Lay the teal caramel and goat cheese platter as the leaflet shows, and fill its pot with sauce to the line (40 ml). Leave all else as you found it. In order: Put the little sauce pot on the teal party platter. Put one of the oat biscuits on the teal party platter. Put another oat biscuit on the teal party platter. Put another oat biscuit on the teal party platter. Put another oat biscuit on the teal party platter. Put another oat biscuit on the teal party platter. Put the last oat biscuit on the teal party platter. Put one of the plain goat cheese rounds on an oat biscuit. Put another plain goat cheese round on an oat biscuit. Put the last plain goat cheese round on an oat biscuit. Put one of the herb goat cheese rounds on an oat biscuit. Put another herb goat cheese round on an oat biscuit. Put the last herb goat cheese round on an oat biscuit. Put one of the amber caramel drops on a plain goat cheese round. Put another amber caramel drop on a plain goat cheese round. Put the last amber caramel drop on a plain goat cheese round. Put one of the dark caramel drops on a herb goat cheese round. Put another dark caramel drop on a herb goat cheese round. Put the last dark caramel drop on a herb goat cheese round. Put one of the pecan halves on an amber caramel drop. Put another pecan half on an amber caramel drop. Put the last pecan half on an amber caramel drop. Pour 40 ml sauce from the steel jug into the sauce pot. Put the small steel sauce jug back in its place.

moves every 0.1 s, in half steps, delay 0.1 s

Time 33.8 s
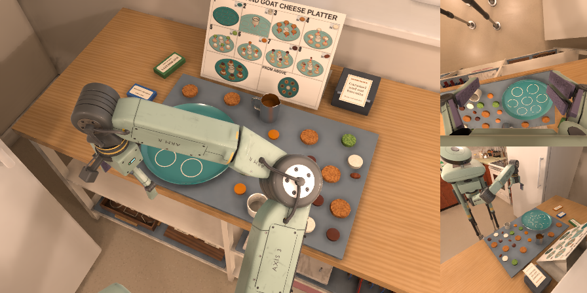C557 R440684354500600500421500561120e522656337

hold
B500502500
B502507500
B504513500
B505520500
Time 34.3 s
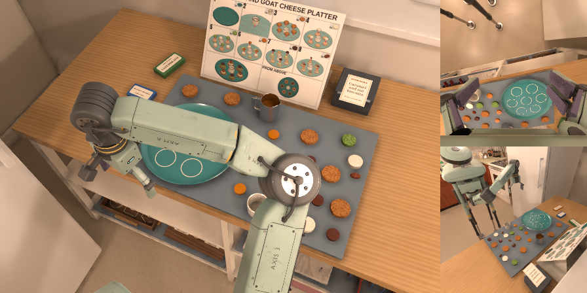C557 R438684356500600500421500561120e521656339

B506527500
B508532501
B509536501
B509538501
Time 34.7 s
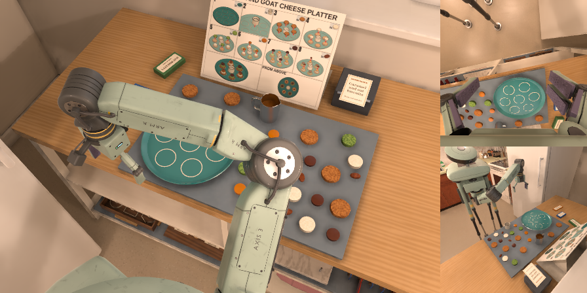C557 R429684367500600500421500561120e512656350

B510540500
B510541500
B511542500
B510541501
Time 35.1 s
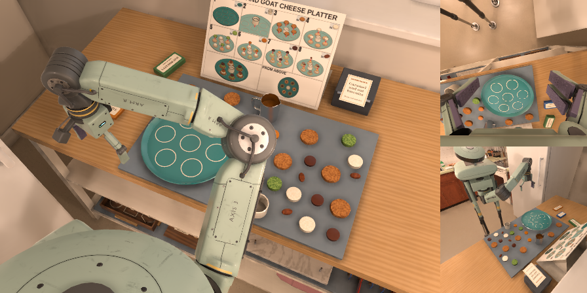C557 R418684380500600500421500561120e501656364

B509538501
B508534500
B508529500
B506524500
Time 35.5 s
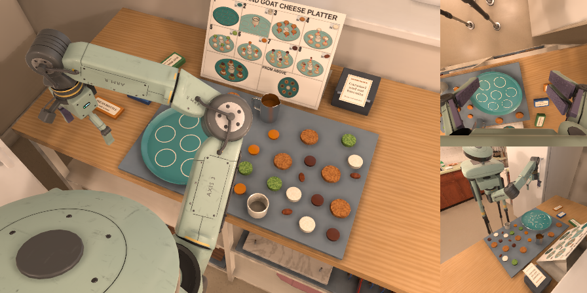C557 R409684392500600500421500561120e491656376

B504518501
B503511500
B501504500
hold
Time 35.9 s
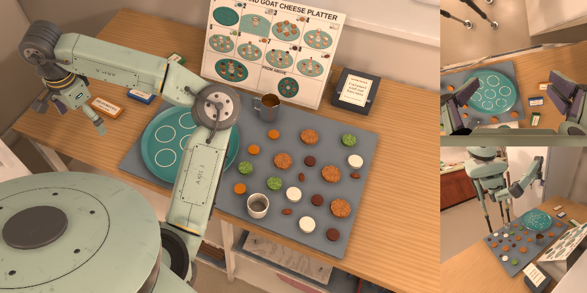C557 R405684397500600500421500561120e488656380

hold
hold
hold
hold
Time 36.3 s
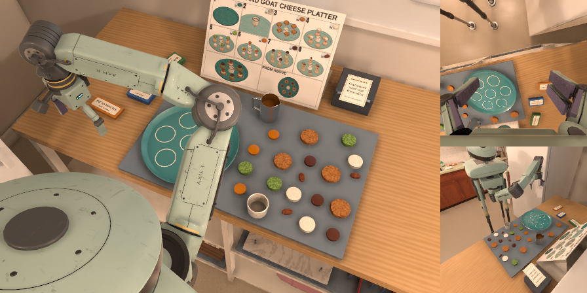C557 R405684396500600500421500561120e488656380

hold
R519504494500502500460
R541508486500504500460
R567514477500506500460
R586520471500506500500
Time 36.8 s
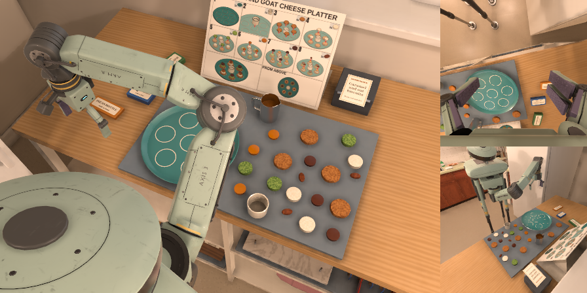C557 R411685395500600500422500562120e496658377

R596522468499506498500
R600522467497508500500e594514440
R600522467497508500500e594504425
R599522465499508498460e588510422
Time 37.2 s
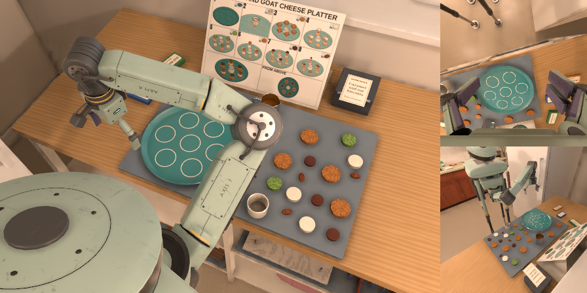C557 R431690388499600501425499566112e516661365

R600524467499508498462e585506409
R599526468499506498500e577508402
R598526466499506498500e569502390
R598526466499508498500e564510390
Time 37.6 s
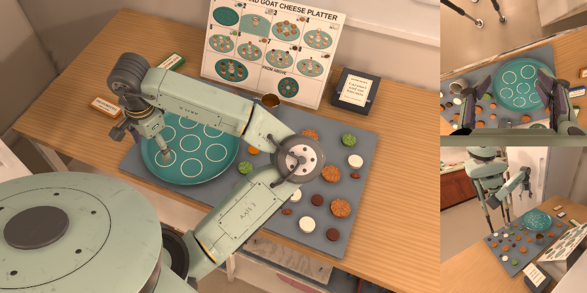C557 R452695381500600501428499570077e533663345

R600526467499508498500e554510382
R600530467497508500500e546518382
R596532468497508500500e533512379
R595532469499506498500e522504375
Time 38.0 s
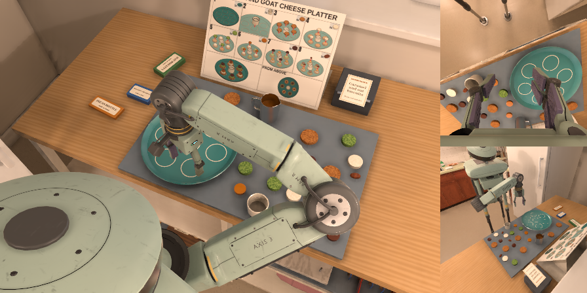C557 R473701374499600500433499574071e544667319

R593534467500506497500e512506379
R596538468500508497500e506512379
R592542469500508500500e498518391
R590546470500508500500e495524405
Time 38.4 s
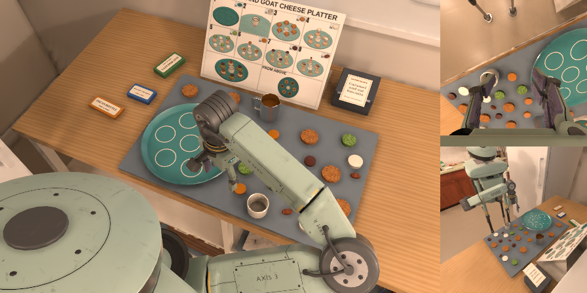C557 R494709368500600500437500577071e546669294

R580552473499508498500e488510413
R570556477499508498500e487510430
R545552485
R522540492502504499500
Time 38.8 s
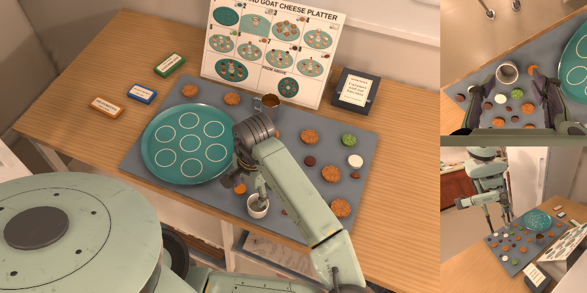C557 R510720363499600500441500581071e544674280

R506522498
hold
hold
hold
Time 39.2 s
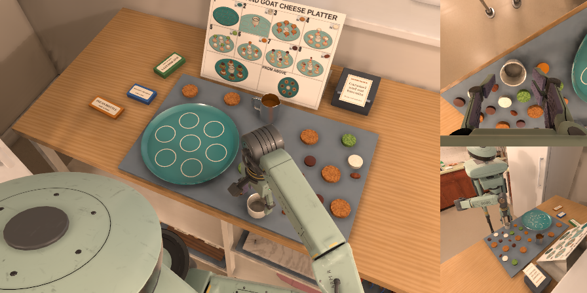C557 R511724362500600500442500581071e544675279

R501518502
R503536500
R502544499
R500538500
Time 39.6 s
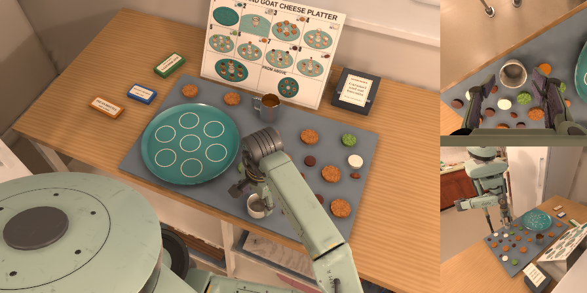C557 R511729362500600500442500581071e545678278

R500528500
R500516500
hold
R500502500
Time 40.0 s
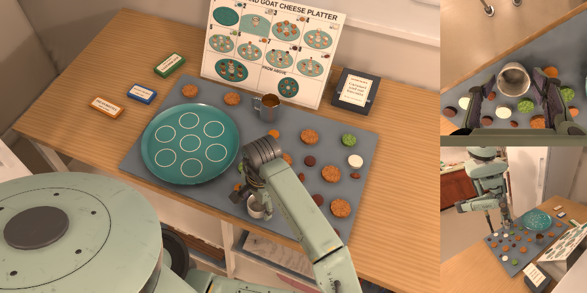C557 R511734362500600500442500581071e545680278

R500500500500500500482
hold
hold
hold
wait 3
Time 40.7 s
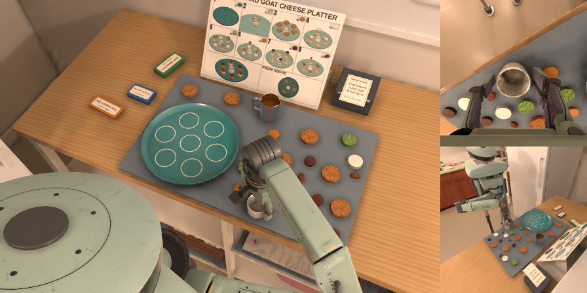C557 R511734362500600500442500581068e545680278

hold
hold
hold
R500498500
R495482504500500500496
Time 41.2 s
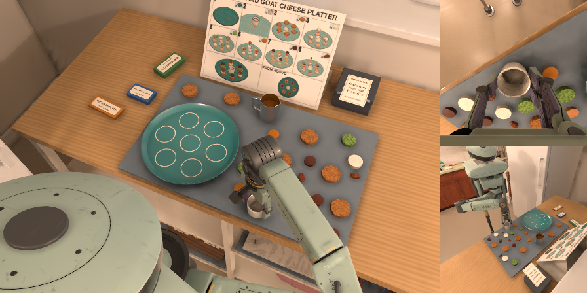C557 R511734362500600500442500581055e545680278

R489464512
R469456537
R447462564
R432476580
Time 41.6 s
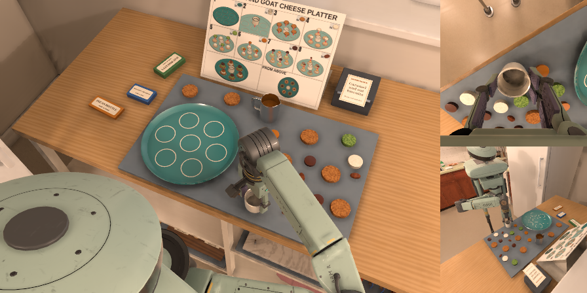C557 R507727367500600500442500582055e546674290

R427488584500500500500
R425496585
R427500587
R425500588e475476619
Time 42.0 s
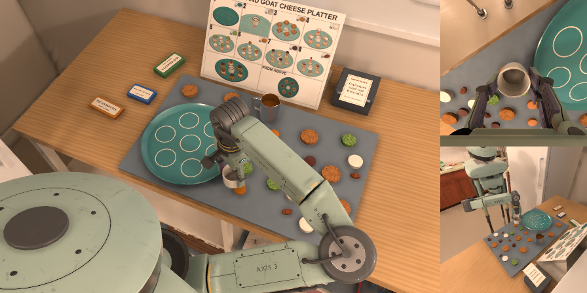C557 R491725385500600499442501582055e545667316

R425500588
R427500584
R430500584e462514609
R431504583e459528606
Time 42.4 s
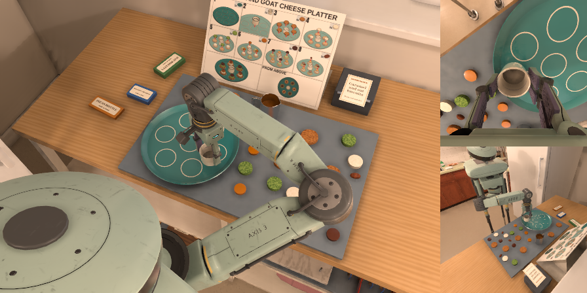C557 R475725403500600499442501582055e536665341

R438510575e458526592
R453516556
R474518531
R490512513
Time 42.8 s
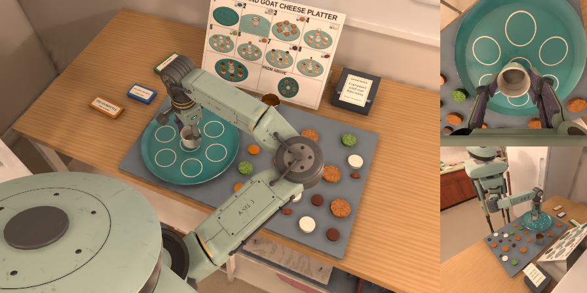C557 R463727416500600499442501581055e529669355

hold
R500502500
hold
hold
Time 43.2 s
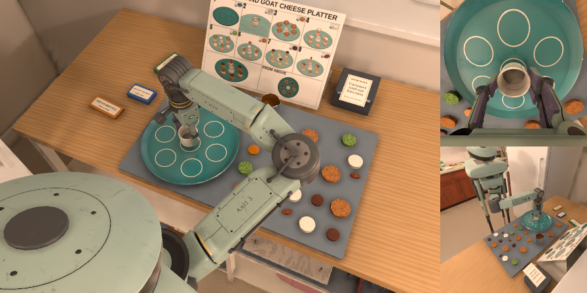C557 R463729417500600500442500582055e529670356

hold
R501512502
R503522500
R503522500
R500514500500500500510
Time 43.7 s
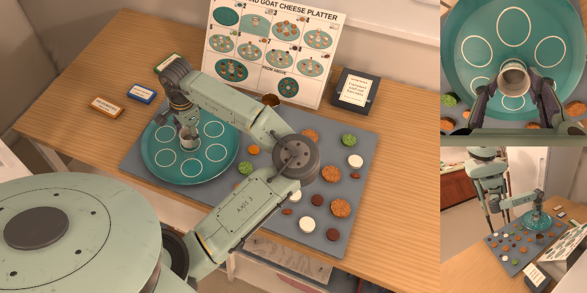C557 R463732418500600500442500581055e529671356

hold
hold
hold
hold
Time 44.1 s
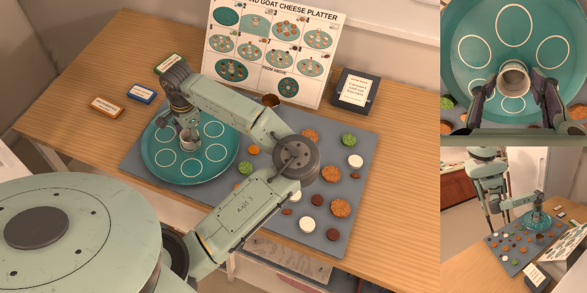C557 R463733418500600500442500581066e529672356

hold
R500480500
R501456502
R501430510
R499416527
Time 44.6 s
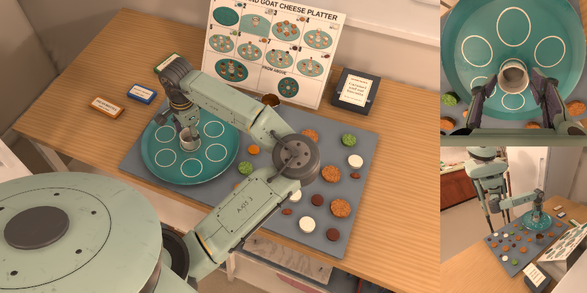C557 R463727418500600500442500582065e528668356

R497426558
R495452586
R495476605
R495492607
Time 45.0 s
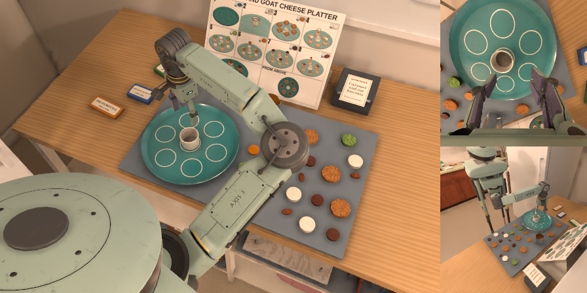C557 R462713431500600499442500581065e518665365

R496502612
R496514612
R495528607
R495542602
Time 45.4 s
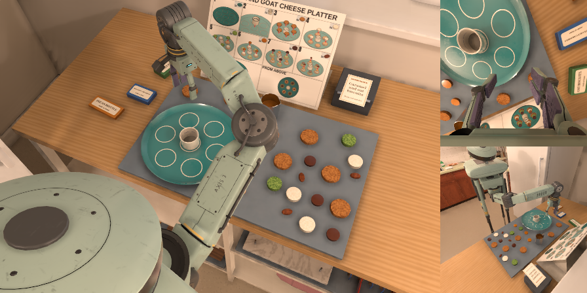C557 R461714454499600499442501581065e502669379

R497562582
R498574559
R499566535
R499550517
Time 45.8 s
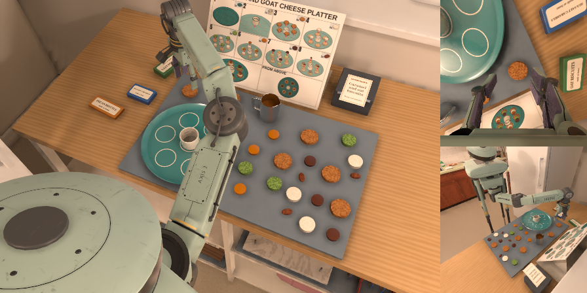C557 R460726470500600499442501581065e490677387

R501526504
hold
hold
hold
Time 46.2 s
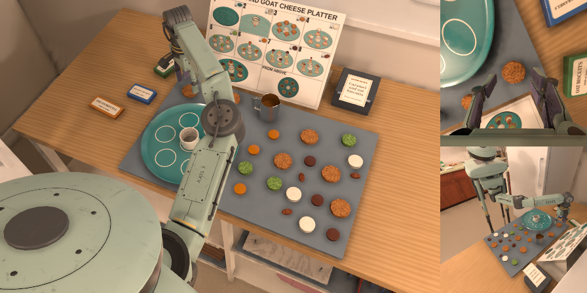C557 R460731471500600500442500581066e491679387

R500518500
R497536500
R497540500
R499528498
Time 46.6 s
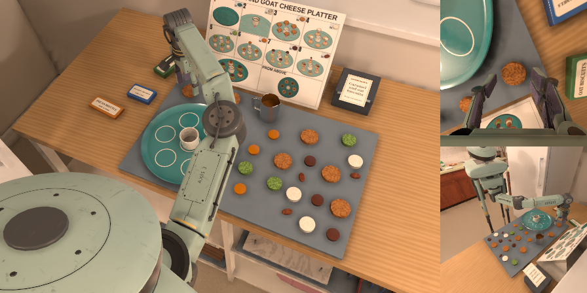C557 R459736471500600500442500581065e492681387

R502512499
hold
hold
R500500500500500500485
hold
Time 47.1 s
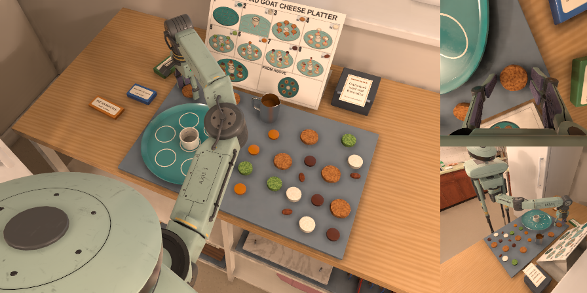C557 R460738471500600500442500581066e493682387

hold
hold
hold
hold
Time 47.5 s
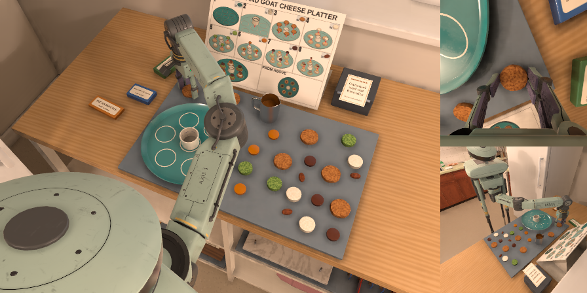C557 R460738471500600500442500582053e493682387

R502492499
R502474496500500500497
R512458477
R525454447
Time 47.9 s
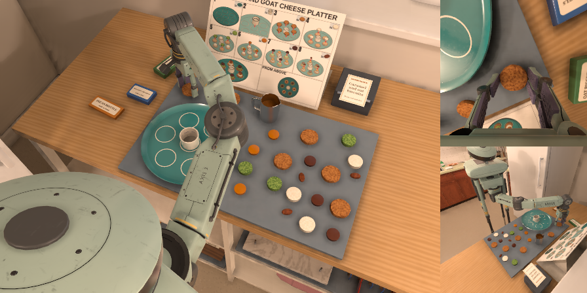C557 R460733469500600500442500581053e495679385

R540462421
R547476407
R548490406
R549496403
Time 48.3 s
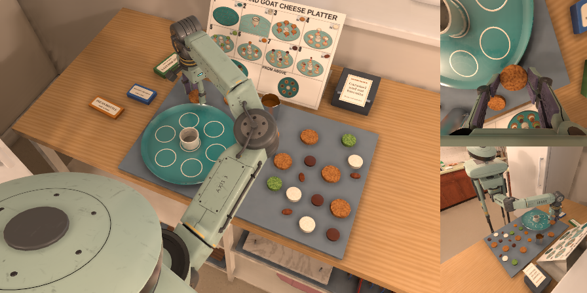C557 R470728451501600501442499581053e514674372

R547502404
R545510411
R537516429
R522522455
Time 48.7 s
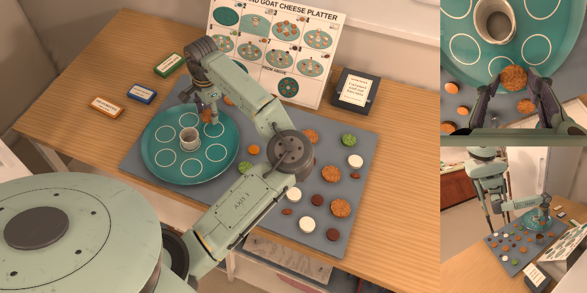C557 R479729433500600501442499581052e529673357

R509522477
R502512493
hold
hold
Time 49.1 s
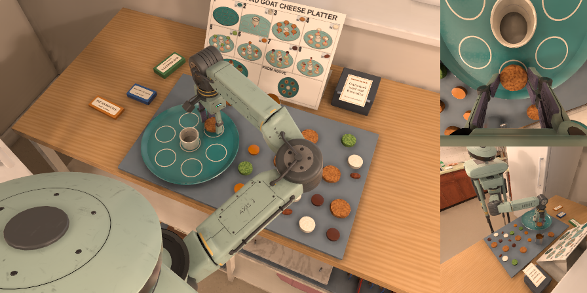C557 R480732430500600500442500581052e531674355

R502514499
R503524500
R501524502
R500512500500500500510
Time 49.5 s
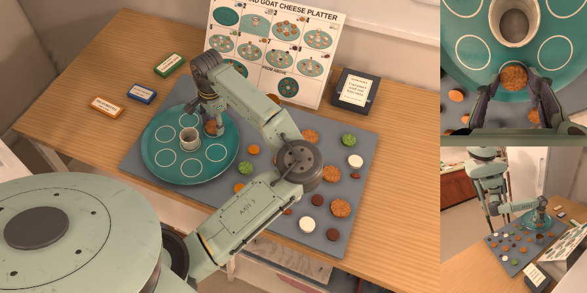C557 R481736430500600500442500582052e531676355

hold
hold
hold
hold
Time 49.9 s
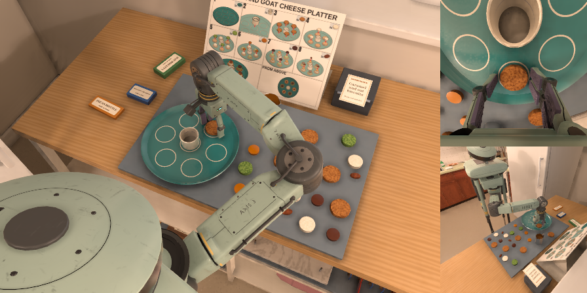C557 R481736430500600500442500582063e531676355

hold
R502488506
R507474515500500500504
R518472540500504500500
R532480568500508500500
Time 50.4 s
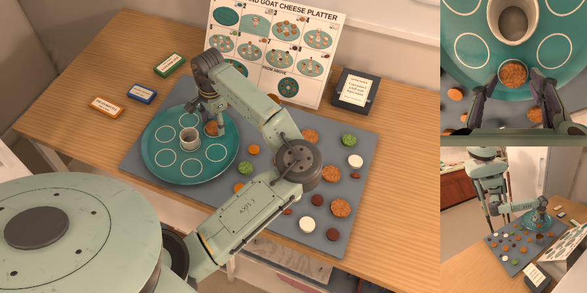C557 R482733432500600500442500582066e530675357

R542490585500512500500
R543498587502516499500
R540500584502518499500
R535500575502518499500
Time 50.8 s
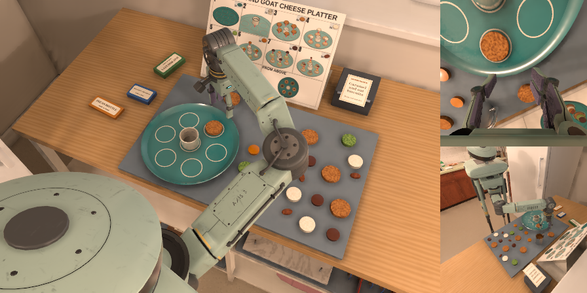C557 R490731450500600499451500587067e521676367

R527502556502514499500
R518500537502510499500
R508500519
hold
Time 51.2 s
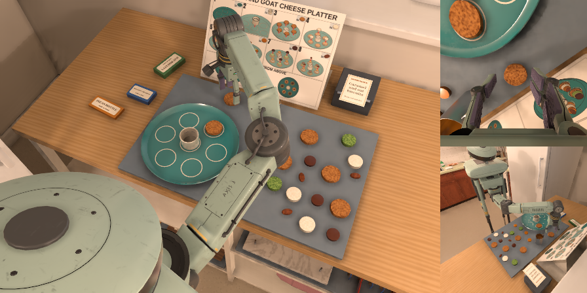C557 R495731460500600499459501591067e515678373

hold
hold
R500518500
R500536500
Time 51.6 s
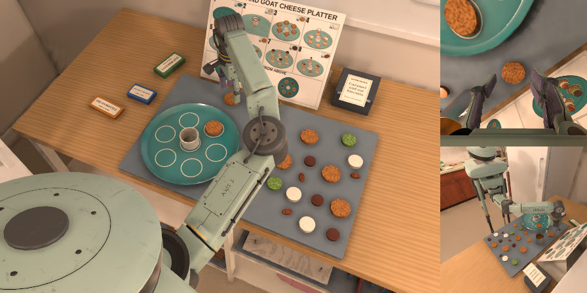C557 R495731461500600500459500591067e515678373

R500538500500502500500
R500528500
R499512498
hold
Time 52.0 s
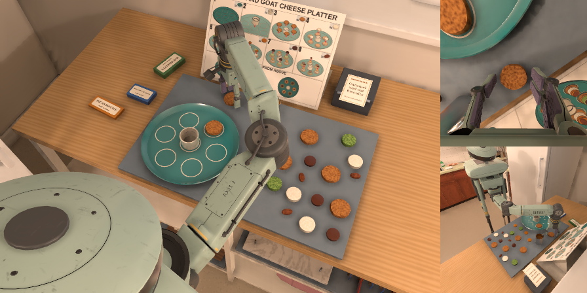C557 R495738461500600500460500592067e516681373

R500500500
R500500500500500500484
hold
hold
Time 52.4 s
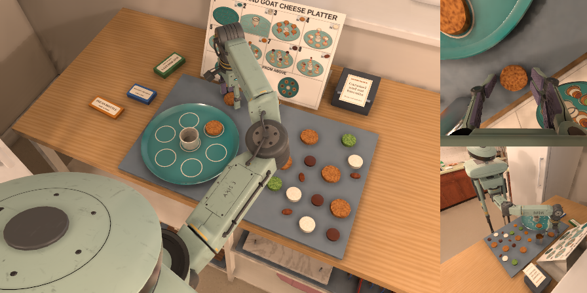C557 R495738461500600500460500591063e516681373

hold
hold
hold
R500496500500500500497
R499478498
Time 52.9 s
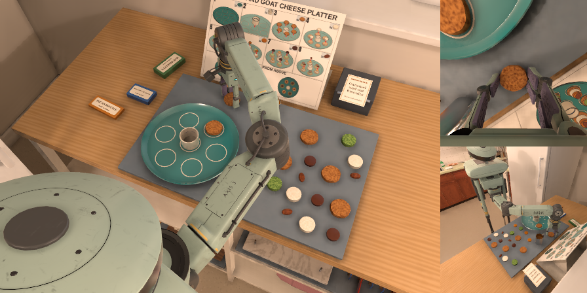C557 R495738460500600500460500591053e516681373

R493456495
R479436479
R462426459
R446434441
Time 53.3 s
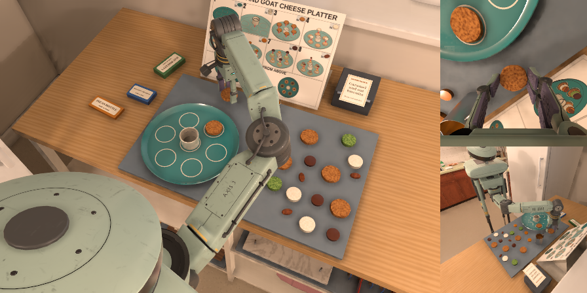C557 R491726456500600500460500591053e517674370

R433450425
R427470418
R425480419
R424490418498500501500
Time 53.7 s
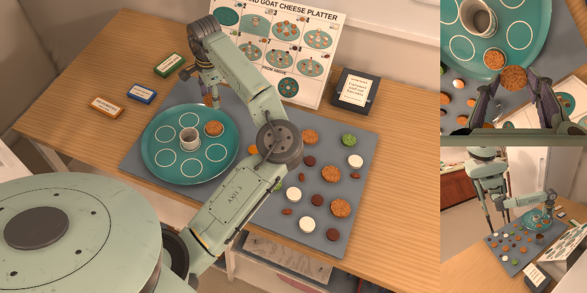C557 R476718440501600501460500591053e522668363

R421494415e512476474
R421502415
R423506416
R423516416
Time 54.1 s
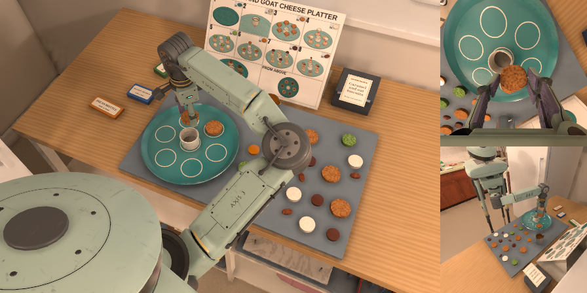C557 R460718422501600501459500591053e524663358

R425524419e503524510
R432542427e503540519
R444558440
R466558463
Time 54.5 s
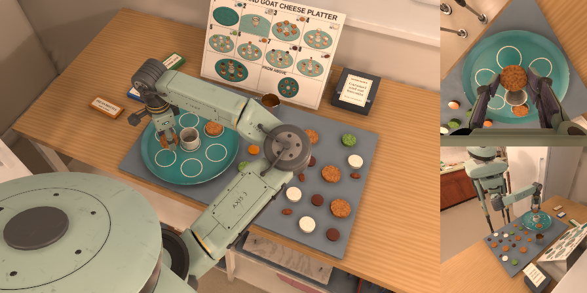C557 R447726407501600500459500591053e524668361

R486542483
R496524495
R499508498
hold
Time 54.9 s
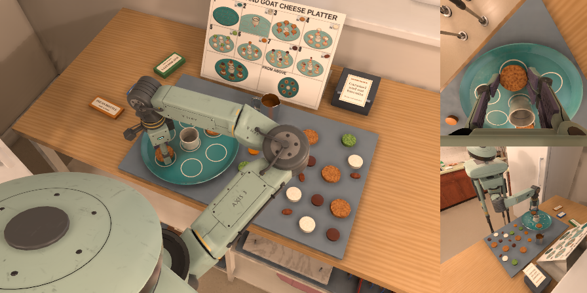C557 R445732404500600500460500591053e524670362

hold
R501514502
R501524502
R500522500
R499512498500500500509
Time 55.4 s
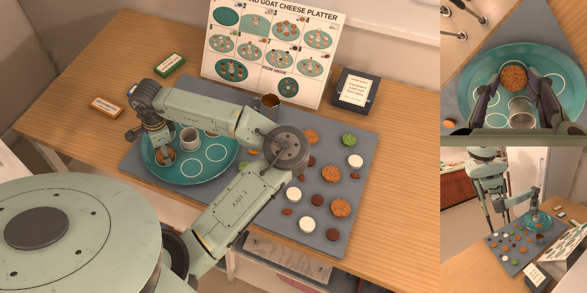C557 R445736405500600500460500591053e524672362

hold
R500502500
hold
hold
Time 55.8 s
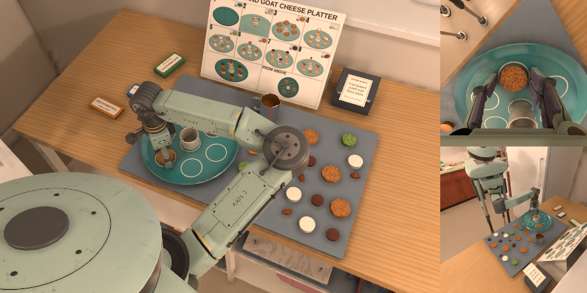C557 R445737405500600500460500591062e524672362

hold
R500480500
R503458500
R523440499500502500500
R548436498500506500505
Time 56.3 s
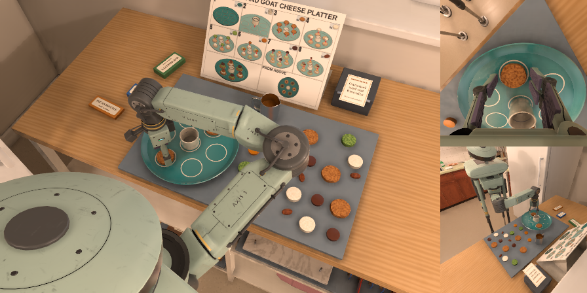C557 R445731405500600500459500591062e525669360

R578452496500510500500
R598478492500512500500
R608494491500514500500
R611500491500514500500
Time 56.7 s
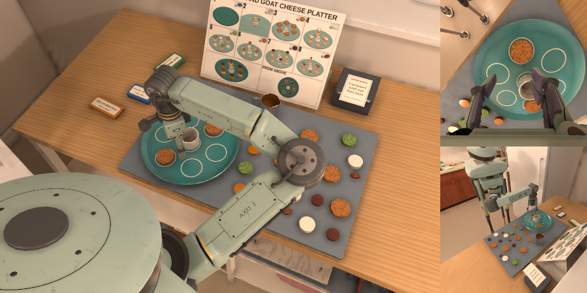C557 R463723404500600500466500594067e535669345

R608500491499514498500
R611500491499514498500
R608500491499512498500
R610502493500514500500
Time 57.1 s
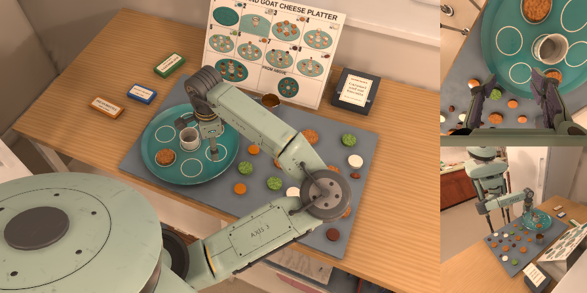C557 R486722402500600500476500597067e543672330

R610502493500514500500
R611502491499514498500
R607502493500512497500
R607508493500514497500
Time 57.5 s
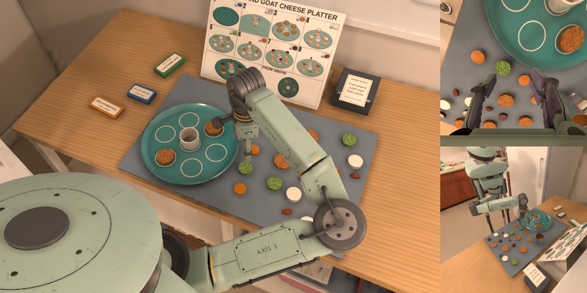C557 R509723401499600500486500599067e546675318

R601520492499514498500
R587530494500512500500
R557534496502510499500
R530534498500508497500
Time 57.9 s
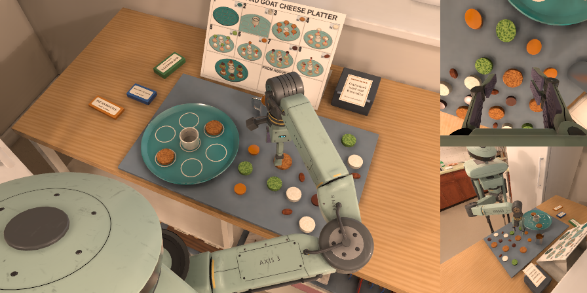C557 R529727399499600500495500600067e548679311

R510522499
hold
R500500500
hold
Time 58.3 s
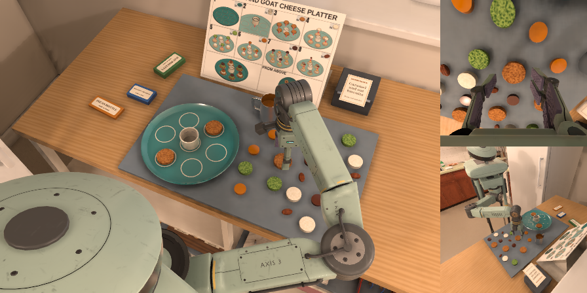C557 R532731399500600500498500600067e548680311

R498504501
R498518501
R500534500
R500536500
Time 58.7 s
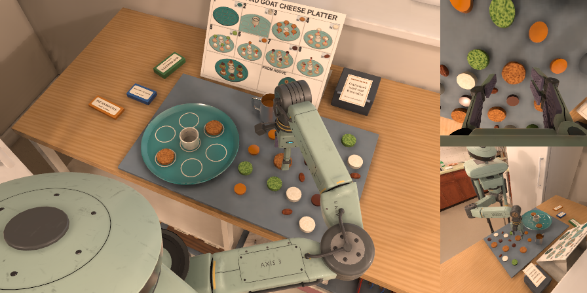C557 R532733399500600500498500600067e549682311

R500528500
R500512500
hold
R500500500
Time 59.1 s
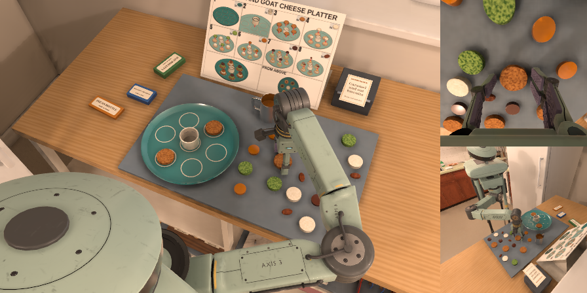C557 R532738399500600500498500600067e549683311

R500500500500500500484
hold
hold
hold
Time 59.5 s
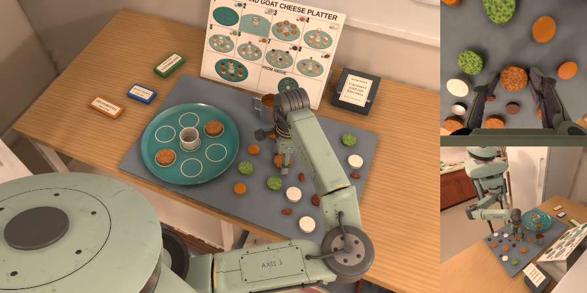C557 R532738399500600500498500600053e549683311

hold
hold
R497490500500500500497
R491472502
R470460508
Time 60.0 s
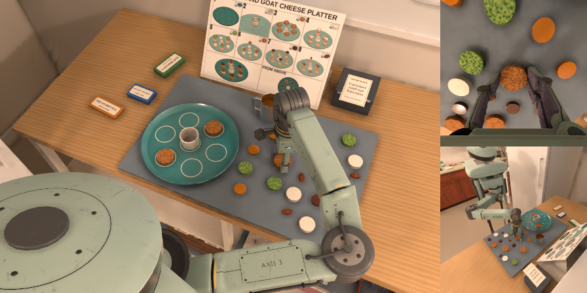C557 R531736399500600500498500600053e549682311

R435462513
R405472518
R394486520
R389494521
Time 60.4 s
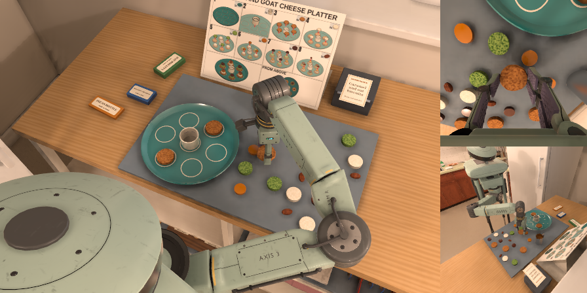C557 R513730403501600500498500600053e547677319

R392498522
R394500520
R398504519
R416510516
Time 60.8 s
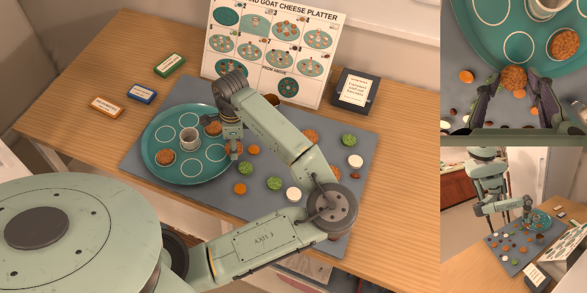C557 R491730407501600500498500600052e542674333

R443516510
R473514505
hold
R498502501
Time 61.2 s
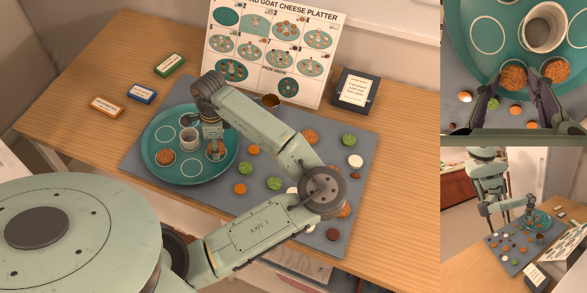C557 R483732408501600500498500600052e540674339

R500500500
hold
R500506500
R500520500
R500524500
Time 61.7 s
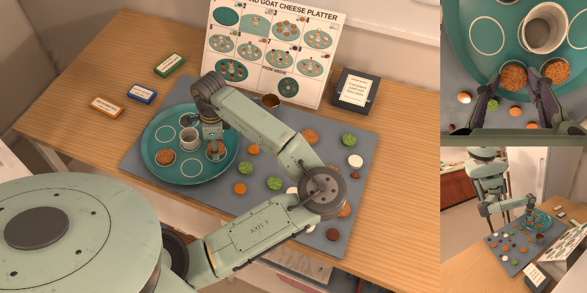C557 R483734408500600500498500600052e540675339

R500518500
R500508500501500502509
hold
hold
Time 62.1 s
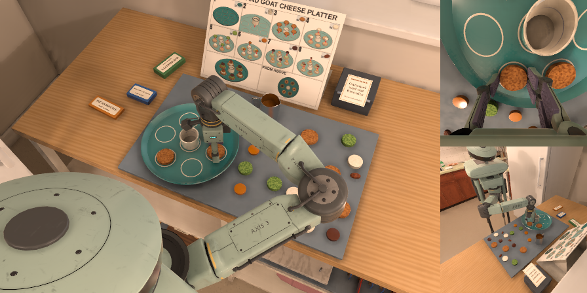C557 R483737408500600500498500600058e541677339

hold
hold
hold
R507484502500504500500
R521472503500506500505
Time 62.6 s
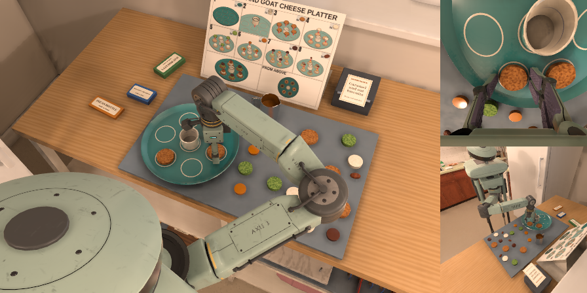C557 R483735408500600500499500600062e541676338

R552472508500508500500
R583482513500510500500
R601492516500512500500
R604498516499512498500
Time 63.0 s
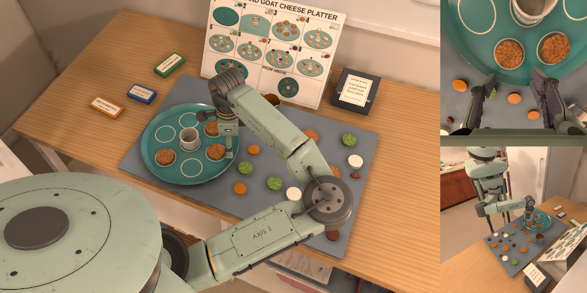C557 R498731411500600500506500600067e543676332

R604500516499512498500
R605500518500512500500
R607500517500512500500
R607500517502512499500
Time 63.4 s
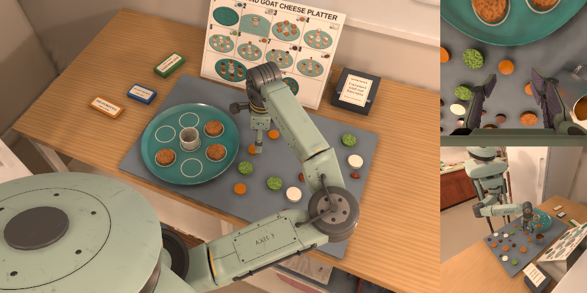C557 R521731415499600500515501599067e545677328

R604500516500510497500
R605500518500510497500
R599502517502512499500
R591500514502512499500
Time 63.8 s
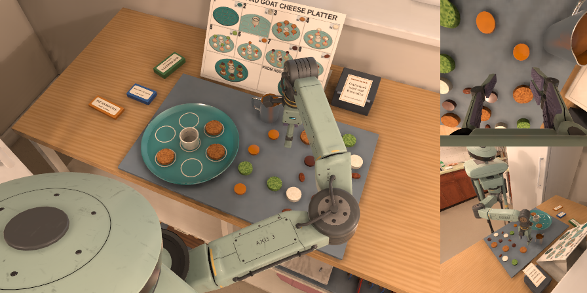C557 R542731419499600500523500597067e545679329

R570500511502510499500
R545500509500506497500
R521502506
hold
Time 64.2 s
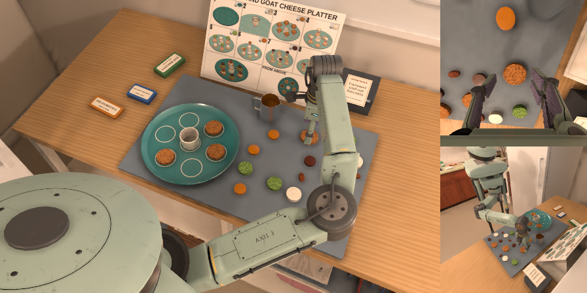C557 R553731420500600500527500596067e544679331

hold
hold
R500518500
R501534502
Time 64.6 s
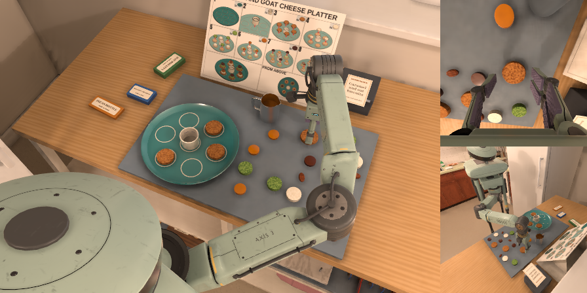C557 R553732420500600500527500596067e544680331

R501538502
R498526501
R497514500
hold
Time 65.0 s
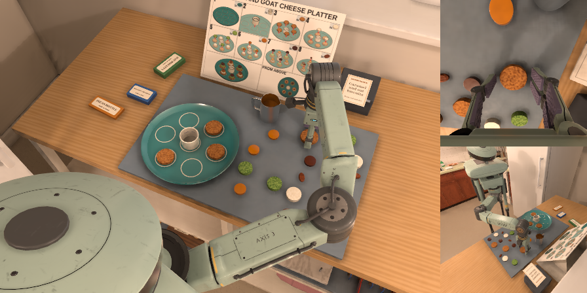C557 R553738421500600500527500596067e545683331

hold
R500498500500500500484
hold
hold
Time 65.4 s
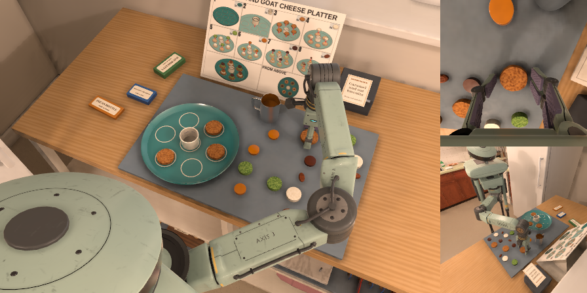C557 R553738421500600500527500596060e545682331

hold
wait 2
R500498500500500500497
R500478500500502500500
R493454501
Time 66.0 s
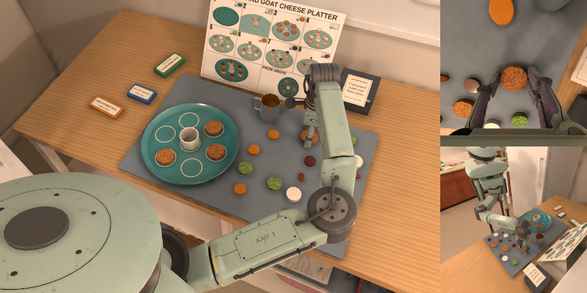C557 R553738421500600500528500596053e545682331

R470430502
R444418503500502500500
R422426504
R406442507500502500500
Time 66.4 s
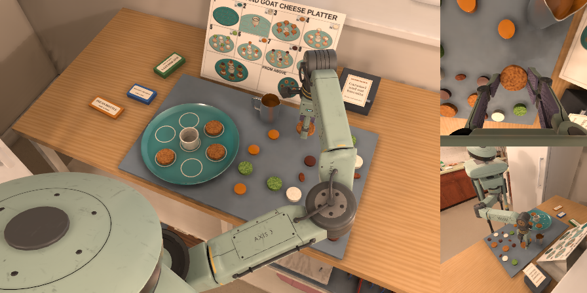C557 R545723421501600500529499596053e543673331

R396460508498502501500
R390470507498502501500
R386480508498502501500
R386486508501504502500
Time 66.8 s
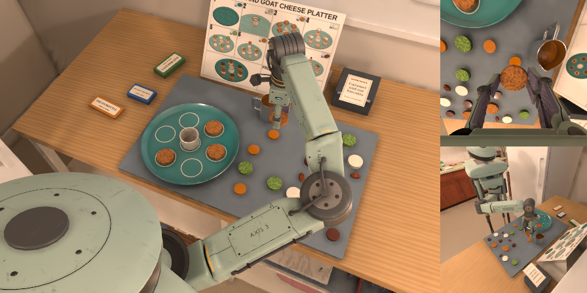C557 R523714422501600500530500595053e539668336

R386490508
R387494507498502501500
R386498508498502501500
R383500508
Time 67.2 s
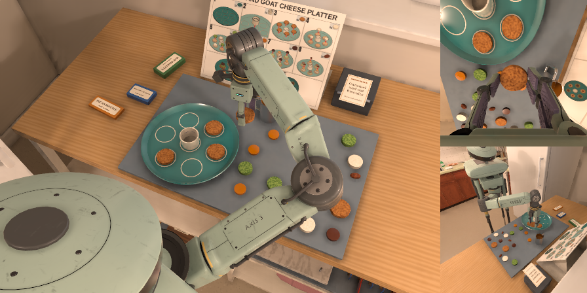C557 R499713424501600500533500595053e534665343

R383502508501502502500
R389506509
R387510507498504501500
R385516507
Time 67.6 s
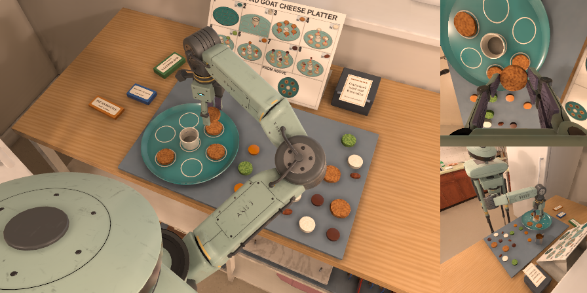C557 R474713425501600500534500594053e526662355

R389526509501502502500
R393538507501502502500
R409556507
R427566504501502502500
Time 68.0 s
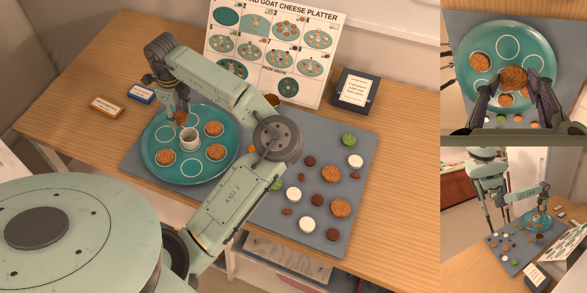C557 R451720426501600500536500593052e516664367

R457562502501502502500
R480550501
R496526501
hold
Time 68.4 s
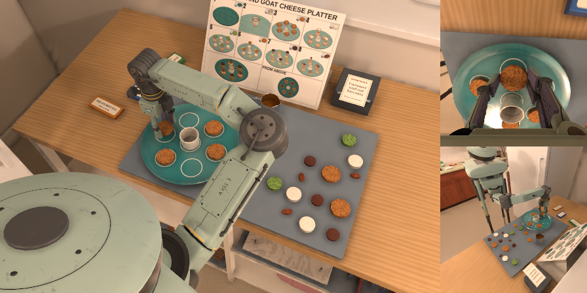C557 R443732427500600500537500593053e513668371

R500500500
hold
R500502500
R502512499
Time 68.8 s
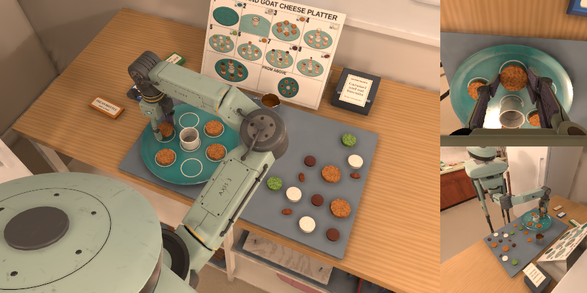C557 R442732427500600500537500593053e513668371

R502524499
R502524499
R500514500500500500509
hold
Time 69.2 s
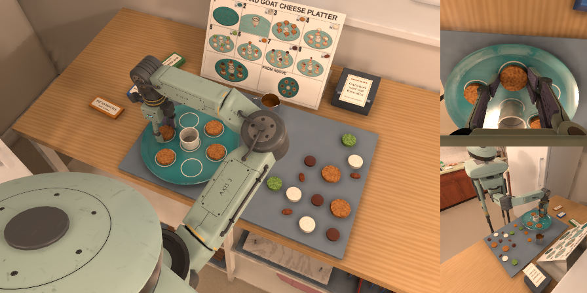C557 R443737426500600500537500593054e514670371

hold
hold
hold
hold
R503478500500502500500
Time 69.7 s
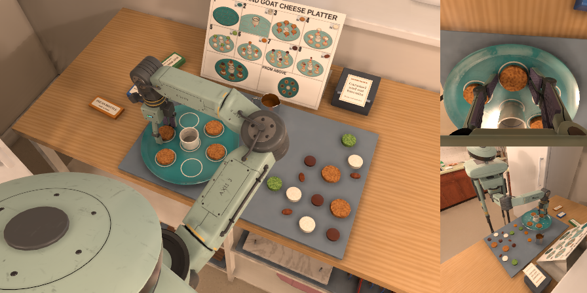C557 R443737426500600500537500593062e514670371

R510456497500506500505
R539442487500508500500
R567444477500510500500
R592452472500512500500
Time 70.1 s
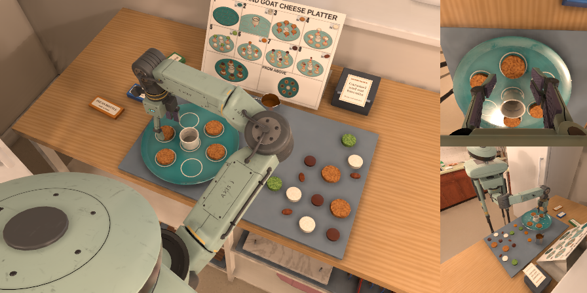C557 R450726424500600501542499591067e519665365

R600468467500512500500
R605484465497512500500
R609492464497512500500
R606496464500512500500
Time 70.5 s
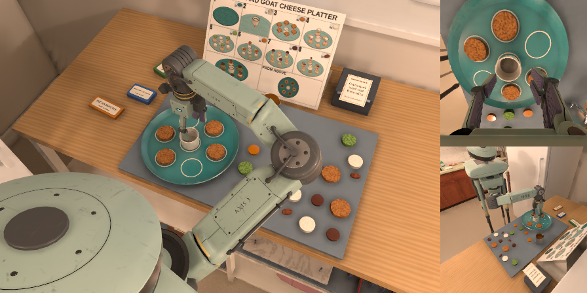C557 R472721417500600500550500587067e531663348

R605500465500510500500
R605500465499510498500
R609500464499512498500
R606500464499512498500
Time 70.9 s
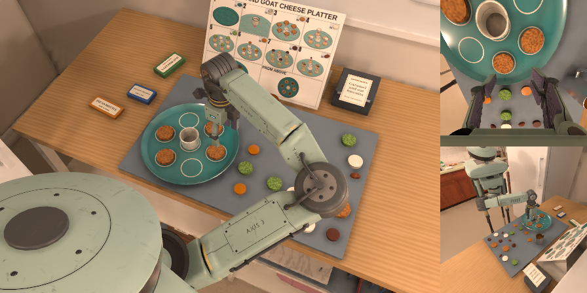C557 R495721410500600501557500582067e540665331

R606500464499512498500
R606500464499510498500
R608500466500510500500
R605500465500512500500
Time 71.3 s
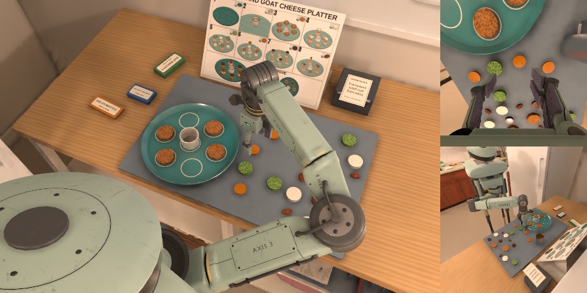C557 R517721403500600501563500578067e544667316

R606502464499512498500
R606500464499512498500
R608502466499512498500
R608506466500512500500
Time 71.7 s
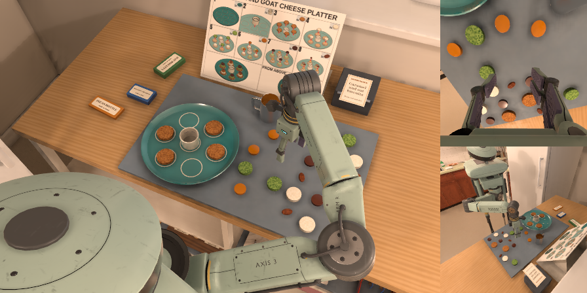C557 R540721396500600500570500572067e546670306

R605512465500510500500
R596524468499510498500
R586536471500512497500
R554540483500510497500
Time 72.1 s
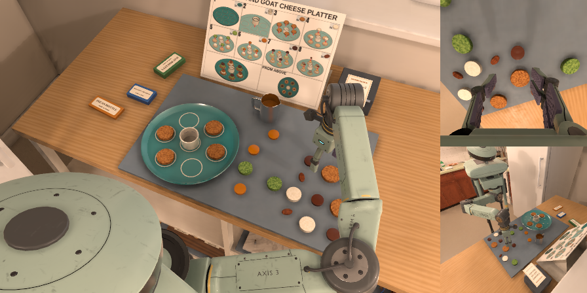C557 R561726389499600500575500566067e547674300

R528538489
R509524498500502500500
R501508502500502500500
R498500501
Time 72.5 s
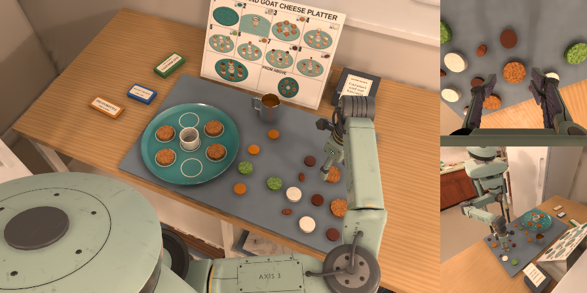C557 R565731388499600500577500564067e548676299

hold
R500504500
R501518502
R500534503
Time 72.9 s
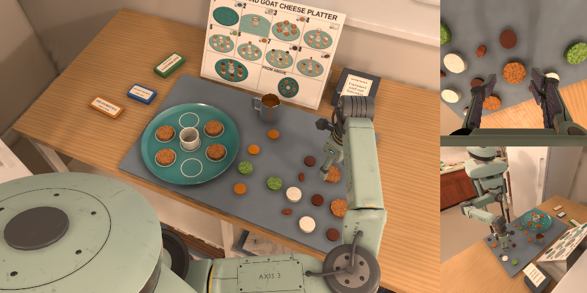C557 R565733388500600500577500563067e548677299

R500534503
R500526500
R500514500
hold
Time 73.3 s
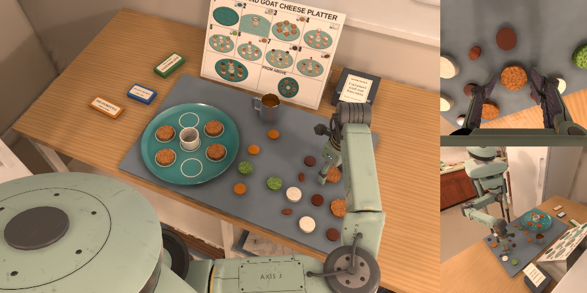C557 R565738388500600500577500563067e549680299

hold
R500500500500500500484
hold
hold
hold
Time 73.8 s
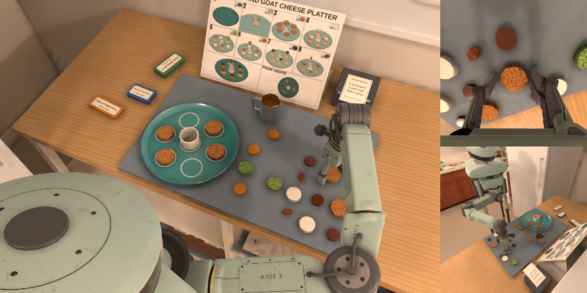C557 R565738388500600500577500563059e549680299

hold
hold
R497496500
R493480501500500500497
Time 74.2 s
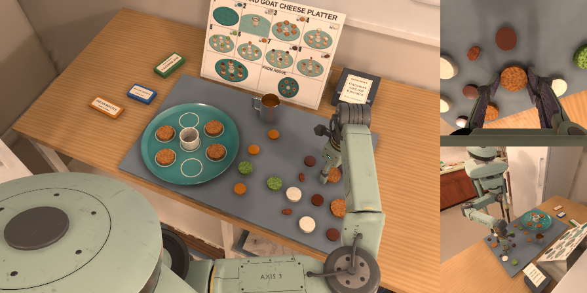C557 R564738388500600500577500563053e548680299

R483462502500502500500
R449458505500504500500
R413466506500506500500
R393482510500506500500
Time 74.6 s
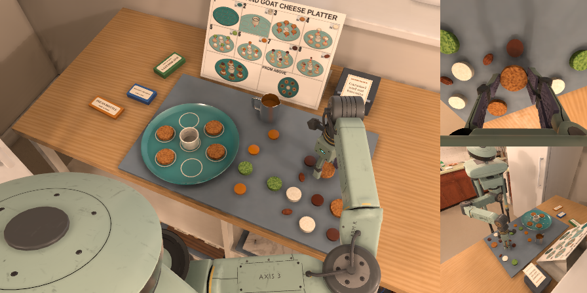C557 R554731389500600500579500561053e547675299

R389492511500506500500e498488510
R383498511500506500500e499490517
R384498510498506501500
R384500510500506503500
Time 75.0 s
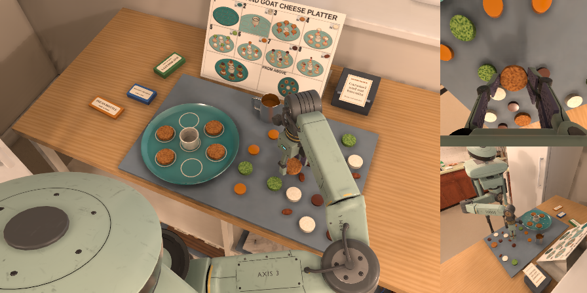C557 R530729391501600500582499558052e547672302

R387500510500506503500
R387500510501506502500
R386500511500506500500
R386500511498506501500
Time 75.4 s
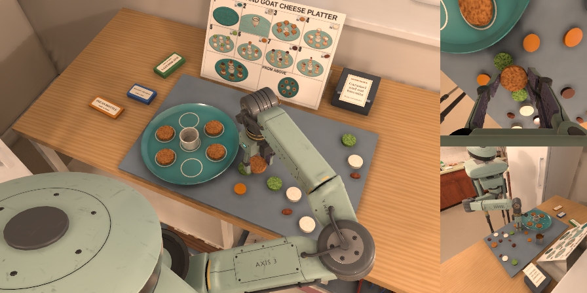C557 R506730392501600500584499554052e545668311

R384500510500506503500
R389500509500506503500e489504573
R387500510501506502500e488518584
R391502512501506502500e478508585
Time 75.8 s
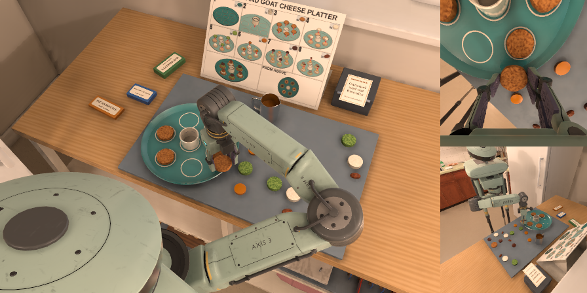C557 R482730394501600500586500550052e542667327

R397506509501506502500e470492579
R426512506
R456516504498504501500
R480510501
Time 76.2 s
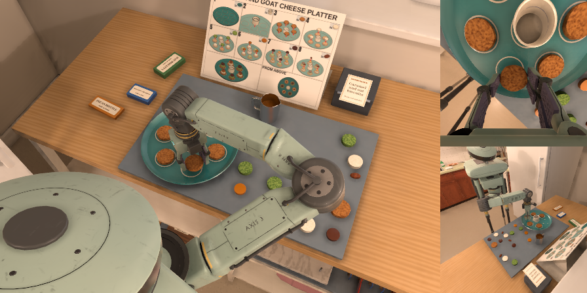C557 R465732395501600500588500547052e537665340

R493504501
hold
hold
R501512502
R501524502
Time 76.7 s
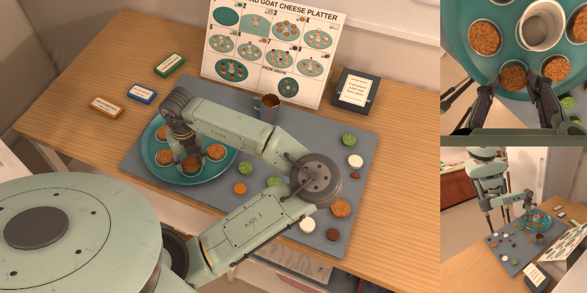C557 R464732395500600500588500547052e536666341

R500522500
R500514500502500499510
hold
hold
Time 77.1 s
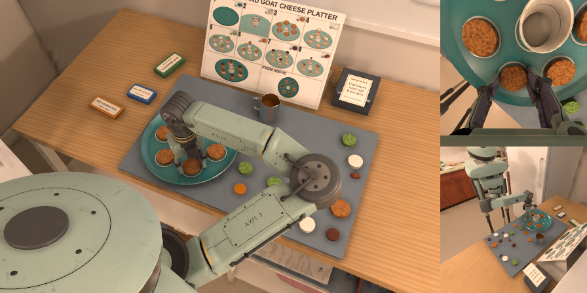C557 R465737396500600500588500547052e536667342

hold
hold
hold
hold
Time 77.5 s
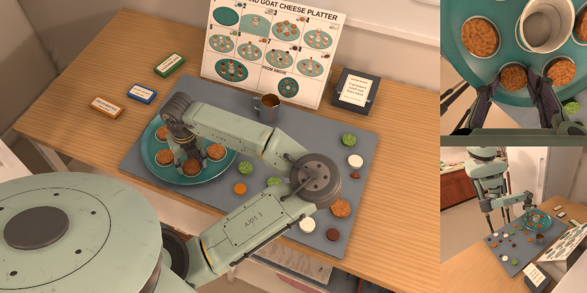C557 R465736396500600500588499547061e537667342

hold
hold
hold
R504482499
R515468495500500500504
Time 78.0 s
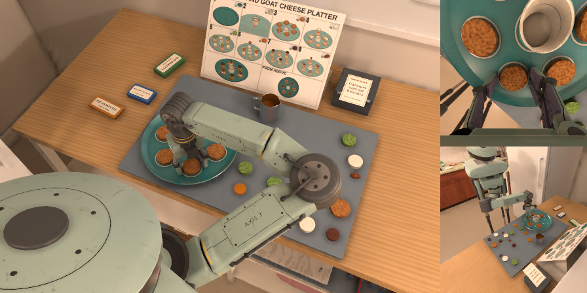C557 R465735396500600500588500547063e537667341

R547470484
R580484471500504500500
R601496464498508501500
R602500465498508501500
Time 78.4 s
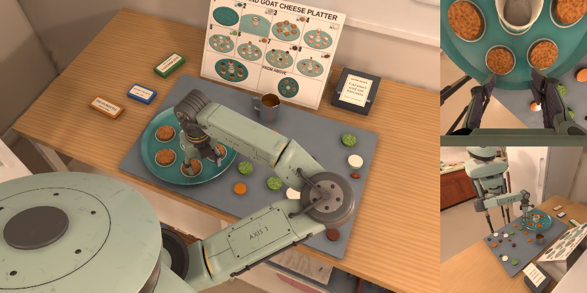C557 R479731391500600500590500544067e542667326

R603500464500508500500
R603500464500508500500
R605500463499510498500
R605500463499510498500
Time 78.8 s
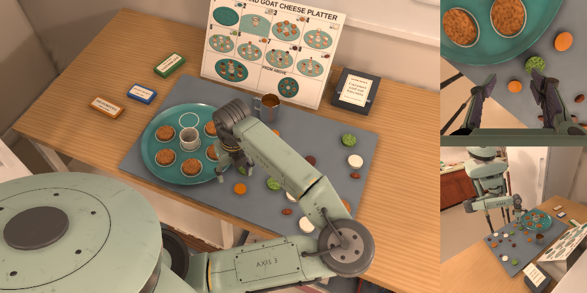C557 R501731383499600500592501539067e547671304

R603500464499510498500
R602500465499508498500
R600500467499508498500e496520434
R599500465500510497500
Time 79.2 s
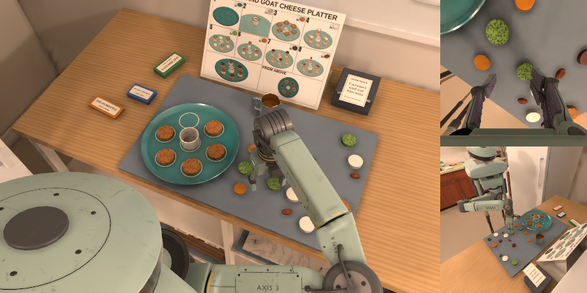C557 R523731376499600500594501533067e546675288

R602502462500510497500
R603500464500508500500
R605500465500508500500
R602500465499510498500
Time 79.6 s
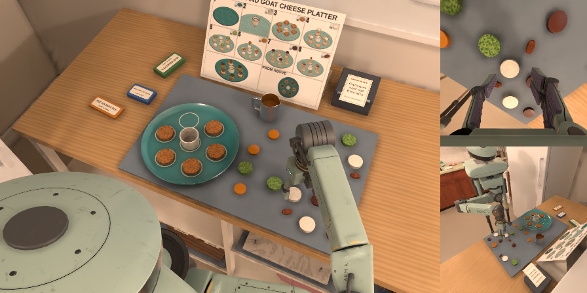C557 R545731368499600501596501526067e545678278

R596500465499510498500
R592500469499508498500
R570502477500508497500
R547500484500506497500
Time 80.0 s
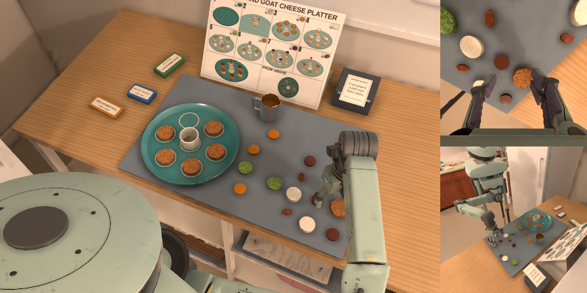C557 R564731362499600500598501520067e544679275

R522500492
hold
R501500502
hold
R500502500
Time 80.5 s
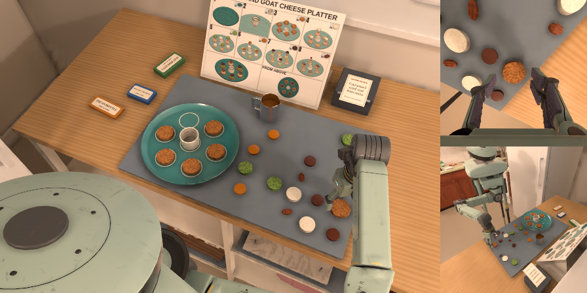C557 R567731361500600500598500519067e544679274

R498518501
R500534503
R500534503
R498526501
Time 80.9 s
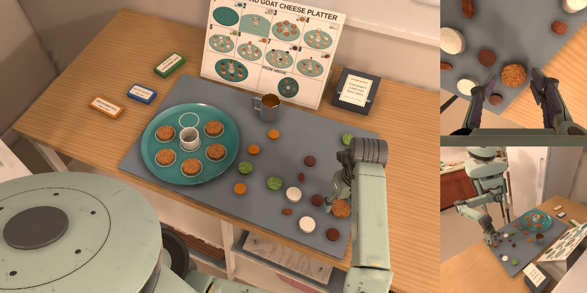C557 R567737362500600500598500519067e544682274

R500514500
hold
R500500500
R500498500500500500484
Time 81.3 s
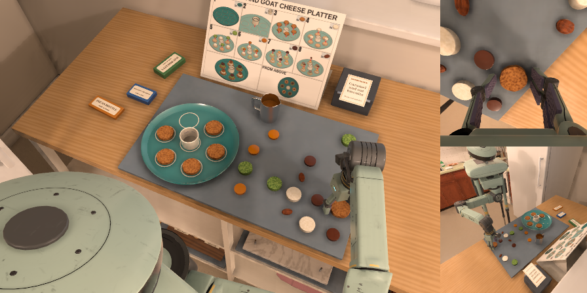C557 R567738362500600500598500519067e544683274

hold
R500500500
hold
hold
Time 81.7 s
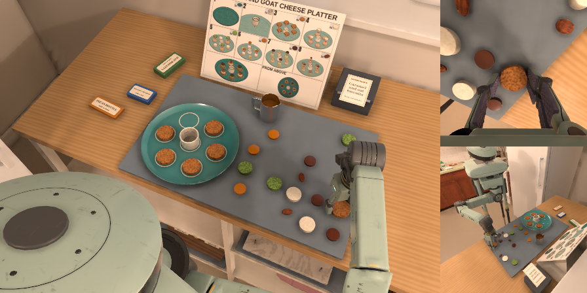C557 R567738362500600500598500519053e544682274

hold
R500498500500500500497
R497480503
R489458509
R465442527500502500500
R440442544
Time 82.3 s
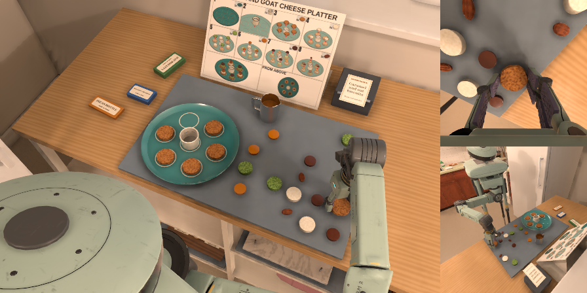C557 R565732363500600500598500519053e544678276

R423458558500502500500
R413474564
R411488568498502501500
R410494570500504500500
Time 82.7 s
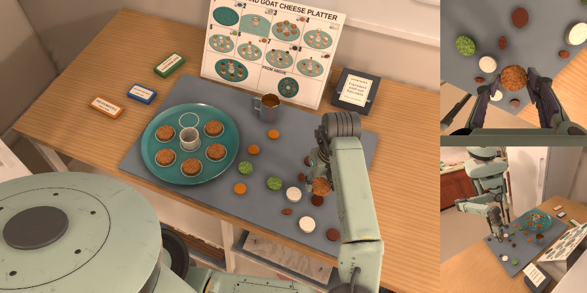C557 R548724375501600500598499517053e545672287

R407498569
R408498568501502502500
R408500568
R407500569501502502500e498494586
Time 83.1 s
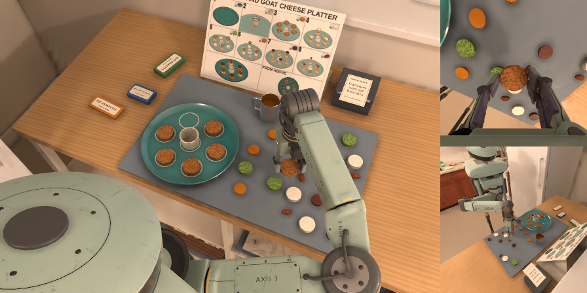C557 R529724389500600500599500515053e546669304

R410500570
R410500570501502502500
R410500567500502500500
R410500567500502500500
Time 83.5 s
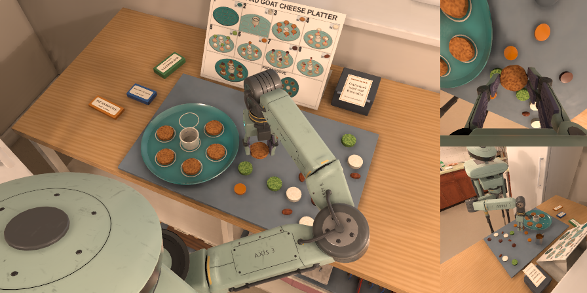C557 R509724404500600500599500514053e543667323

R408500568501502502500
R408500568501504502500
R411500568
R410500570
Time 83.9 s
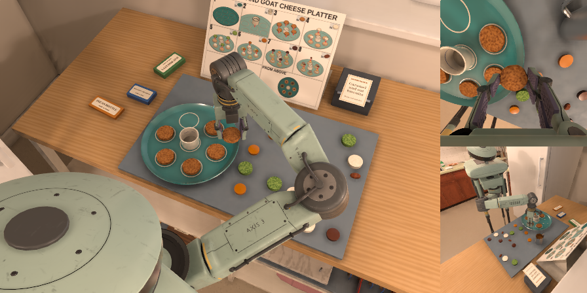C557 R490724418500600499599500511053e535665343

R408502568502502499500
R408506568
R416518564503502500500
R425528557501502502500
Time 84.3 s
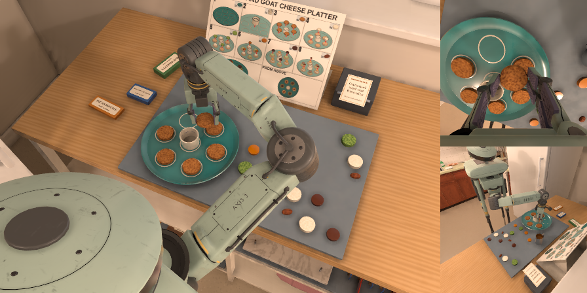C557 R470725432501600499599499510053e522665362

R449536539501502502500
R473538521
R492524507
hold
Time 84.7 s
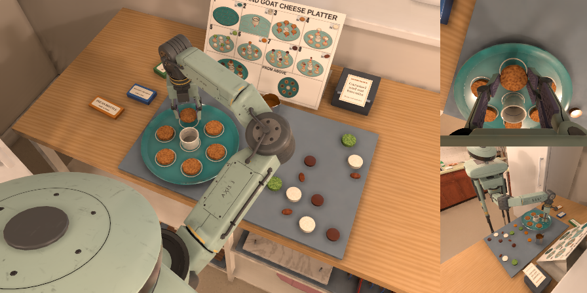C557 R460732439500600499600500509053e516669369

hold
hold
hold
R500514500
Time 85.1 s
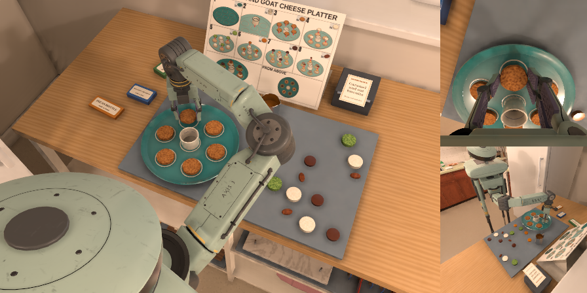C557 R460732439500600500600500509053e517669368

R500526500
R500524500
R501512502500500500509
hold
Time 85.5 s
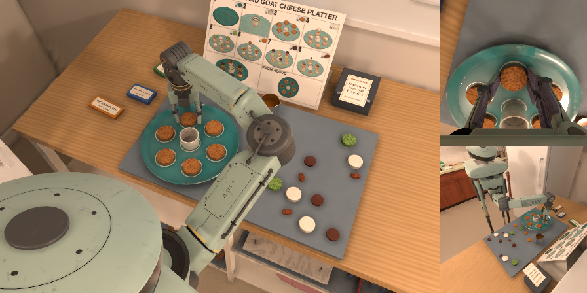C557 R460736439500600500600500509053e517671369

hold
hold
hold
hold
R503482497
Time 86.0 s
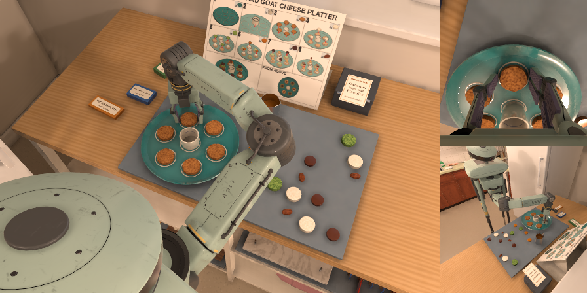C557 R461736439500600500600500509062e517671369

R513466494500500500494
R547468484
R580484471
R599496465
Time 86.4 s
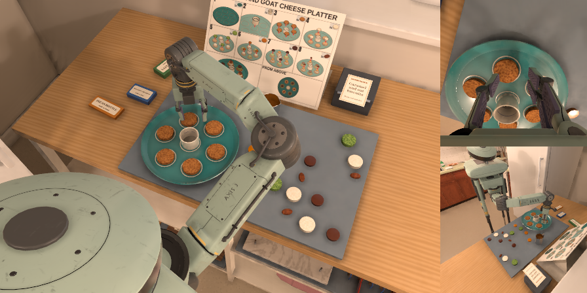C557 R470731436500600500600500509056e522668363

R602498465
R602500465
R602500462
R602500462
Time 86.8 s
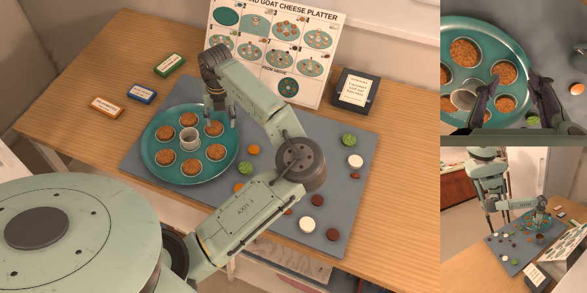C557 R491731429500600500600500509056e533668348

R601500464
R599500465
R602500465
R602500465
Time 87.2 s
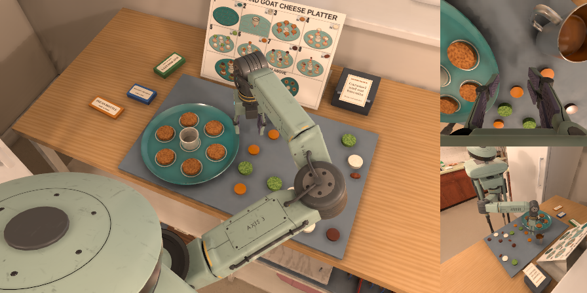C557 R513731421499600500600501509056e540670335

R601500464
R603500464
R603500464
R601500464
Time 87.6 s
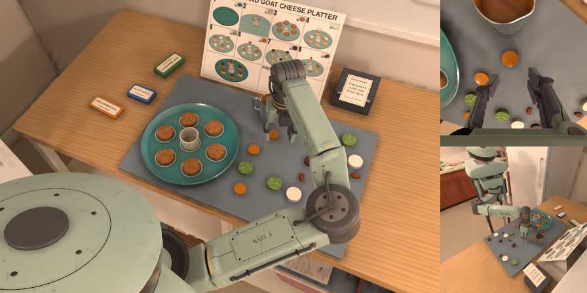C557 R535731414499600500600501509056e544671324

R601500464
R601500464
R603500464
R601500464
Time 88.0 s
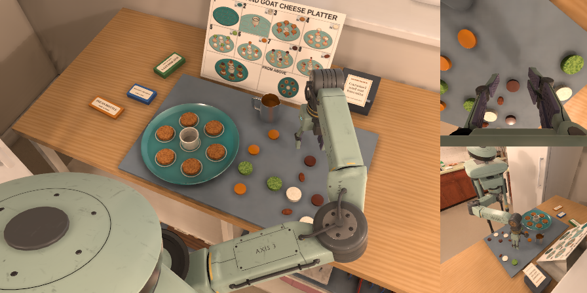C557 R557731407499600500600501509056e546673317

R599500465
R598502466
R587502470
R570500474
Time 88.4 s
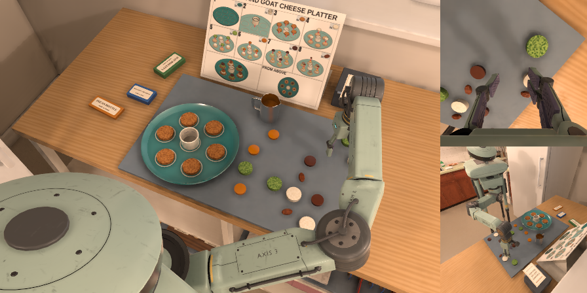C557 R577731400499600500600501509056e547676315

R547498484
R523500493
R506500498
R500500500
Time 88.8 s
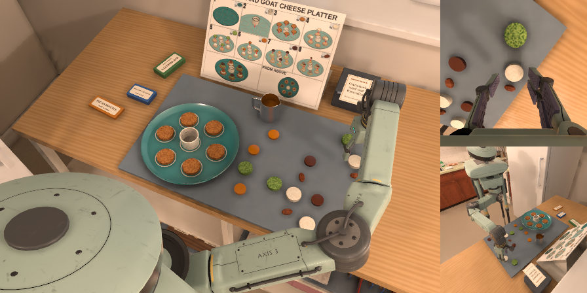C557 R583731397499600500600501509056e547676315

hold
R500502500
R500518500
R502534499
R503538500
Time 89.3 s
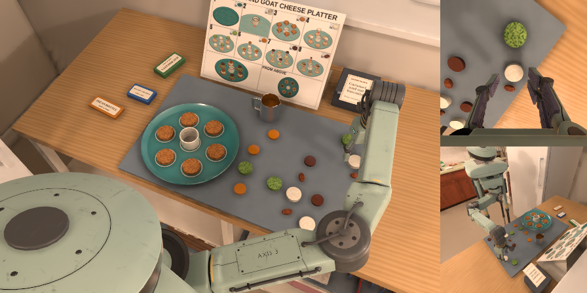C557 R583733397500600500600500509056e548678315

R502528499
R500514500
hold
hold
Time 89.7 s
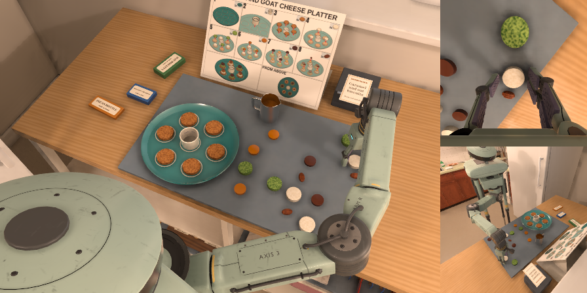C557 R584738397500600500600500509056e548679314

R500500500500500500483
hold
hold
hold
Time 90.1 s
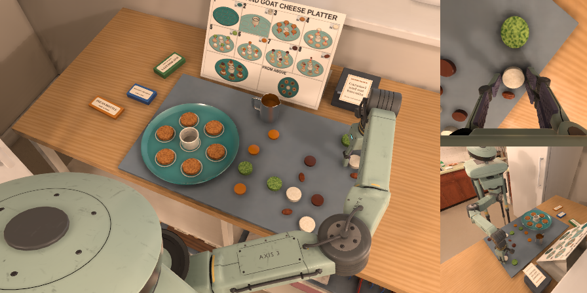C557 R584738397500600500600500509041e548679314

hold
hold
R500496500
R493480501
R481462503
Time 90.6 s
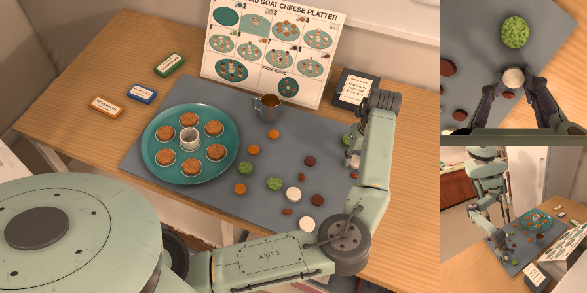C557 R583737397500600500600500509041e548679314

R447458506
R413466509
R393480513
R388492514e499492490
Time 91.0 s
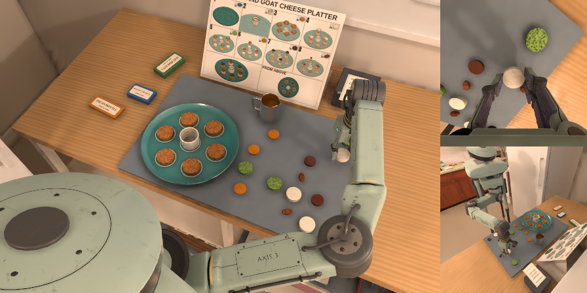C557 R567729399501600500600499509041e547673311

R384500515e499494496
R384500515
R383500514
R384500515
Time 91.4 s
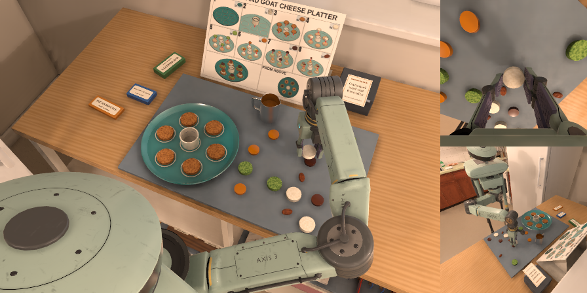C557 R543729402501600500600499509041e546671311

R385500514
R384500515
R385500514
R385500514
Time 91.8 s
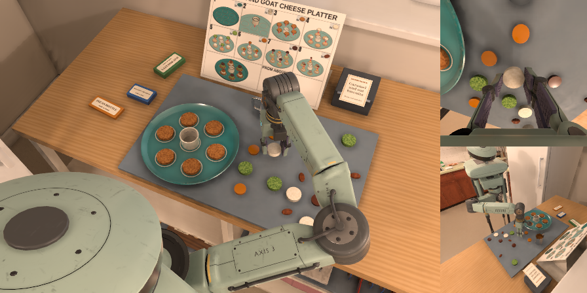C557 R519729404501600500600499509041e544668318

R387500513
R388500514
R391500514e481494561
R398500514e488520563
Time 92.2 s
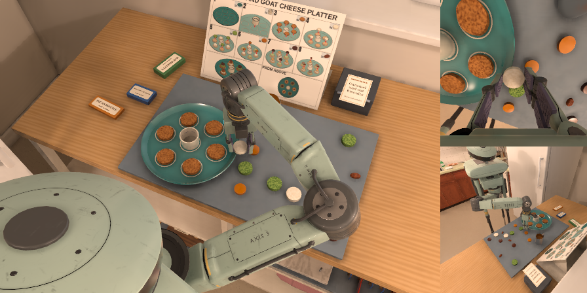C557 R495729407501600500600500509041e541665329

R420500508e492526552
R450500506e492512533
R474500504e494504518
hold
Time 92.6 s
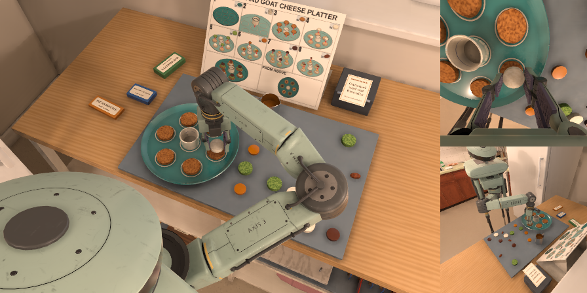C557 R483729408500600500600500509041e539668338

R500500500
hold
R502502499
R502514499
R500524497
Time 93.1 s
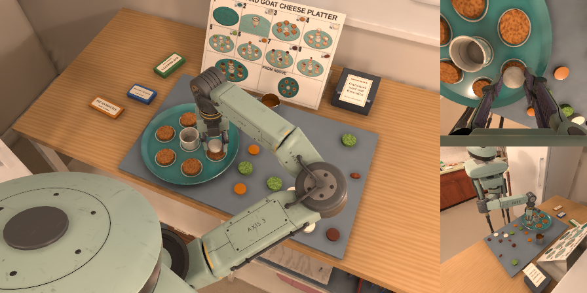C557 R483730408500600500600500509041e539669337

R500520497
R502510499500500500510
R500504500
hold
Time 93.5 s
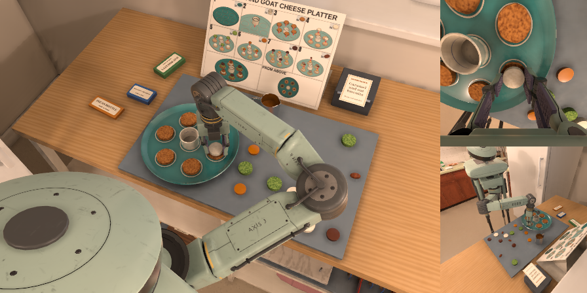C557 R483733408500600500600500509043e539670337

hold
hold
hold
R503482497
R512468490500500500505
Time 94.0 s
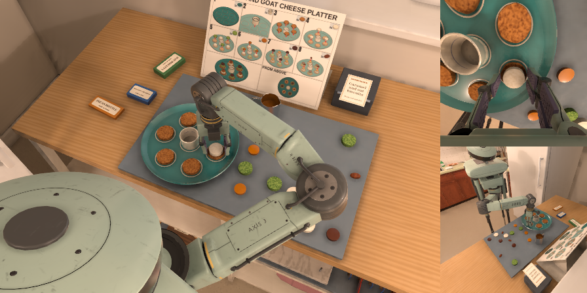C557 R483733408500600500600500509051e539669337

R537470466
R561484439500498500500
R577494426500494500500
R578498422500492500500
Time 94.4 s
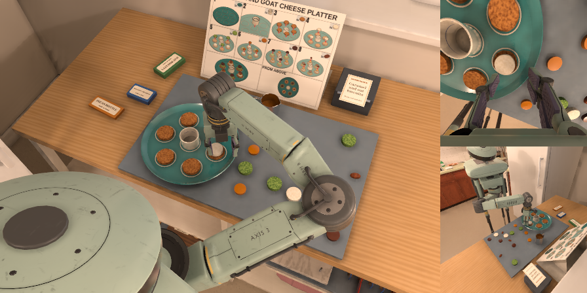C557 R492728399500600500599500510056e544669321

R577500424500492500500
R577502424499492498500
R580500424499492498500
R578500425497492500500
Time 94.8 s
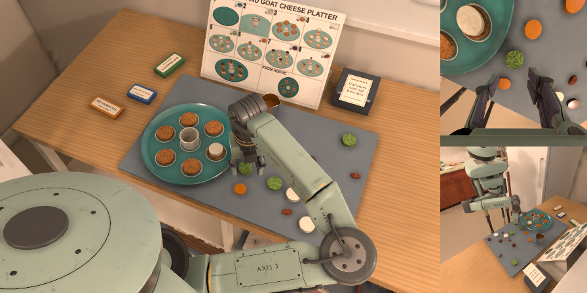C557 R509728383500600501599500516056e547673297

R578500425497492500500
R578500425500494500500e485528405
R578500422500494500500e480532409
R577502424499492498500
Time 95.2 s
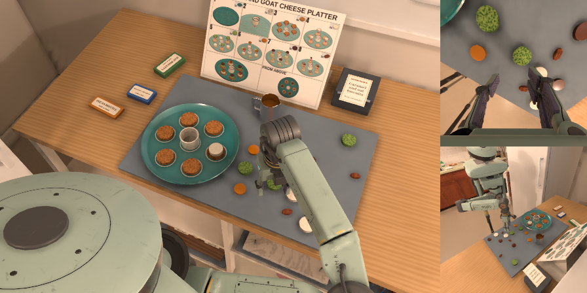C557 R526728367500600501598500522056e544679276

R573504429499492498500
R570506434497492500500
R551510451497494500500
R531516471499496498500
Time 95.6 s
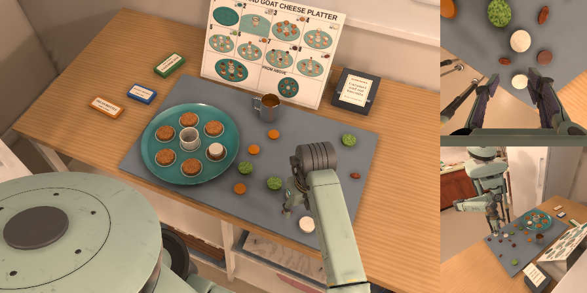C557 R541729352500600500596500527056e539683262

R512512487
R503504497
hold
hold
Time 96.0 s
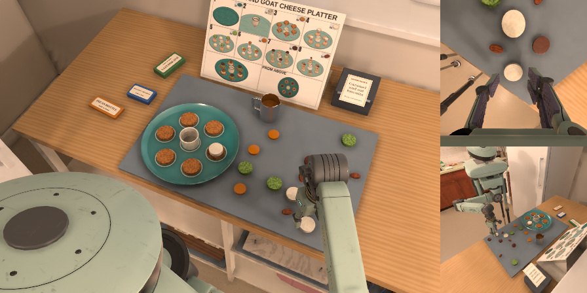C557 R544731350500600500596500528056e538684261

R500520500
R498536501
R498536501
R500526500
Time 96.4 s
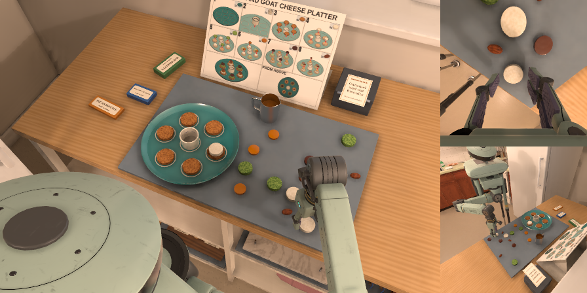C557 R544736350500600500596500528056e539687261

R499514498
hold
R500500500
R500500500500500500483
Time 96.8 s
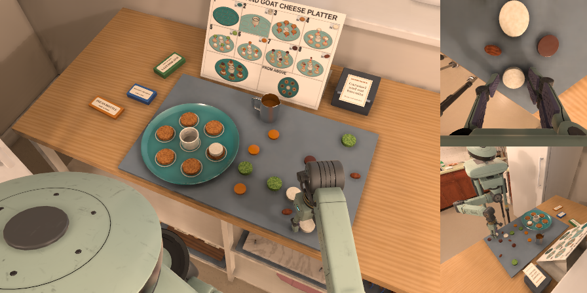C557 R543738350500600500596500528056e539688260

hold
hold
hold
hold
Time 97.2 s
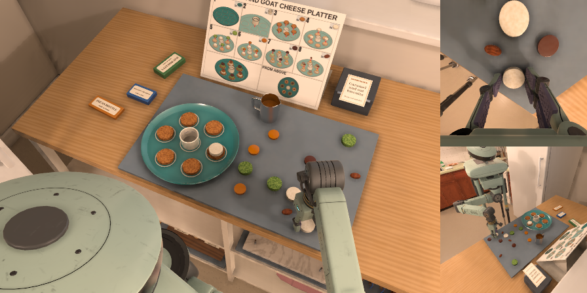C557 R543738350500600500596500528041e539688260

hold
R500496500
R495480504
R485464510
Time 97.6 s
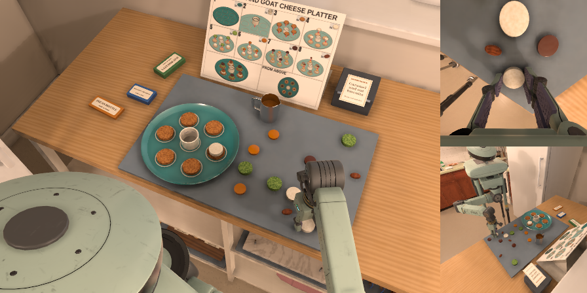C557 R543737350500600500596500528041e539687261

R454460526
R423468542
R408480553
R404492556
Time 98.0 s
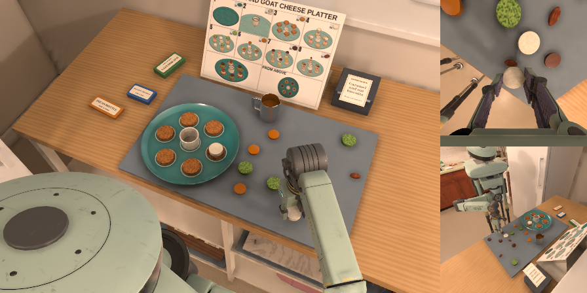C557 R529730358501600500596499528040e542681269

R401498556
R402500555
R399500558
R402500558
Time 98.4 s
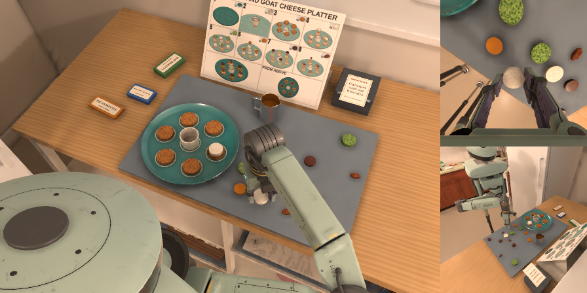C557 R508729369501600500596499528040e546674288

R402500558
R402500555
R399500558e491480618
R402500558
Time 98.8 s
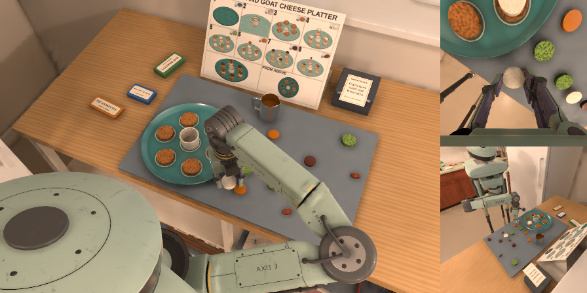C557 R487729381501600500596499528040e545668313

R402500558
R402500555
R399500558e460506622
R404500556e458526617
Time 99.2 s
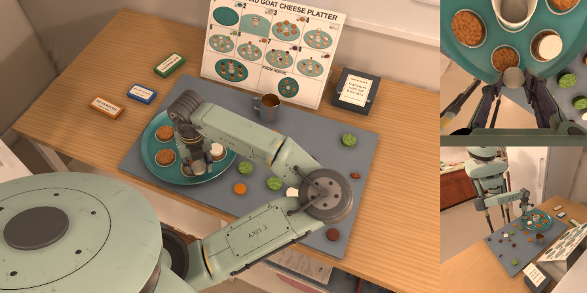C557 R466729393501600500596499528040e537665338

R405500555e449520610
R414500550e442500589
R429498540
R454500526
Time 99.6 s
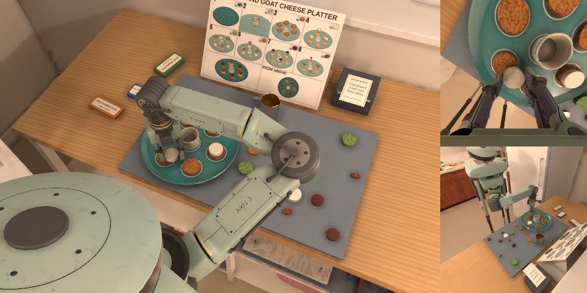C557 R447729403501600499596499528040e526667358

R478500514
hold
hold
hold
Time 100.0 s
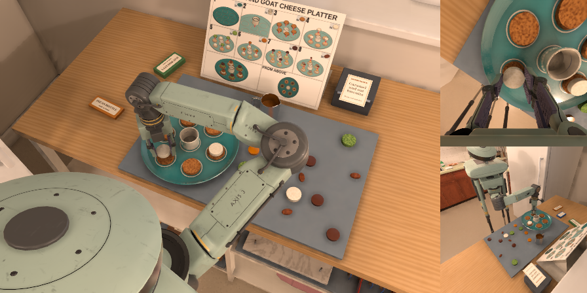C557 R445729405500600500596500528040e523667361

R502512499
R502524499
R502524499
R500514500500500500510
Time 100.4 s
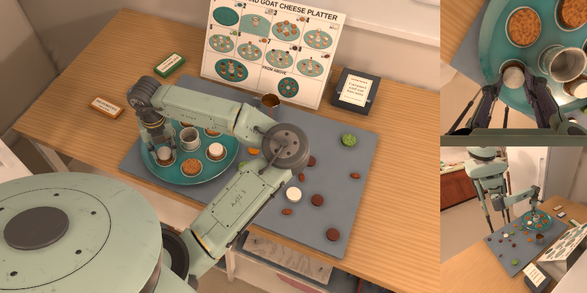C557 R445733404500600500596500528040e524668361

hold
hold
hold
hold
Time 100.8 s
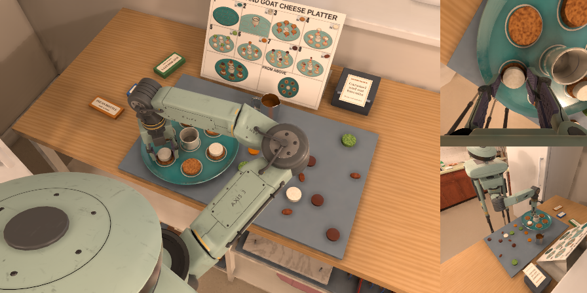C557 R445734404500600500596500528051e524668361

hold
R500480500
R506460498
R528448489500502500500
R557452480500504500505
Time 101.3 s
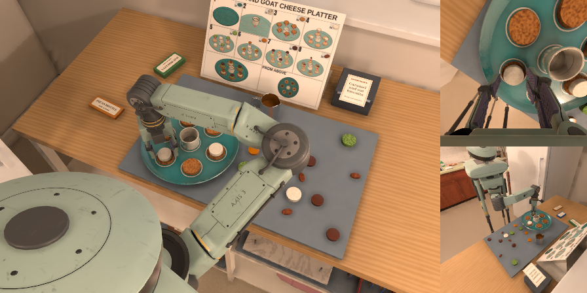C557 R446728404500600500596500528051e525665358

R583466471500506500500
R593484465500508500500
R599496465500508500500
R601500464500508500500
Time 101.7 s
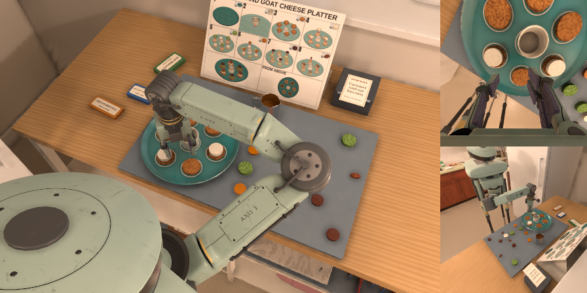C557 R463722398500600501597500524056e537666340

R601502464497510500500
R601500464497510500500e535524409
R599500462499508498500e530526409
R602500462499508498500
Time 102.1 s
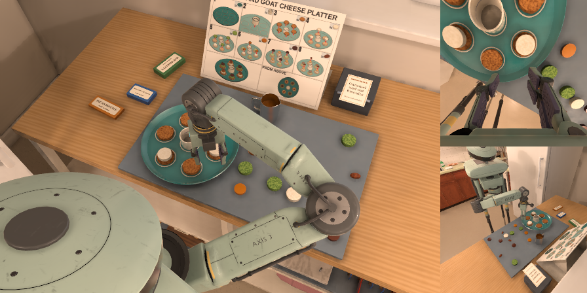C557 R485722390499600500599501517056e545671320

R601500464499510498500
R601500464499510498500
R601500464499508498500
R599502465500508500500
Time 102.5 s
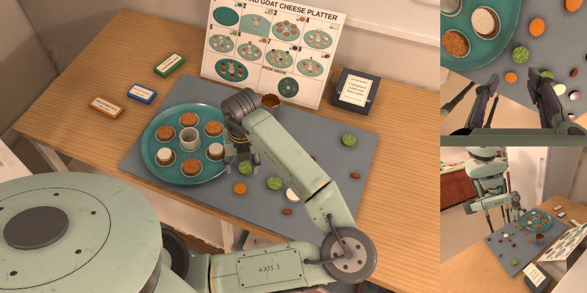C557 R506722383500600500599500511056e548675301

R599506465499510498500
R596510465499510498500e488490431
R590520467500508497500e486486438
R580530471502508499500
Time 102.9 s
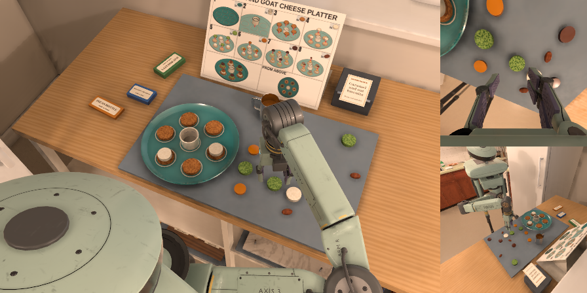C557 R527724376499600500600501504056e546676287

R552536481500508500500
R526534491499506498500
R509520498
R500506500
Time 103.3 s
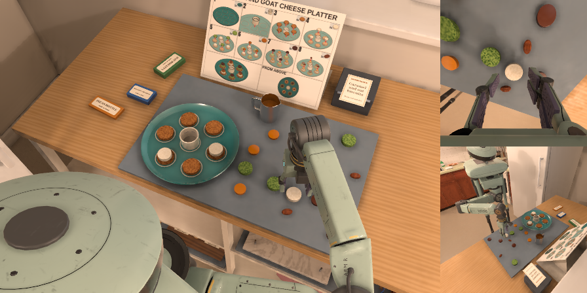C557 R537731372500600500600500499056e546679283

hold
hold
R498518501
R497536503
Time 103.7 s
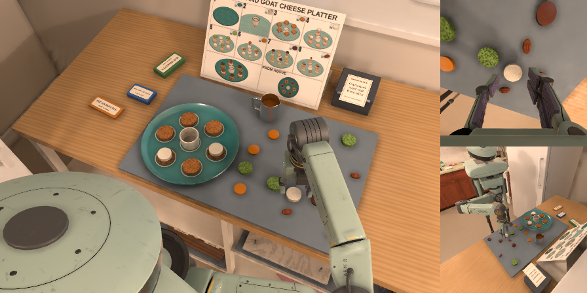C557 R537731372500600500600500499056e546679283

R497536503
R498524501
R502514499
hold
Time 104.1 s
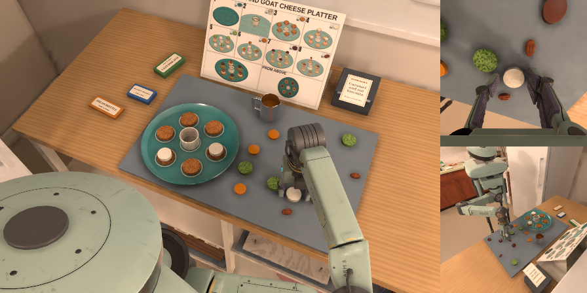C557 R537738372500600500600500499056e547682283

R500500500
R498500501500500500483
hold
R500500500
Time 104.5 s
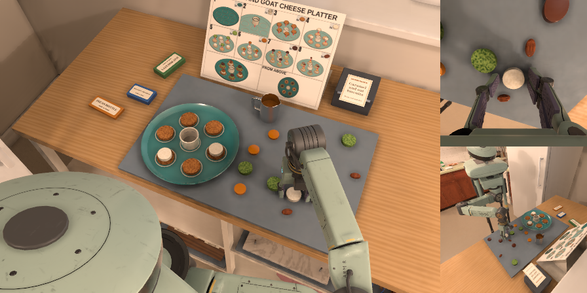C557 R537738372500600500600500499052e547682283

hold
hold
hold
R500496500
R498480501
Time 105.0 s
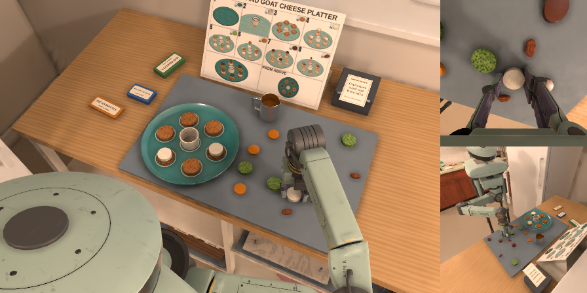C557 R537738372500600500600500499040e547682283

R492462507
R472448526
R450446546
R433456560500500500500
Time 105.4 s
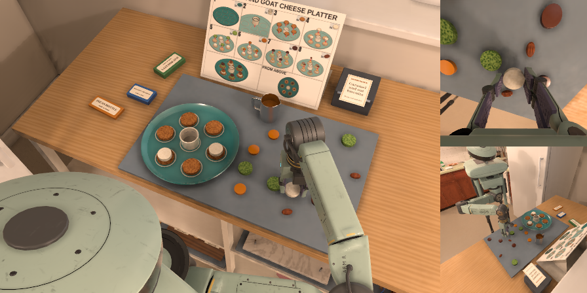C557 R533729376500600500600500499040e547676289

R425472567
R421486571
R419494572
R419498572
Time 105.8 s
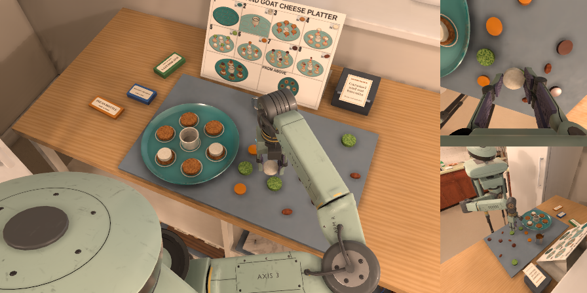C557 R517724390500600500600500499040e546671308

R421498573
R422498572
R421500571
R419500572
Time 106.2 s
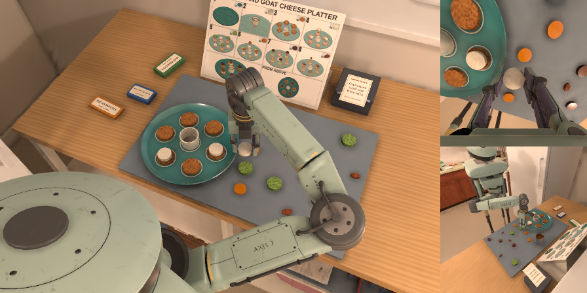C557 R499724405500600499600500499040e542667329

R421500571e464500594
R419500572
R421500573
R422500572
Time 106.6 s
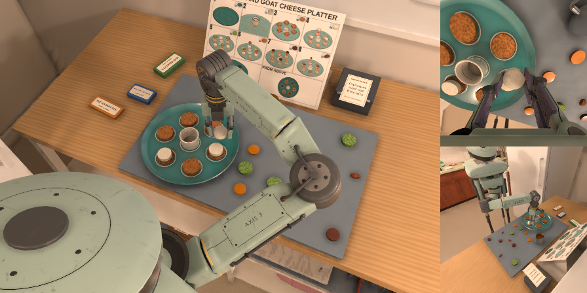C557 R482724420500600499600500499040e532667349

R422502569
R425510567
R433516560
R456524543
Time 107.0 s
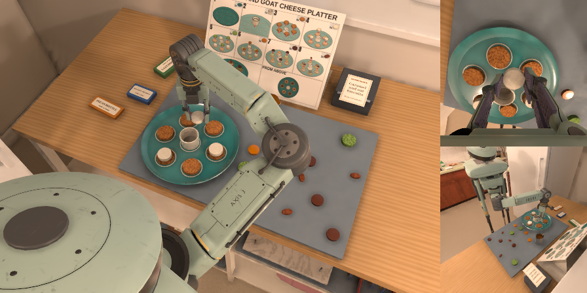C557 R465725435500600499600500499040e519668366

R477526522
R492520509
hold
hold
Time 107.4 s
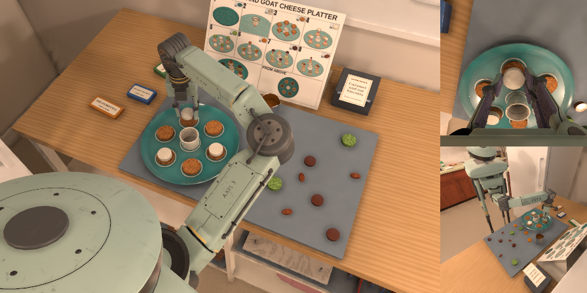C557 R460729439500600500600500499040e517670369

hold
hold
hold
R500512500
R500524500
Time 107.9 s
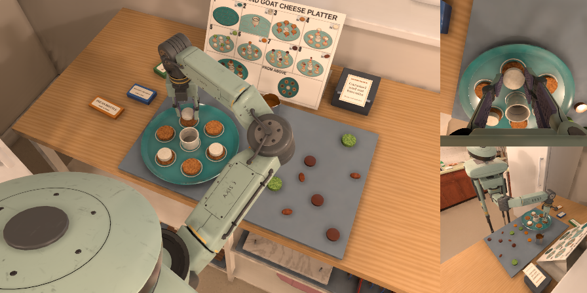C557 R461729439500600500600500499040e517670369

R500524500
R500514500500500500510
hold
hold
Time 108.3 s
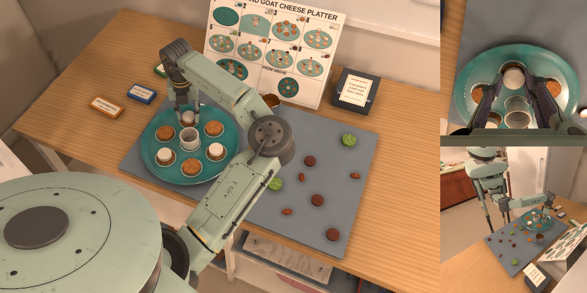C557 R461734439500600500600500499043e517672369

hold
hold
hold
R502484499500498500500
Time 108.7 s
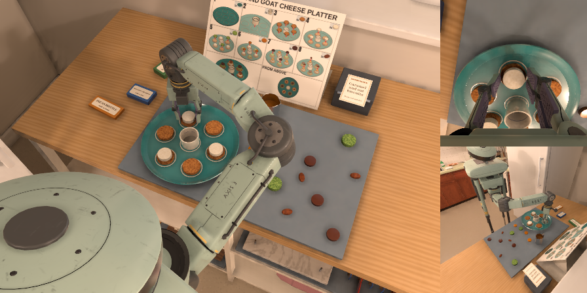C557 R461733439500600500600500499050e517672369

R506466492500494500505
R526454472500488500500
R546456450500486500500
R563466435500484500500
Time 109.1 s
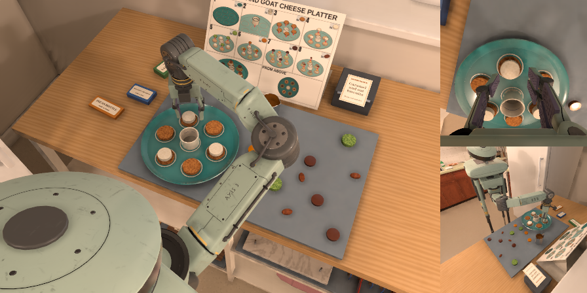C557 R466725434500600500600500506055e522668363

R569480427498484501500
R570492424498484501500
R570496424500484500500
R570500424499486498500e549514416
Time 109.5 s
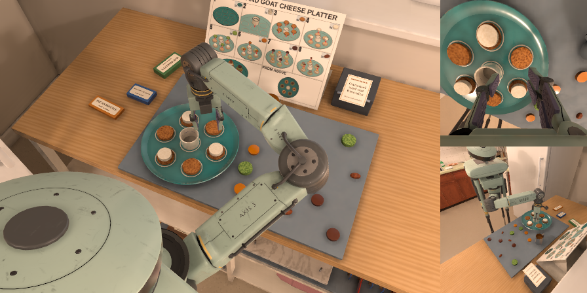C557 R481722418500600501598500518055e535667345

R571502426497486500500
R572506425497484500500
R571510426497484500500
R565522431497484500500
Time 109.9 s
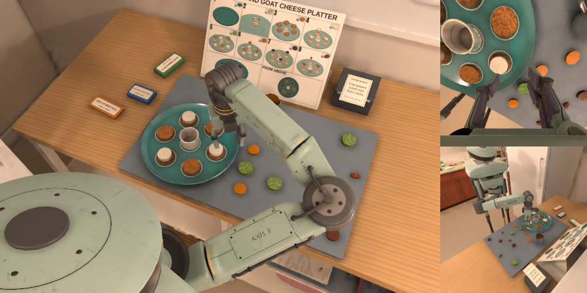C557 R496723403500600501596500529055e544671326

R554530443498486501500
R536534462498488501500
R517530483499492498500
R506520495499494498500
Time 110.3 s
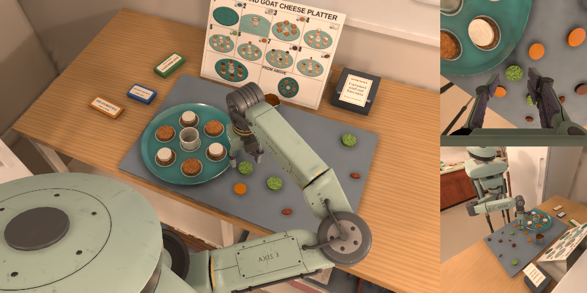C557 R504730394500600500593500537055e547676315

hold
hold
hold
R499520498
R500536497
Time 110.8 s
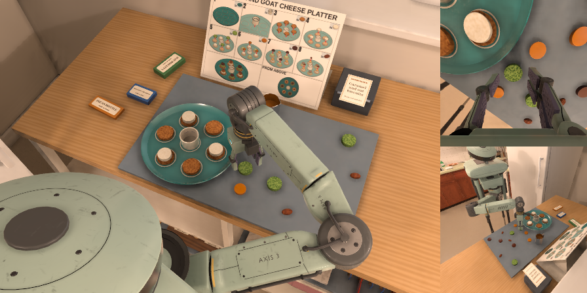C557 R504731394500600500592500538055e547677315

R500538497
R500526500
R500514500
hold
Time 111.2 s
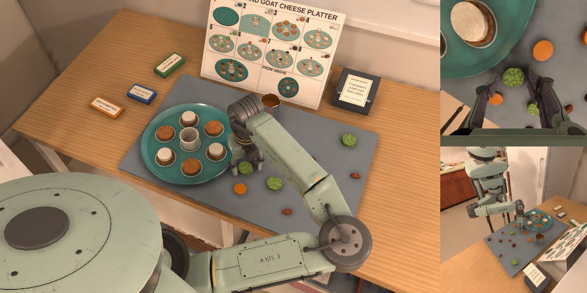C557 R504738394500600500592500538055e548680315

R500500500
R500498500500500500483
hold
R500500500
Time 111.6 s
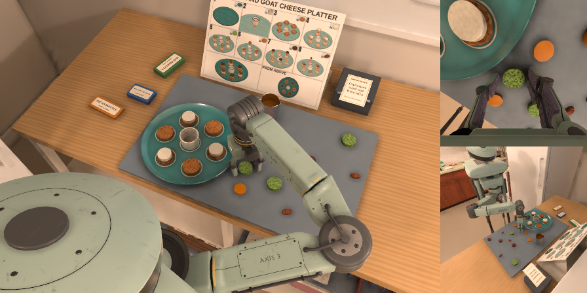C557 R504738394500600500592500538052e548680315

hold
hold
hold
R500498500
R500484500
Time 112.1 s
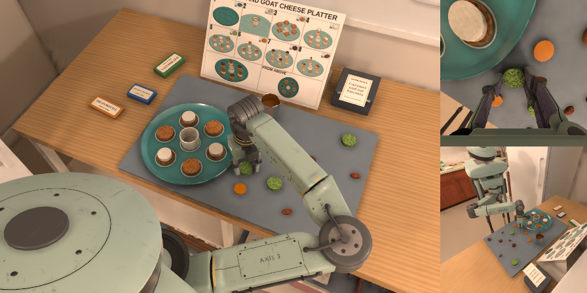C557 R504738394500600500592500538040e548680315

R496466501
R479452503
R457450502
R427466504
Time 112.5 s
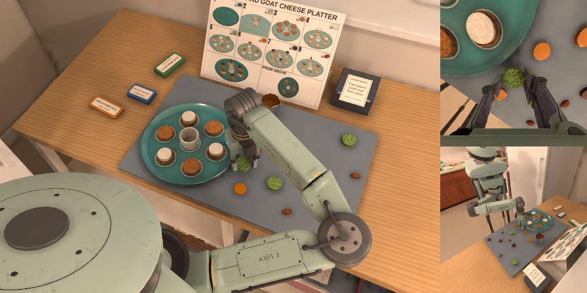C557 R500729394500600500592500538040e547675317

R407488506
R399500505
R399500505
R405502505
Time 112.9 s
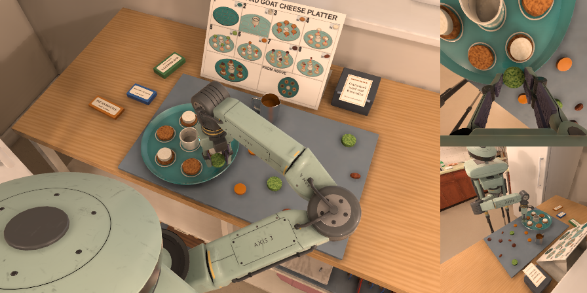C557 R479728395501600500592499538040e542670330

R412504505
R436508502
R462510501
R483506502
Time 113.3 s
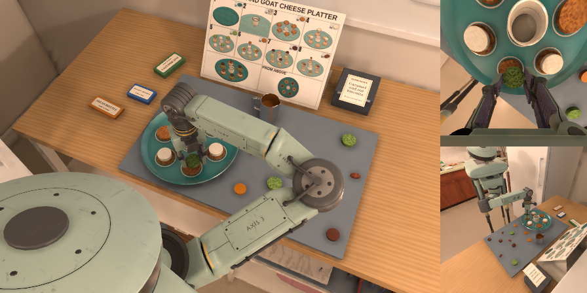C557 R465729395500600500592500538040e537667341

hold
hold
hold
R502514499e504514502
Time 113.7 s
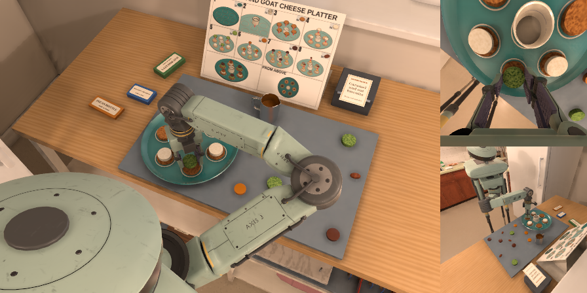C557 R465729395500600500592500538040e537667341

R502524499
R502522499
R500512500500500500510
hold
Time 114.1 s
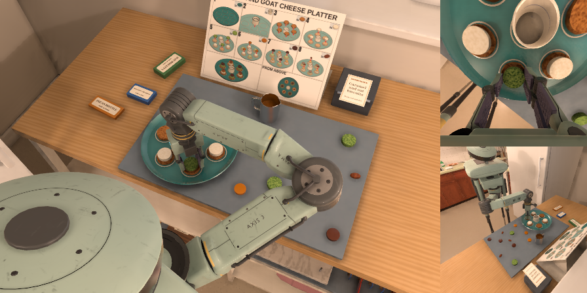C557 R465733395500600500592500538041e538670342

hold
hold
hold
hold
R504482499
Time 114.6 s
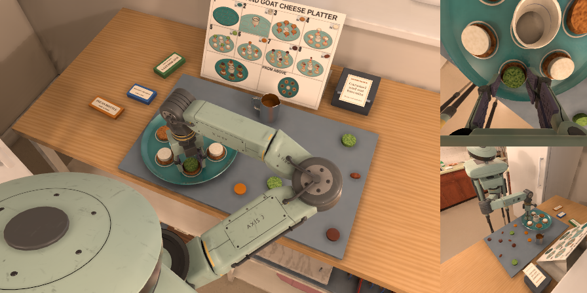C557 R465733395500600500592500538051e538670342

R513466497500500500505
R548470488
R584486478
R604496474
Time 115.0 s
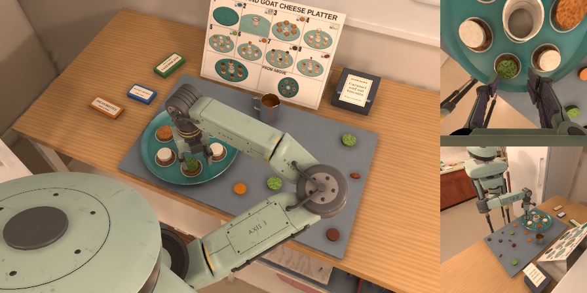C557 R474728393500600500592500538055e541669332

R607498474
R608500473
R606500473
R610500472
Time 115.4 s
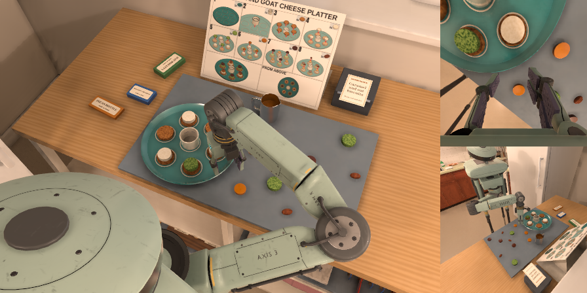C557 R497728387499600500592501538056e547674312

R607500474
R603502475
R594504477
R569512483
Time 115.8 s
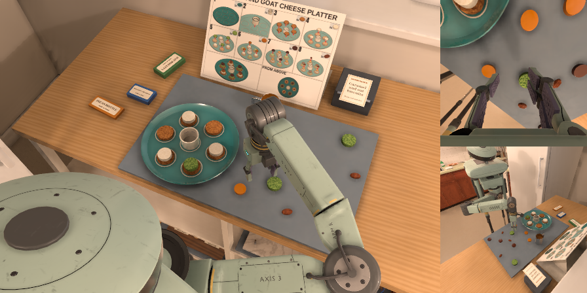C557 R519728382499600500592501538056e548678297

R538520492
R513514497
R504506499
hold
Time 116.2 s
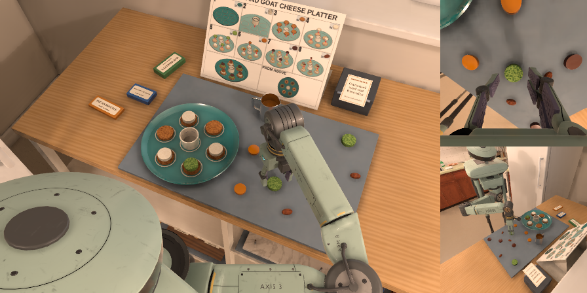C557 R524731381500600500592500538056e548680294

hold
R500518500
R499536498
R500536500e505524496
R500526500e503518497
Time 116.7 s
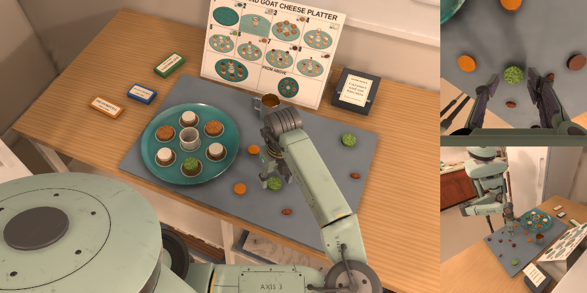C557 R524736381500600500592500538056e549683294

Re502510499
R500506500
R500500500
R500500500500500500483
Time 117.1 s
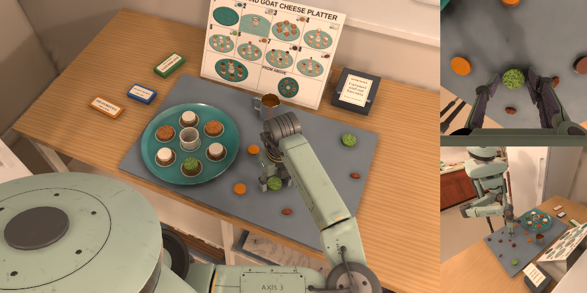C557 R524738381500600500592500538056e549685294

hold
hold
hold
hold
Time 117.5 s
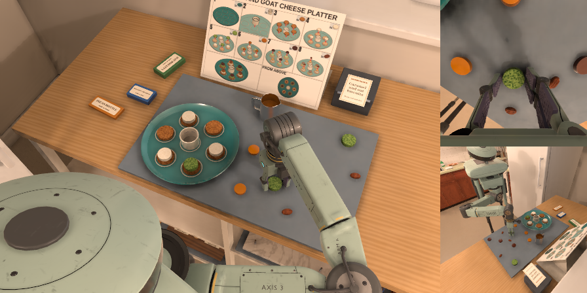C557 R524738381500600500592500538041e549684294

hold
R500496500
R497482503
R492468509
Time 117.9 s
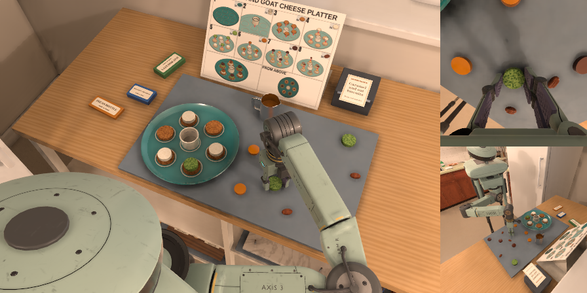C557 R524737381500600500592500538040e549684295

R475458529
R455458552
R441468569
R435482577
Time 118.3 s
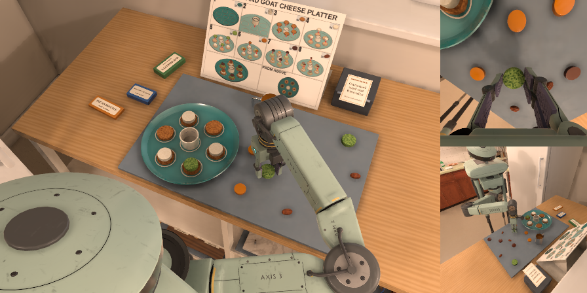C557 R516729390500600500592500538040e548678307

R433492579
R432498577
R432500577
R430500578
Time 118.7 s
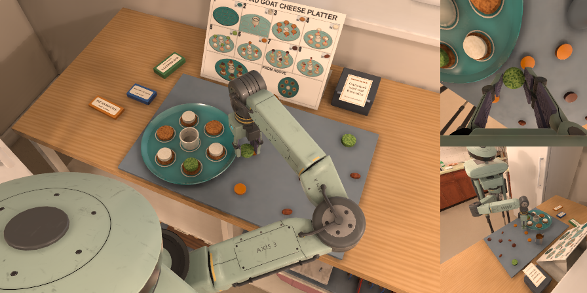C557 R501728407500600499592500538040e544675328

R432500580
R433500579
R438500572
R444502564
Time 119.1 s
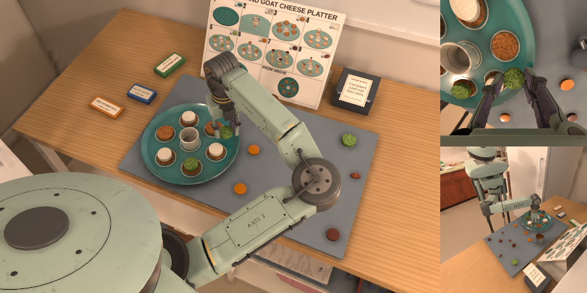C557 R487728423500600499592500538040e535673347

R459508548
R475510529
R490508513
hold
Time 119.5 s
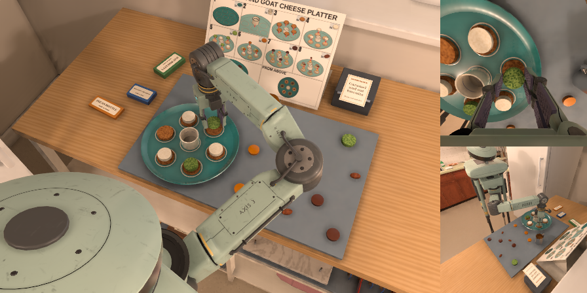C557 R481729430500600499592500538040e531674355

R500500500
hold
R500502500
R500514500
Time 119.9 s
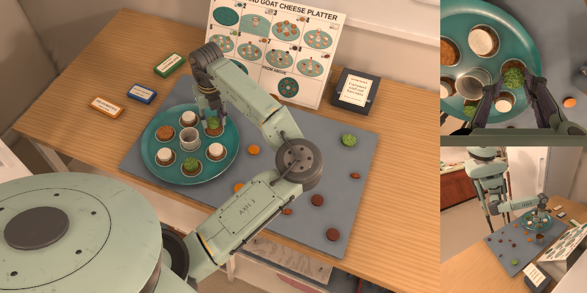C557 R481729430500600500592500538040e531674355

R500524500
R500522500e506518500
R502512499502500499510
hold
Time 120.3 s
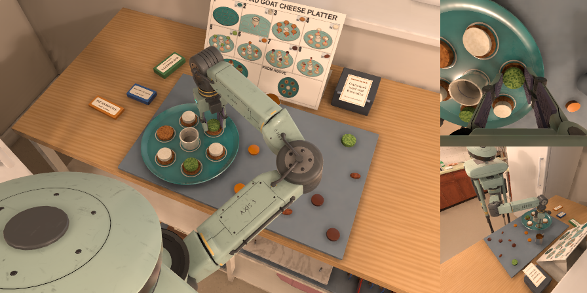C557 R481733430500600500592500538041e531677355

hold
R500500500
hold
hold
R500478500
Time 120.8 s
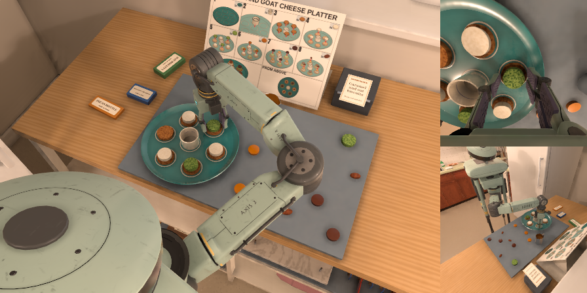C557 R481734430500600500592499538050e532677355

R507452499500500500505
R530432495
R560428490
R587438488
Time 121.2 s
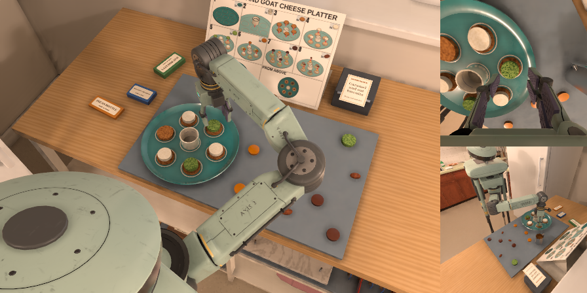C557 R487721429500600501592499538055e532671351

R603460485
R612478483
R612486483
R613492485
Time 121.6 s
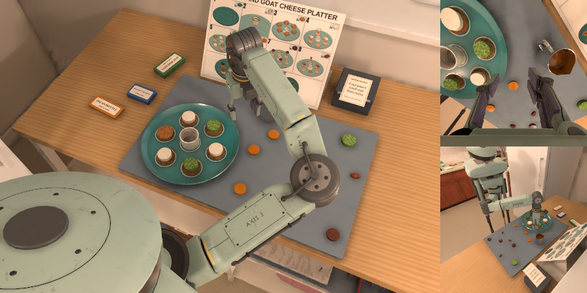C557 R510715426500600501592500538055e538670341

R615496483
R613500485
R615500483
R615502483
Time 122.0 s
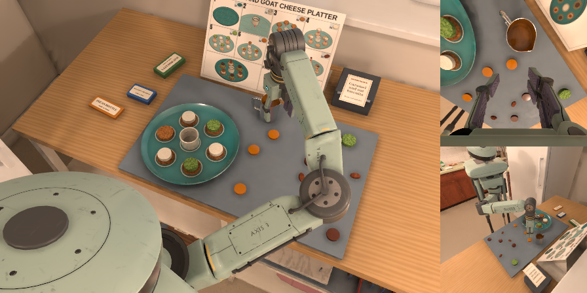C557 R534714423500600500592500538055e541672334

R615504483
R615506483
R615512483
R610520484
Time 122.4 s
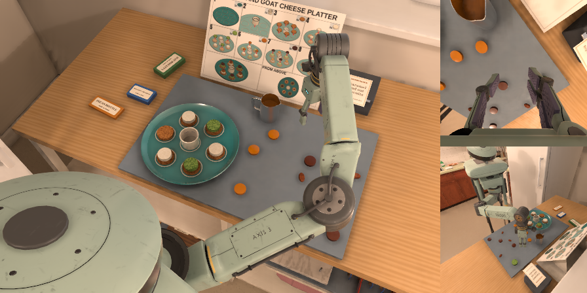C557 R559715419500600500592500538055e542673333

R606528485
R596546486
R583560489
R549560495
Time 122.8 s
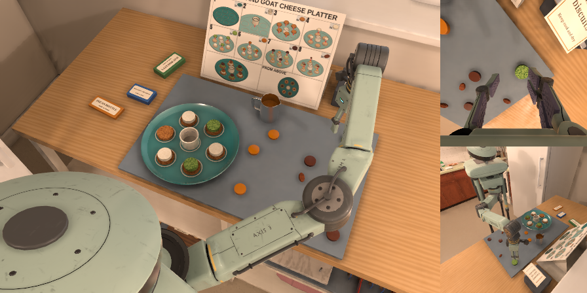C557 R580725416499600500592500538055e543679335

R518546500
R506526500
hold
R498500501500500500500
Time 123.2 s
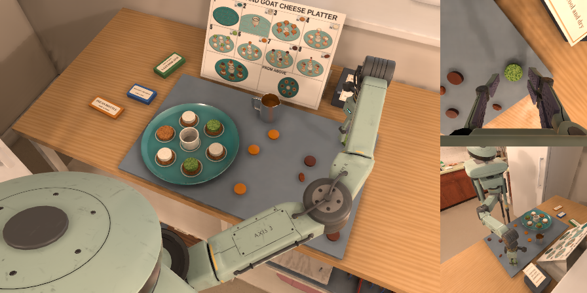C557 R582731416500600500592500538055e543682335

hold
R498502501
R500518500
R500534500
R500536500
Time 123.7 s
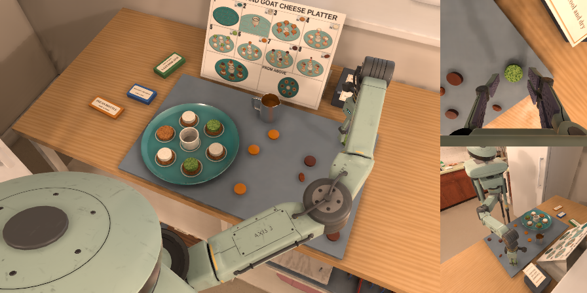C557 R582733416500600500592500538055e544683335

R500528500
R500514500
hold
R500500500
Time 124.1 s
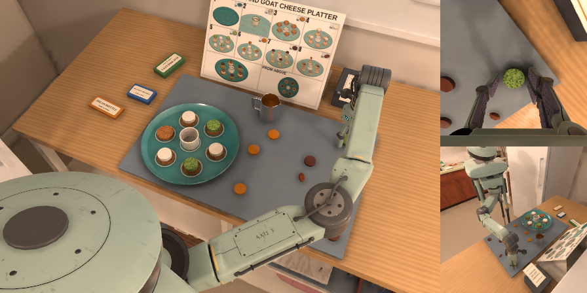C557 R582738416500600500592500538055e544685335

R500500500500500500483
hold
hold
hold
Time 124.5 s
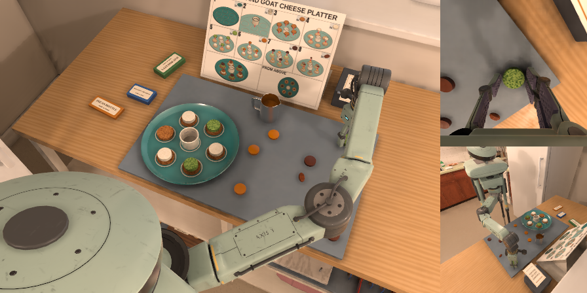C557 R582738416500600500592500538041e544685335

hold
hold
R497488500
R494468500
R477446501
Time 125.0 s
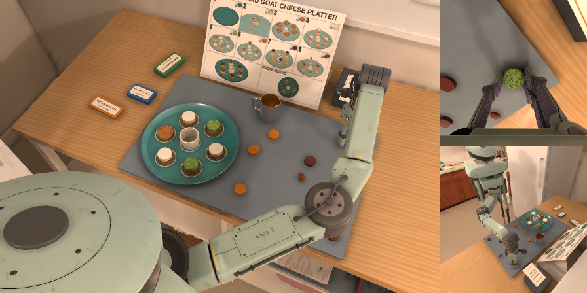C557 R582735416500600500592500538040e544684335

R450432506
R423434508
R406452507
R393468507
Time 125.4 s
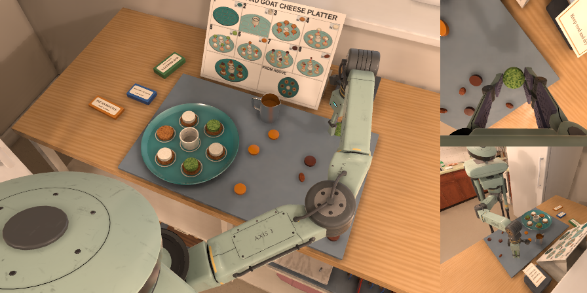C557 R567723417501600501592499538040e544677331

R387480510e501492492
R387488510e499496498
R389496509e498498507
R384498510
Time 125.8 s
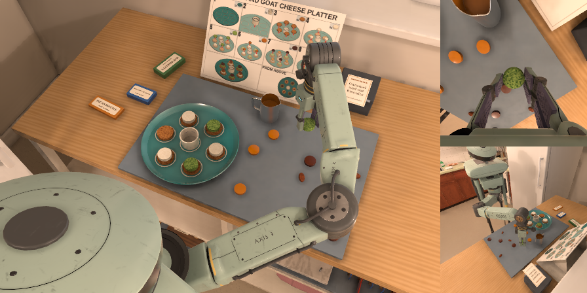C557 R544719419501600500592499538040e544675330

R386500511
R386500511
R386500511
R387500510
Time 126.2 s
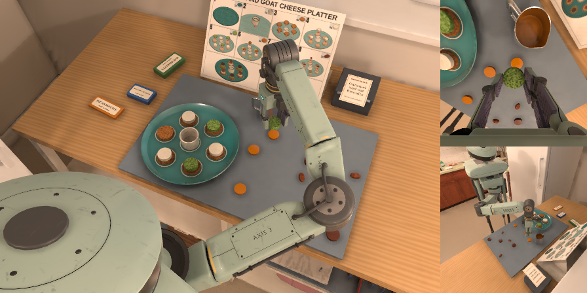C557 R520719421501600500592499538040e542673334

R386500511
R386500511
R384500510
R390500510
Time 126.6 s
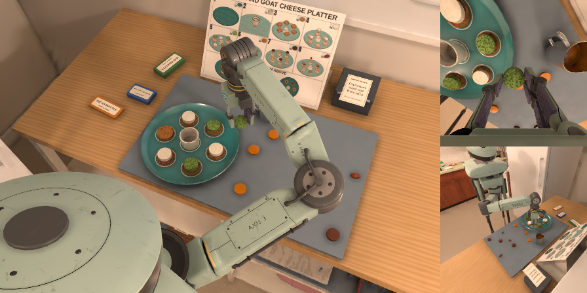C557 R495719423501600500592499538040e537671344

R389500509
R387500510
R389500511
R387502510
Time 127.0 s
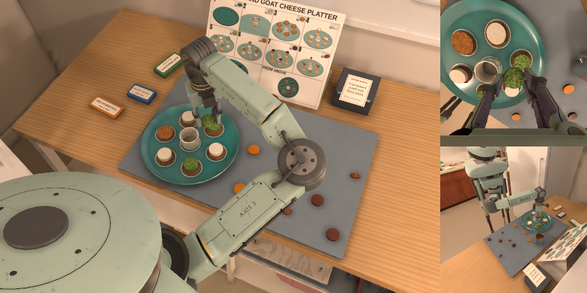C557 R471719425500600500592499538040e529668356

R389506509
R394518509
R403530510
R424540507
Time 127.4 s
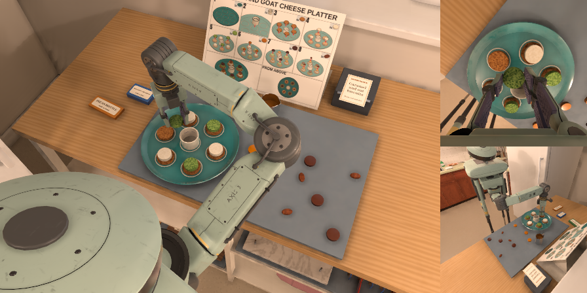C557 R449723426501600500592499538040e517668368

R453542504
R483532502
R496514501
hold
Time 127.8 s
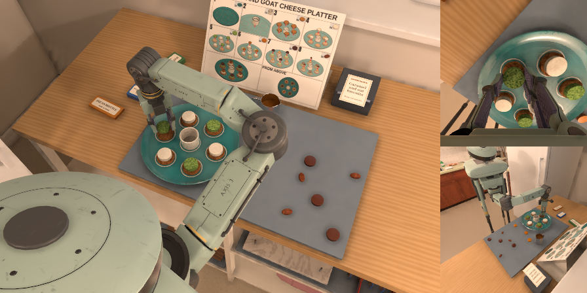C557 R443729427500600500592500538040e514670371

hold
R500500500
R500508500
R500520497
R500524497
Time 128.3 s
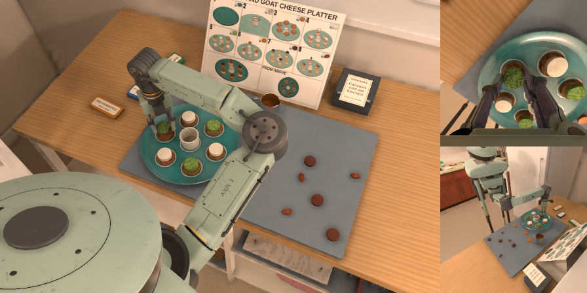C557 R442730427500600500592500538040e514671371

R502516499
R500508500500500500510
hold
hold
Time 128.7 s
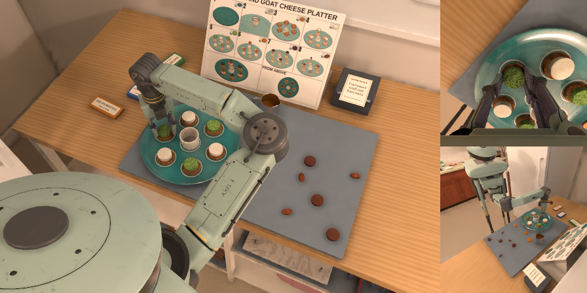C557 R443734426500600500592500538041e515672372

hold
hold
hold
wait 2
R500480500
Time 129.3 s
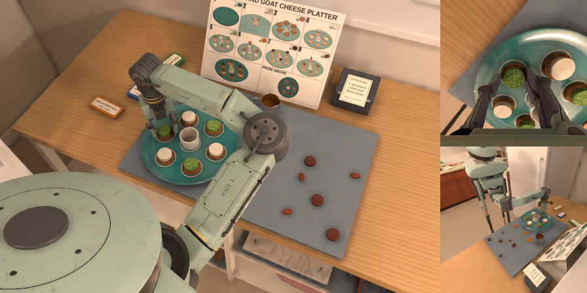C557 R443734426500600500592500538050e515672372

R504460499
R520440496e508480485
R541436489500500500497
R569450483
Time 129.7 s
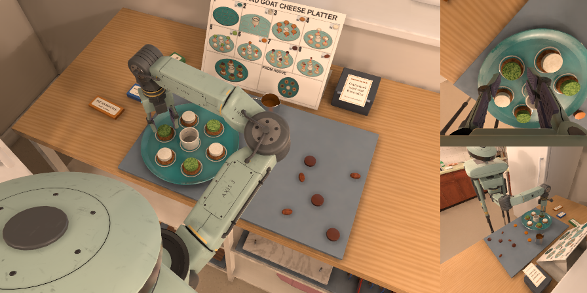C557 R447723425500600500592500538050e517668368

R590476478
R603494475
R604500474
R601500474
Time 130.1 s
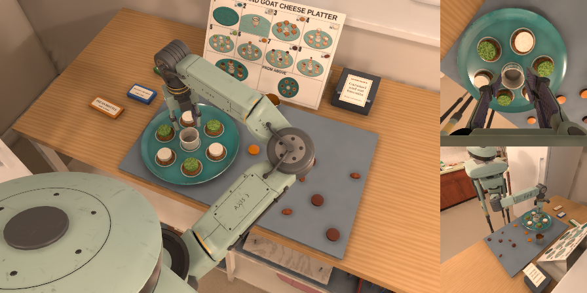C557 R467720420500600501592500538047e529668355

R603500475
R603502475
R604504474
R600510475
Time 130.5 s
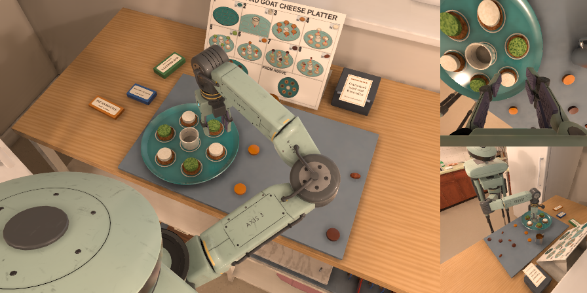C557 R489720415500600501592500538047e539671340

R600518475
R590532478
R574542482
R548544488e515532474
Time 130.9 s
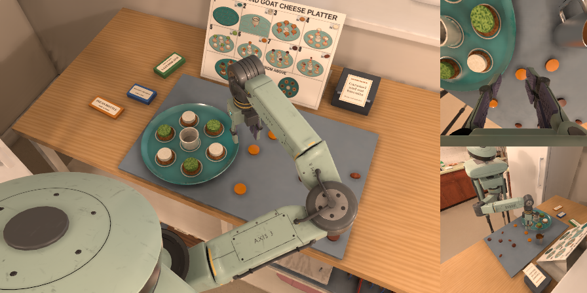C557 R508726411500600500592500538047e544676328

R522536495
R506522498
hold
hold
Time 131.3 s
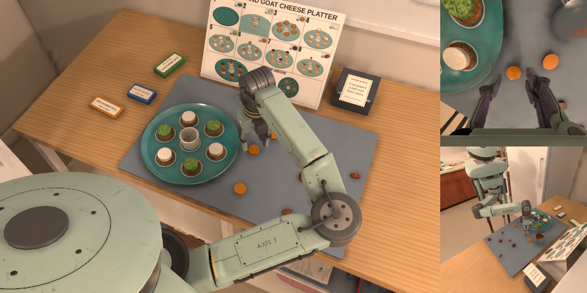C557 R511731410500600500592500538047e546679327

hold
R500518500
R500536500
R500536500
R500526500
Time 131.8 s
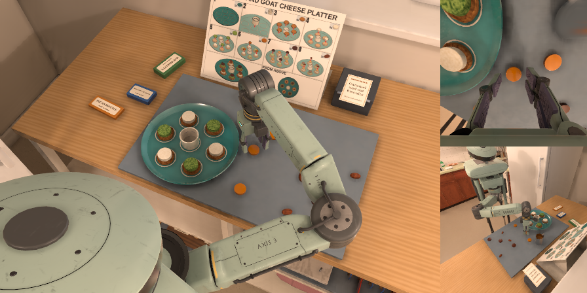C557 R511736410500600500592500538047e546682327

R500514500
hold
hold
R500498500500500500483
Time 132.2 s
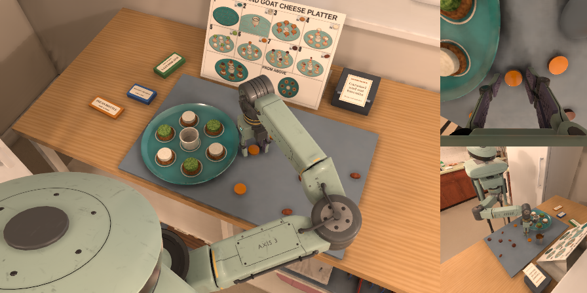C557 R511738410500600500592500538047e546683327

hold
R500500500
hold
hold
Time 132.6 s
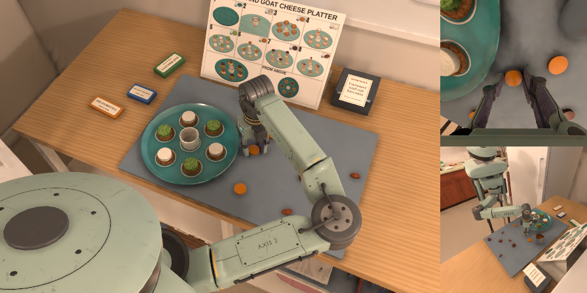C557 R511738410500600500592500538032e546682327

hold
R500498500
R500484500
R496468501
R477450498
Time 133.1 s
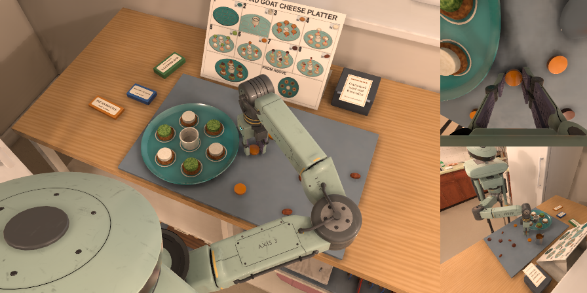C557 R511736410500600500592500538032e546681327

R455446497
R429458497
R410478496
R408494494
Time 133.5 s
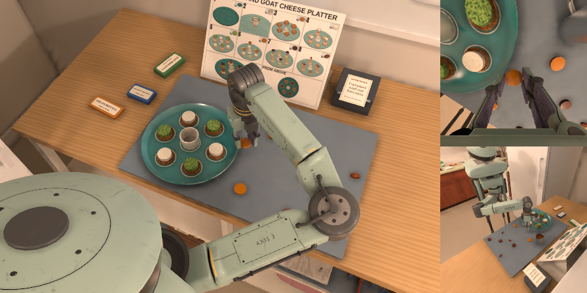C557 R500727409500600500592500538032e543675332

R417500495
R439500497
R460500500
R482500500
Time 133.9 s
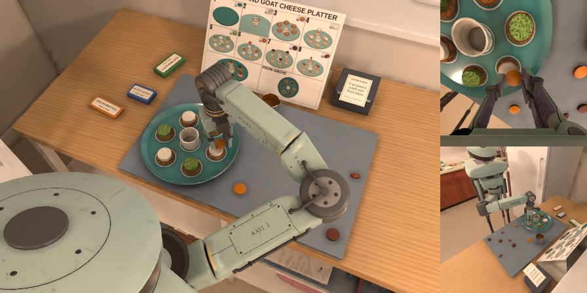C557 R484726408501600500592499538032e540673338

R494500500
hold
hold
R500514500
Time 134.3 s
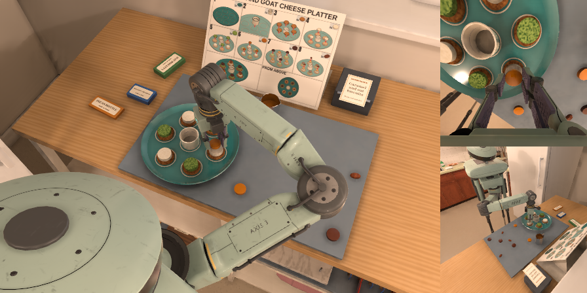C557 R482726408500600500592500538032e540673339

R502526499
R502524499
R500512500500500500510
hold
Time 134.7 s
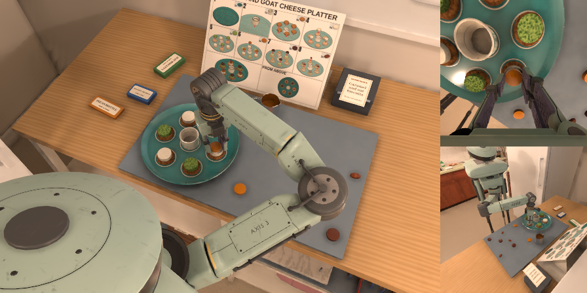C557 R483730408500600500592500538033e540675339

hold
hold
hold
hold
R505488493
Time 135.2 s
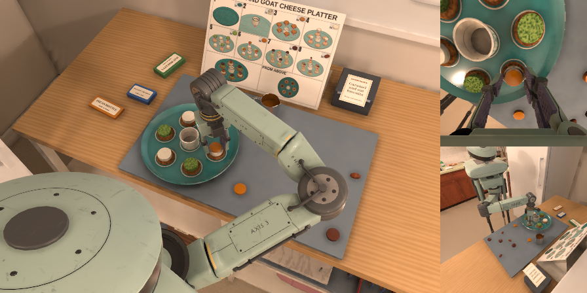C557 R483730408500600500592500538042e540675339

R511478480500500500505
R525480452
R540490426
R548498414e529514404
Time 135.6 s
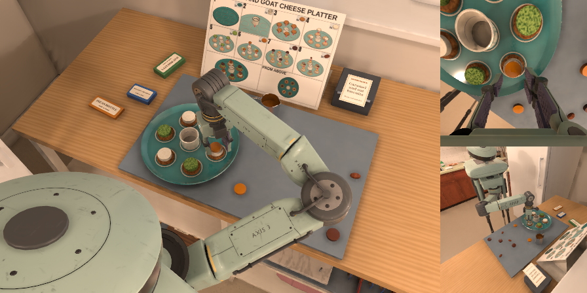C557 R486727401500600500592500538042e544674328

R549500410e525520397
R546506416
R541512422
R528518444
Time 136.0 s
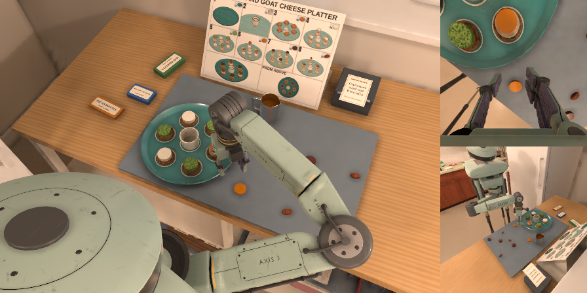C557 R497728383500600501592500538047e548678307

R516520470
R507514489
hold
R500502500
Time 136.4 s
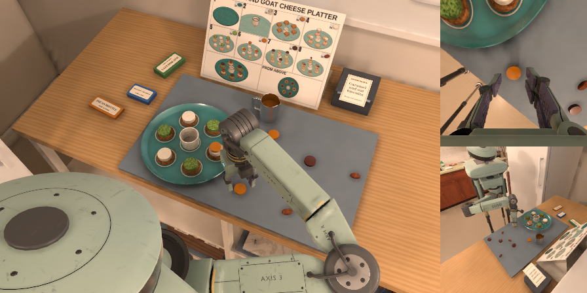C557 R500731377500600500592500538047e549680302

hold
hold
hold
R500518500
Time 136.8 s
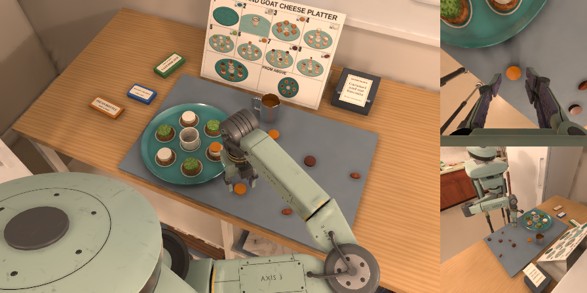C557 R500731377500600500592500538047e549680302

R500534500
R500536500
R500526500
R499514498
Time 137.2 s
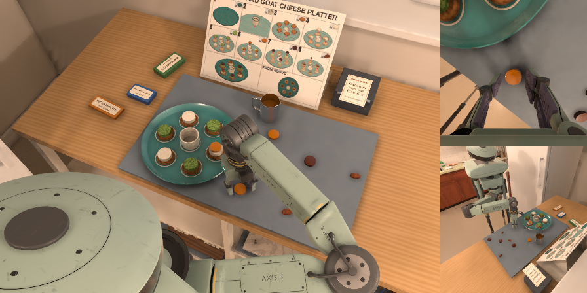C557 R500738377500600500592500538047e549683302

hold
hold
R500500500500500500483
hold
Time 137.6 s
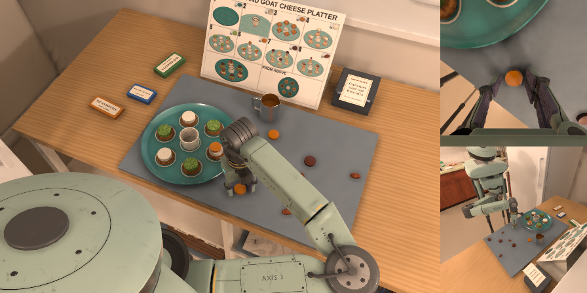C557 R500738377500600500592500538047e549683302

hold
hold
hold
hold
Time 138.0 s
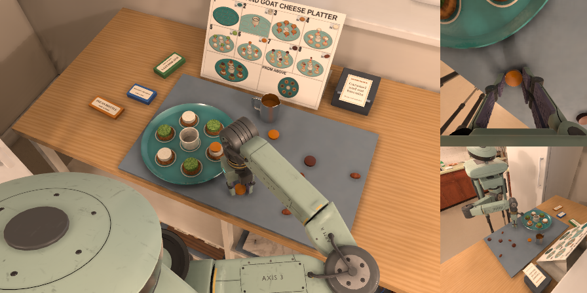C557 R500738377500600500592500538032e549683302

R500496500
R497480503500500500497
R490462506
R462452520
R432452535
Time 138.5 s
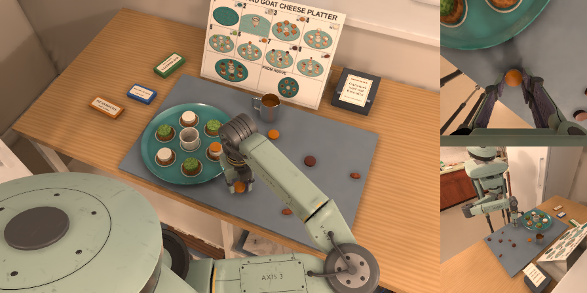C557 R498733378500600500592500538032e548679306

R410466546
R401480551
R400492552
R400498552e462480612
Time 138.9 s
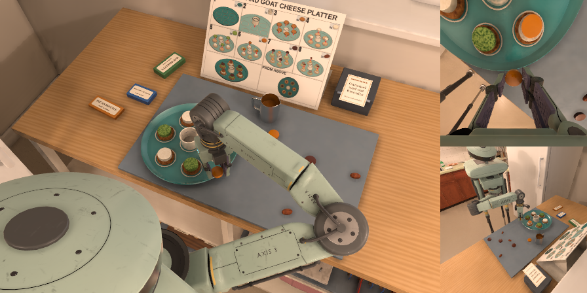C557 R479726388501600500592500538032e543671329

R400500552e455486610
R401500551
R405500550
R413500546
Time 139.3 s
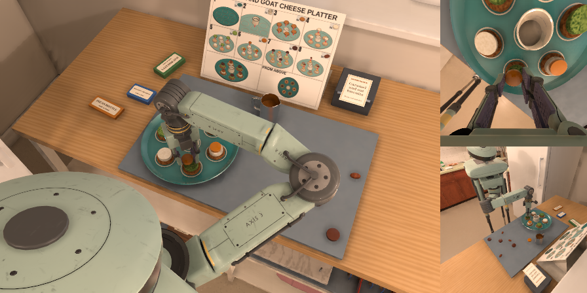C557 R458726398501600499592500538032e531667351

R432500535
R456500522
R479500513
R494500505
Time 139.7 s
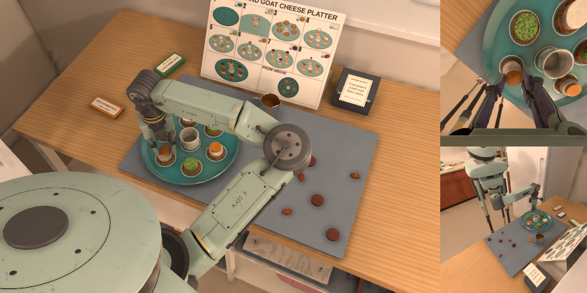C557 R445726404501600499592500538032e523666361

hold
hold
R502514499
R502524499
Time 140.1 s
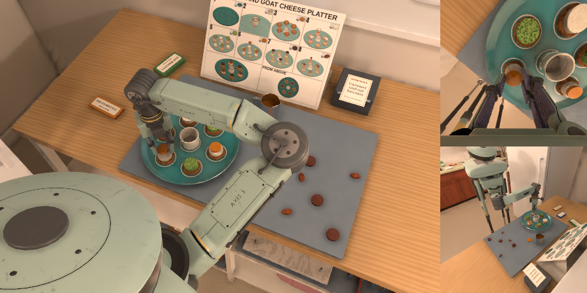C557 R445727405500600500592500538032e523666361

R502524499
R500512500500500500510
hold
hold
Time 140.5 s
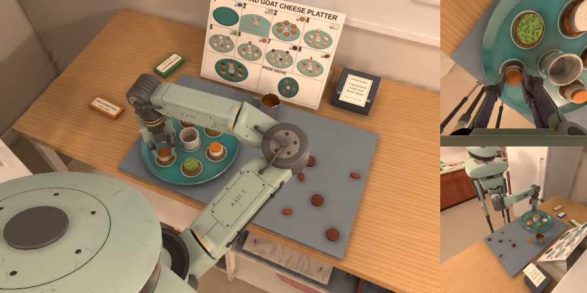C557 R445730405500600500592500538036e524667361

hold
hold
hold
R500480500
R507460502
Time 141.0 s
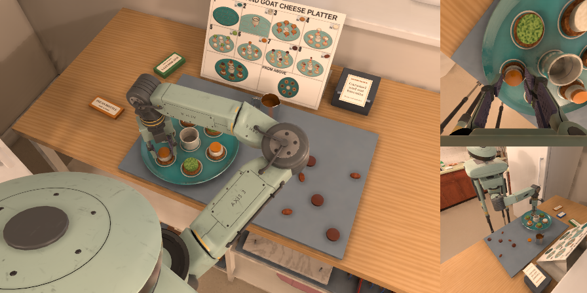C557 R445730405500600500592500538042e524667361

R542458509
R580472516500500500505
R603486522
R610496524
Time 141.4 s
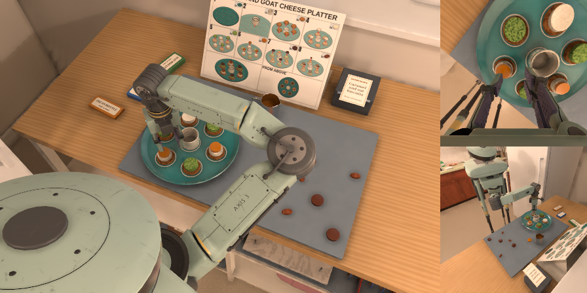C557 R456722407500600500592500538044e530666352

R612500526
R610502524
R613502524
R616500524e526522462
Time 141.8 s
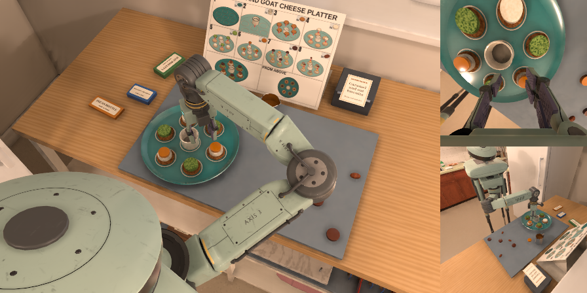C557 R479722413500600500592500538047e537670342

R613500524
R610500524
R612504526
R607508524
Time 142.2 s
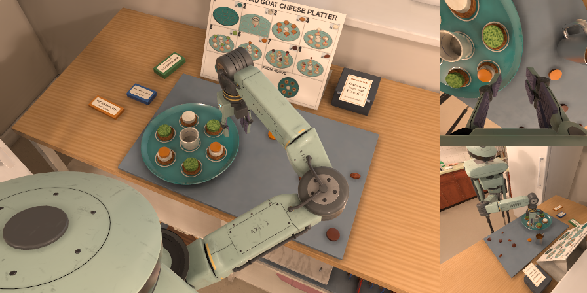C557 R504722418499600500592501538047e541674336

R602518523
R592530521
R563536515
R532536507
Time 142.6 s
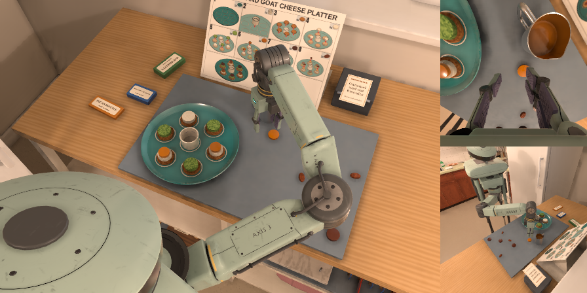C557 R524727423499600500592501538047e543678335

R510522502
R501508502
hold
hold
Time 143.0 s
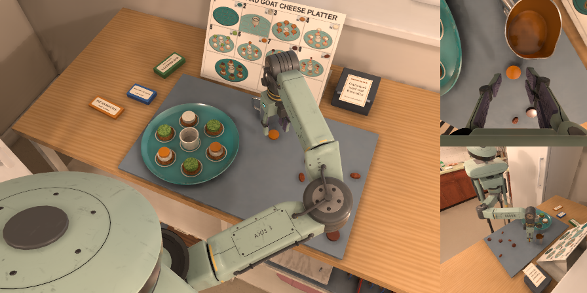C557 R527731424500600500592500538047e543679335

R498518501
R498534501
R500536500
R500526500
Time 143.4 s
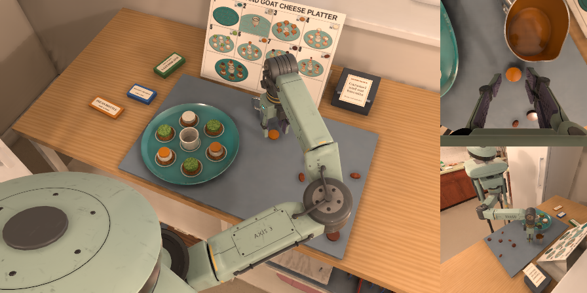C557 R527736424500600500592500538047e543682335

R500514500
hold
R500500500
R500500500500500500483
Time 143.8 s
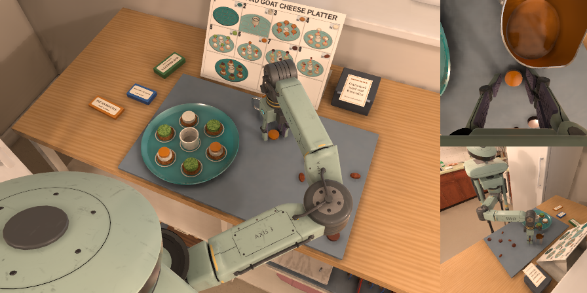C557 R527738424500600500592500538047e544683335

hold
R500500500
hold
hold
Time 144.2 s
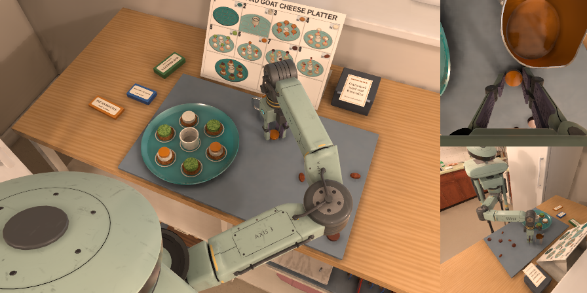C557 R527738424500600500592500538032e544683335

hold
R500496500500500500497
R500480500
R500460500
R496432501
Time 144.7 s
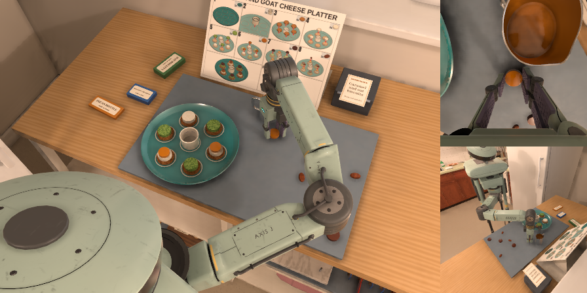C557 R527734424500600500592500538032e543681335

R487412503
R467404507
R445416513
R425436520
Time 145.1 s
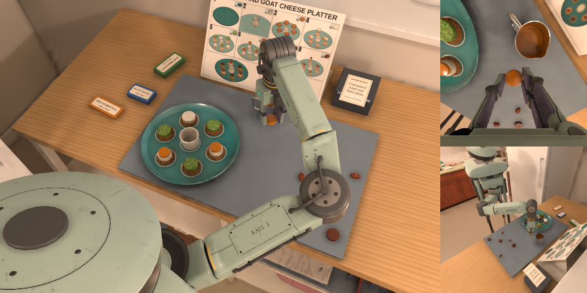C557 R520716425500600500592500538032e540671338

R410452524
R400468525
R400482525
R400492525
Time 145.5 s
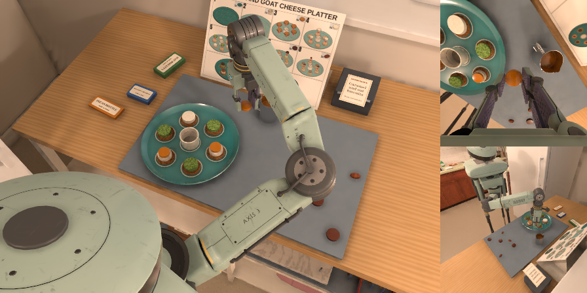C557 R500708430500600500592500538032e533666348

R397498525
R396504526
R396512526
R400526525
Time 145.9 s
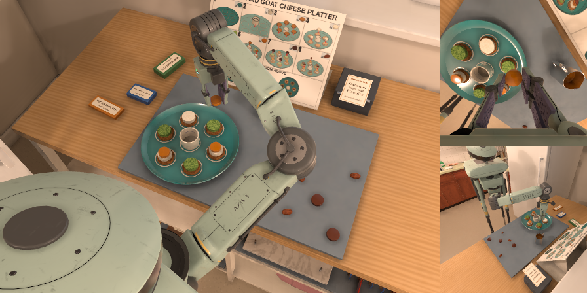C557 R478709435500600500592500538032e524664359

R409542523
R426560518
R445570513e483538533
R472560508
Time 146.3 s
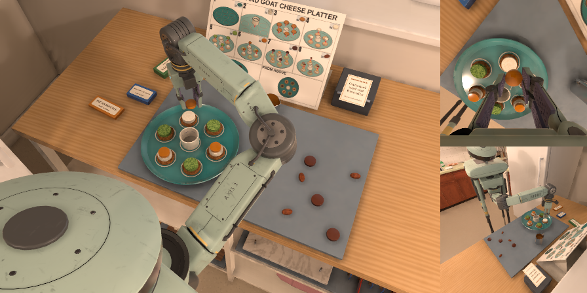C557 R462720439500600500592500538032e517669368

R490544503
R496522501
hold
hold
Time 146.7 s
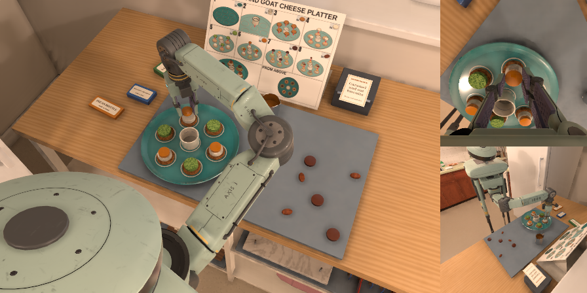C557 R460726439500600500592500538032e517672369

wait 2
R502514499
R501526502
R501524502
R500512500500500500510
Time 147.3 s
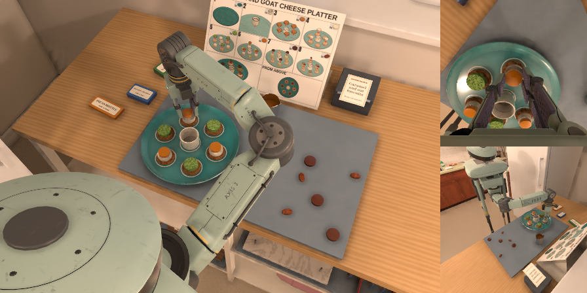C557 R461730439500600500592500538032e518674370

R499504498
R500502500
hold
hold
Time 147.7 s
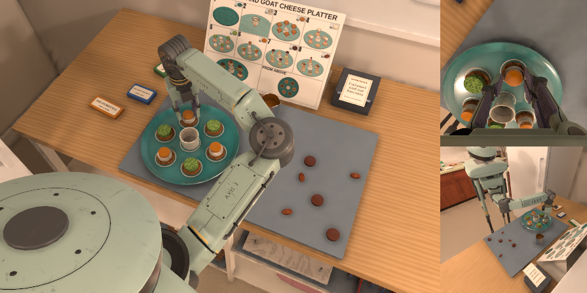C557 R460731439500600500592500538042e518674370

hold
R506480498
R516464491500500500505
R549470477
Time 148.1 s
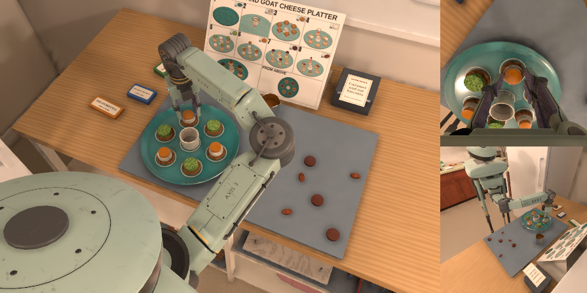C557 R462727439500600500592500538043e518672368

R584486462
R604496455
R604498453
R604500453
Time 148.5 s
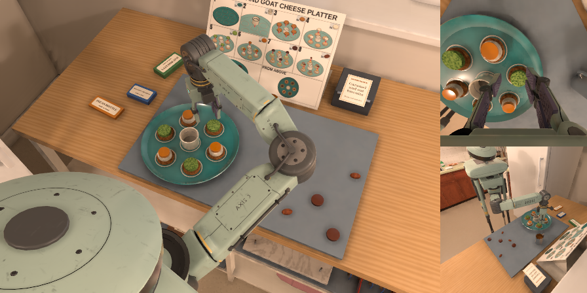C557 R482725430500600500592500538047e531672354

R604500453
R606500451
R601502452
R603502454
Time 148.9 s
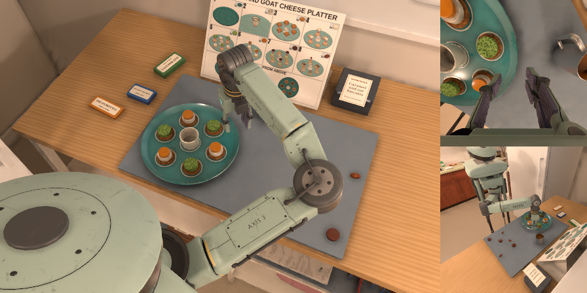C557 R503725420500600500592500538047e540673338

R607500453
R604500453
R604500453
R604500453
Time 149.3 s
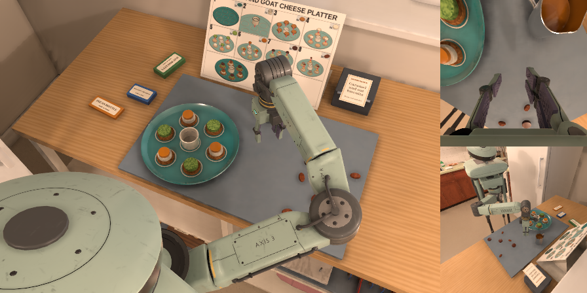C557 R526725410500600500592500538047e546675323

R600502454e513516444
R600510454
R590518460
R563526472
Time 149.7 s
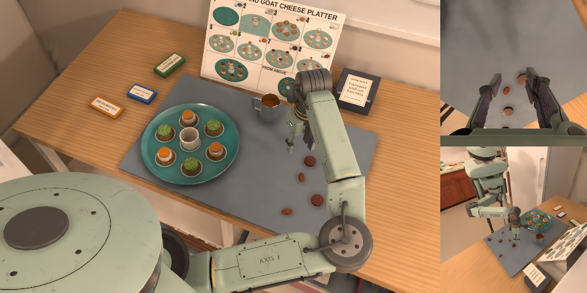C557 R547727401500600500592500538047e548678312

R535530483
R513520494
hold
hold
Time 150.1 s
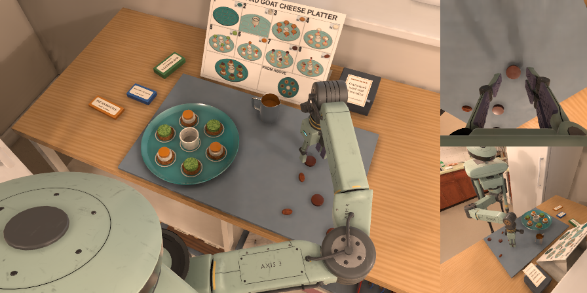C557 R552731399500600500592500538047e549680310

hold
R500520500
R500536500
R499536498
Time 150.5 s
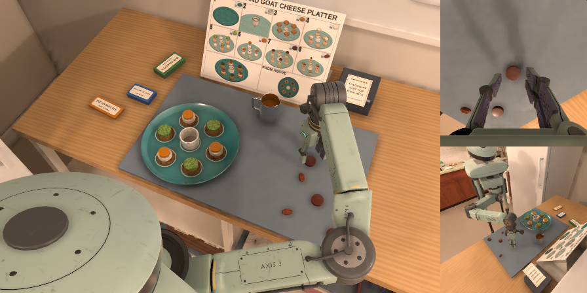C557 R552735399500600500592500538047e549682309

R497526500
R500514500
R500506500
hold
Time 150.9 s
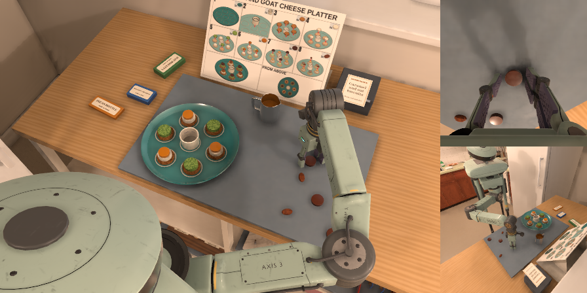C557 R552738399500600500592500538047e549684309

R500500500500500500483
hold
hold
hold
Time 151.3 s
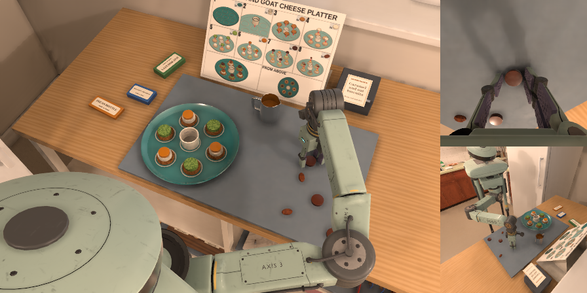C557 R552738399500600500592500538035e549684309

hold
hold
R498496501
R496482501500500500497
R491466505
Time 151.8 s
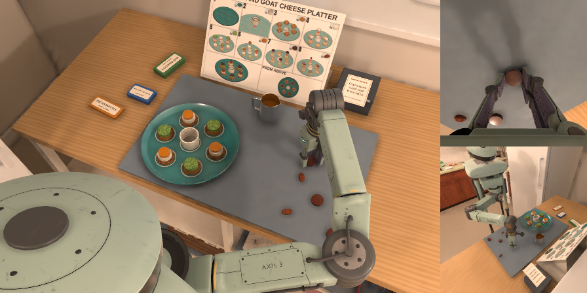C557 R551738399500600500592500538032e549683309

R468454515
R440452528
R418462536
R410478540
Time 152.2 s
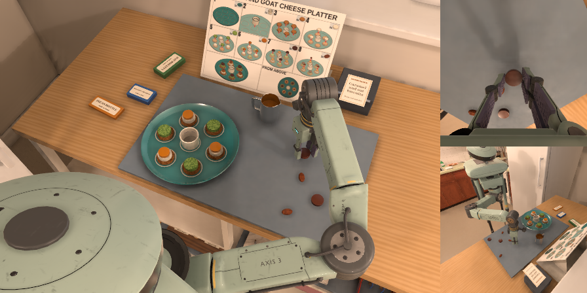C557 R543728403501600500592500538032e548678315

R405490542
R407494543
R405498542
R407500543
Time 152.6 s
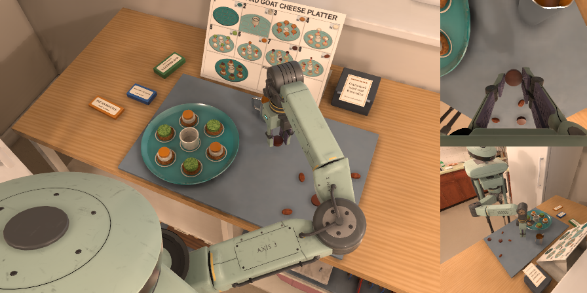C557 R522726412501600500592499538032e545675327

R407500543
R403500544
R406500541
R406500541
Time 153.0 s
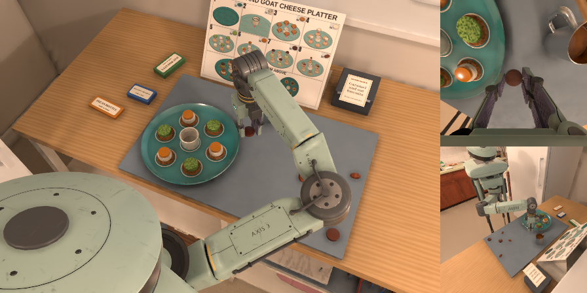C557 R502726421501600500592500538032e539673341

R413500540
R419500538
R440500528
R459500517e484506527
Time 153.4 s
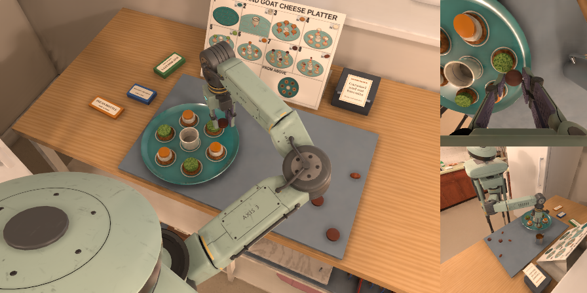C557 R484726429500600500592500538032e531672353

R482500507
R494500502501500502500
hold
hold
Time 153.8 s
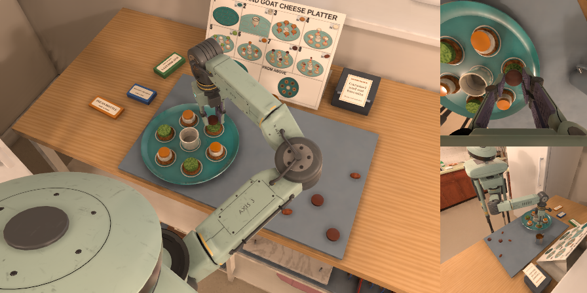C557 R480726430500600500592500538032e530673355

R500512500
R500524500
R502524499
R502514499500500500510
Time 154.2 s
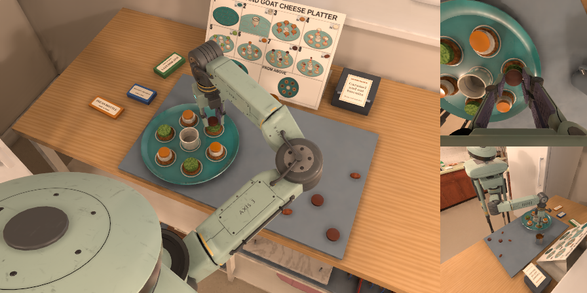C557 R480729430500600500592500538032e531674355

hold
hold
hold
hold
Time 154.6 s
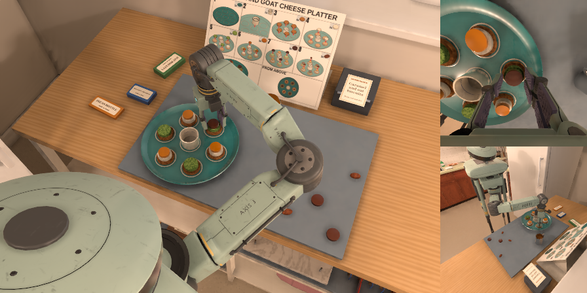C557 R481731430500600500592500538042e531675355

hold
R503482497
R512466490500500500505
R538470467
R564486442
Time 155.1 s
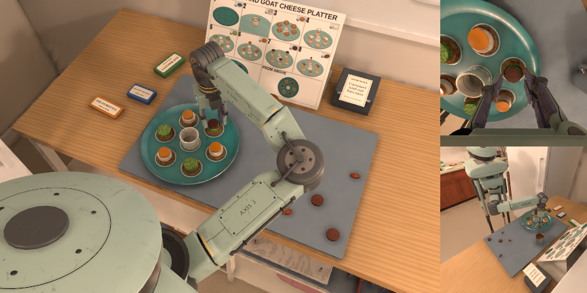C557 R482726428500600500592500538044e533672351

R581496428
R584498426
R582500427
R581500428
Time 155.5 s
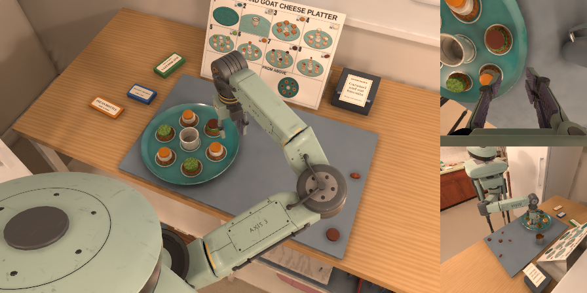C557 R499725414500600501592500538047e543673332

R585500427
R585500427
R584502426
R584500426e510518410
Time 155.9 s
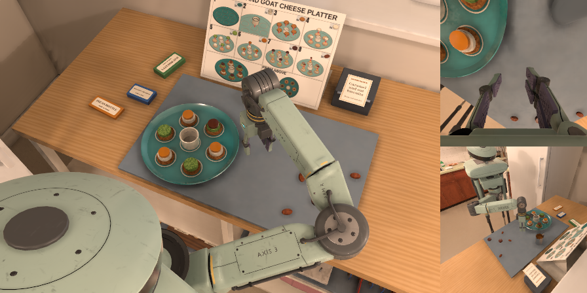C557 R517725399500600501592500538047e547675311

R581500428
R582500427
R582500427
R582502427
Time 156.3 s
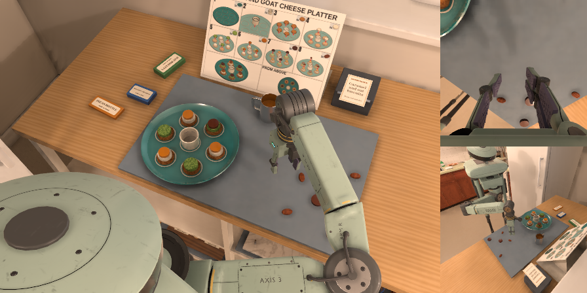C557 R535725383500600501592500538047e548679292

R577510434
R570520440
R550528457
R528528474
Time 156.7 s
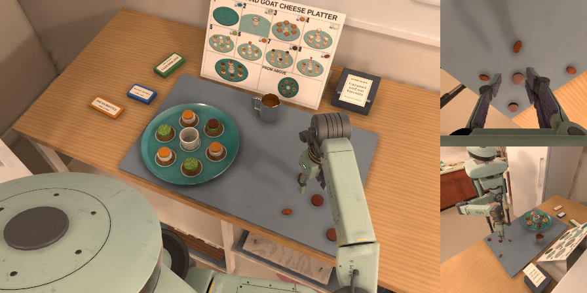C557 R551728370500600500592500538047e546683280

R511518491
R502508499
hold
hold
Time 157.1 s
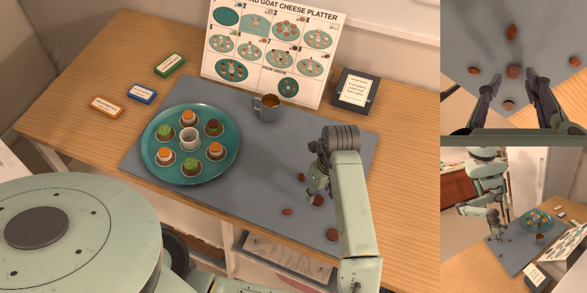C557 R553731368500600500592500538047e546684279

R498518501
R498534501
R500536500
R499528498
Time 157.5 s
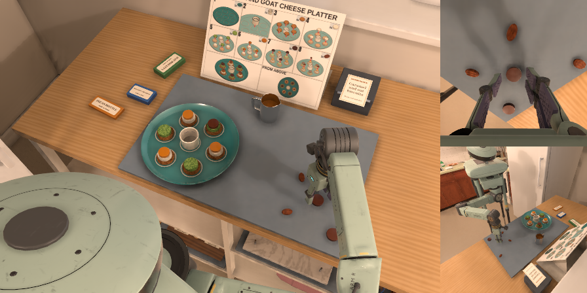C557 R553736368500600500592500538047e546686278

R500514500
hold
hold
R500500500500500500483
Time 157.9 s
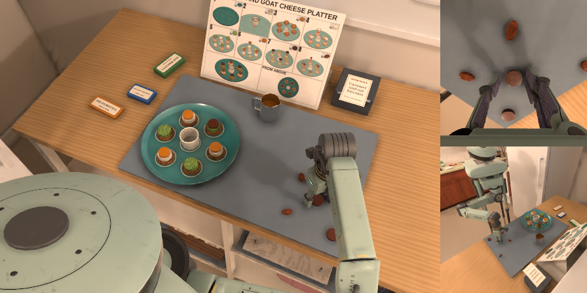C557 R553738368500600500592500538047e546687278

hold
hold
hold
hold
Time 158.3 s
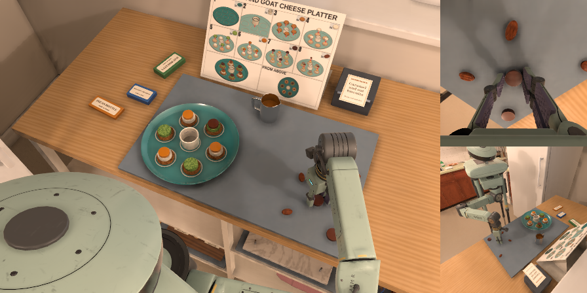C557 R553738368500600500592500538032e546687278

hold
R500496500500500500497
R496482501
R489464502
R461452513
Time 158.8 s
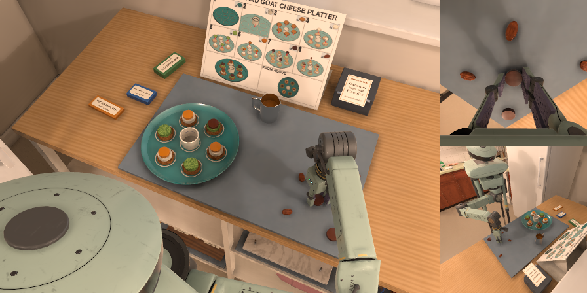C557 R552736368500600500592500538032e546685278

R433452523
R413464530
R405480531
R400490533e509490548
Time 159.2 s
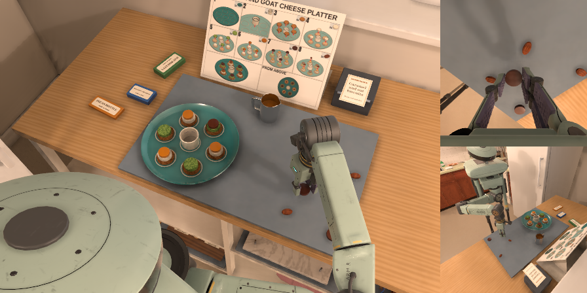C557 R537727373500600500592500538032e547679285

R397496533
R398500535
R401500532
R400500533
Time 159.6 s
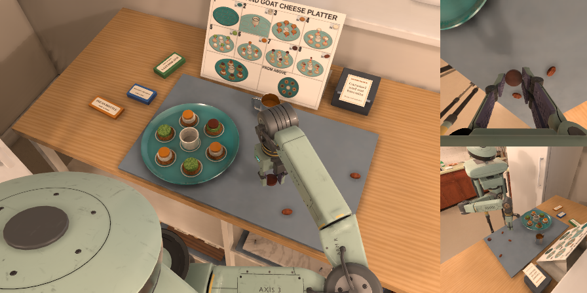C557 R515726380501600500592500538032e548676298

R400500533
R397500533
R400500533
R400500533
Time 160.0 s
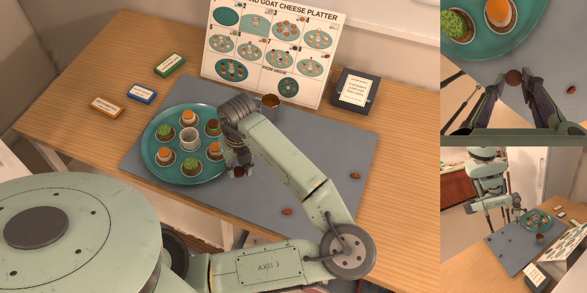C557 R494726386501600500592500538032e546671315

R398500535
R404500532
R411500529
R432500522
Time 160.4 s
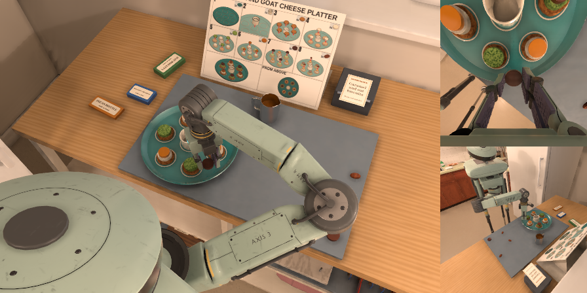C557 R473726393501600500592500538032e539666335

R455500515
R480500507
hold
hold
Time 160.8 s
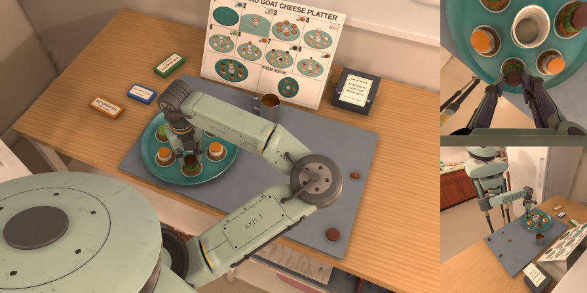C557 R464726395500600500592500538032e536665340

hold
R501512502
R501524502
R500524500
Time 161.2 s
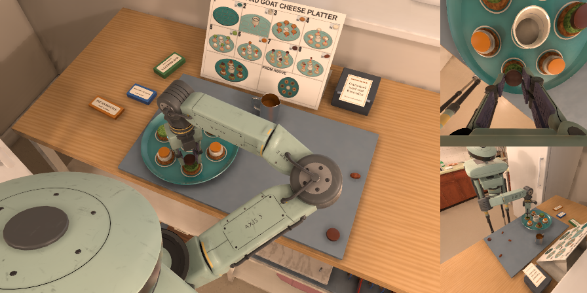C557 R465728396500600500592500538032e537666341

R500512500500500500510
R500504500
hold
hold
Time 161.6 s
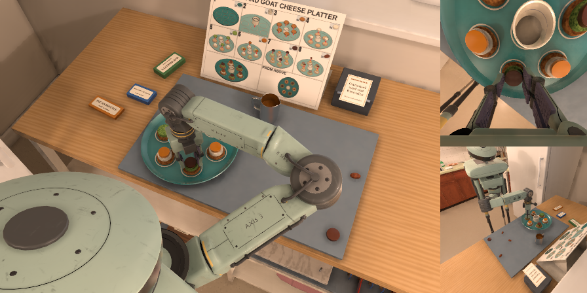C557 R465731396500600500592500538042e537666341

hold
hold
R505482496
R513466491500500500505
R544470475
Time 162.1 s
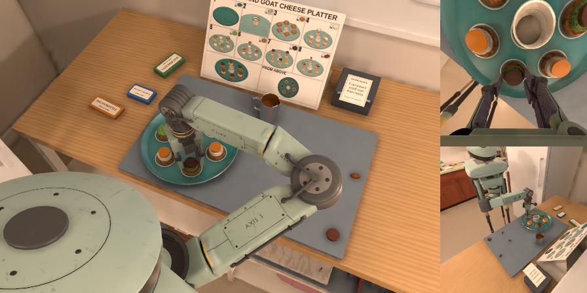C557 R465728395500600500592500538042e537665339

R577486458e536516413
R595496448e541528394
R595498445e534528389
R596500444e524528387
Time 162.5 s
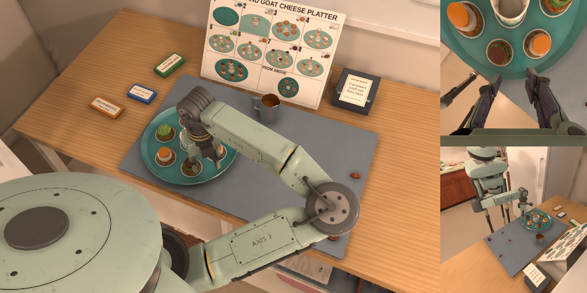C557 R481725386500600500592500538047e545669318

R599502444
R598502445
R596500444
R593500446
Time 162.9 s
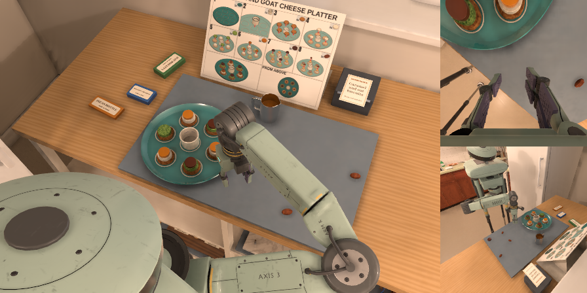C557 R502725375499600501592500538047e547676294

R596500446
R598500445e474492409
R596500444e470486413
R598500445
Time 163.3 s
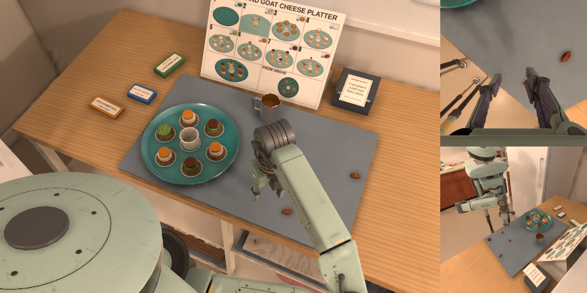C557 R523725363499600500592500538047e543677274

R595502448
R596502446e469486442
R593502446e469478448
R592508447
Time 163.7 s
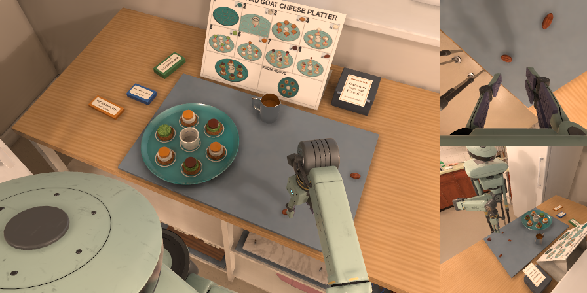C557 R543725352499600500592501538047e537677261

R583518452
R561528466
R533528483
R512520495
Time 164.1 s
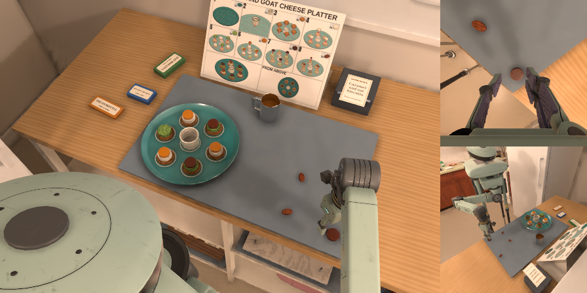C557 R558729343499600500592501538047e536681257

hold
hold
hold
R500518500
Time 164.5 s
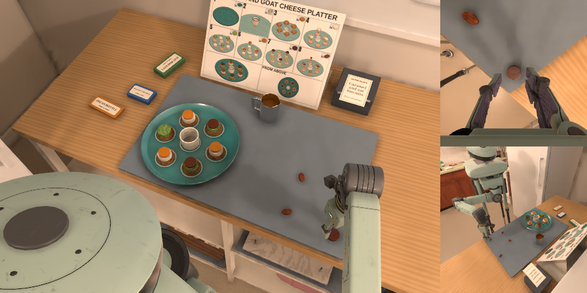C557 R559731343500600500592500538047e536682257

R500534500
R500536500
R500526500
R500514500
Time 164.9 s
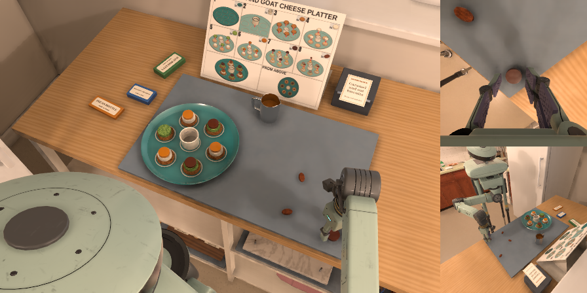C557 R559737343500600500592500538047e536685256

hold
hold
R500500500500500500483
hold
hold
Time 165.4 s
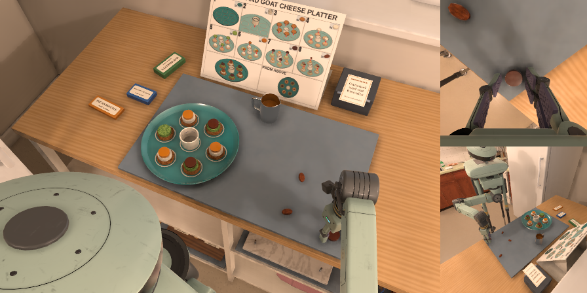C557 R559738343500600500592500538046e536685256

hold
hold
hold
R498488501
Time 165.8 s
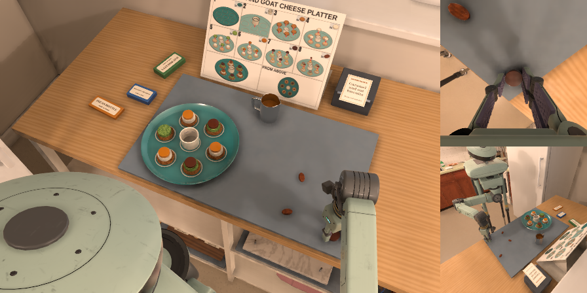C557 R559738343500600500592500538032e536685256

R494468502
R480448514
R455440533
R432448550
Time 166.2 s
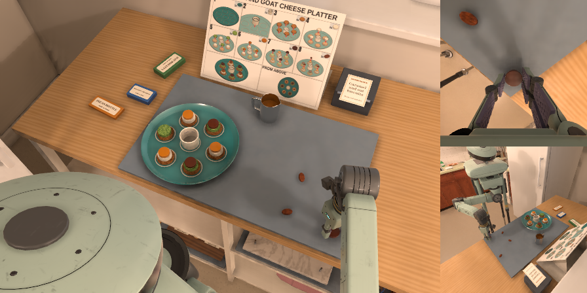C557 R556730345500600500592500538032e536680259

R417462560
R414478563
R411488566
R408494568
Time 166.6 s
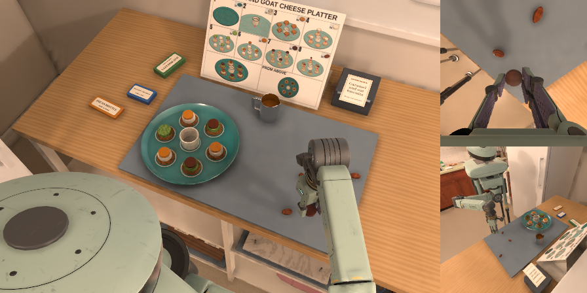C557 R539723358500600500592500538032e540673270

R408498568
R410500567
R411500566
R411500566
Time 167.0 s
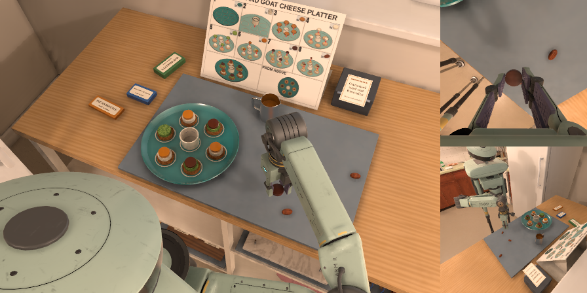C557 R519723372500600499592500538032e544667288

R410500567
R408500568e502484604
R408500568e504512612
R410500567e497516616
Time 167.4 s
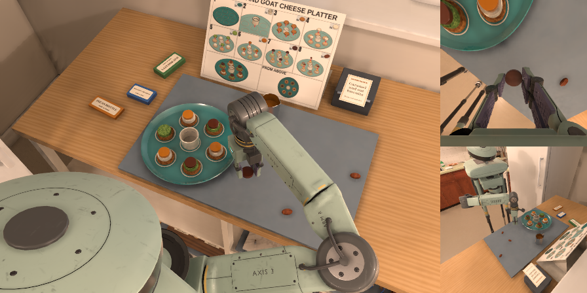C557 R500723386500600499592500538032e544664310

R410502567e483498609
R410500567e472490608
R407500567e470516615
R410500567e465522612
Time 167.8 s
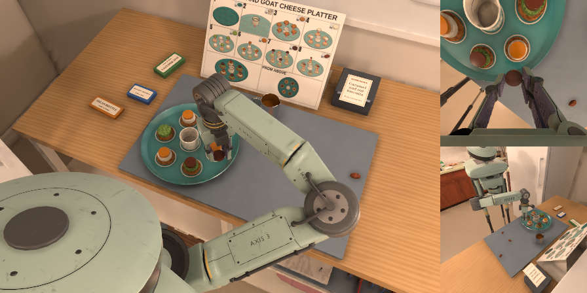C557 R481723399500600499592500538032e539665335

R410500567e454510606
R410500567
R410500567
R411502566
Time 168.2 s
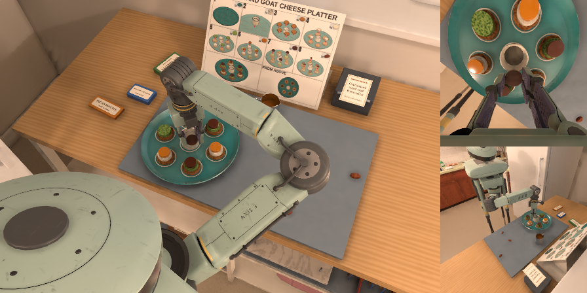C557 R461723413500600499592500538032e527666356

R413504564
R429510553
R456518535
R477518520
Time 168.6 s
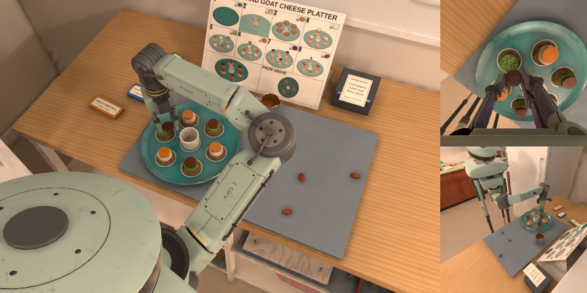C557 R444724425500600499592500538032e514666370

R492508509
R498502501
hold
hold
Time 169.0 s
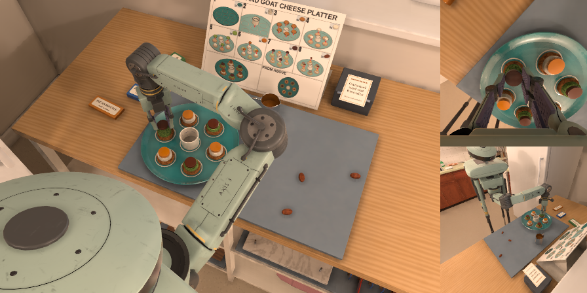C557 R442726427500600500592500538032e513667370

hold
R500512500
R502524499
R502524499
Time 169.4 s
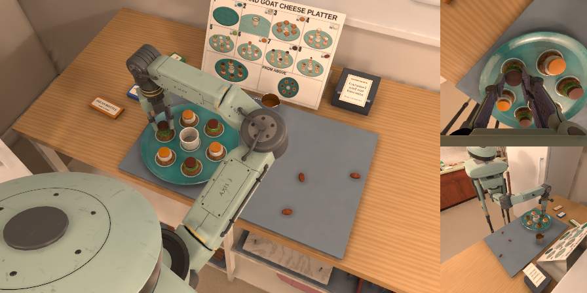C557 R443729426500600500592500538032e514668371

R500512500500500500510
R500504500
hold
hold
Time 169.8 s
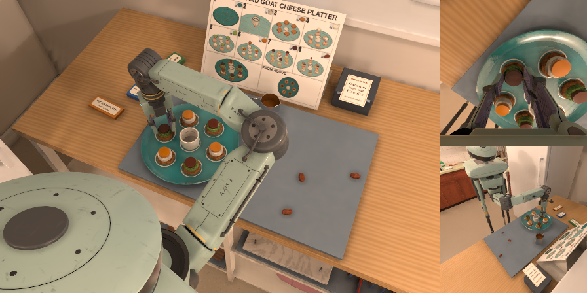C557 R443730426500600500592500538042e514669371

hold
hold
R500478500
R506458498
R538458483500504500500
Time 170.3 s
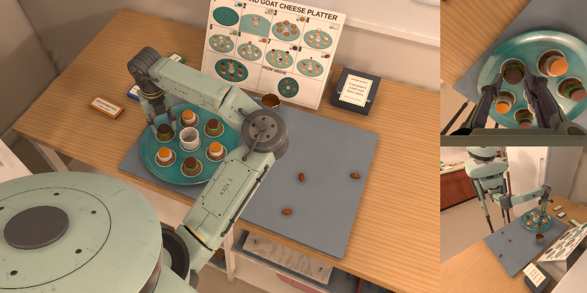C557 R443726426500600500592500538042e514667370

R576474469500506500489
R602486460500508500500
R607496456500510500500
R607500456500512500500
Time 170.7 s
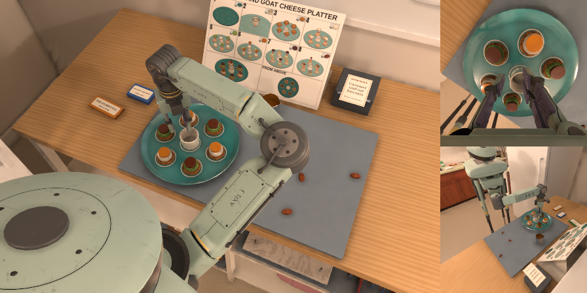C557 R462722419500600501594500533031e527665356

R605502457497514500500
R604500455497512500500
R607500456499512498500
R607500456500512500500e539514414
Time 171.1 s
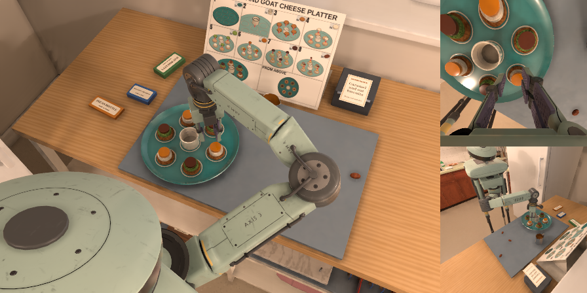C557 R485722410500600500597500524031e538666337

R605500457500512500500e533518416
R604502455499512498500
R604500455499512498500
R605500457499512498500
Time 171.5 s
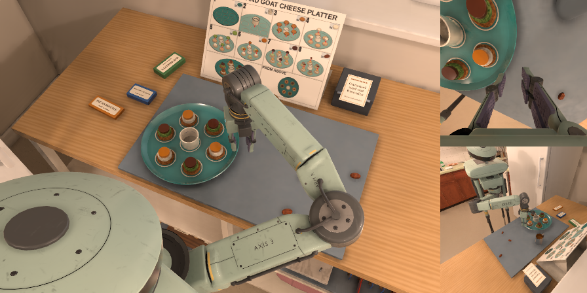C557 R507722401500600501599500515031e545669319

R607500456499512498500
R605504457500512500500
R604508458500514500500
R598520458499512498500
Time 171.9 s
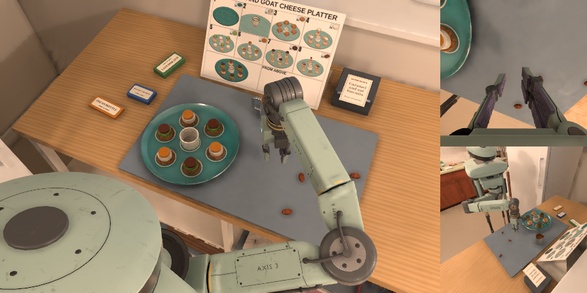C557 R530723392499600501600501506031e547672303

R587530463499512498500
R560536475499510498500
R531534490499506498500
R510524497
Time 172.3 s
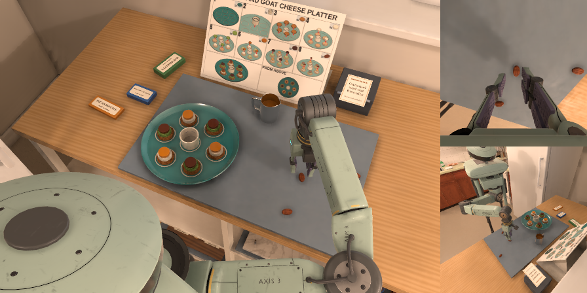C557 R543730386500600500600500499031e548676296

R502508499502502499500
hold
hold
R501518502500502500500
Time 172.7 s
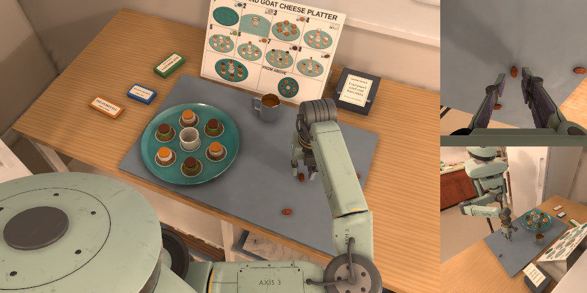C557 R544731386500600500600500498031e548677296

R503536503500504500500
R501538502
R498528501
hold
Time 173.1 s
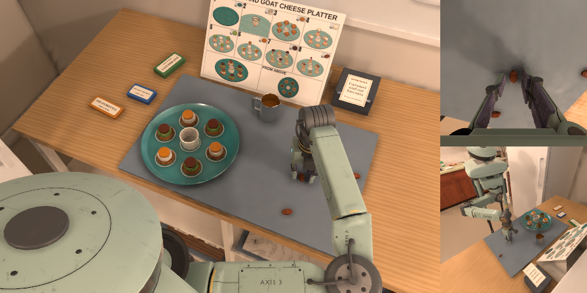C557 R544738386500600500600500496031e548680296

R500504500
hold
R500500500500500500483
hold
hold
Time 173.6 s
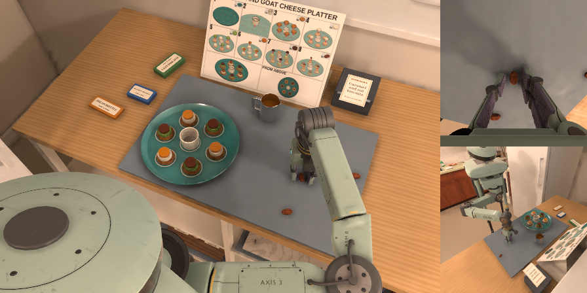C557 R544739386500600500600500496029e548680296

hold
hold
hold
R498488501
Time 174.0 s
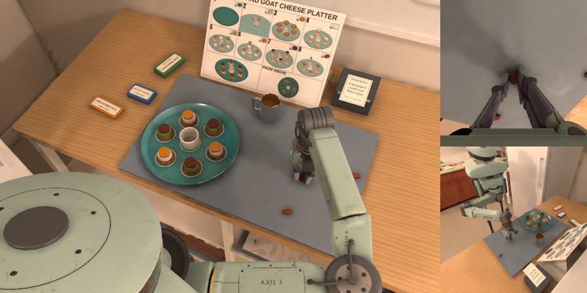C557 R544739386500600500600500496016e548680296

R495468504
R479452515500498500500
R451444532500496500500
R425450548498496501500
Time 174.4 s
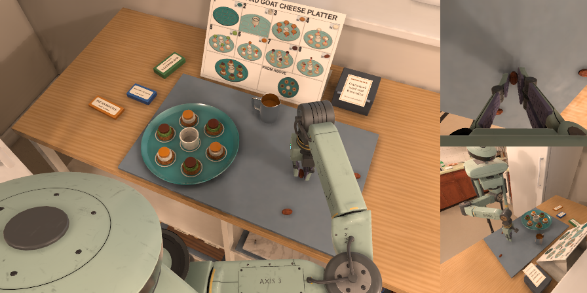C557 R541731388500600501600500497016e548676299

R410464558498496501500
R407482561500496500500
R406492562500496500500e491492582
R406496562500496500500
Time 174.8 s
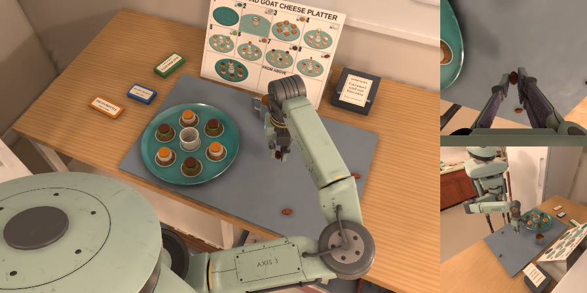C557 R522725400500600500600500500016e546671316

R404498564500496500500
R405500561500496500500
R403500562501496502500
R406500562501496502500
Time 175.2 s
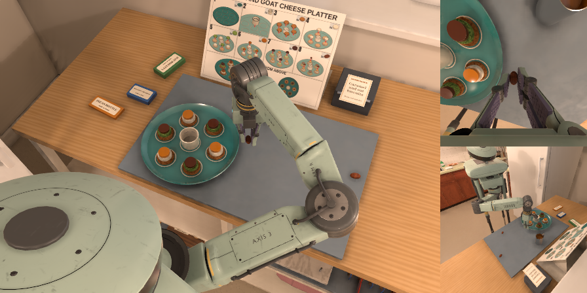C557 R501724413500600499600500503016e540669335

R404500564501496502500
R404500564500496500500
R406500562502496499500
R407500561503496500500
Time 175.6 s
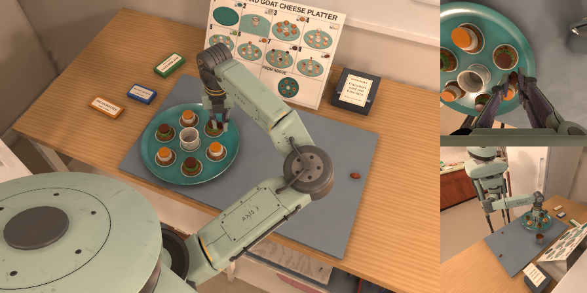C557 R481724426500600499600500506016e529668354

R409500560503496500500
R424500550
R445500534501498502500
R470500520501498502500
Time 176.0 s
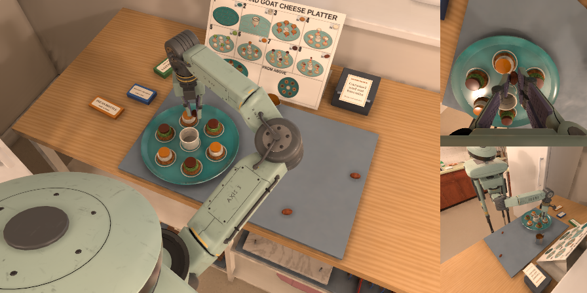C557 R463724438501600500600499508016e518668367

R488500510
hold
hold
hold
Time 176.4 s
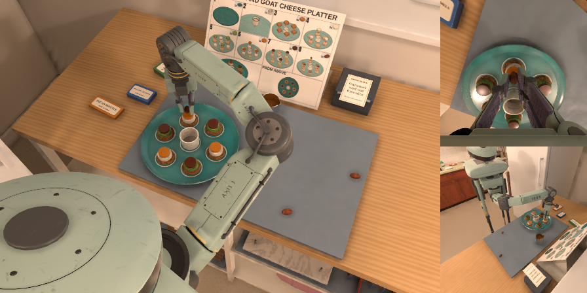C557 R460724439500600500600500509016e516668369

hold
R500514497
R500526497
R500524500
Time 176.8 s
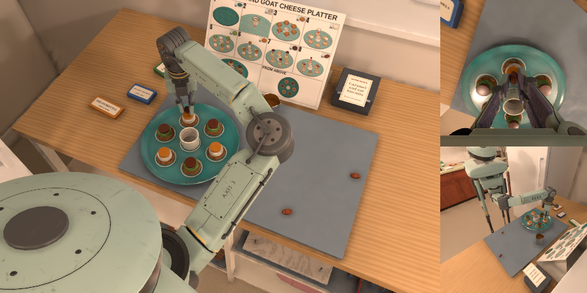C557 R460726439500600500600500509016e517669368

R501512502500500500510
hold
R500500500
hold
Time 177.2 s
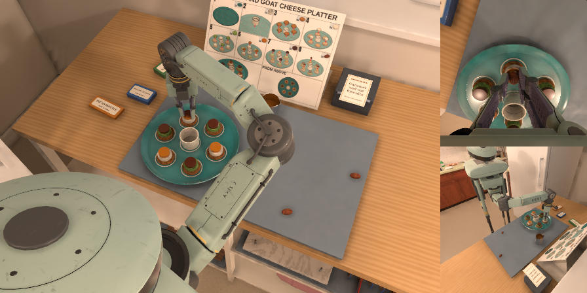C557 R461728439500600500600500509026e517670369

hold
R500500500
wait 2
R504480499
R513462494500498500505
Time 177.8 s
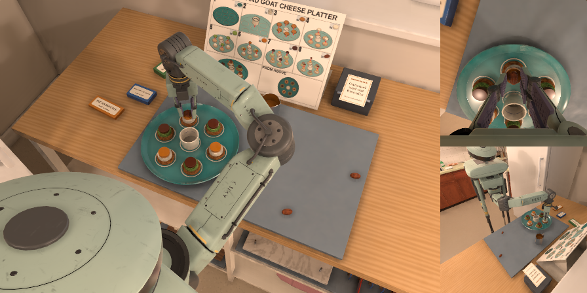C557 R461727439500600500600500509026e517669368

R547460478500494500500
R581476462500486500500
R600490457500478500500
R603496454500472500500e562514428
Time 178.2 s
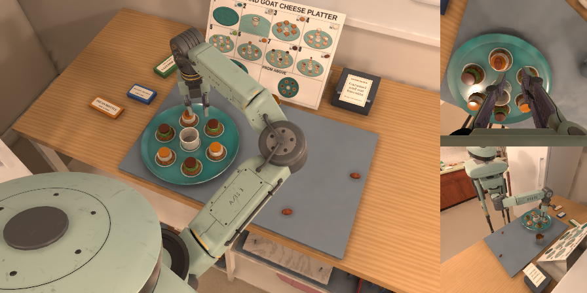C557 R476721433500600501598500519031e526667358

R600500454498468501500e556520431
R604502453497468500500e551518427
R606500454499468498500
R604500453499468498500
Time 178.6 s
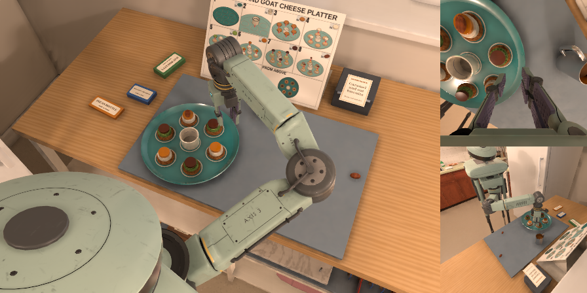C557 R498721423500600500591500541031e538671342

R601500452499468498500
R603500454500468500500
R603500454500468500500
R604500453499468498500
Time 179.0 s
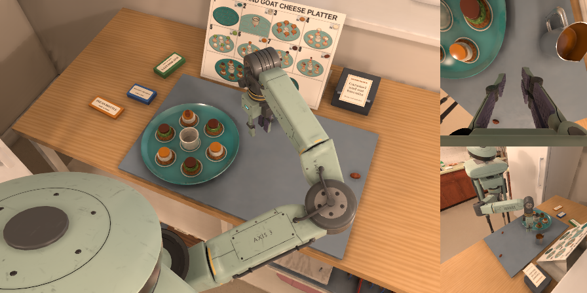C557 R520721413500600501579500561031e544674327

R601500455499468498500
R603500454500468500500
R604502453500468500500e508500445
R603500454499468498500e502486451
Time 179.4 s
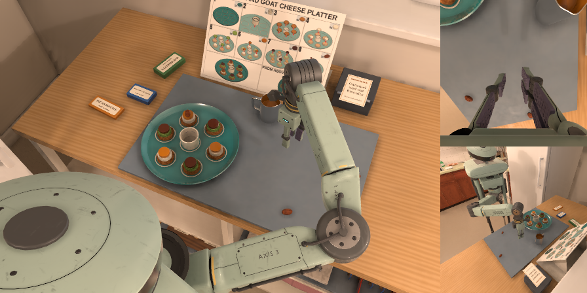C557 R542721404499600501563500578031e547677315

R603500454499468498500e500488457
R606500454499468498500e503504463
R603506454500468500500
R598512455500468500500
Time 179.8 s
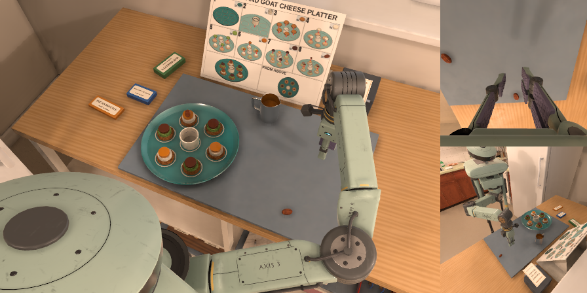C557 R564722394499600500543500590031e548677307

R595524458500468497500
R584536462500468497500
R557542475499474498500
R528538489499480498500
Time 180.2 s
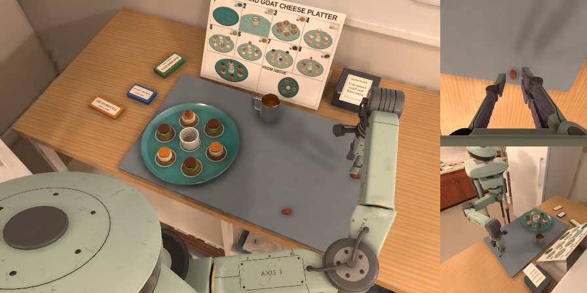C557 R581728387499600500522500598031e549681304

R509524498
R500508500
R500500500502500499500
R500500500
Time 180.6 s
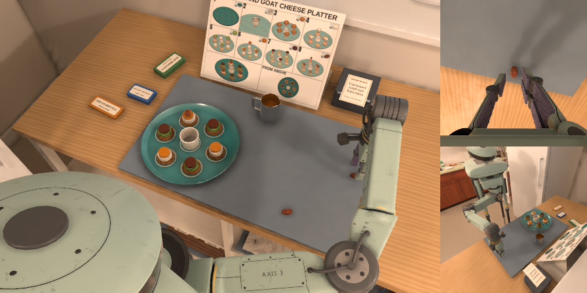C557 R582731386500600500517500598031e549683303

R500504500
R498518501
R497534503
R498536501
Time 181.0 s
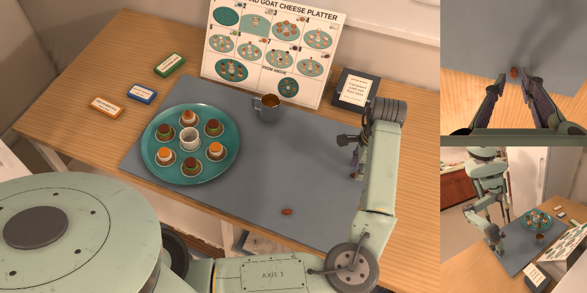C557 R582735387500600500517500598031e549685303

R498528501
R500514500
hold
hold
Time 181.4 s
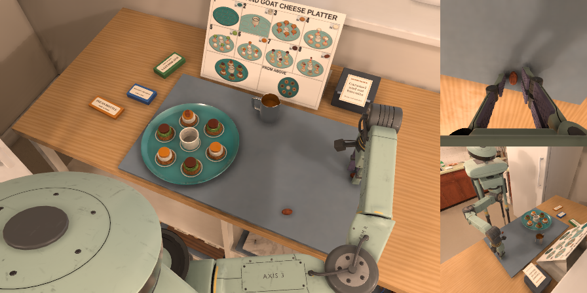C557 R582739387500600500518500598031e550686302

R500500500500500500483
hold
hold
hold
hold
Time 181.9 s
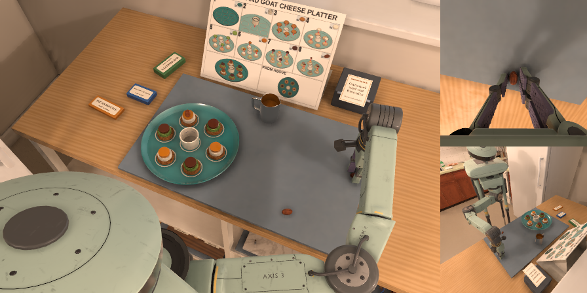C557 R582739387500600500518500598016e550686302

hold
R497490500
R496472501500502500500
R480454504500504500500
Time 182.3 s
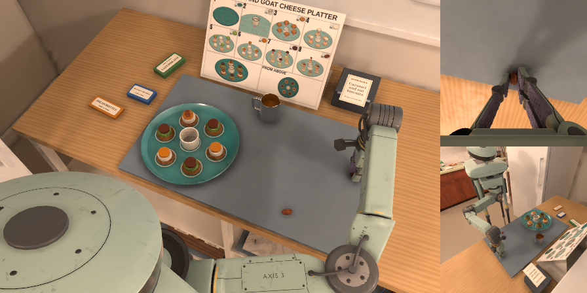C557 R581736387500600500518500598016e550685302

R451444510500506500500
R425450517500506500500
R409464523500506500500
R399478524498506501500
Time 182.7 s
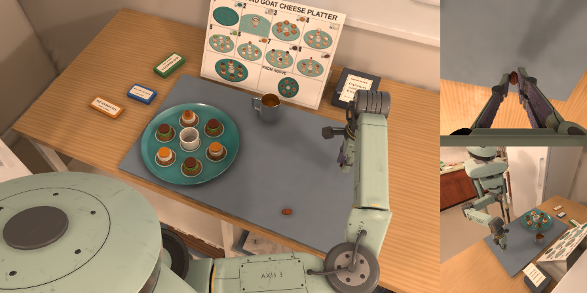C557 R567726390501600500522499597016e549679302

R399488524498508501500
R395494525500508503500
R396498523500506503500
R396500526501506502500
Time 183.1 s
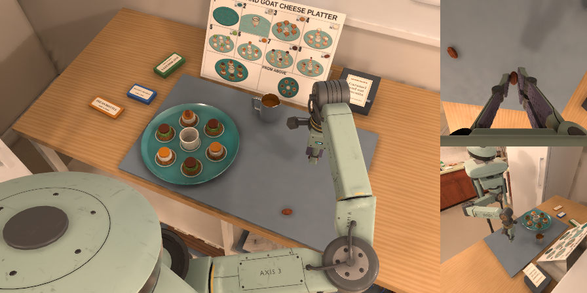C557 R545724394500600500527500596016e548677305

R396500526501508502500
R399500524498508501500
R395500525498506501500
R395500525501506502500
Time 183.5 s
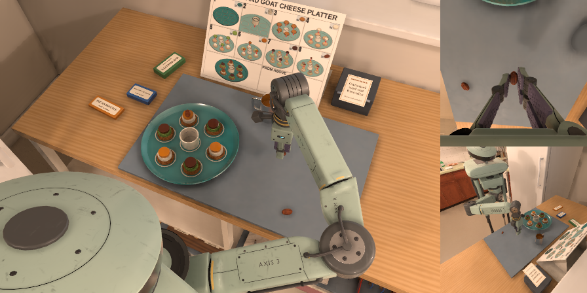C557 R523724399501600500532500595016e547674313

R396500523501508502500
R396500523
R397500525498506501500
R400500525500508500500
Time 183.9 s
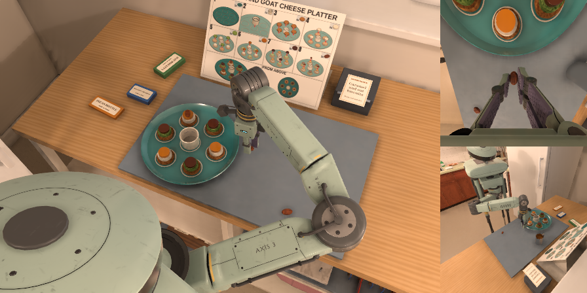C557 R501724404501600500537500593016e544671325

R406500523501508502500
R422500517501506502500
R442500513
R467500507501502502500
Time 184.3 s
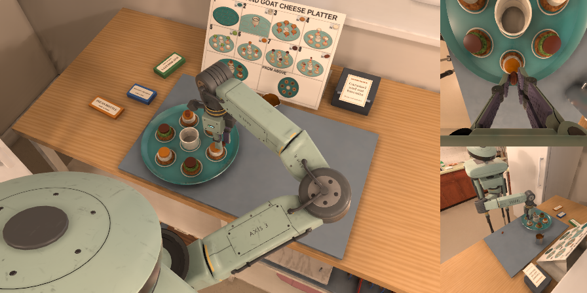C557 R484724408501600500541500591016e539668336

R487500503
hold
hold
R501512502
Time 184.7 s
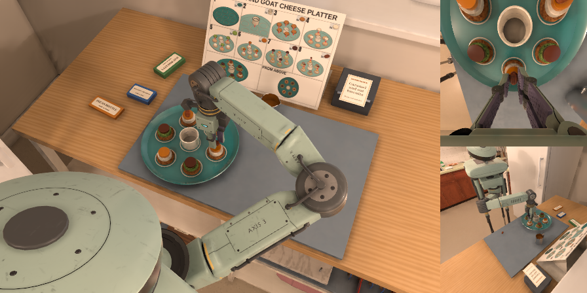C557 R482724408500600500542500591016e539668337

R500524500
R500524500
R500514500500500500510
hold
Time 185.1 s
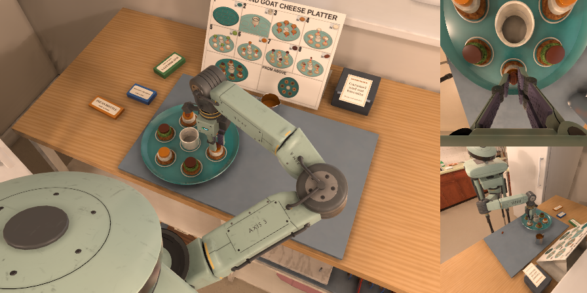C557 R483728408500600500542500591017e539670338

hold
R500500500
hold
hold
R506486495500496500500
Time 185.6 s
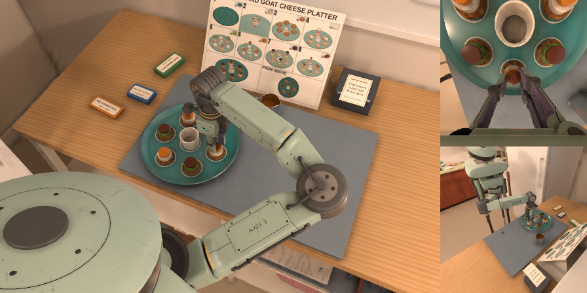C557 R482729408500600501542500591026e539670338

R515472484500492500505
R537472460500486500500
R557482441500482500500
R572492427497480500500
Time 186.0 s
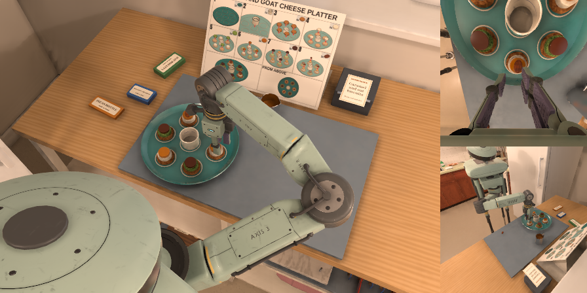C557 R490724401500600501533499594031e543669327

R574498426497480500500
R574500423500480500500
R574500423500482500500
R574500423499482498500
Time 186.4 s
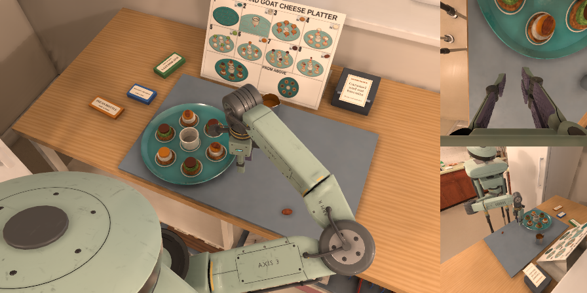C557 R506723385500600501519499598031e548674305

R574502423497480500500e495514399
R575504425497480500500e487504395
R575508425499480498500e482510399
R569518430499480498500e483526412
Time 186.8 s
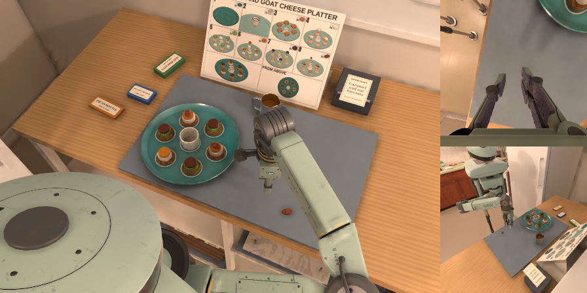C557 R522724369500600501504499600031e546678283

R560530438499480498500
R537534460498484501500
R520532480498490501500
R506520495499494498500
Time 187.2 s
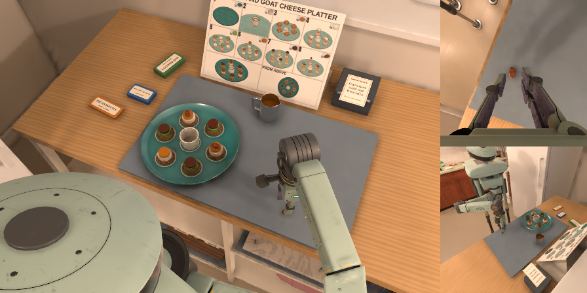C557 R531730360499600500493500600031e543685271

hold
hold
hold
R500518500
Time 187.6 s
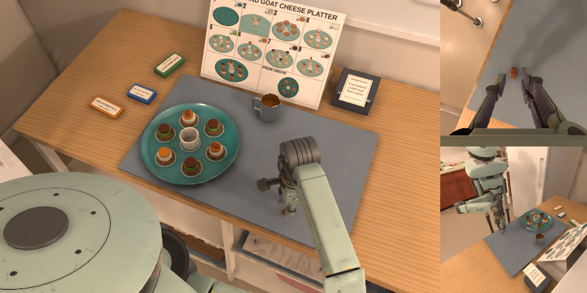C557 R531731360500600500492500600031e543685271

R502536499500502500500
R503538500
R501526502
R500512500
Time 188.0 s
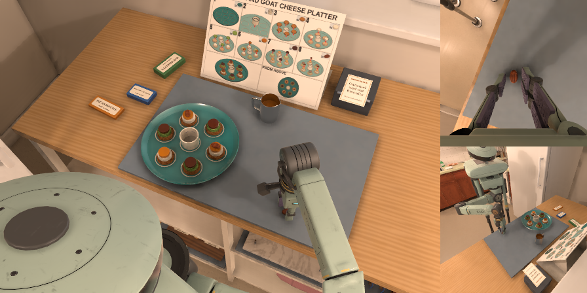C557 R531738360500600500492500600031e544688271

hold
R500500500
R500500500500500500484
hold
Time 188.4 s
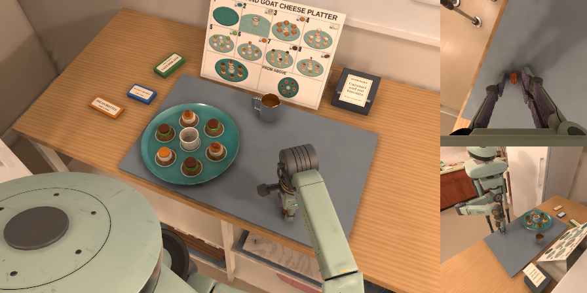C557 R531739360500600500492500600029e544689271

hold
hold
hold
R500500500500500500497
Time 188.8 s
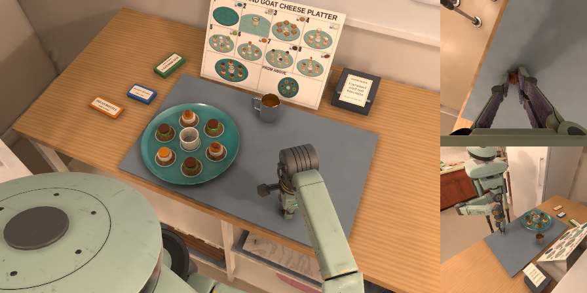C557 R531739360500600500492500600016e544689271

hold
R500494500
R498484501500502500500
R494474502500516500500
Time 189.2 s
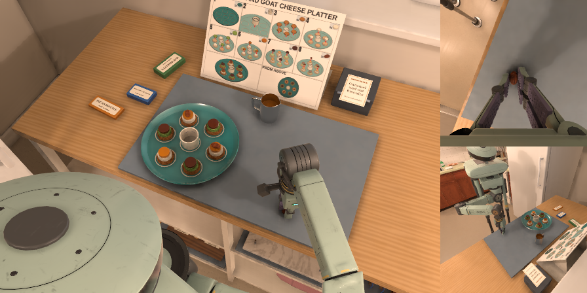C557 R531737360500600500493500600015e544688271

R491466505500530500500
R481462511500538500500
R467464517500540500500
R459470522500540500500
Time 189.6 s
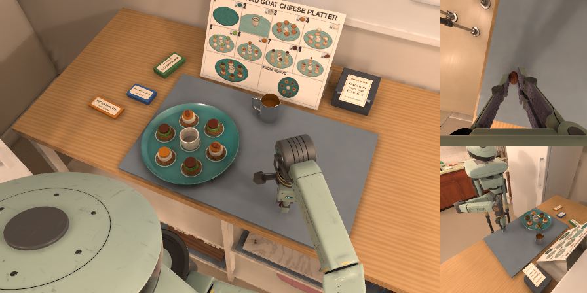C557 R527730362500600500518500598015e544681274

R453476525500540500500
R450482527500540500500
R448488529501538502500
R450492527501538502500
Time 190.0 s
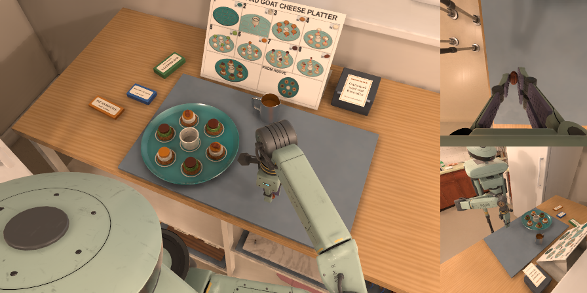C557 R516725367501600500546500589015e544673282

R448494526501538502500
R447494527500540500500
R448496529500540500500
R448498529501540502500e497476552
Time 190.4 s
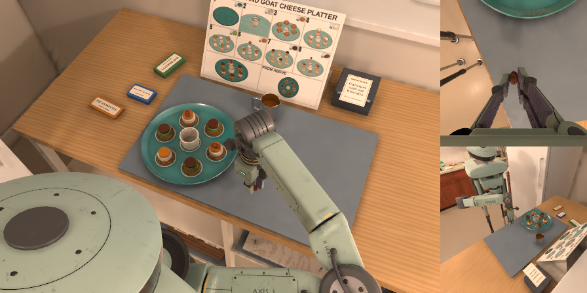C557 R505724373501600500569500572015e544666292

R447500527501538502500e506500556
R448500529501538502500e504500557
R448500529500540500500e504502563
R448500529500540500500e502506564
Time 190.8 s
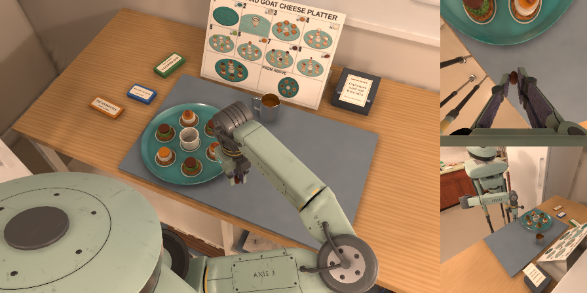C557 R494724379501600500587500550015e544665304

R448500529501538502500e497502564
R448500529501538502500e497506564
R448500526500538500500e494502563
R448502526500540500500e491502563
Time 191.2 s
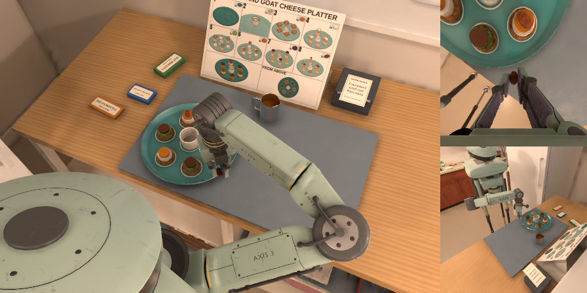C557 R483724385500600500597500524015e544665318

R448500529501540502500e489508564
R447500530501540502500e485502563
R448500529500538500500e478490561
R448500526500538500500e480502562
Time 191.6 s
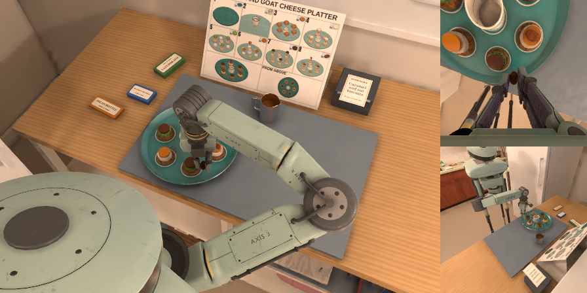C557 R472724391500600500600500495015e540665331

R447500527501540502500e478506561
R447500527501540502500e472494556
R448500529500538500500e471500559
R447498530500540500500e472514563
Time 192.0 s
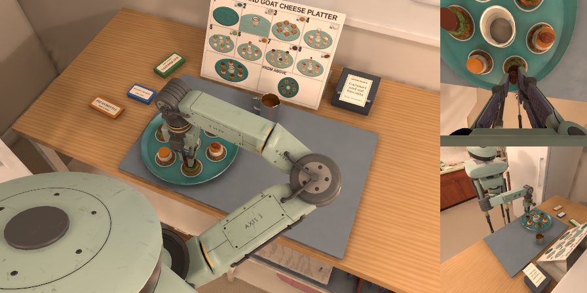C557 R460724396500600500594500466015e534665344

R450500527501540502500
R451500526501540502500
R454500523500538500500e468498546
R462500520500538500500e474514543
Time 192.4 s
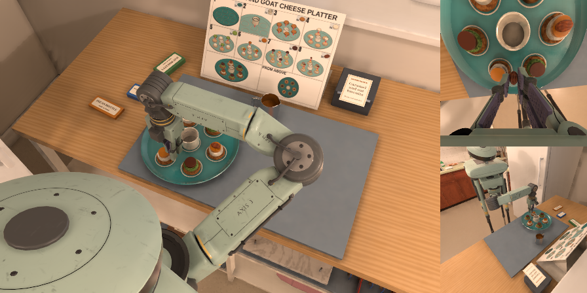C557 R450724402500600500580500440015e527665355

R470502518500538500500e479510531
R479500513503538500500e485496516
R485498507503536500500
R494500502500524500500
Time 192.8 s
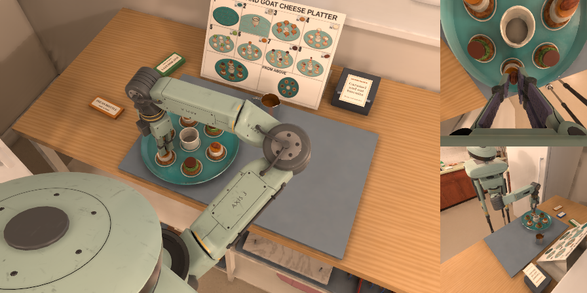C557 R445724405500600500561500421015e524665360

R498500501
hold
hold
R499512498
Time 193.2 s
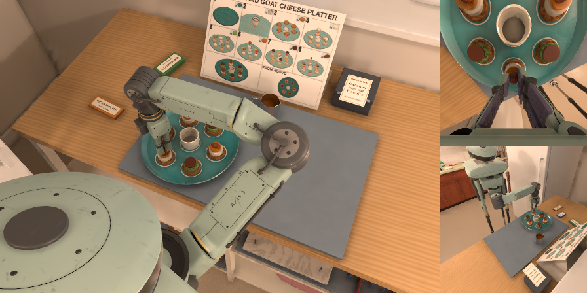C557 R445724405500600500558500418015e523664360

R499524498
R499524498
R500514500500500500511
hold
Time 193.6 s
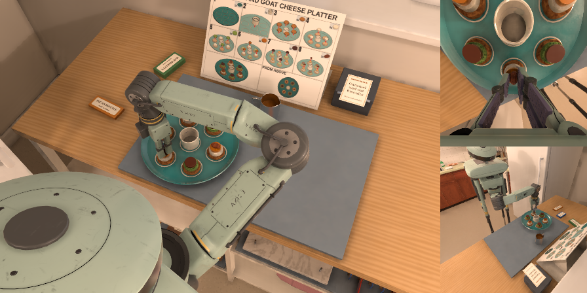C557 R445728405500600500558500418017e523666360

hold
hold
hold
hold
R500484500
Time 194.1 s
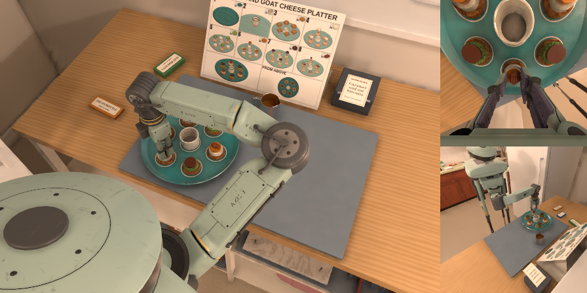C557 R444729405500600500558500418027e523666360

R505466503502502499540
R527454516505512493540e502492493
R554456530507524486540e506498492
R575470541508530482540e507492486
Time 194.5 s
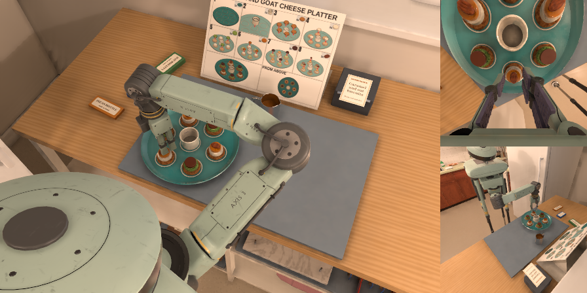C557 R450720408505600503550500414042e524664359

R583484547510532481536
R587494549507532481500
R591496551506532479500
R587500549506530479500
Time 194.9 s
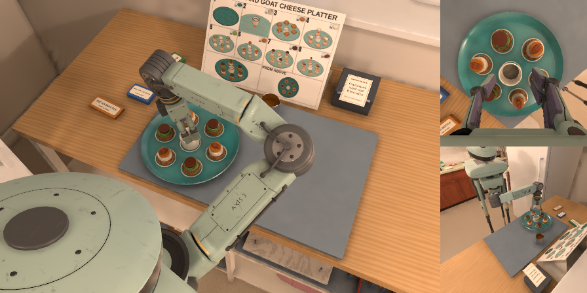C557 R468718418519598505529499404077e524660356

R587500549506530479500
R587500549504530480500
R586500548503530479500
R589500548502532477500
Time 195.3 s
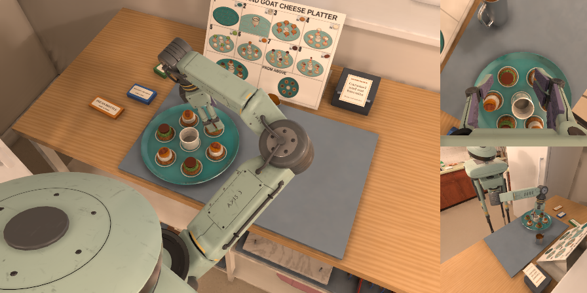C557 R487718429534594502507500400078e522658357

R587500549500530479500
R588500551500530479500
R586502548499530477500
R579504543497530479500
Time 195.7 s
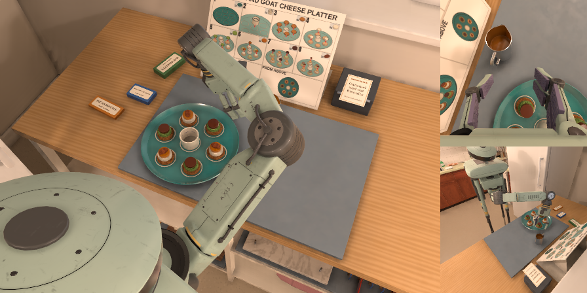C557 R505718439547588492484499401078e516659363

R571510539496530480500
R553516528495530478500
R530520516496528480500
R509514508497518487500
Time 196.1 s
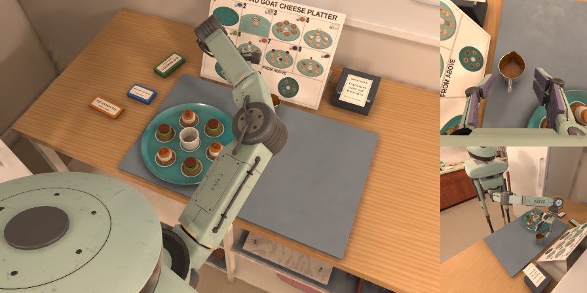C557 R516720445555580477462499407078e509664373

hold
R500500500
hold
R502504499
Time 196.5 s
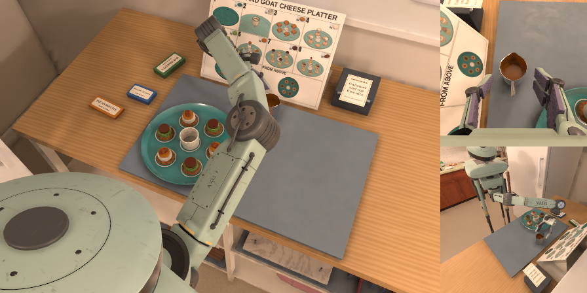C557 R517721446556579475460500408078e507665374

R512518495500502500500
R525536489500504500500
R535548486
R534548484
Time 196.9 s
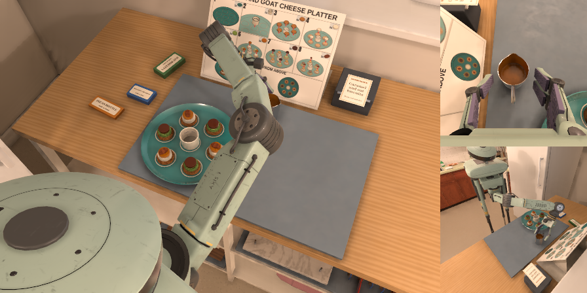C557 R521728444556579474458500409078e511668373

R525536489
R515522493
R507510496
hold
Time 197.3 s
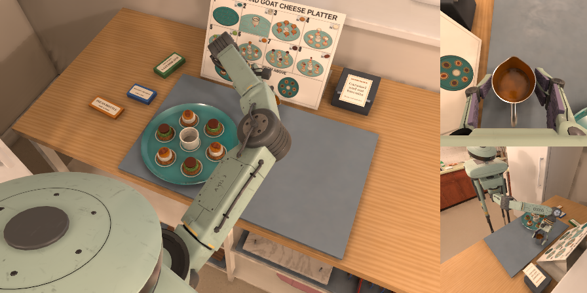C557 R525733442556579474458500409078e514670372

hold
R500500500500500500471
hold
hold
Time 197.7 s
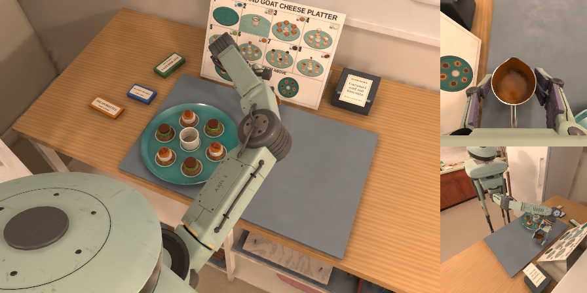C557 R525733442556579474458500409071e514670371

hold
hold
hold
hold
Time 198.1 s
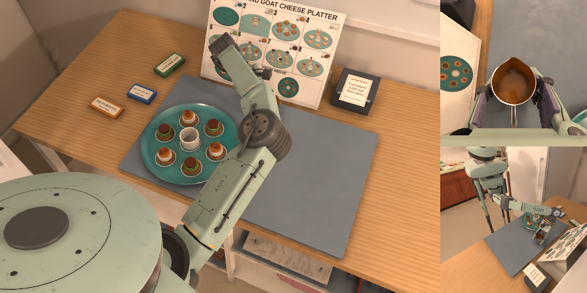C557 R525733442556579474458500409056e514670371

hold
R500496500500500500490
R500486500
R496470498
R485450495503498503500
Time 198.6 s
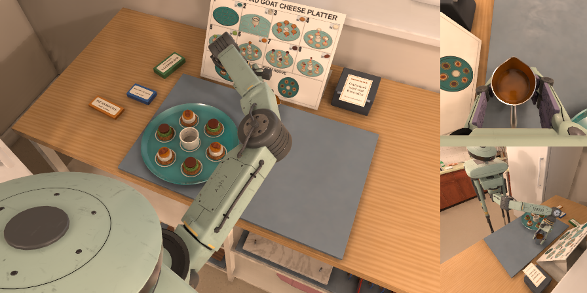C557 R525731442556579474458500409055e513669371

R471436491504494507500
R450434485505490512500
R432444479506486516500
R420458474506484516500
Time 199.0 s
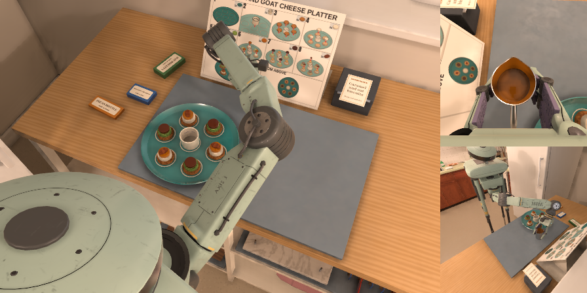C557 R517719439552583480464500407055e515660365

R413468472506484519500
R407478472504486520500
R409484470503486519500
R407490469503484519500
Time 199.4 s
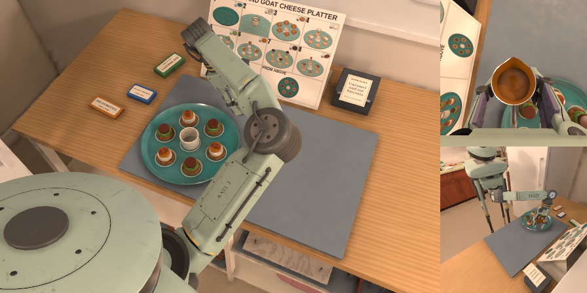C557 R499713433543590489475500403055e517655360

R407492469503484519500
R405496469503486519500
R406500470501486520500
R406502470501484520500
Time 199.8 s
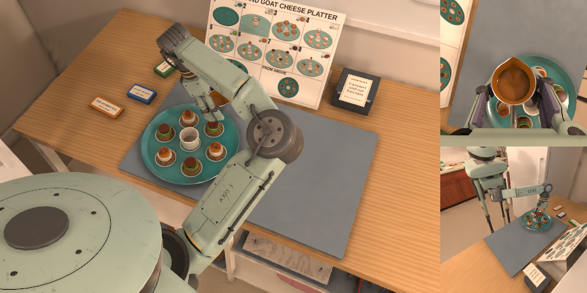C557 R479712426532595496486500401055e517654359

R406506470501484520500
R405512469501484520500
R413520472501484520500
R427530476500484521500
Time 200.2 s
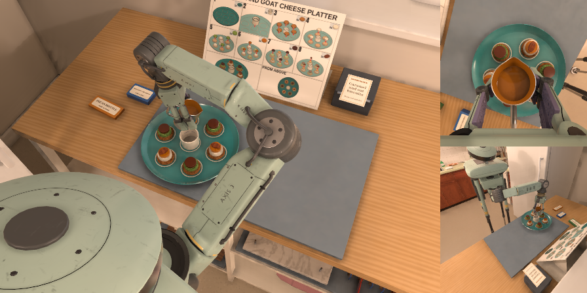C557 R460713420519598500498500400055e517656361

R446536483498484520500
R468534490499488517500
R483528496499492514500
R496516498499496517500
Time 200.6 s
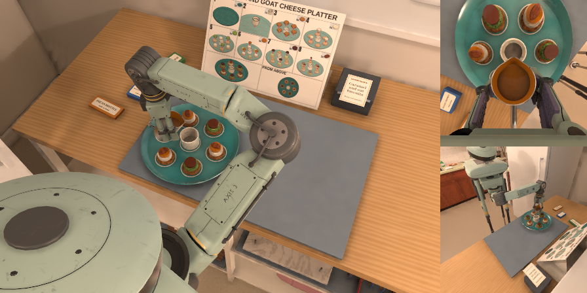C557 R450721416507600501508500400055e519662362

R497508500498498523500
R498500501499500517500
R500498500
hold
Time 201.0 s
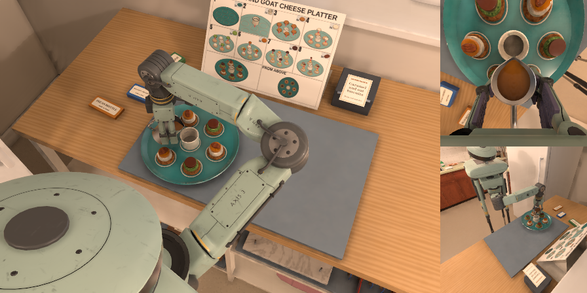C557 R449722416495600500509500400055e523666360

hold
R501500502499500514500
R501498502498500525500
R503500500498500525500
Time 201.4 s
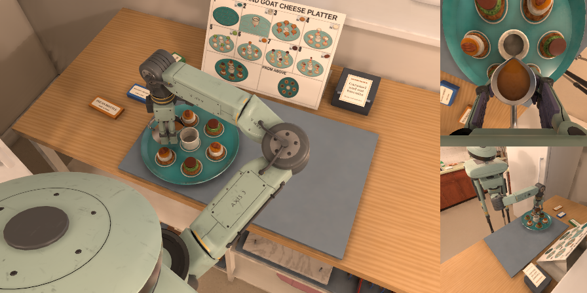C557 R449722416489599499509500400055e527670359

R499500498498500520500
R499500498499500514500
R500500500499500508500
R500500500500500506500
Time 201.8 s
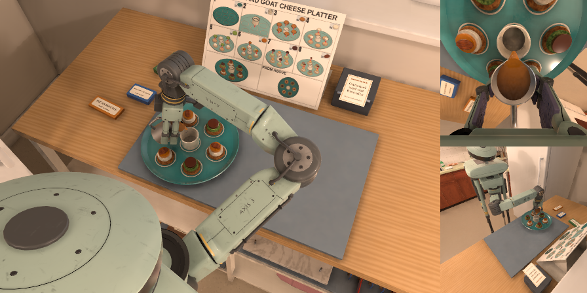C557 R450723416476597498509500400055e530675356

R500500500500500506500
hold
R500498500500500503500
R500498500500500503500
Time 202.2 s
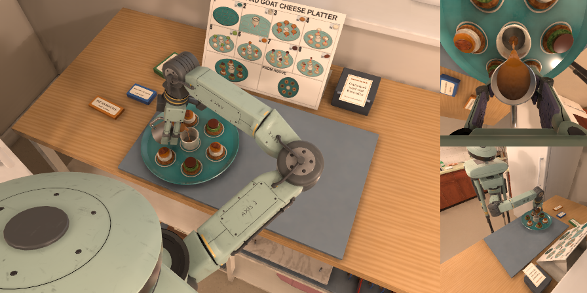C557 R450723416473596498509500400055e531676356

R500500500500500503500
R500500500500500503500
R500500500500500503500
R500498500500500503500
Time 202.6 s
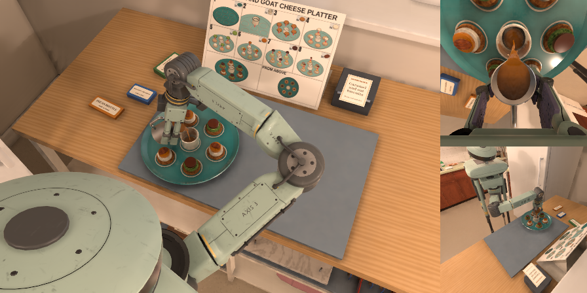C557 R449723416471596497509500400055e532677355

R500498500500500503500
R500498500500500503500
R502500499500500503500
R502500499500500503500
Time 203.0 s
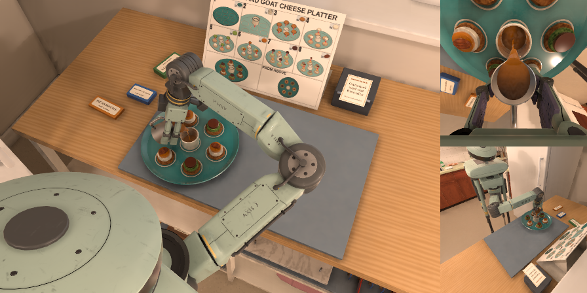C557 R449723416469595497509500400055e532678355

R500500500500500503500
R500498500500500503500
R500498500500500503500
R500500500500500503500
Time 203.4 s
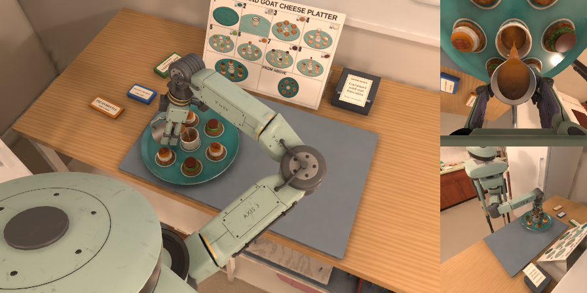C557 R450723416467594497509500400055e533679354

R500500500500500503500
R500500500500500503500
R500498500500500503500
R500498500500500503500
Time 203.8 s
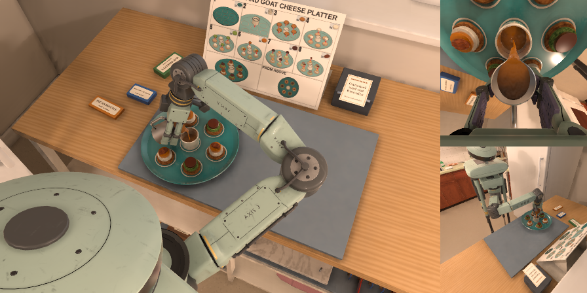C557 R450723416465594497509500400055e533680354

hold
hold
hold
R500500500
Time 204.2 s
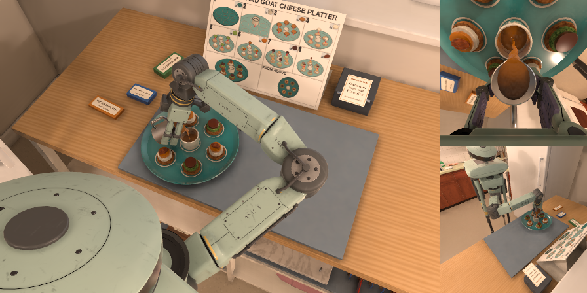C557 R450723416465593497509500400055e533681354

R500500500500500503500
R500500500
hold
hold
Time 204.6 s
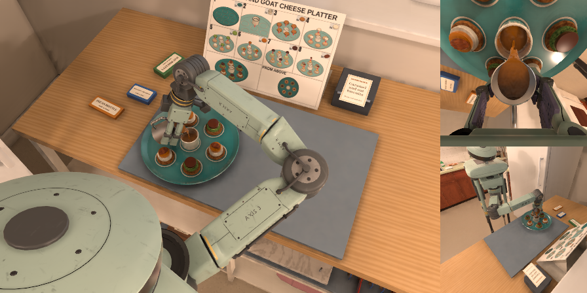C557 R450724416463593497509500400055e534682354

R500500500500500503500
hold
R500500500500500503500
hold
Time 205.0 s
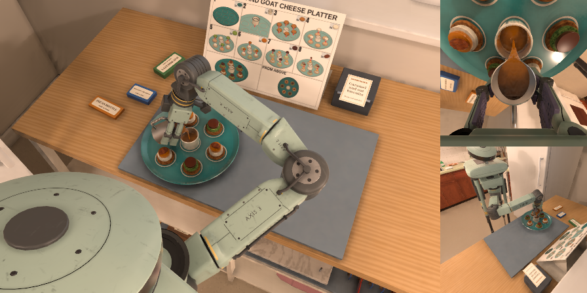C557 R450724416462593497509500400055e534682354

R502500499500500503500
hold
hold
R500498500500500503500
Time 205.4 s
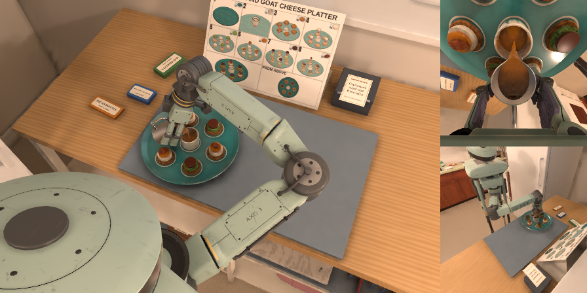C557 R450724416461592496509500400055e534683353

R500500500
hold
hold
hold
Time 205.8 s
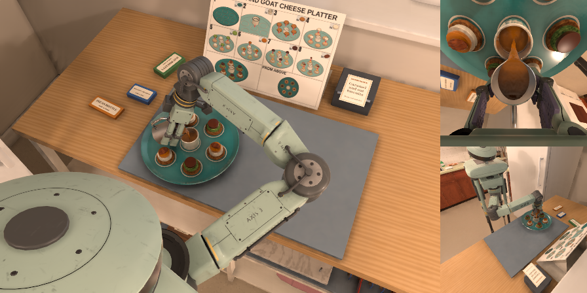C557 R450724416460591496509500400055e535684353

hold
hold
R500498500500500503500
hold
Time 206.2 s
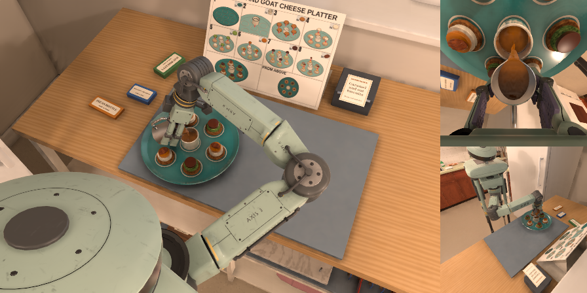C557 R450724416460591496509500400055e535684353

R501500502
hold
R500500500
R500500500500500503500
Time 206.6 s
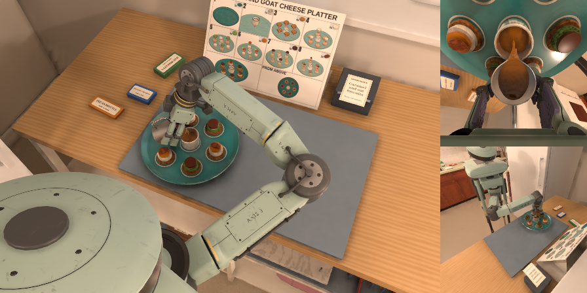C557 R450724416459591496509500400055e535684353

hold
hold
hold
hold
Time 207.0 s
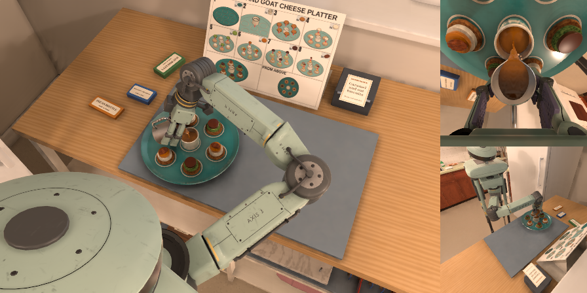C557 R450724416458590496509500400055e535685353

hold
R499494498501500489500
R499490498503500476500
R499488498502498469500
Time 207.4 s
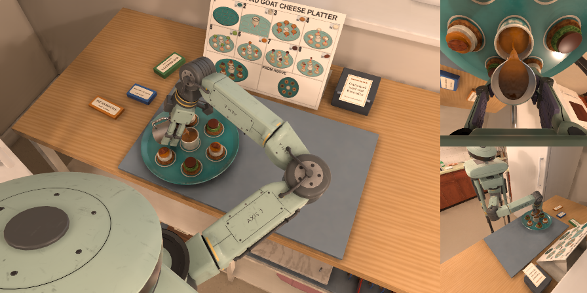C557 R450724416462593497509500400055e533680354

R500492500502500472500
R501494502502500477500
R500496500503500485500
R500496500501500492500
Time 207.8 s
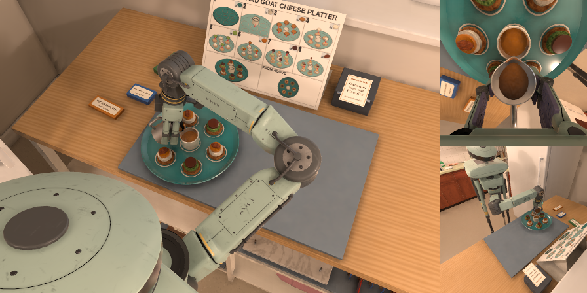C557 R450722416481598498509500400055e528671357

hold
hold
hold
R501486502
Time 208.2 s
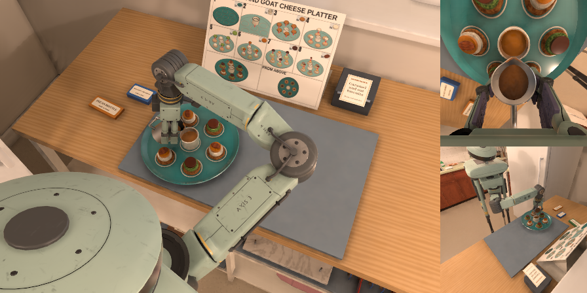C557 R450722416483599498509500400055e528671358

R507476502e499494498
R528468508500504494500e500488494
R551470517501508489500
R572478525501510483500
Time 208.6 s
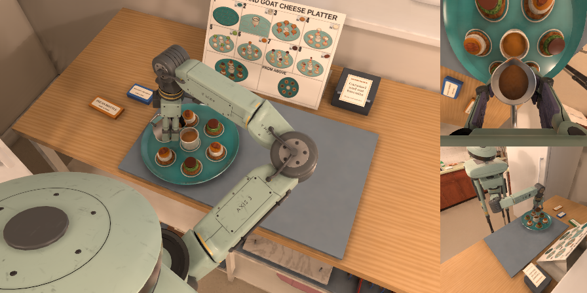C557 R453717418485599499508500400055e528668356

R584490528499514477500
R590496528499516474500
R591498530501516473500
R589498529499516474500
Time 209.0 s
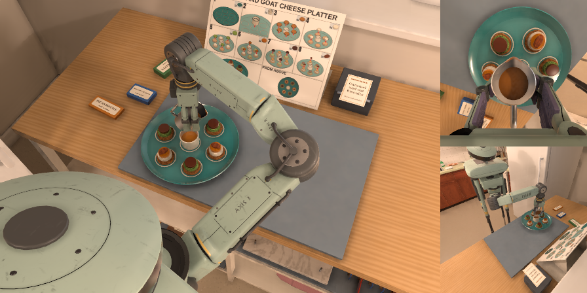C557 R471715424501600499498499400055e527662354

R590498531498516473500
R589500529498516473500
R589500529498516473500
R591500530496516474500
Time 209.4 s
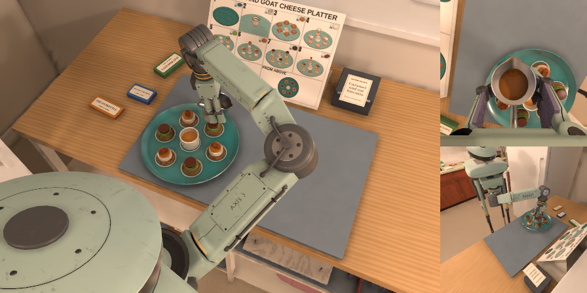C557 R490715430520598497485500401055e524659355

R589504529495514475500
R587510528495516475500
R587514528495516475500
R584524528493516474500
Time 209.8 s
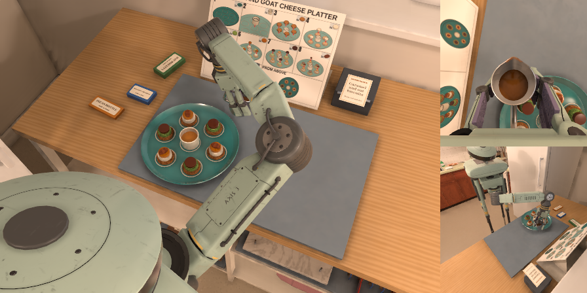C557 R509717437536593489474499404055e520659360

R575534526493514474500
R557542520492514475500
R540544513492514475500
R519538507493512480500
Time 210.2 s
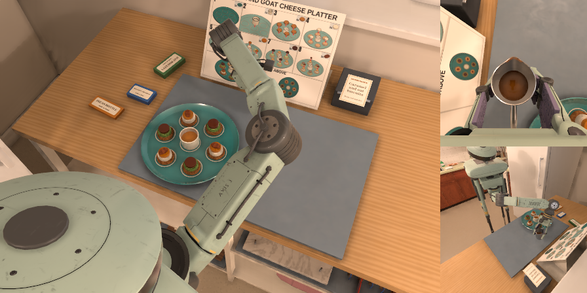C557 R524724441549584479463499407055e515665368

R507526502495508485500
R500514500498504491500
hold
hold
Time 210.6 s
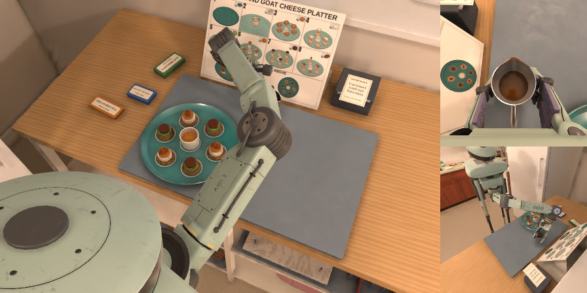C557 R525729442556579474458500409055e513667371

hold
R500510500
R500522500
R500522500
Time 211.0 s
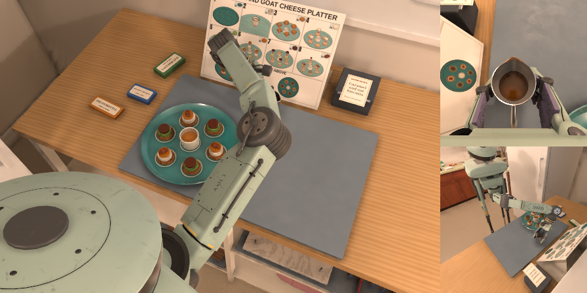C557 R525730442556579474458500409055e513668371

R500514500498500501525
hold
hold
hold
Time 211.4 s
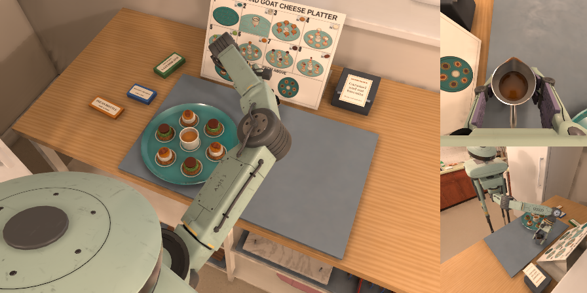C557 R525733442556579474458500409065e513669372

hold
hold
hold
hold
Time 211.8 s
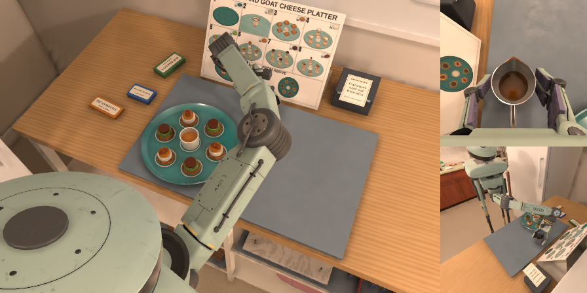C557 R525733442556579474458500409081e513669372

R491488505
R478470511
R463444518
R454426521
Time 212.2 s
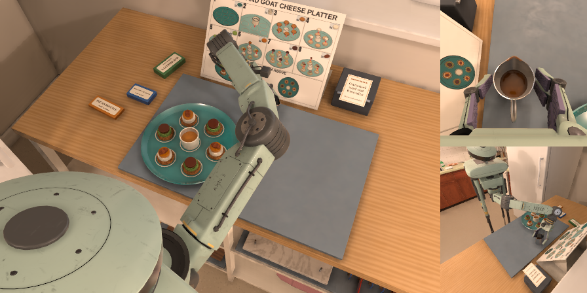C557 R522729443556579474458500409081e510667373

R456412519
R462404517
R472408513
R478416511
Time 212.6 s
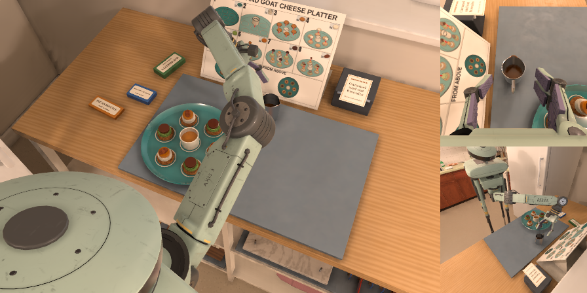C557 R514710447556579474458500409080e501661376

R484434509e464474504
R491458505e470476502
R497480503
hold
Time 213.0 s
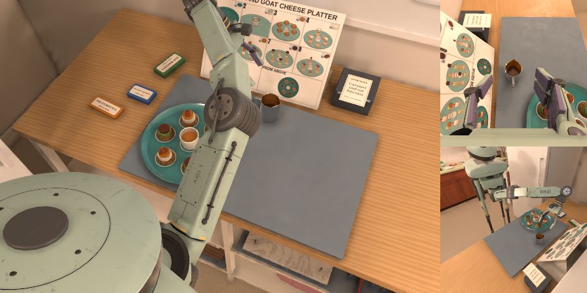C557 R511697449556579474458500409080e495656377

hold
hold
hold
hold
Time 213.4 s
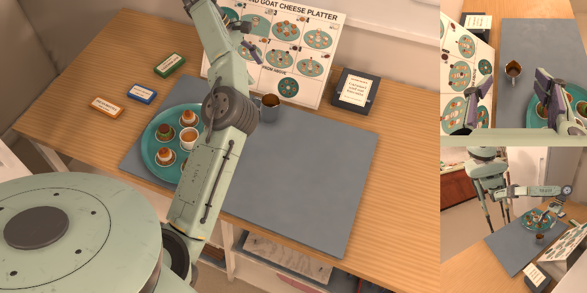C557 R511697449556579474458500409080e495656377

hold
hold
hold
hold
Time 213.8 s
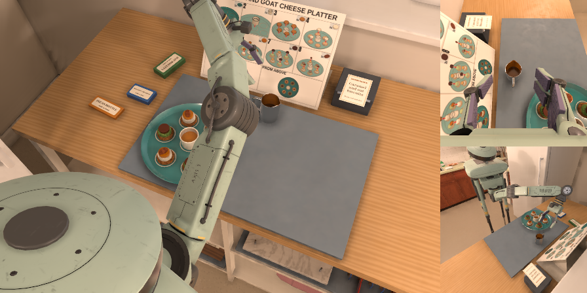C557 R511697449556579474458500409080e495656377

hold
hold
hold
hold
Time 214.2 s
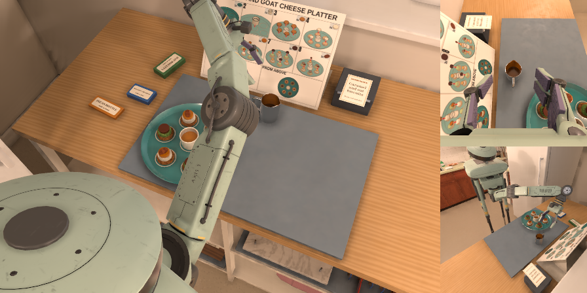C557 R511697449556579474458500409080e495656377

hold
hold
hold
hold
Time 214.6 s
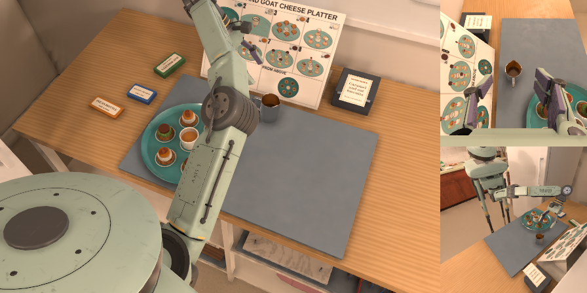C557 R511697449556579474458500409080e495656377

done
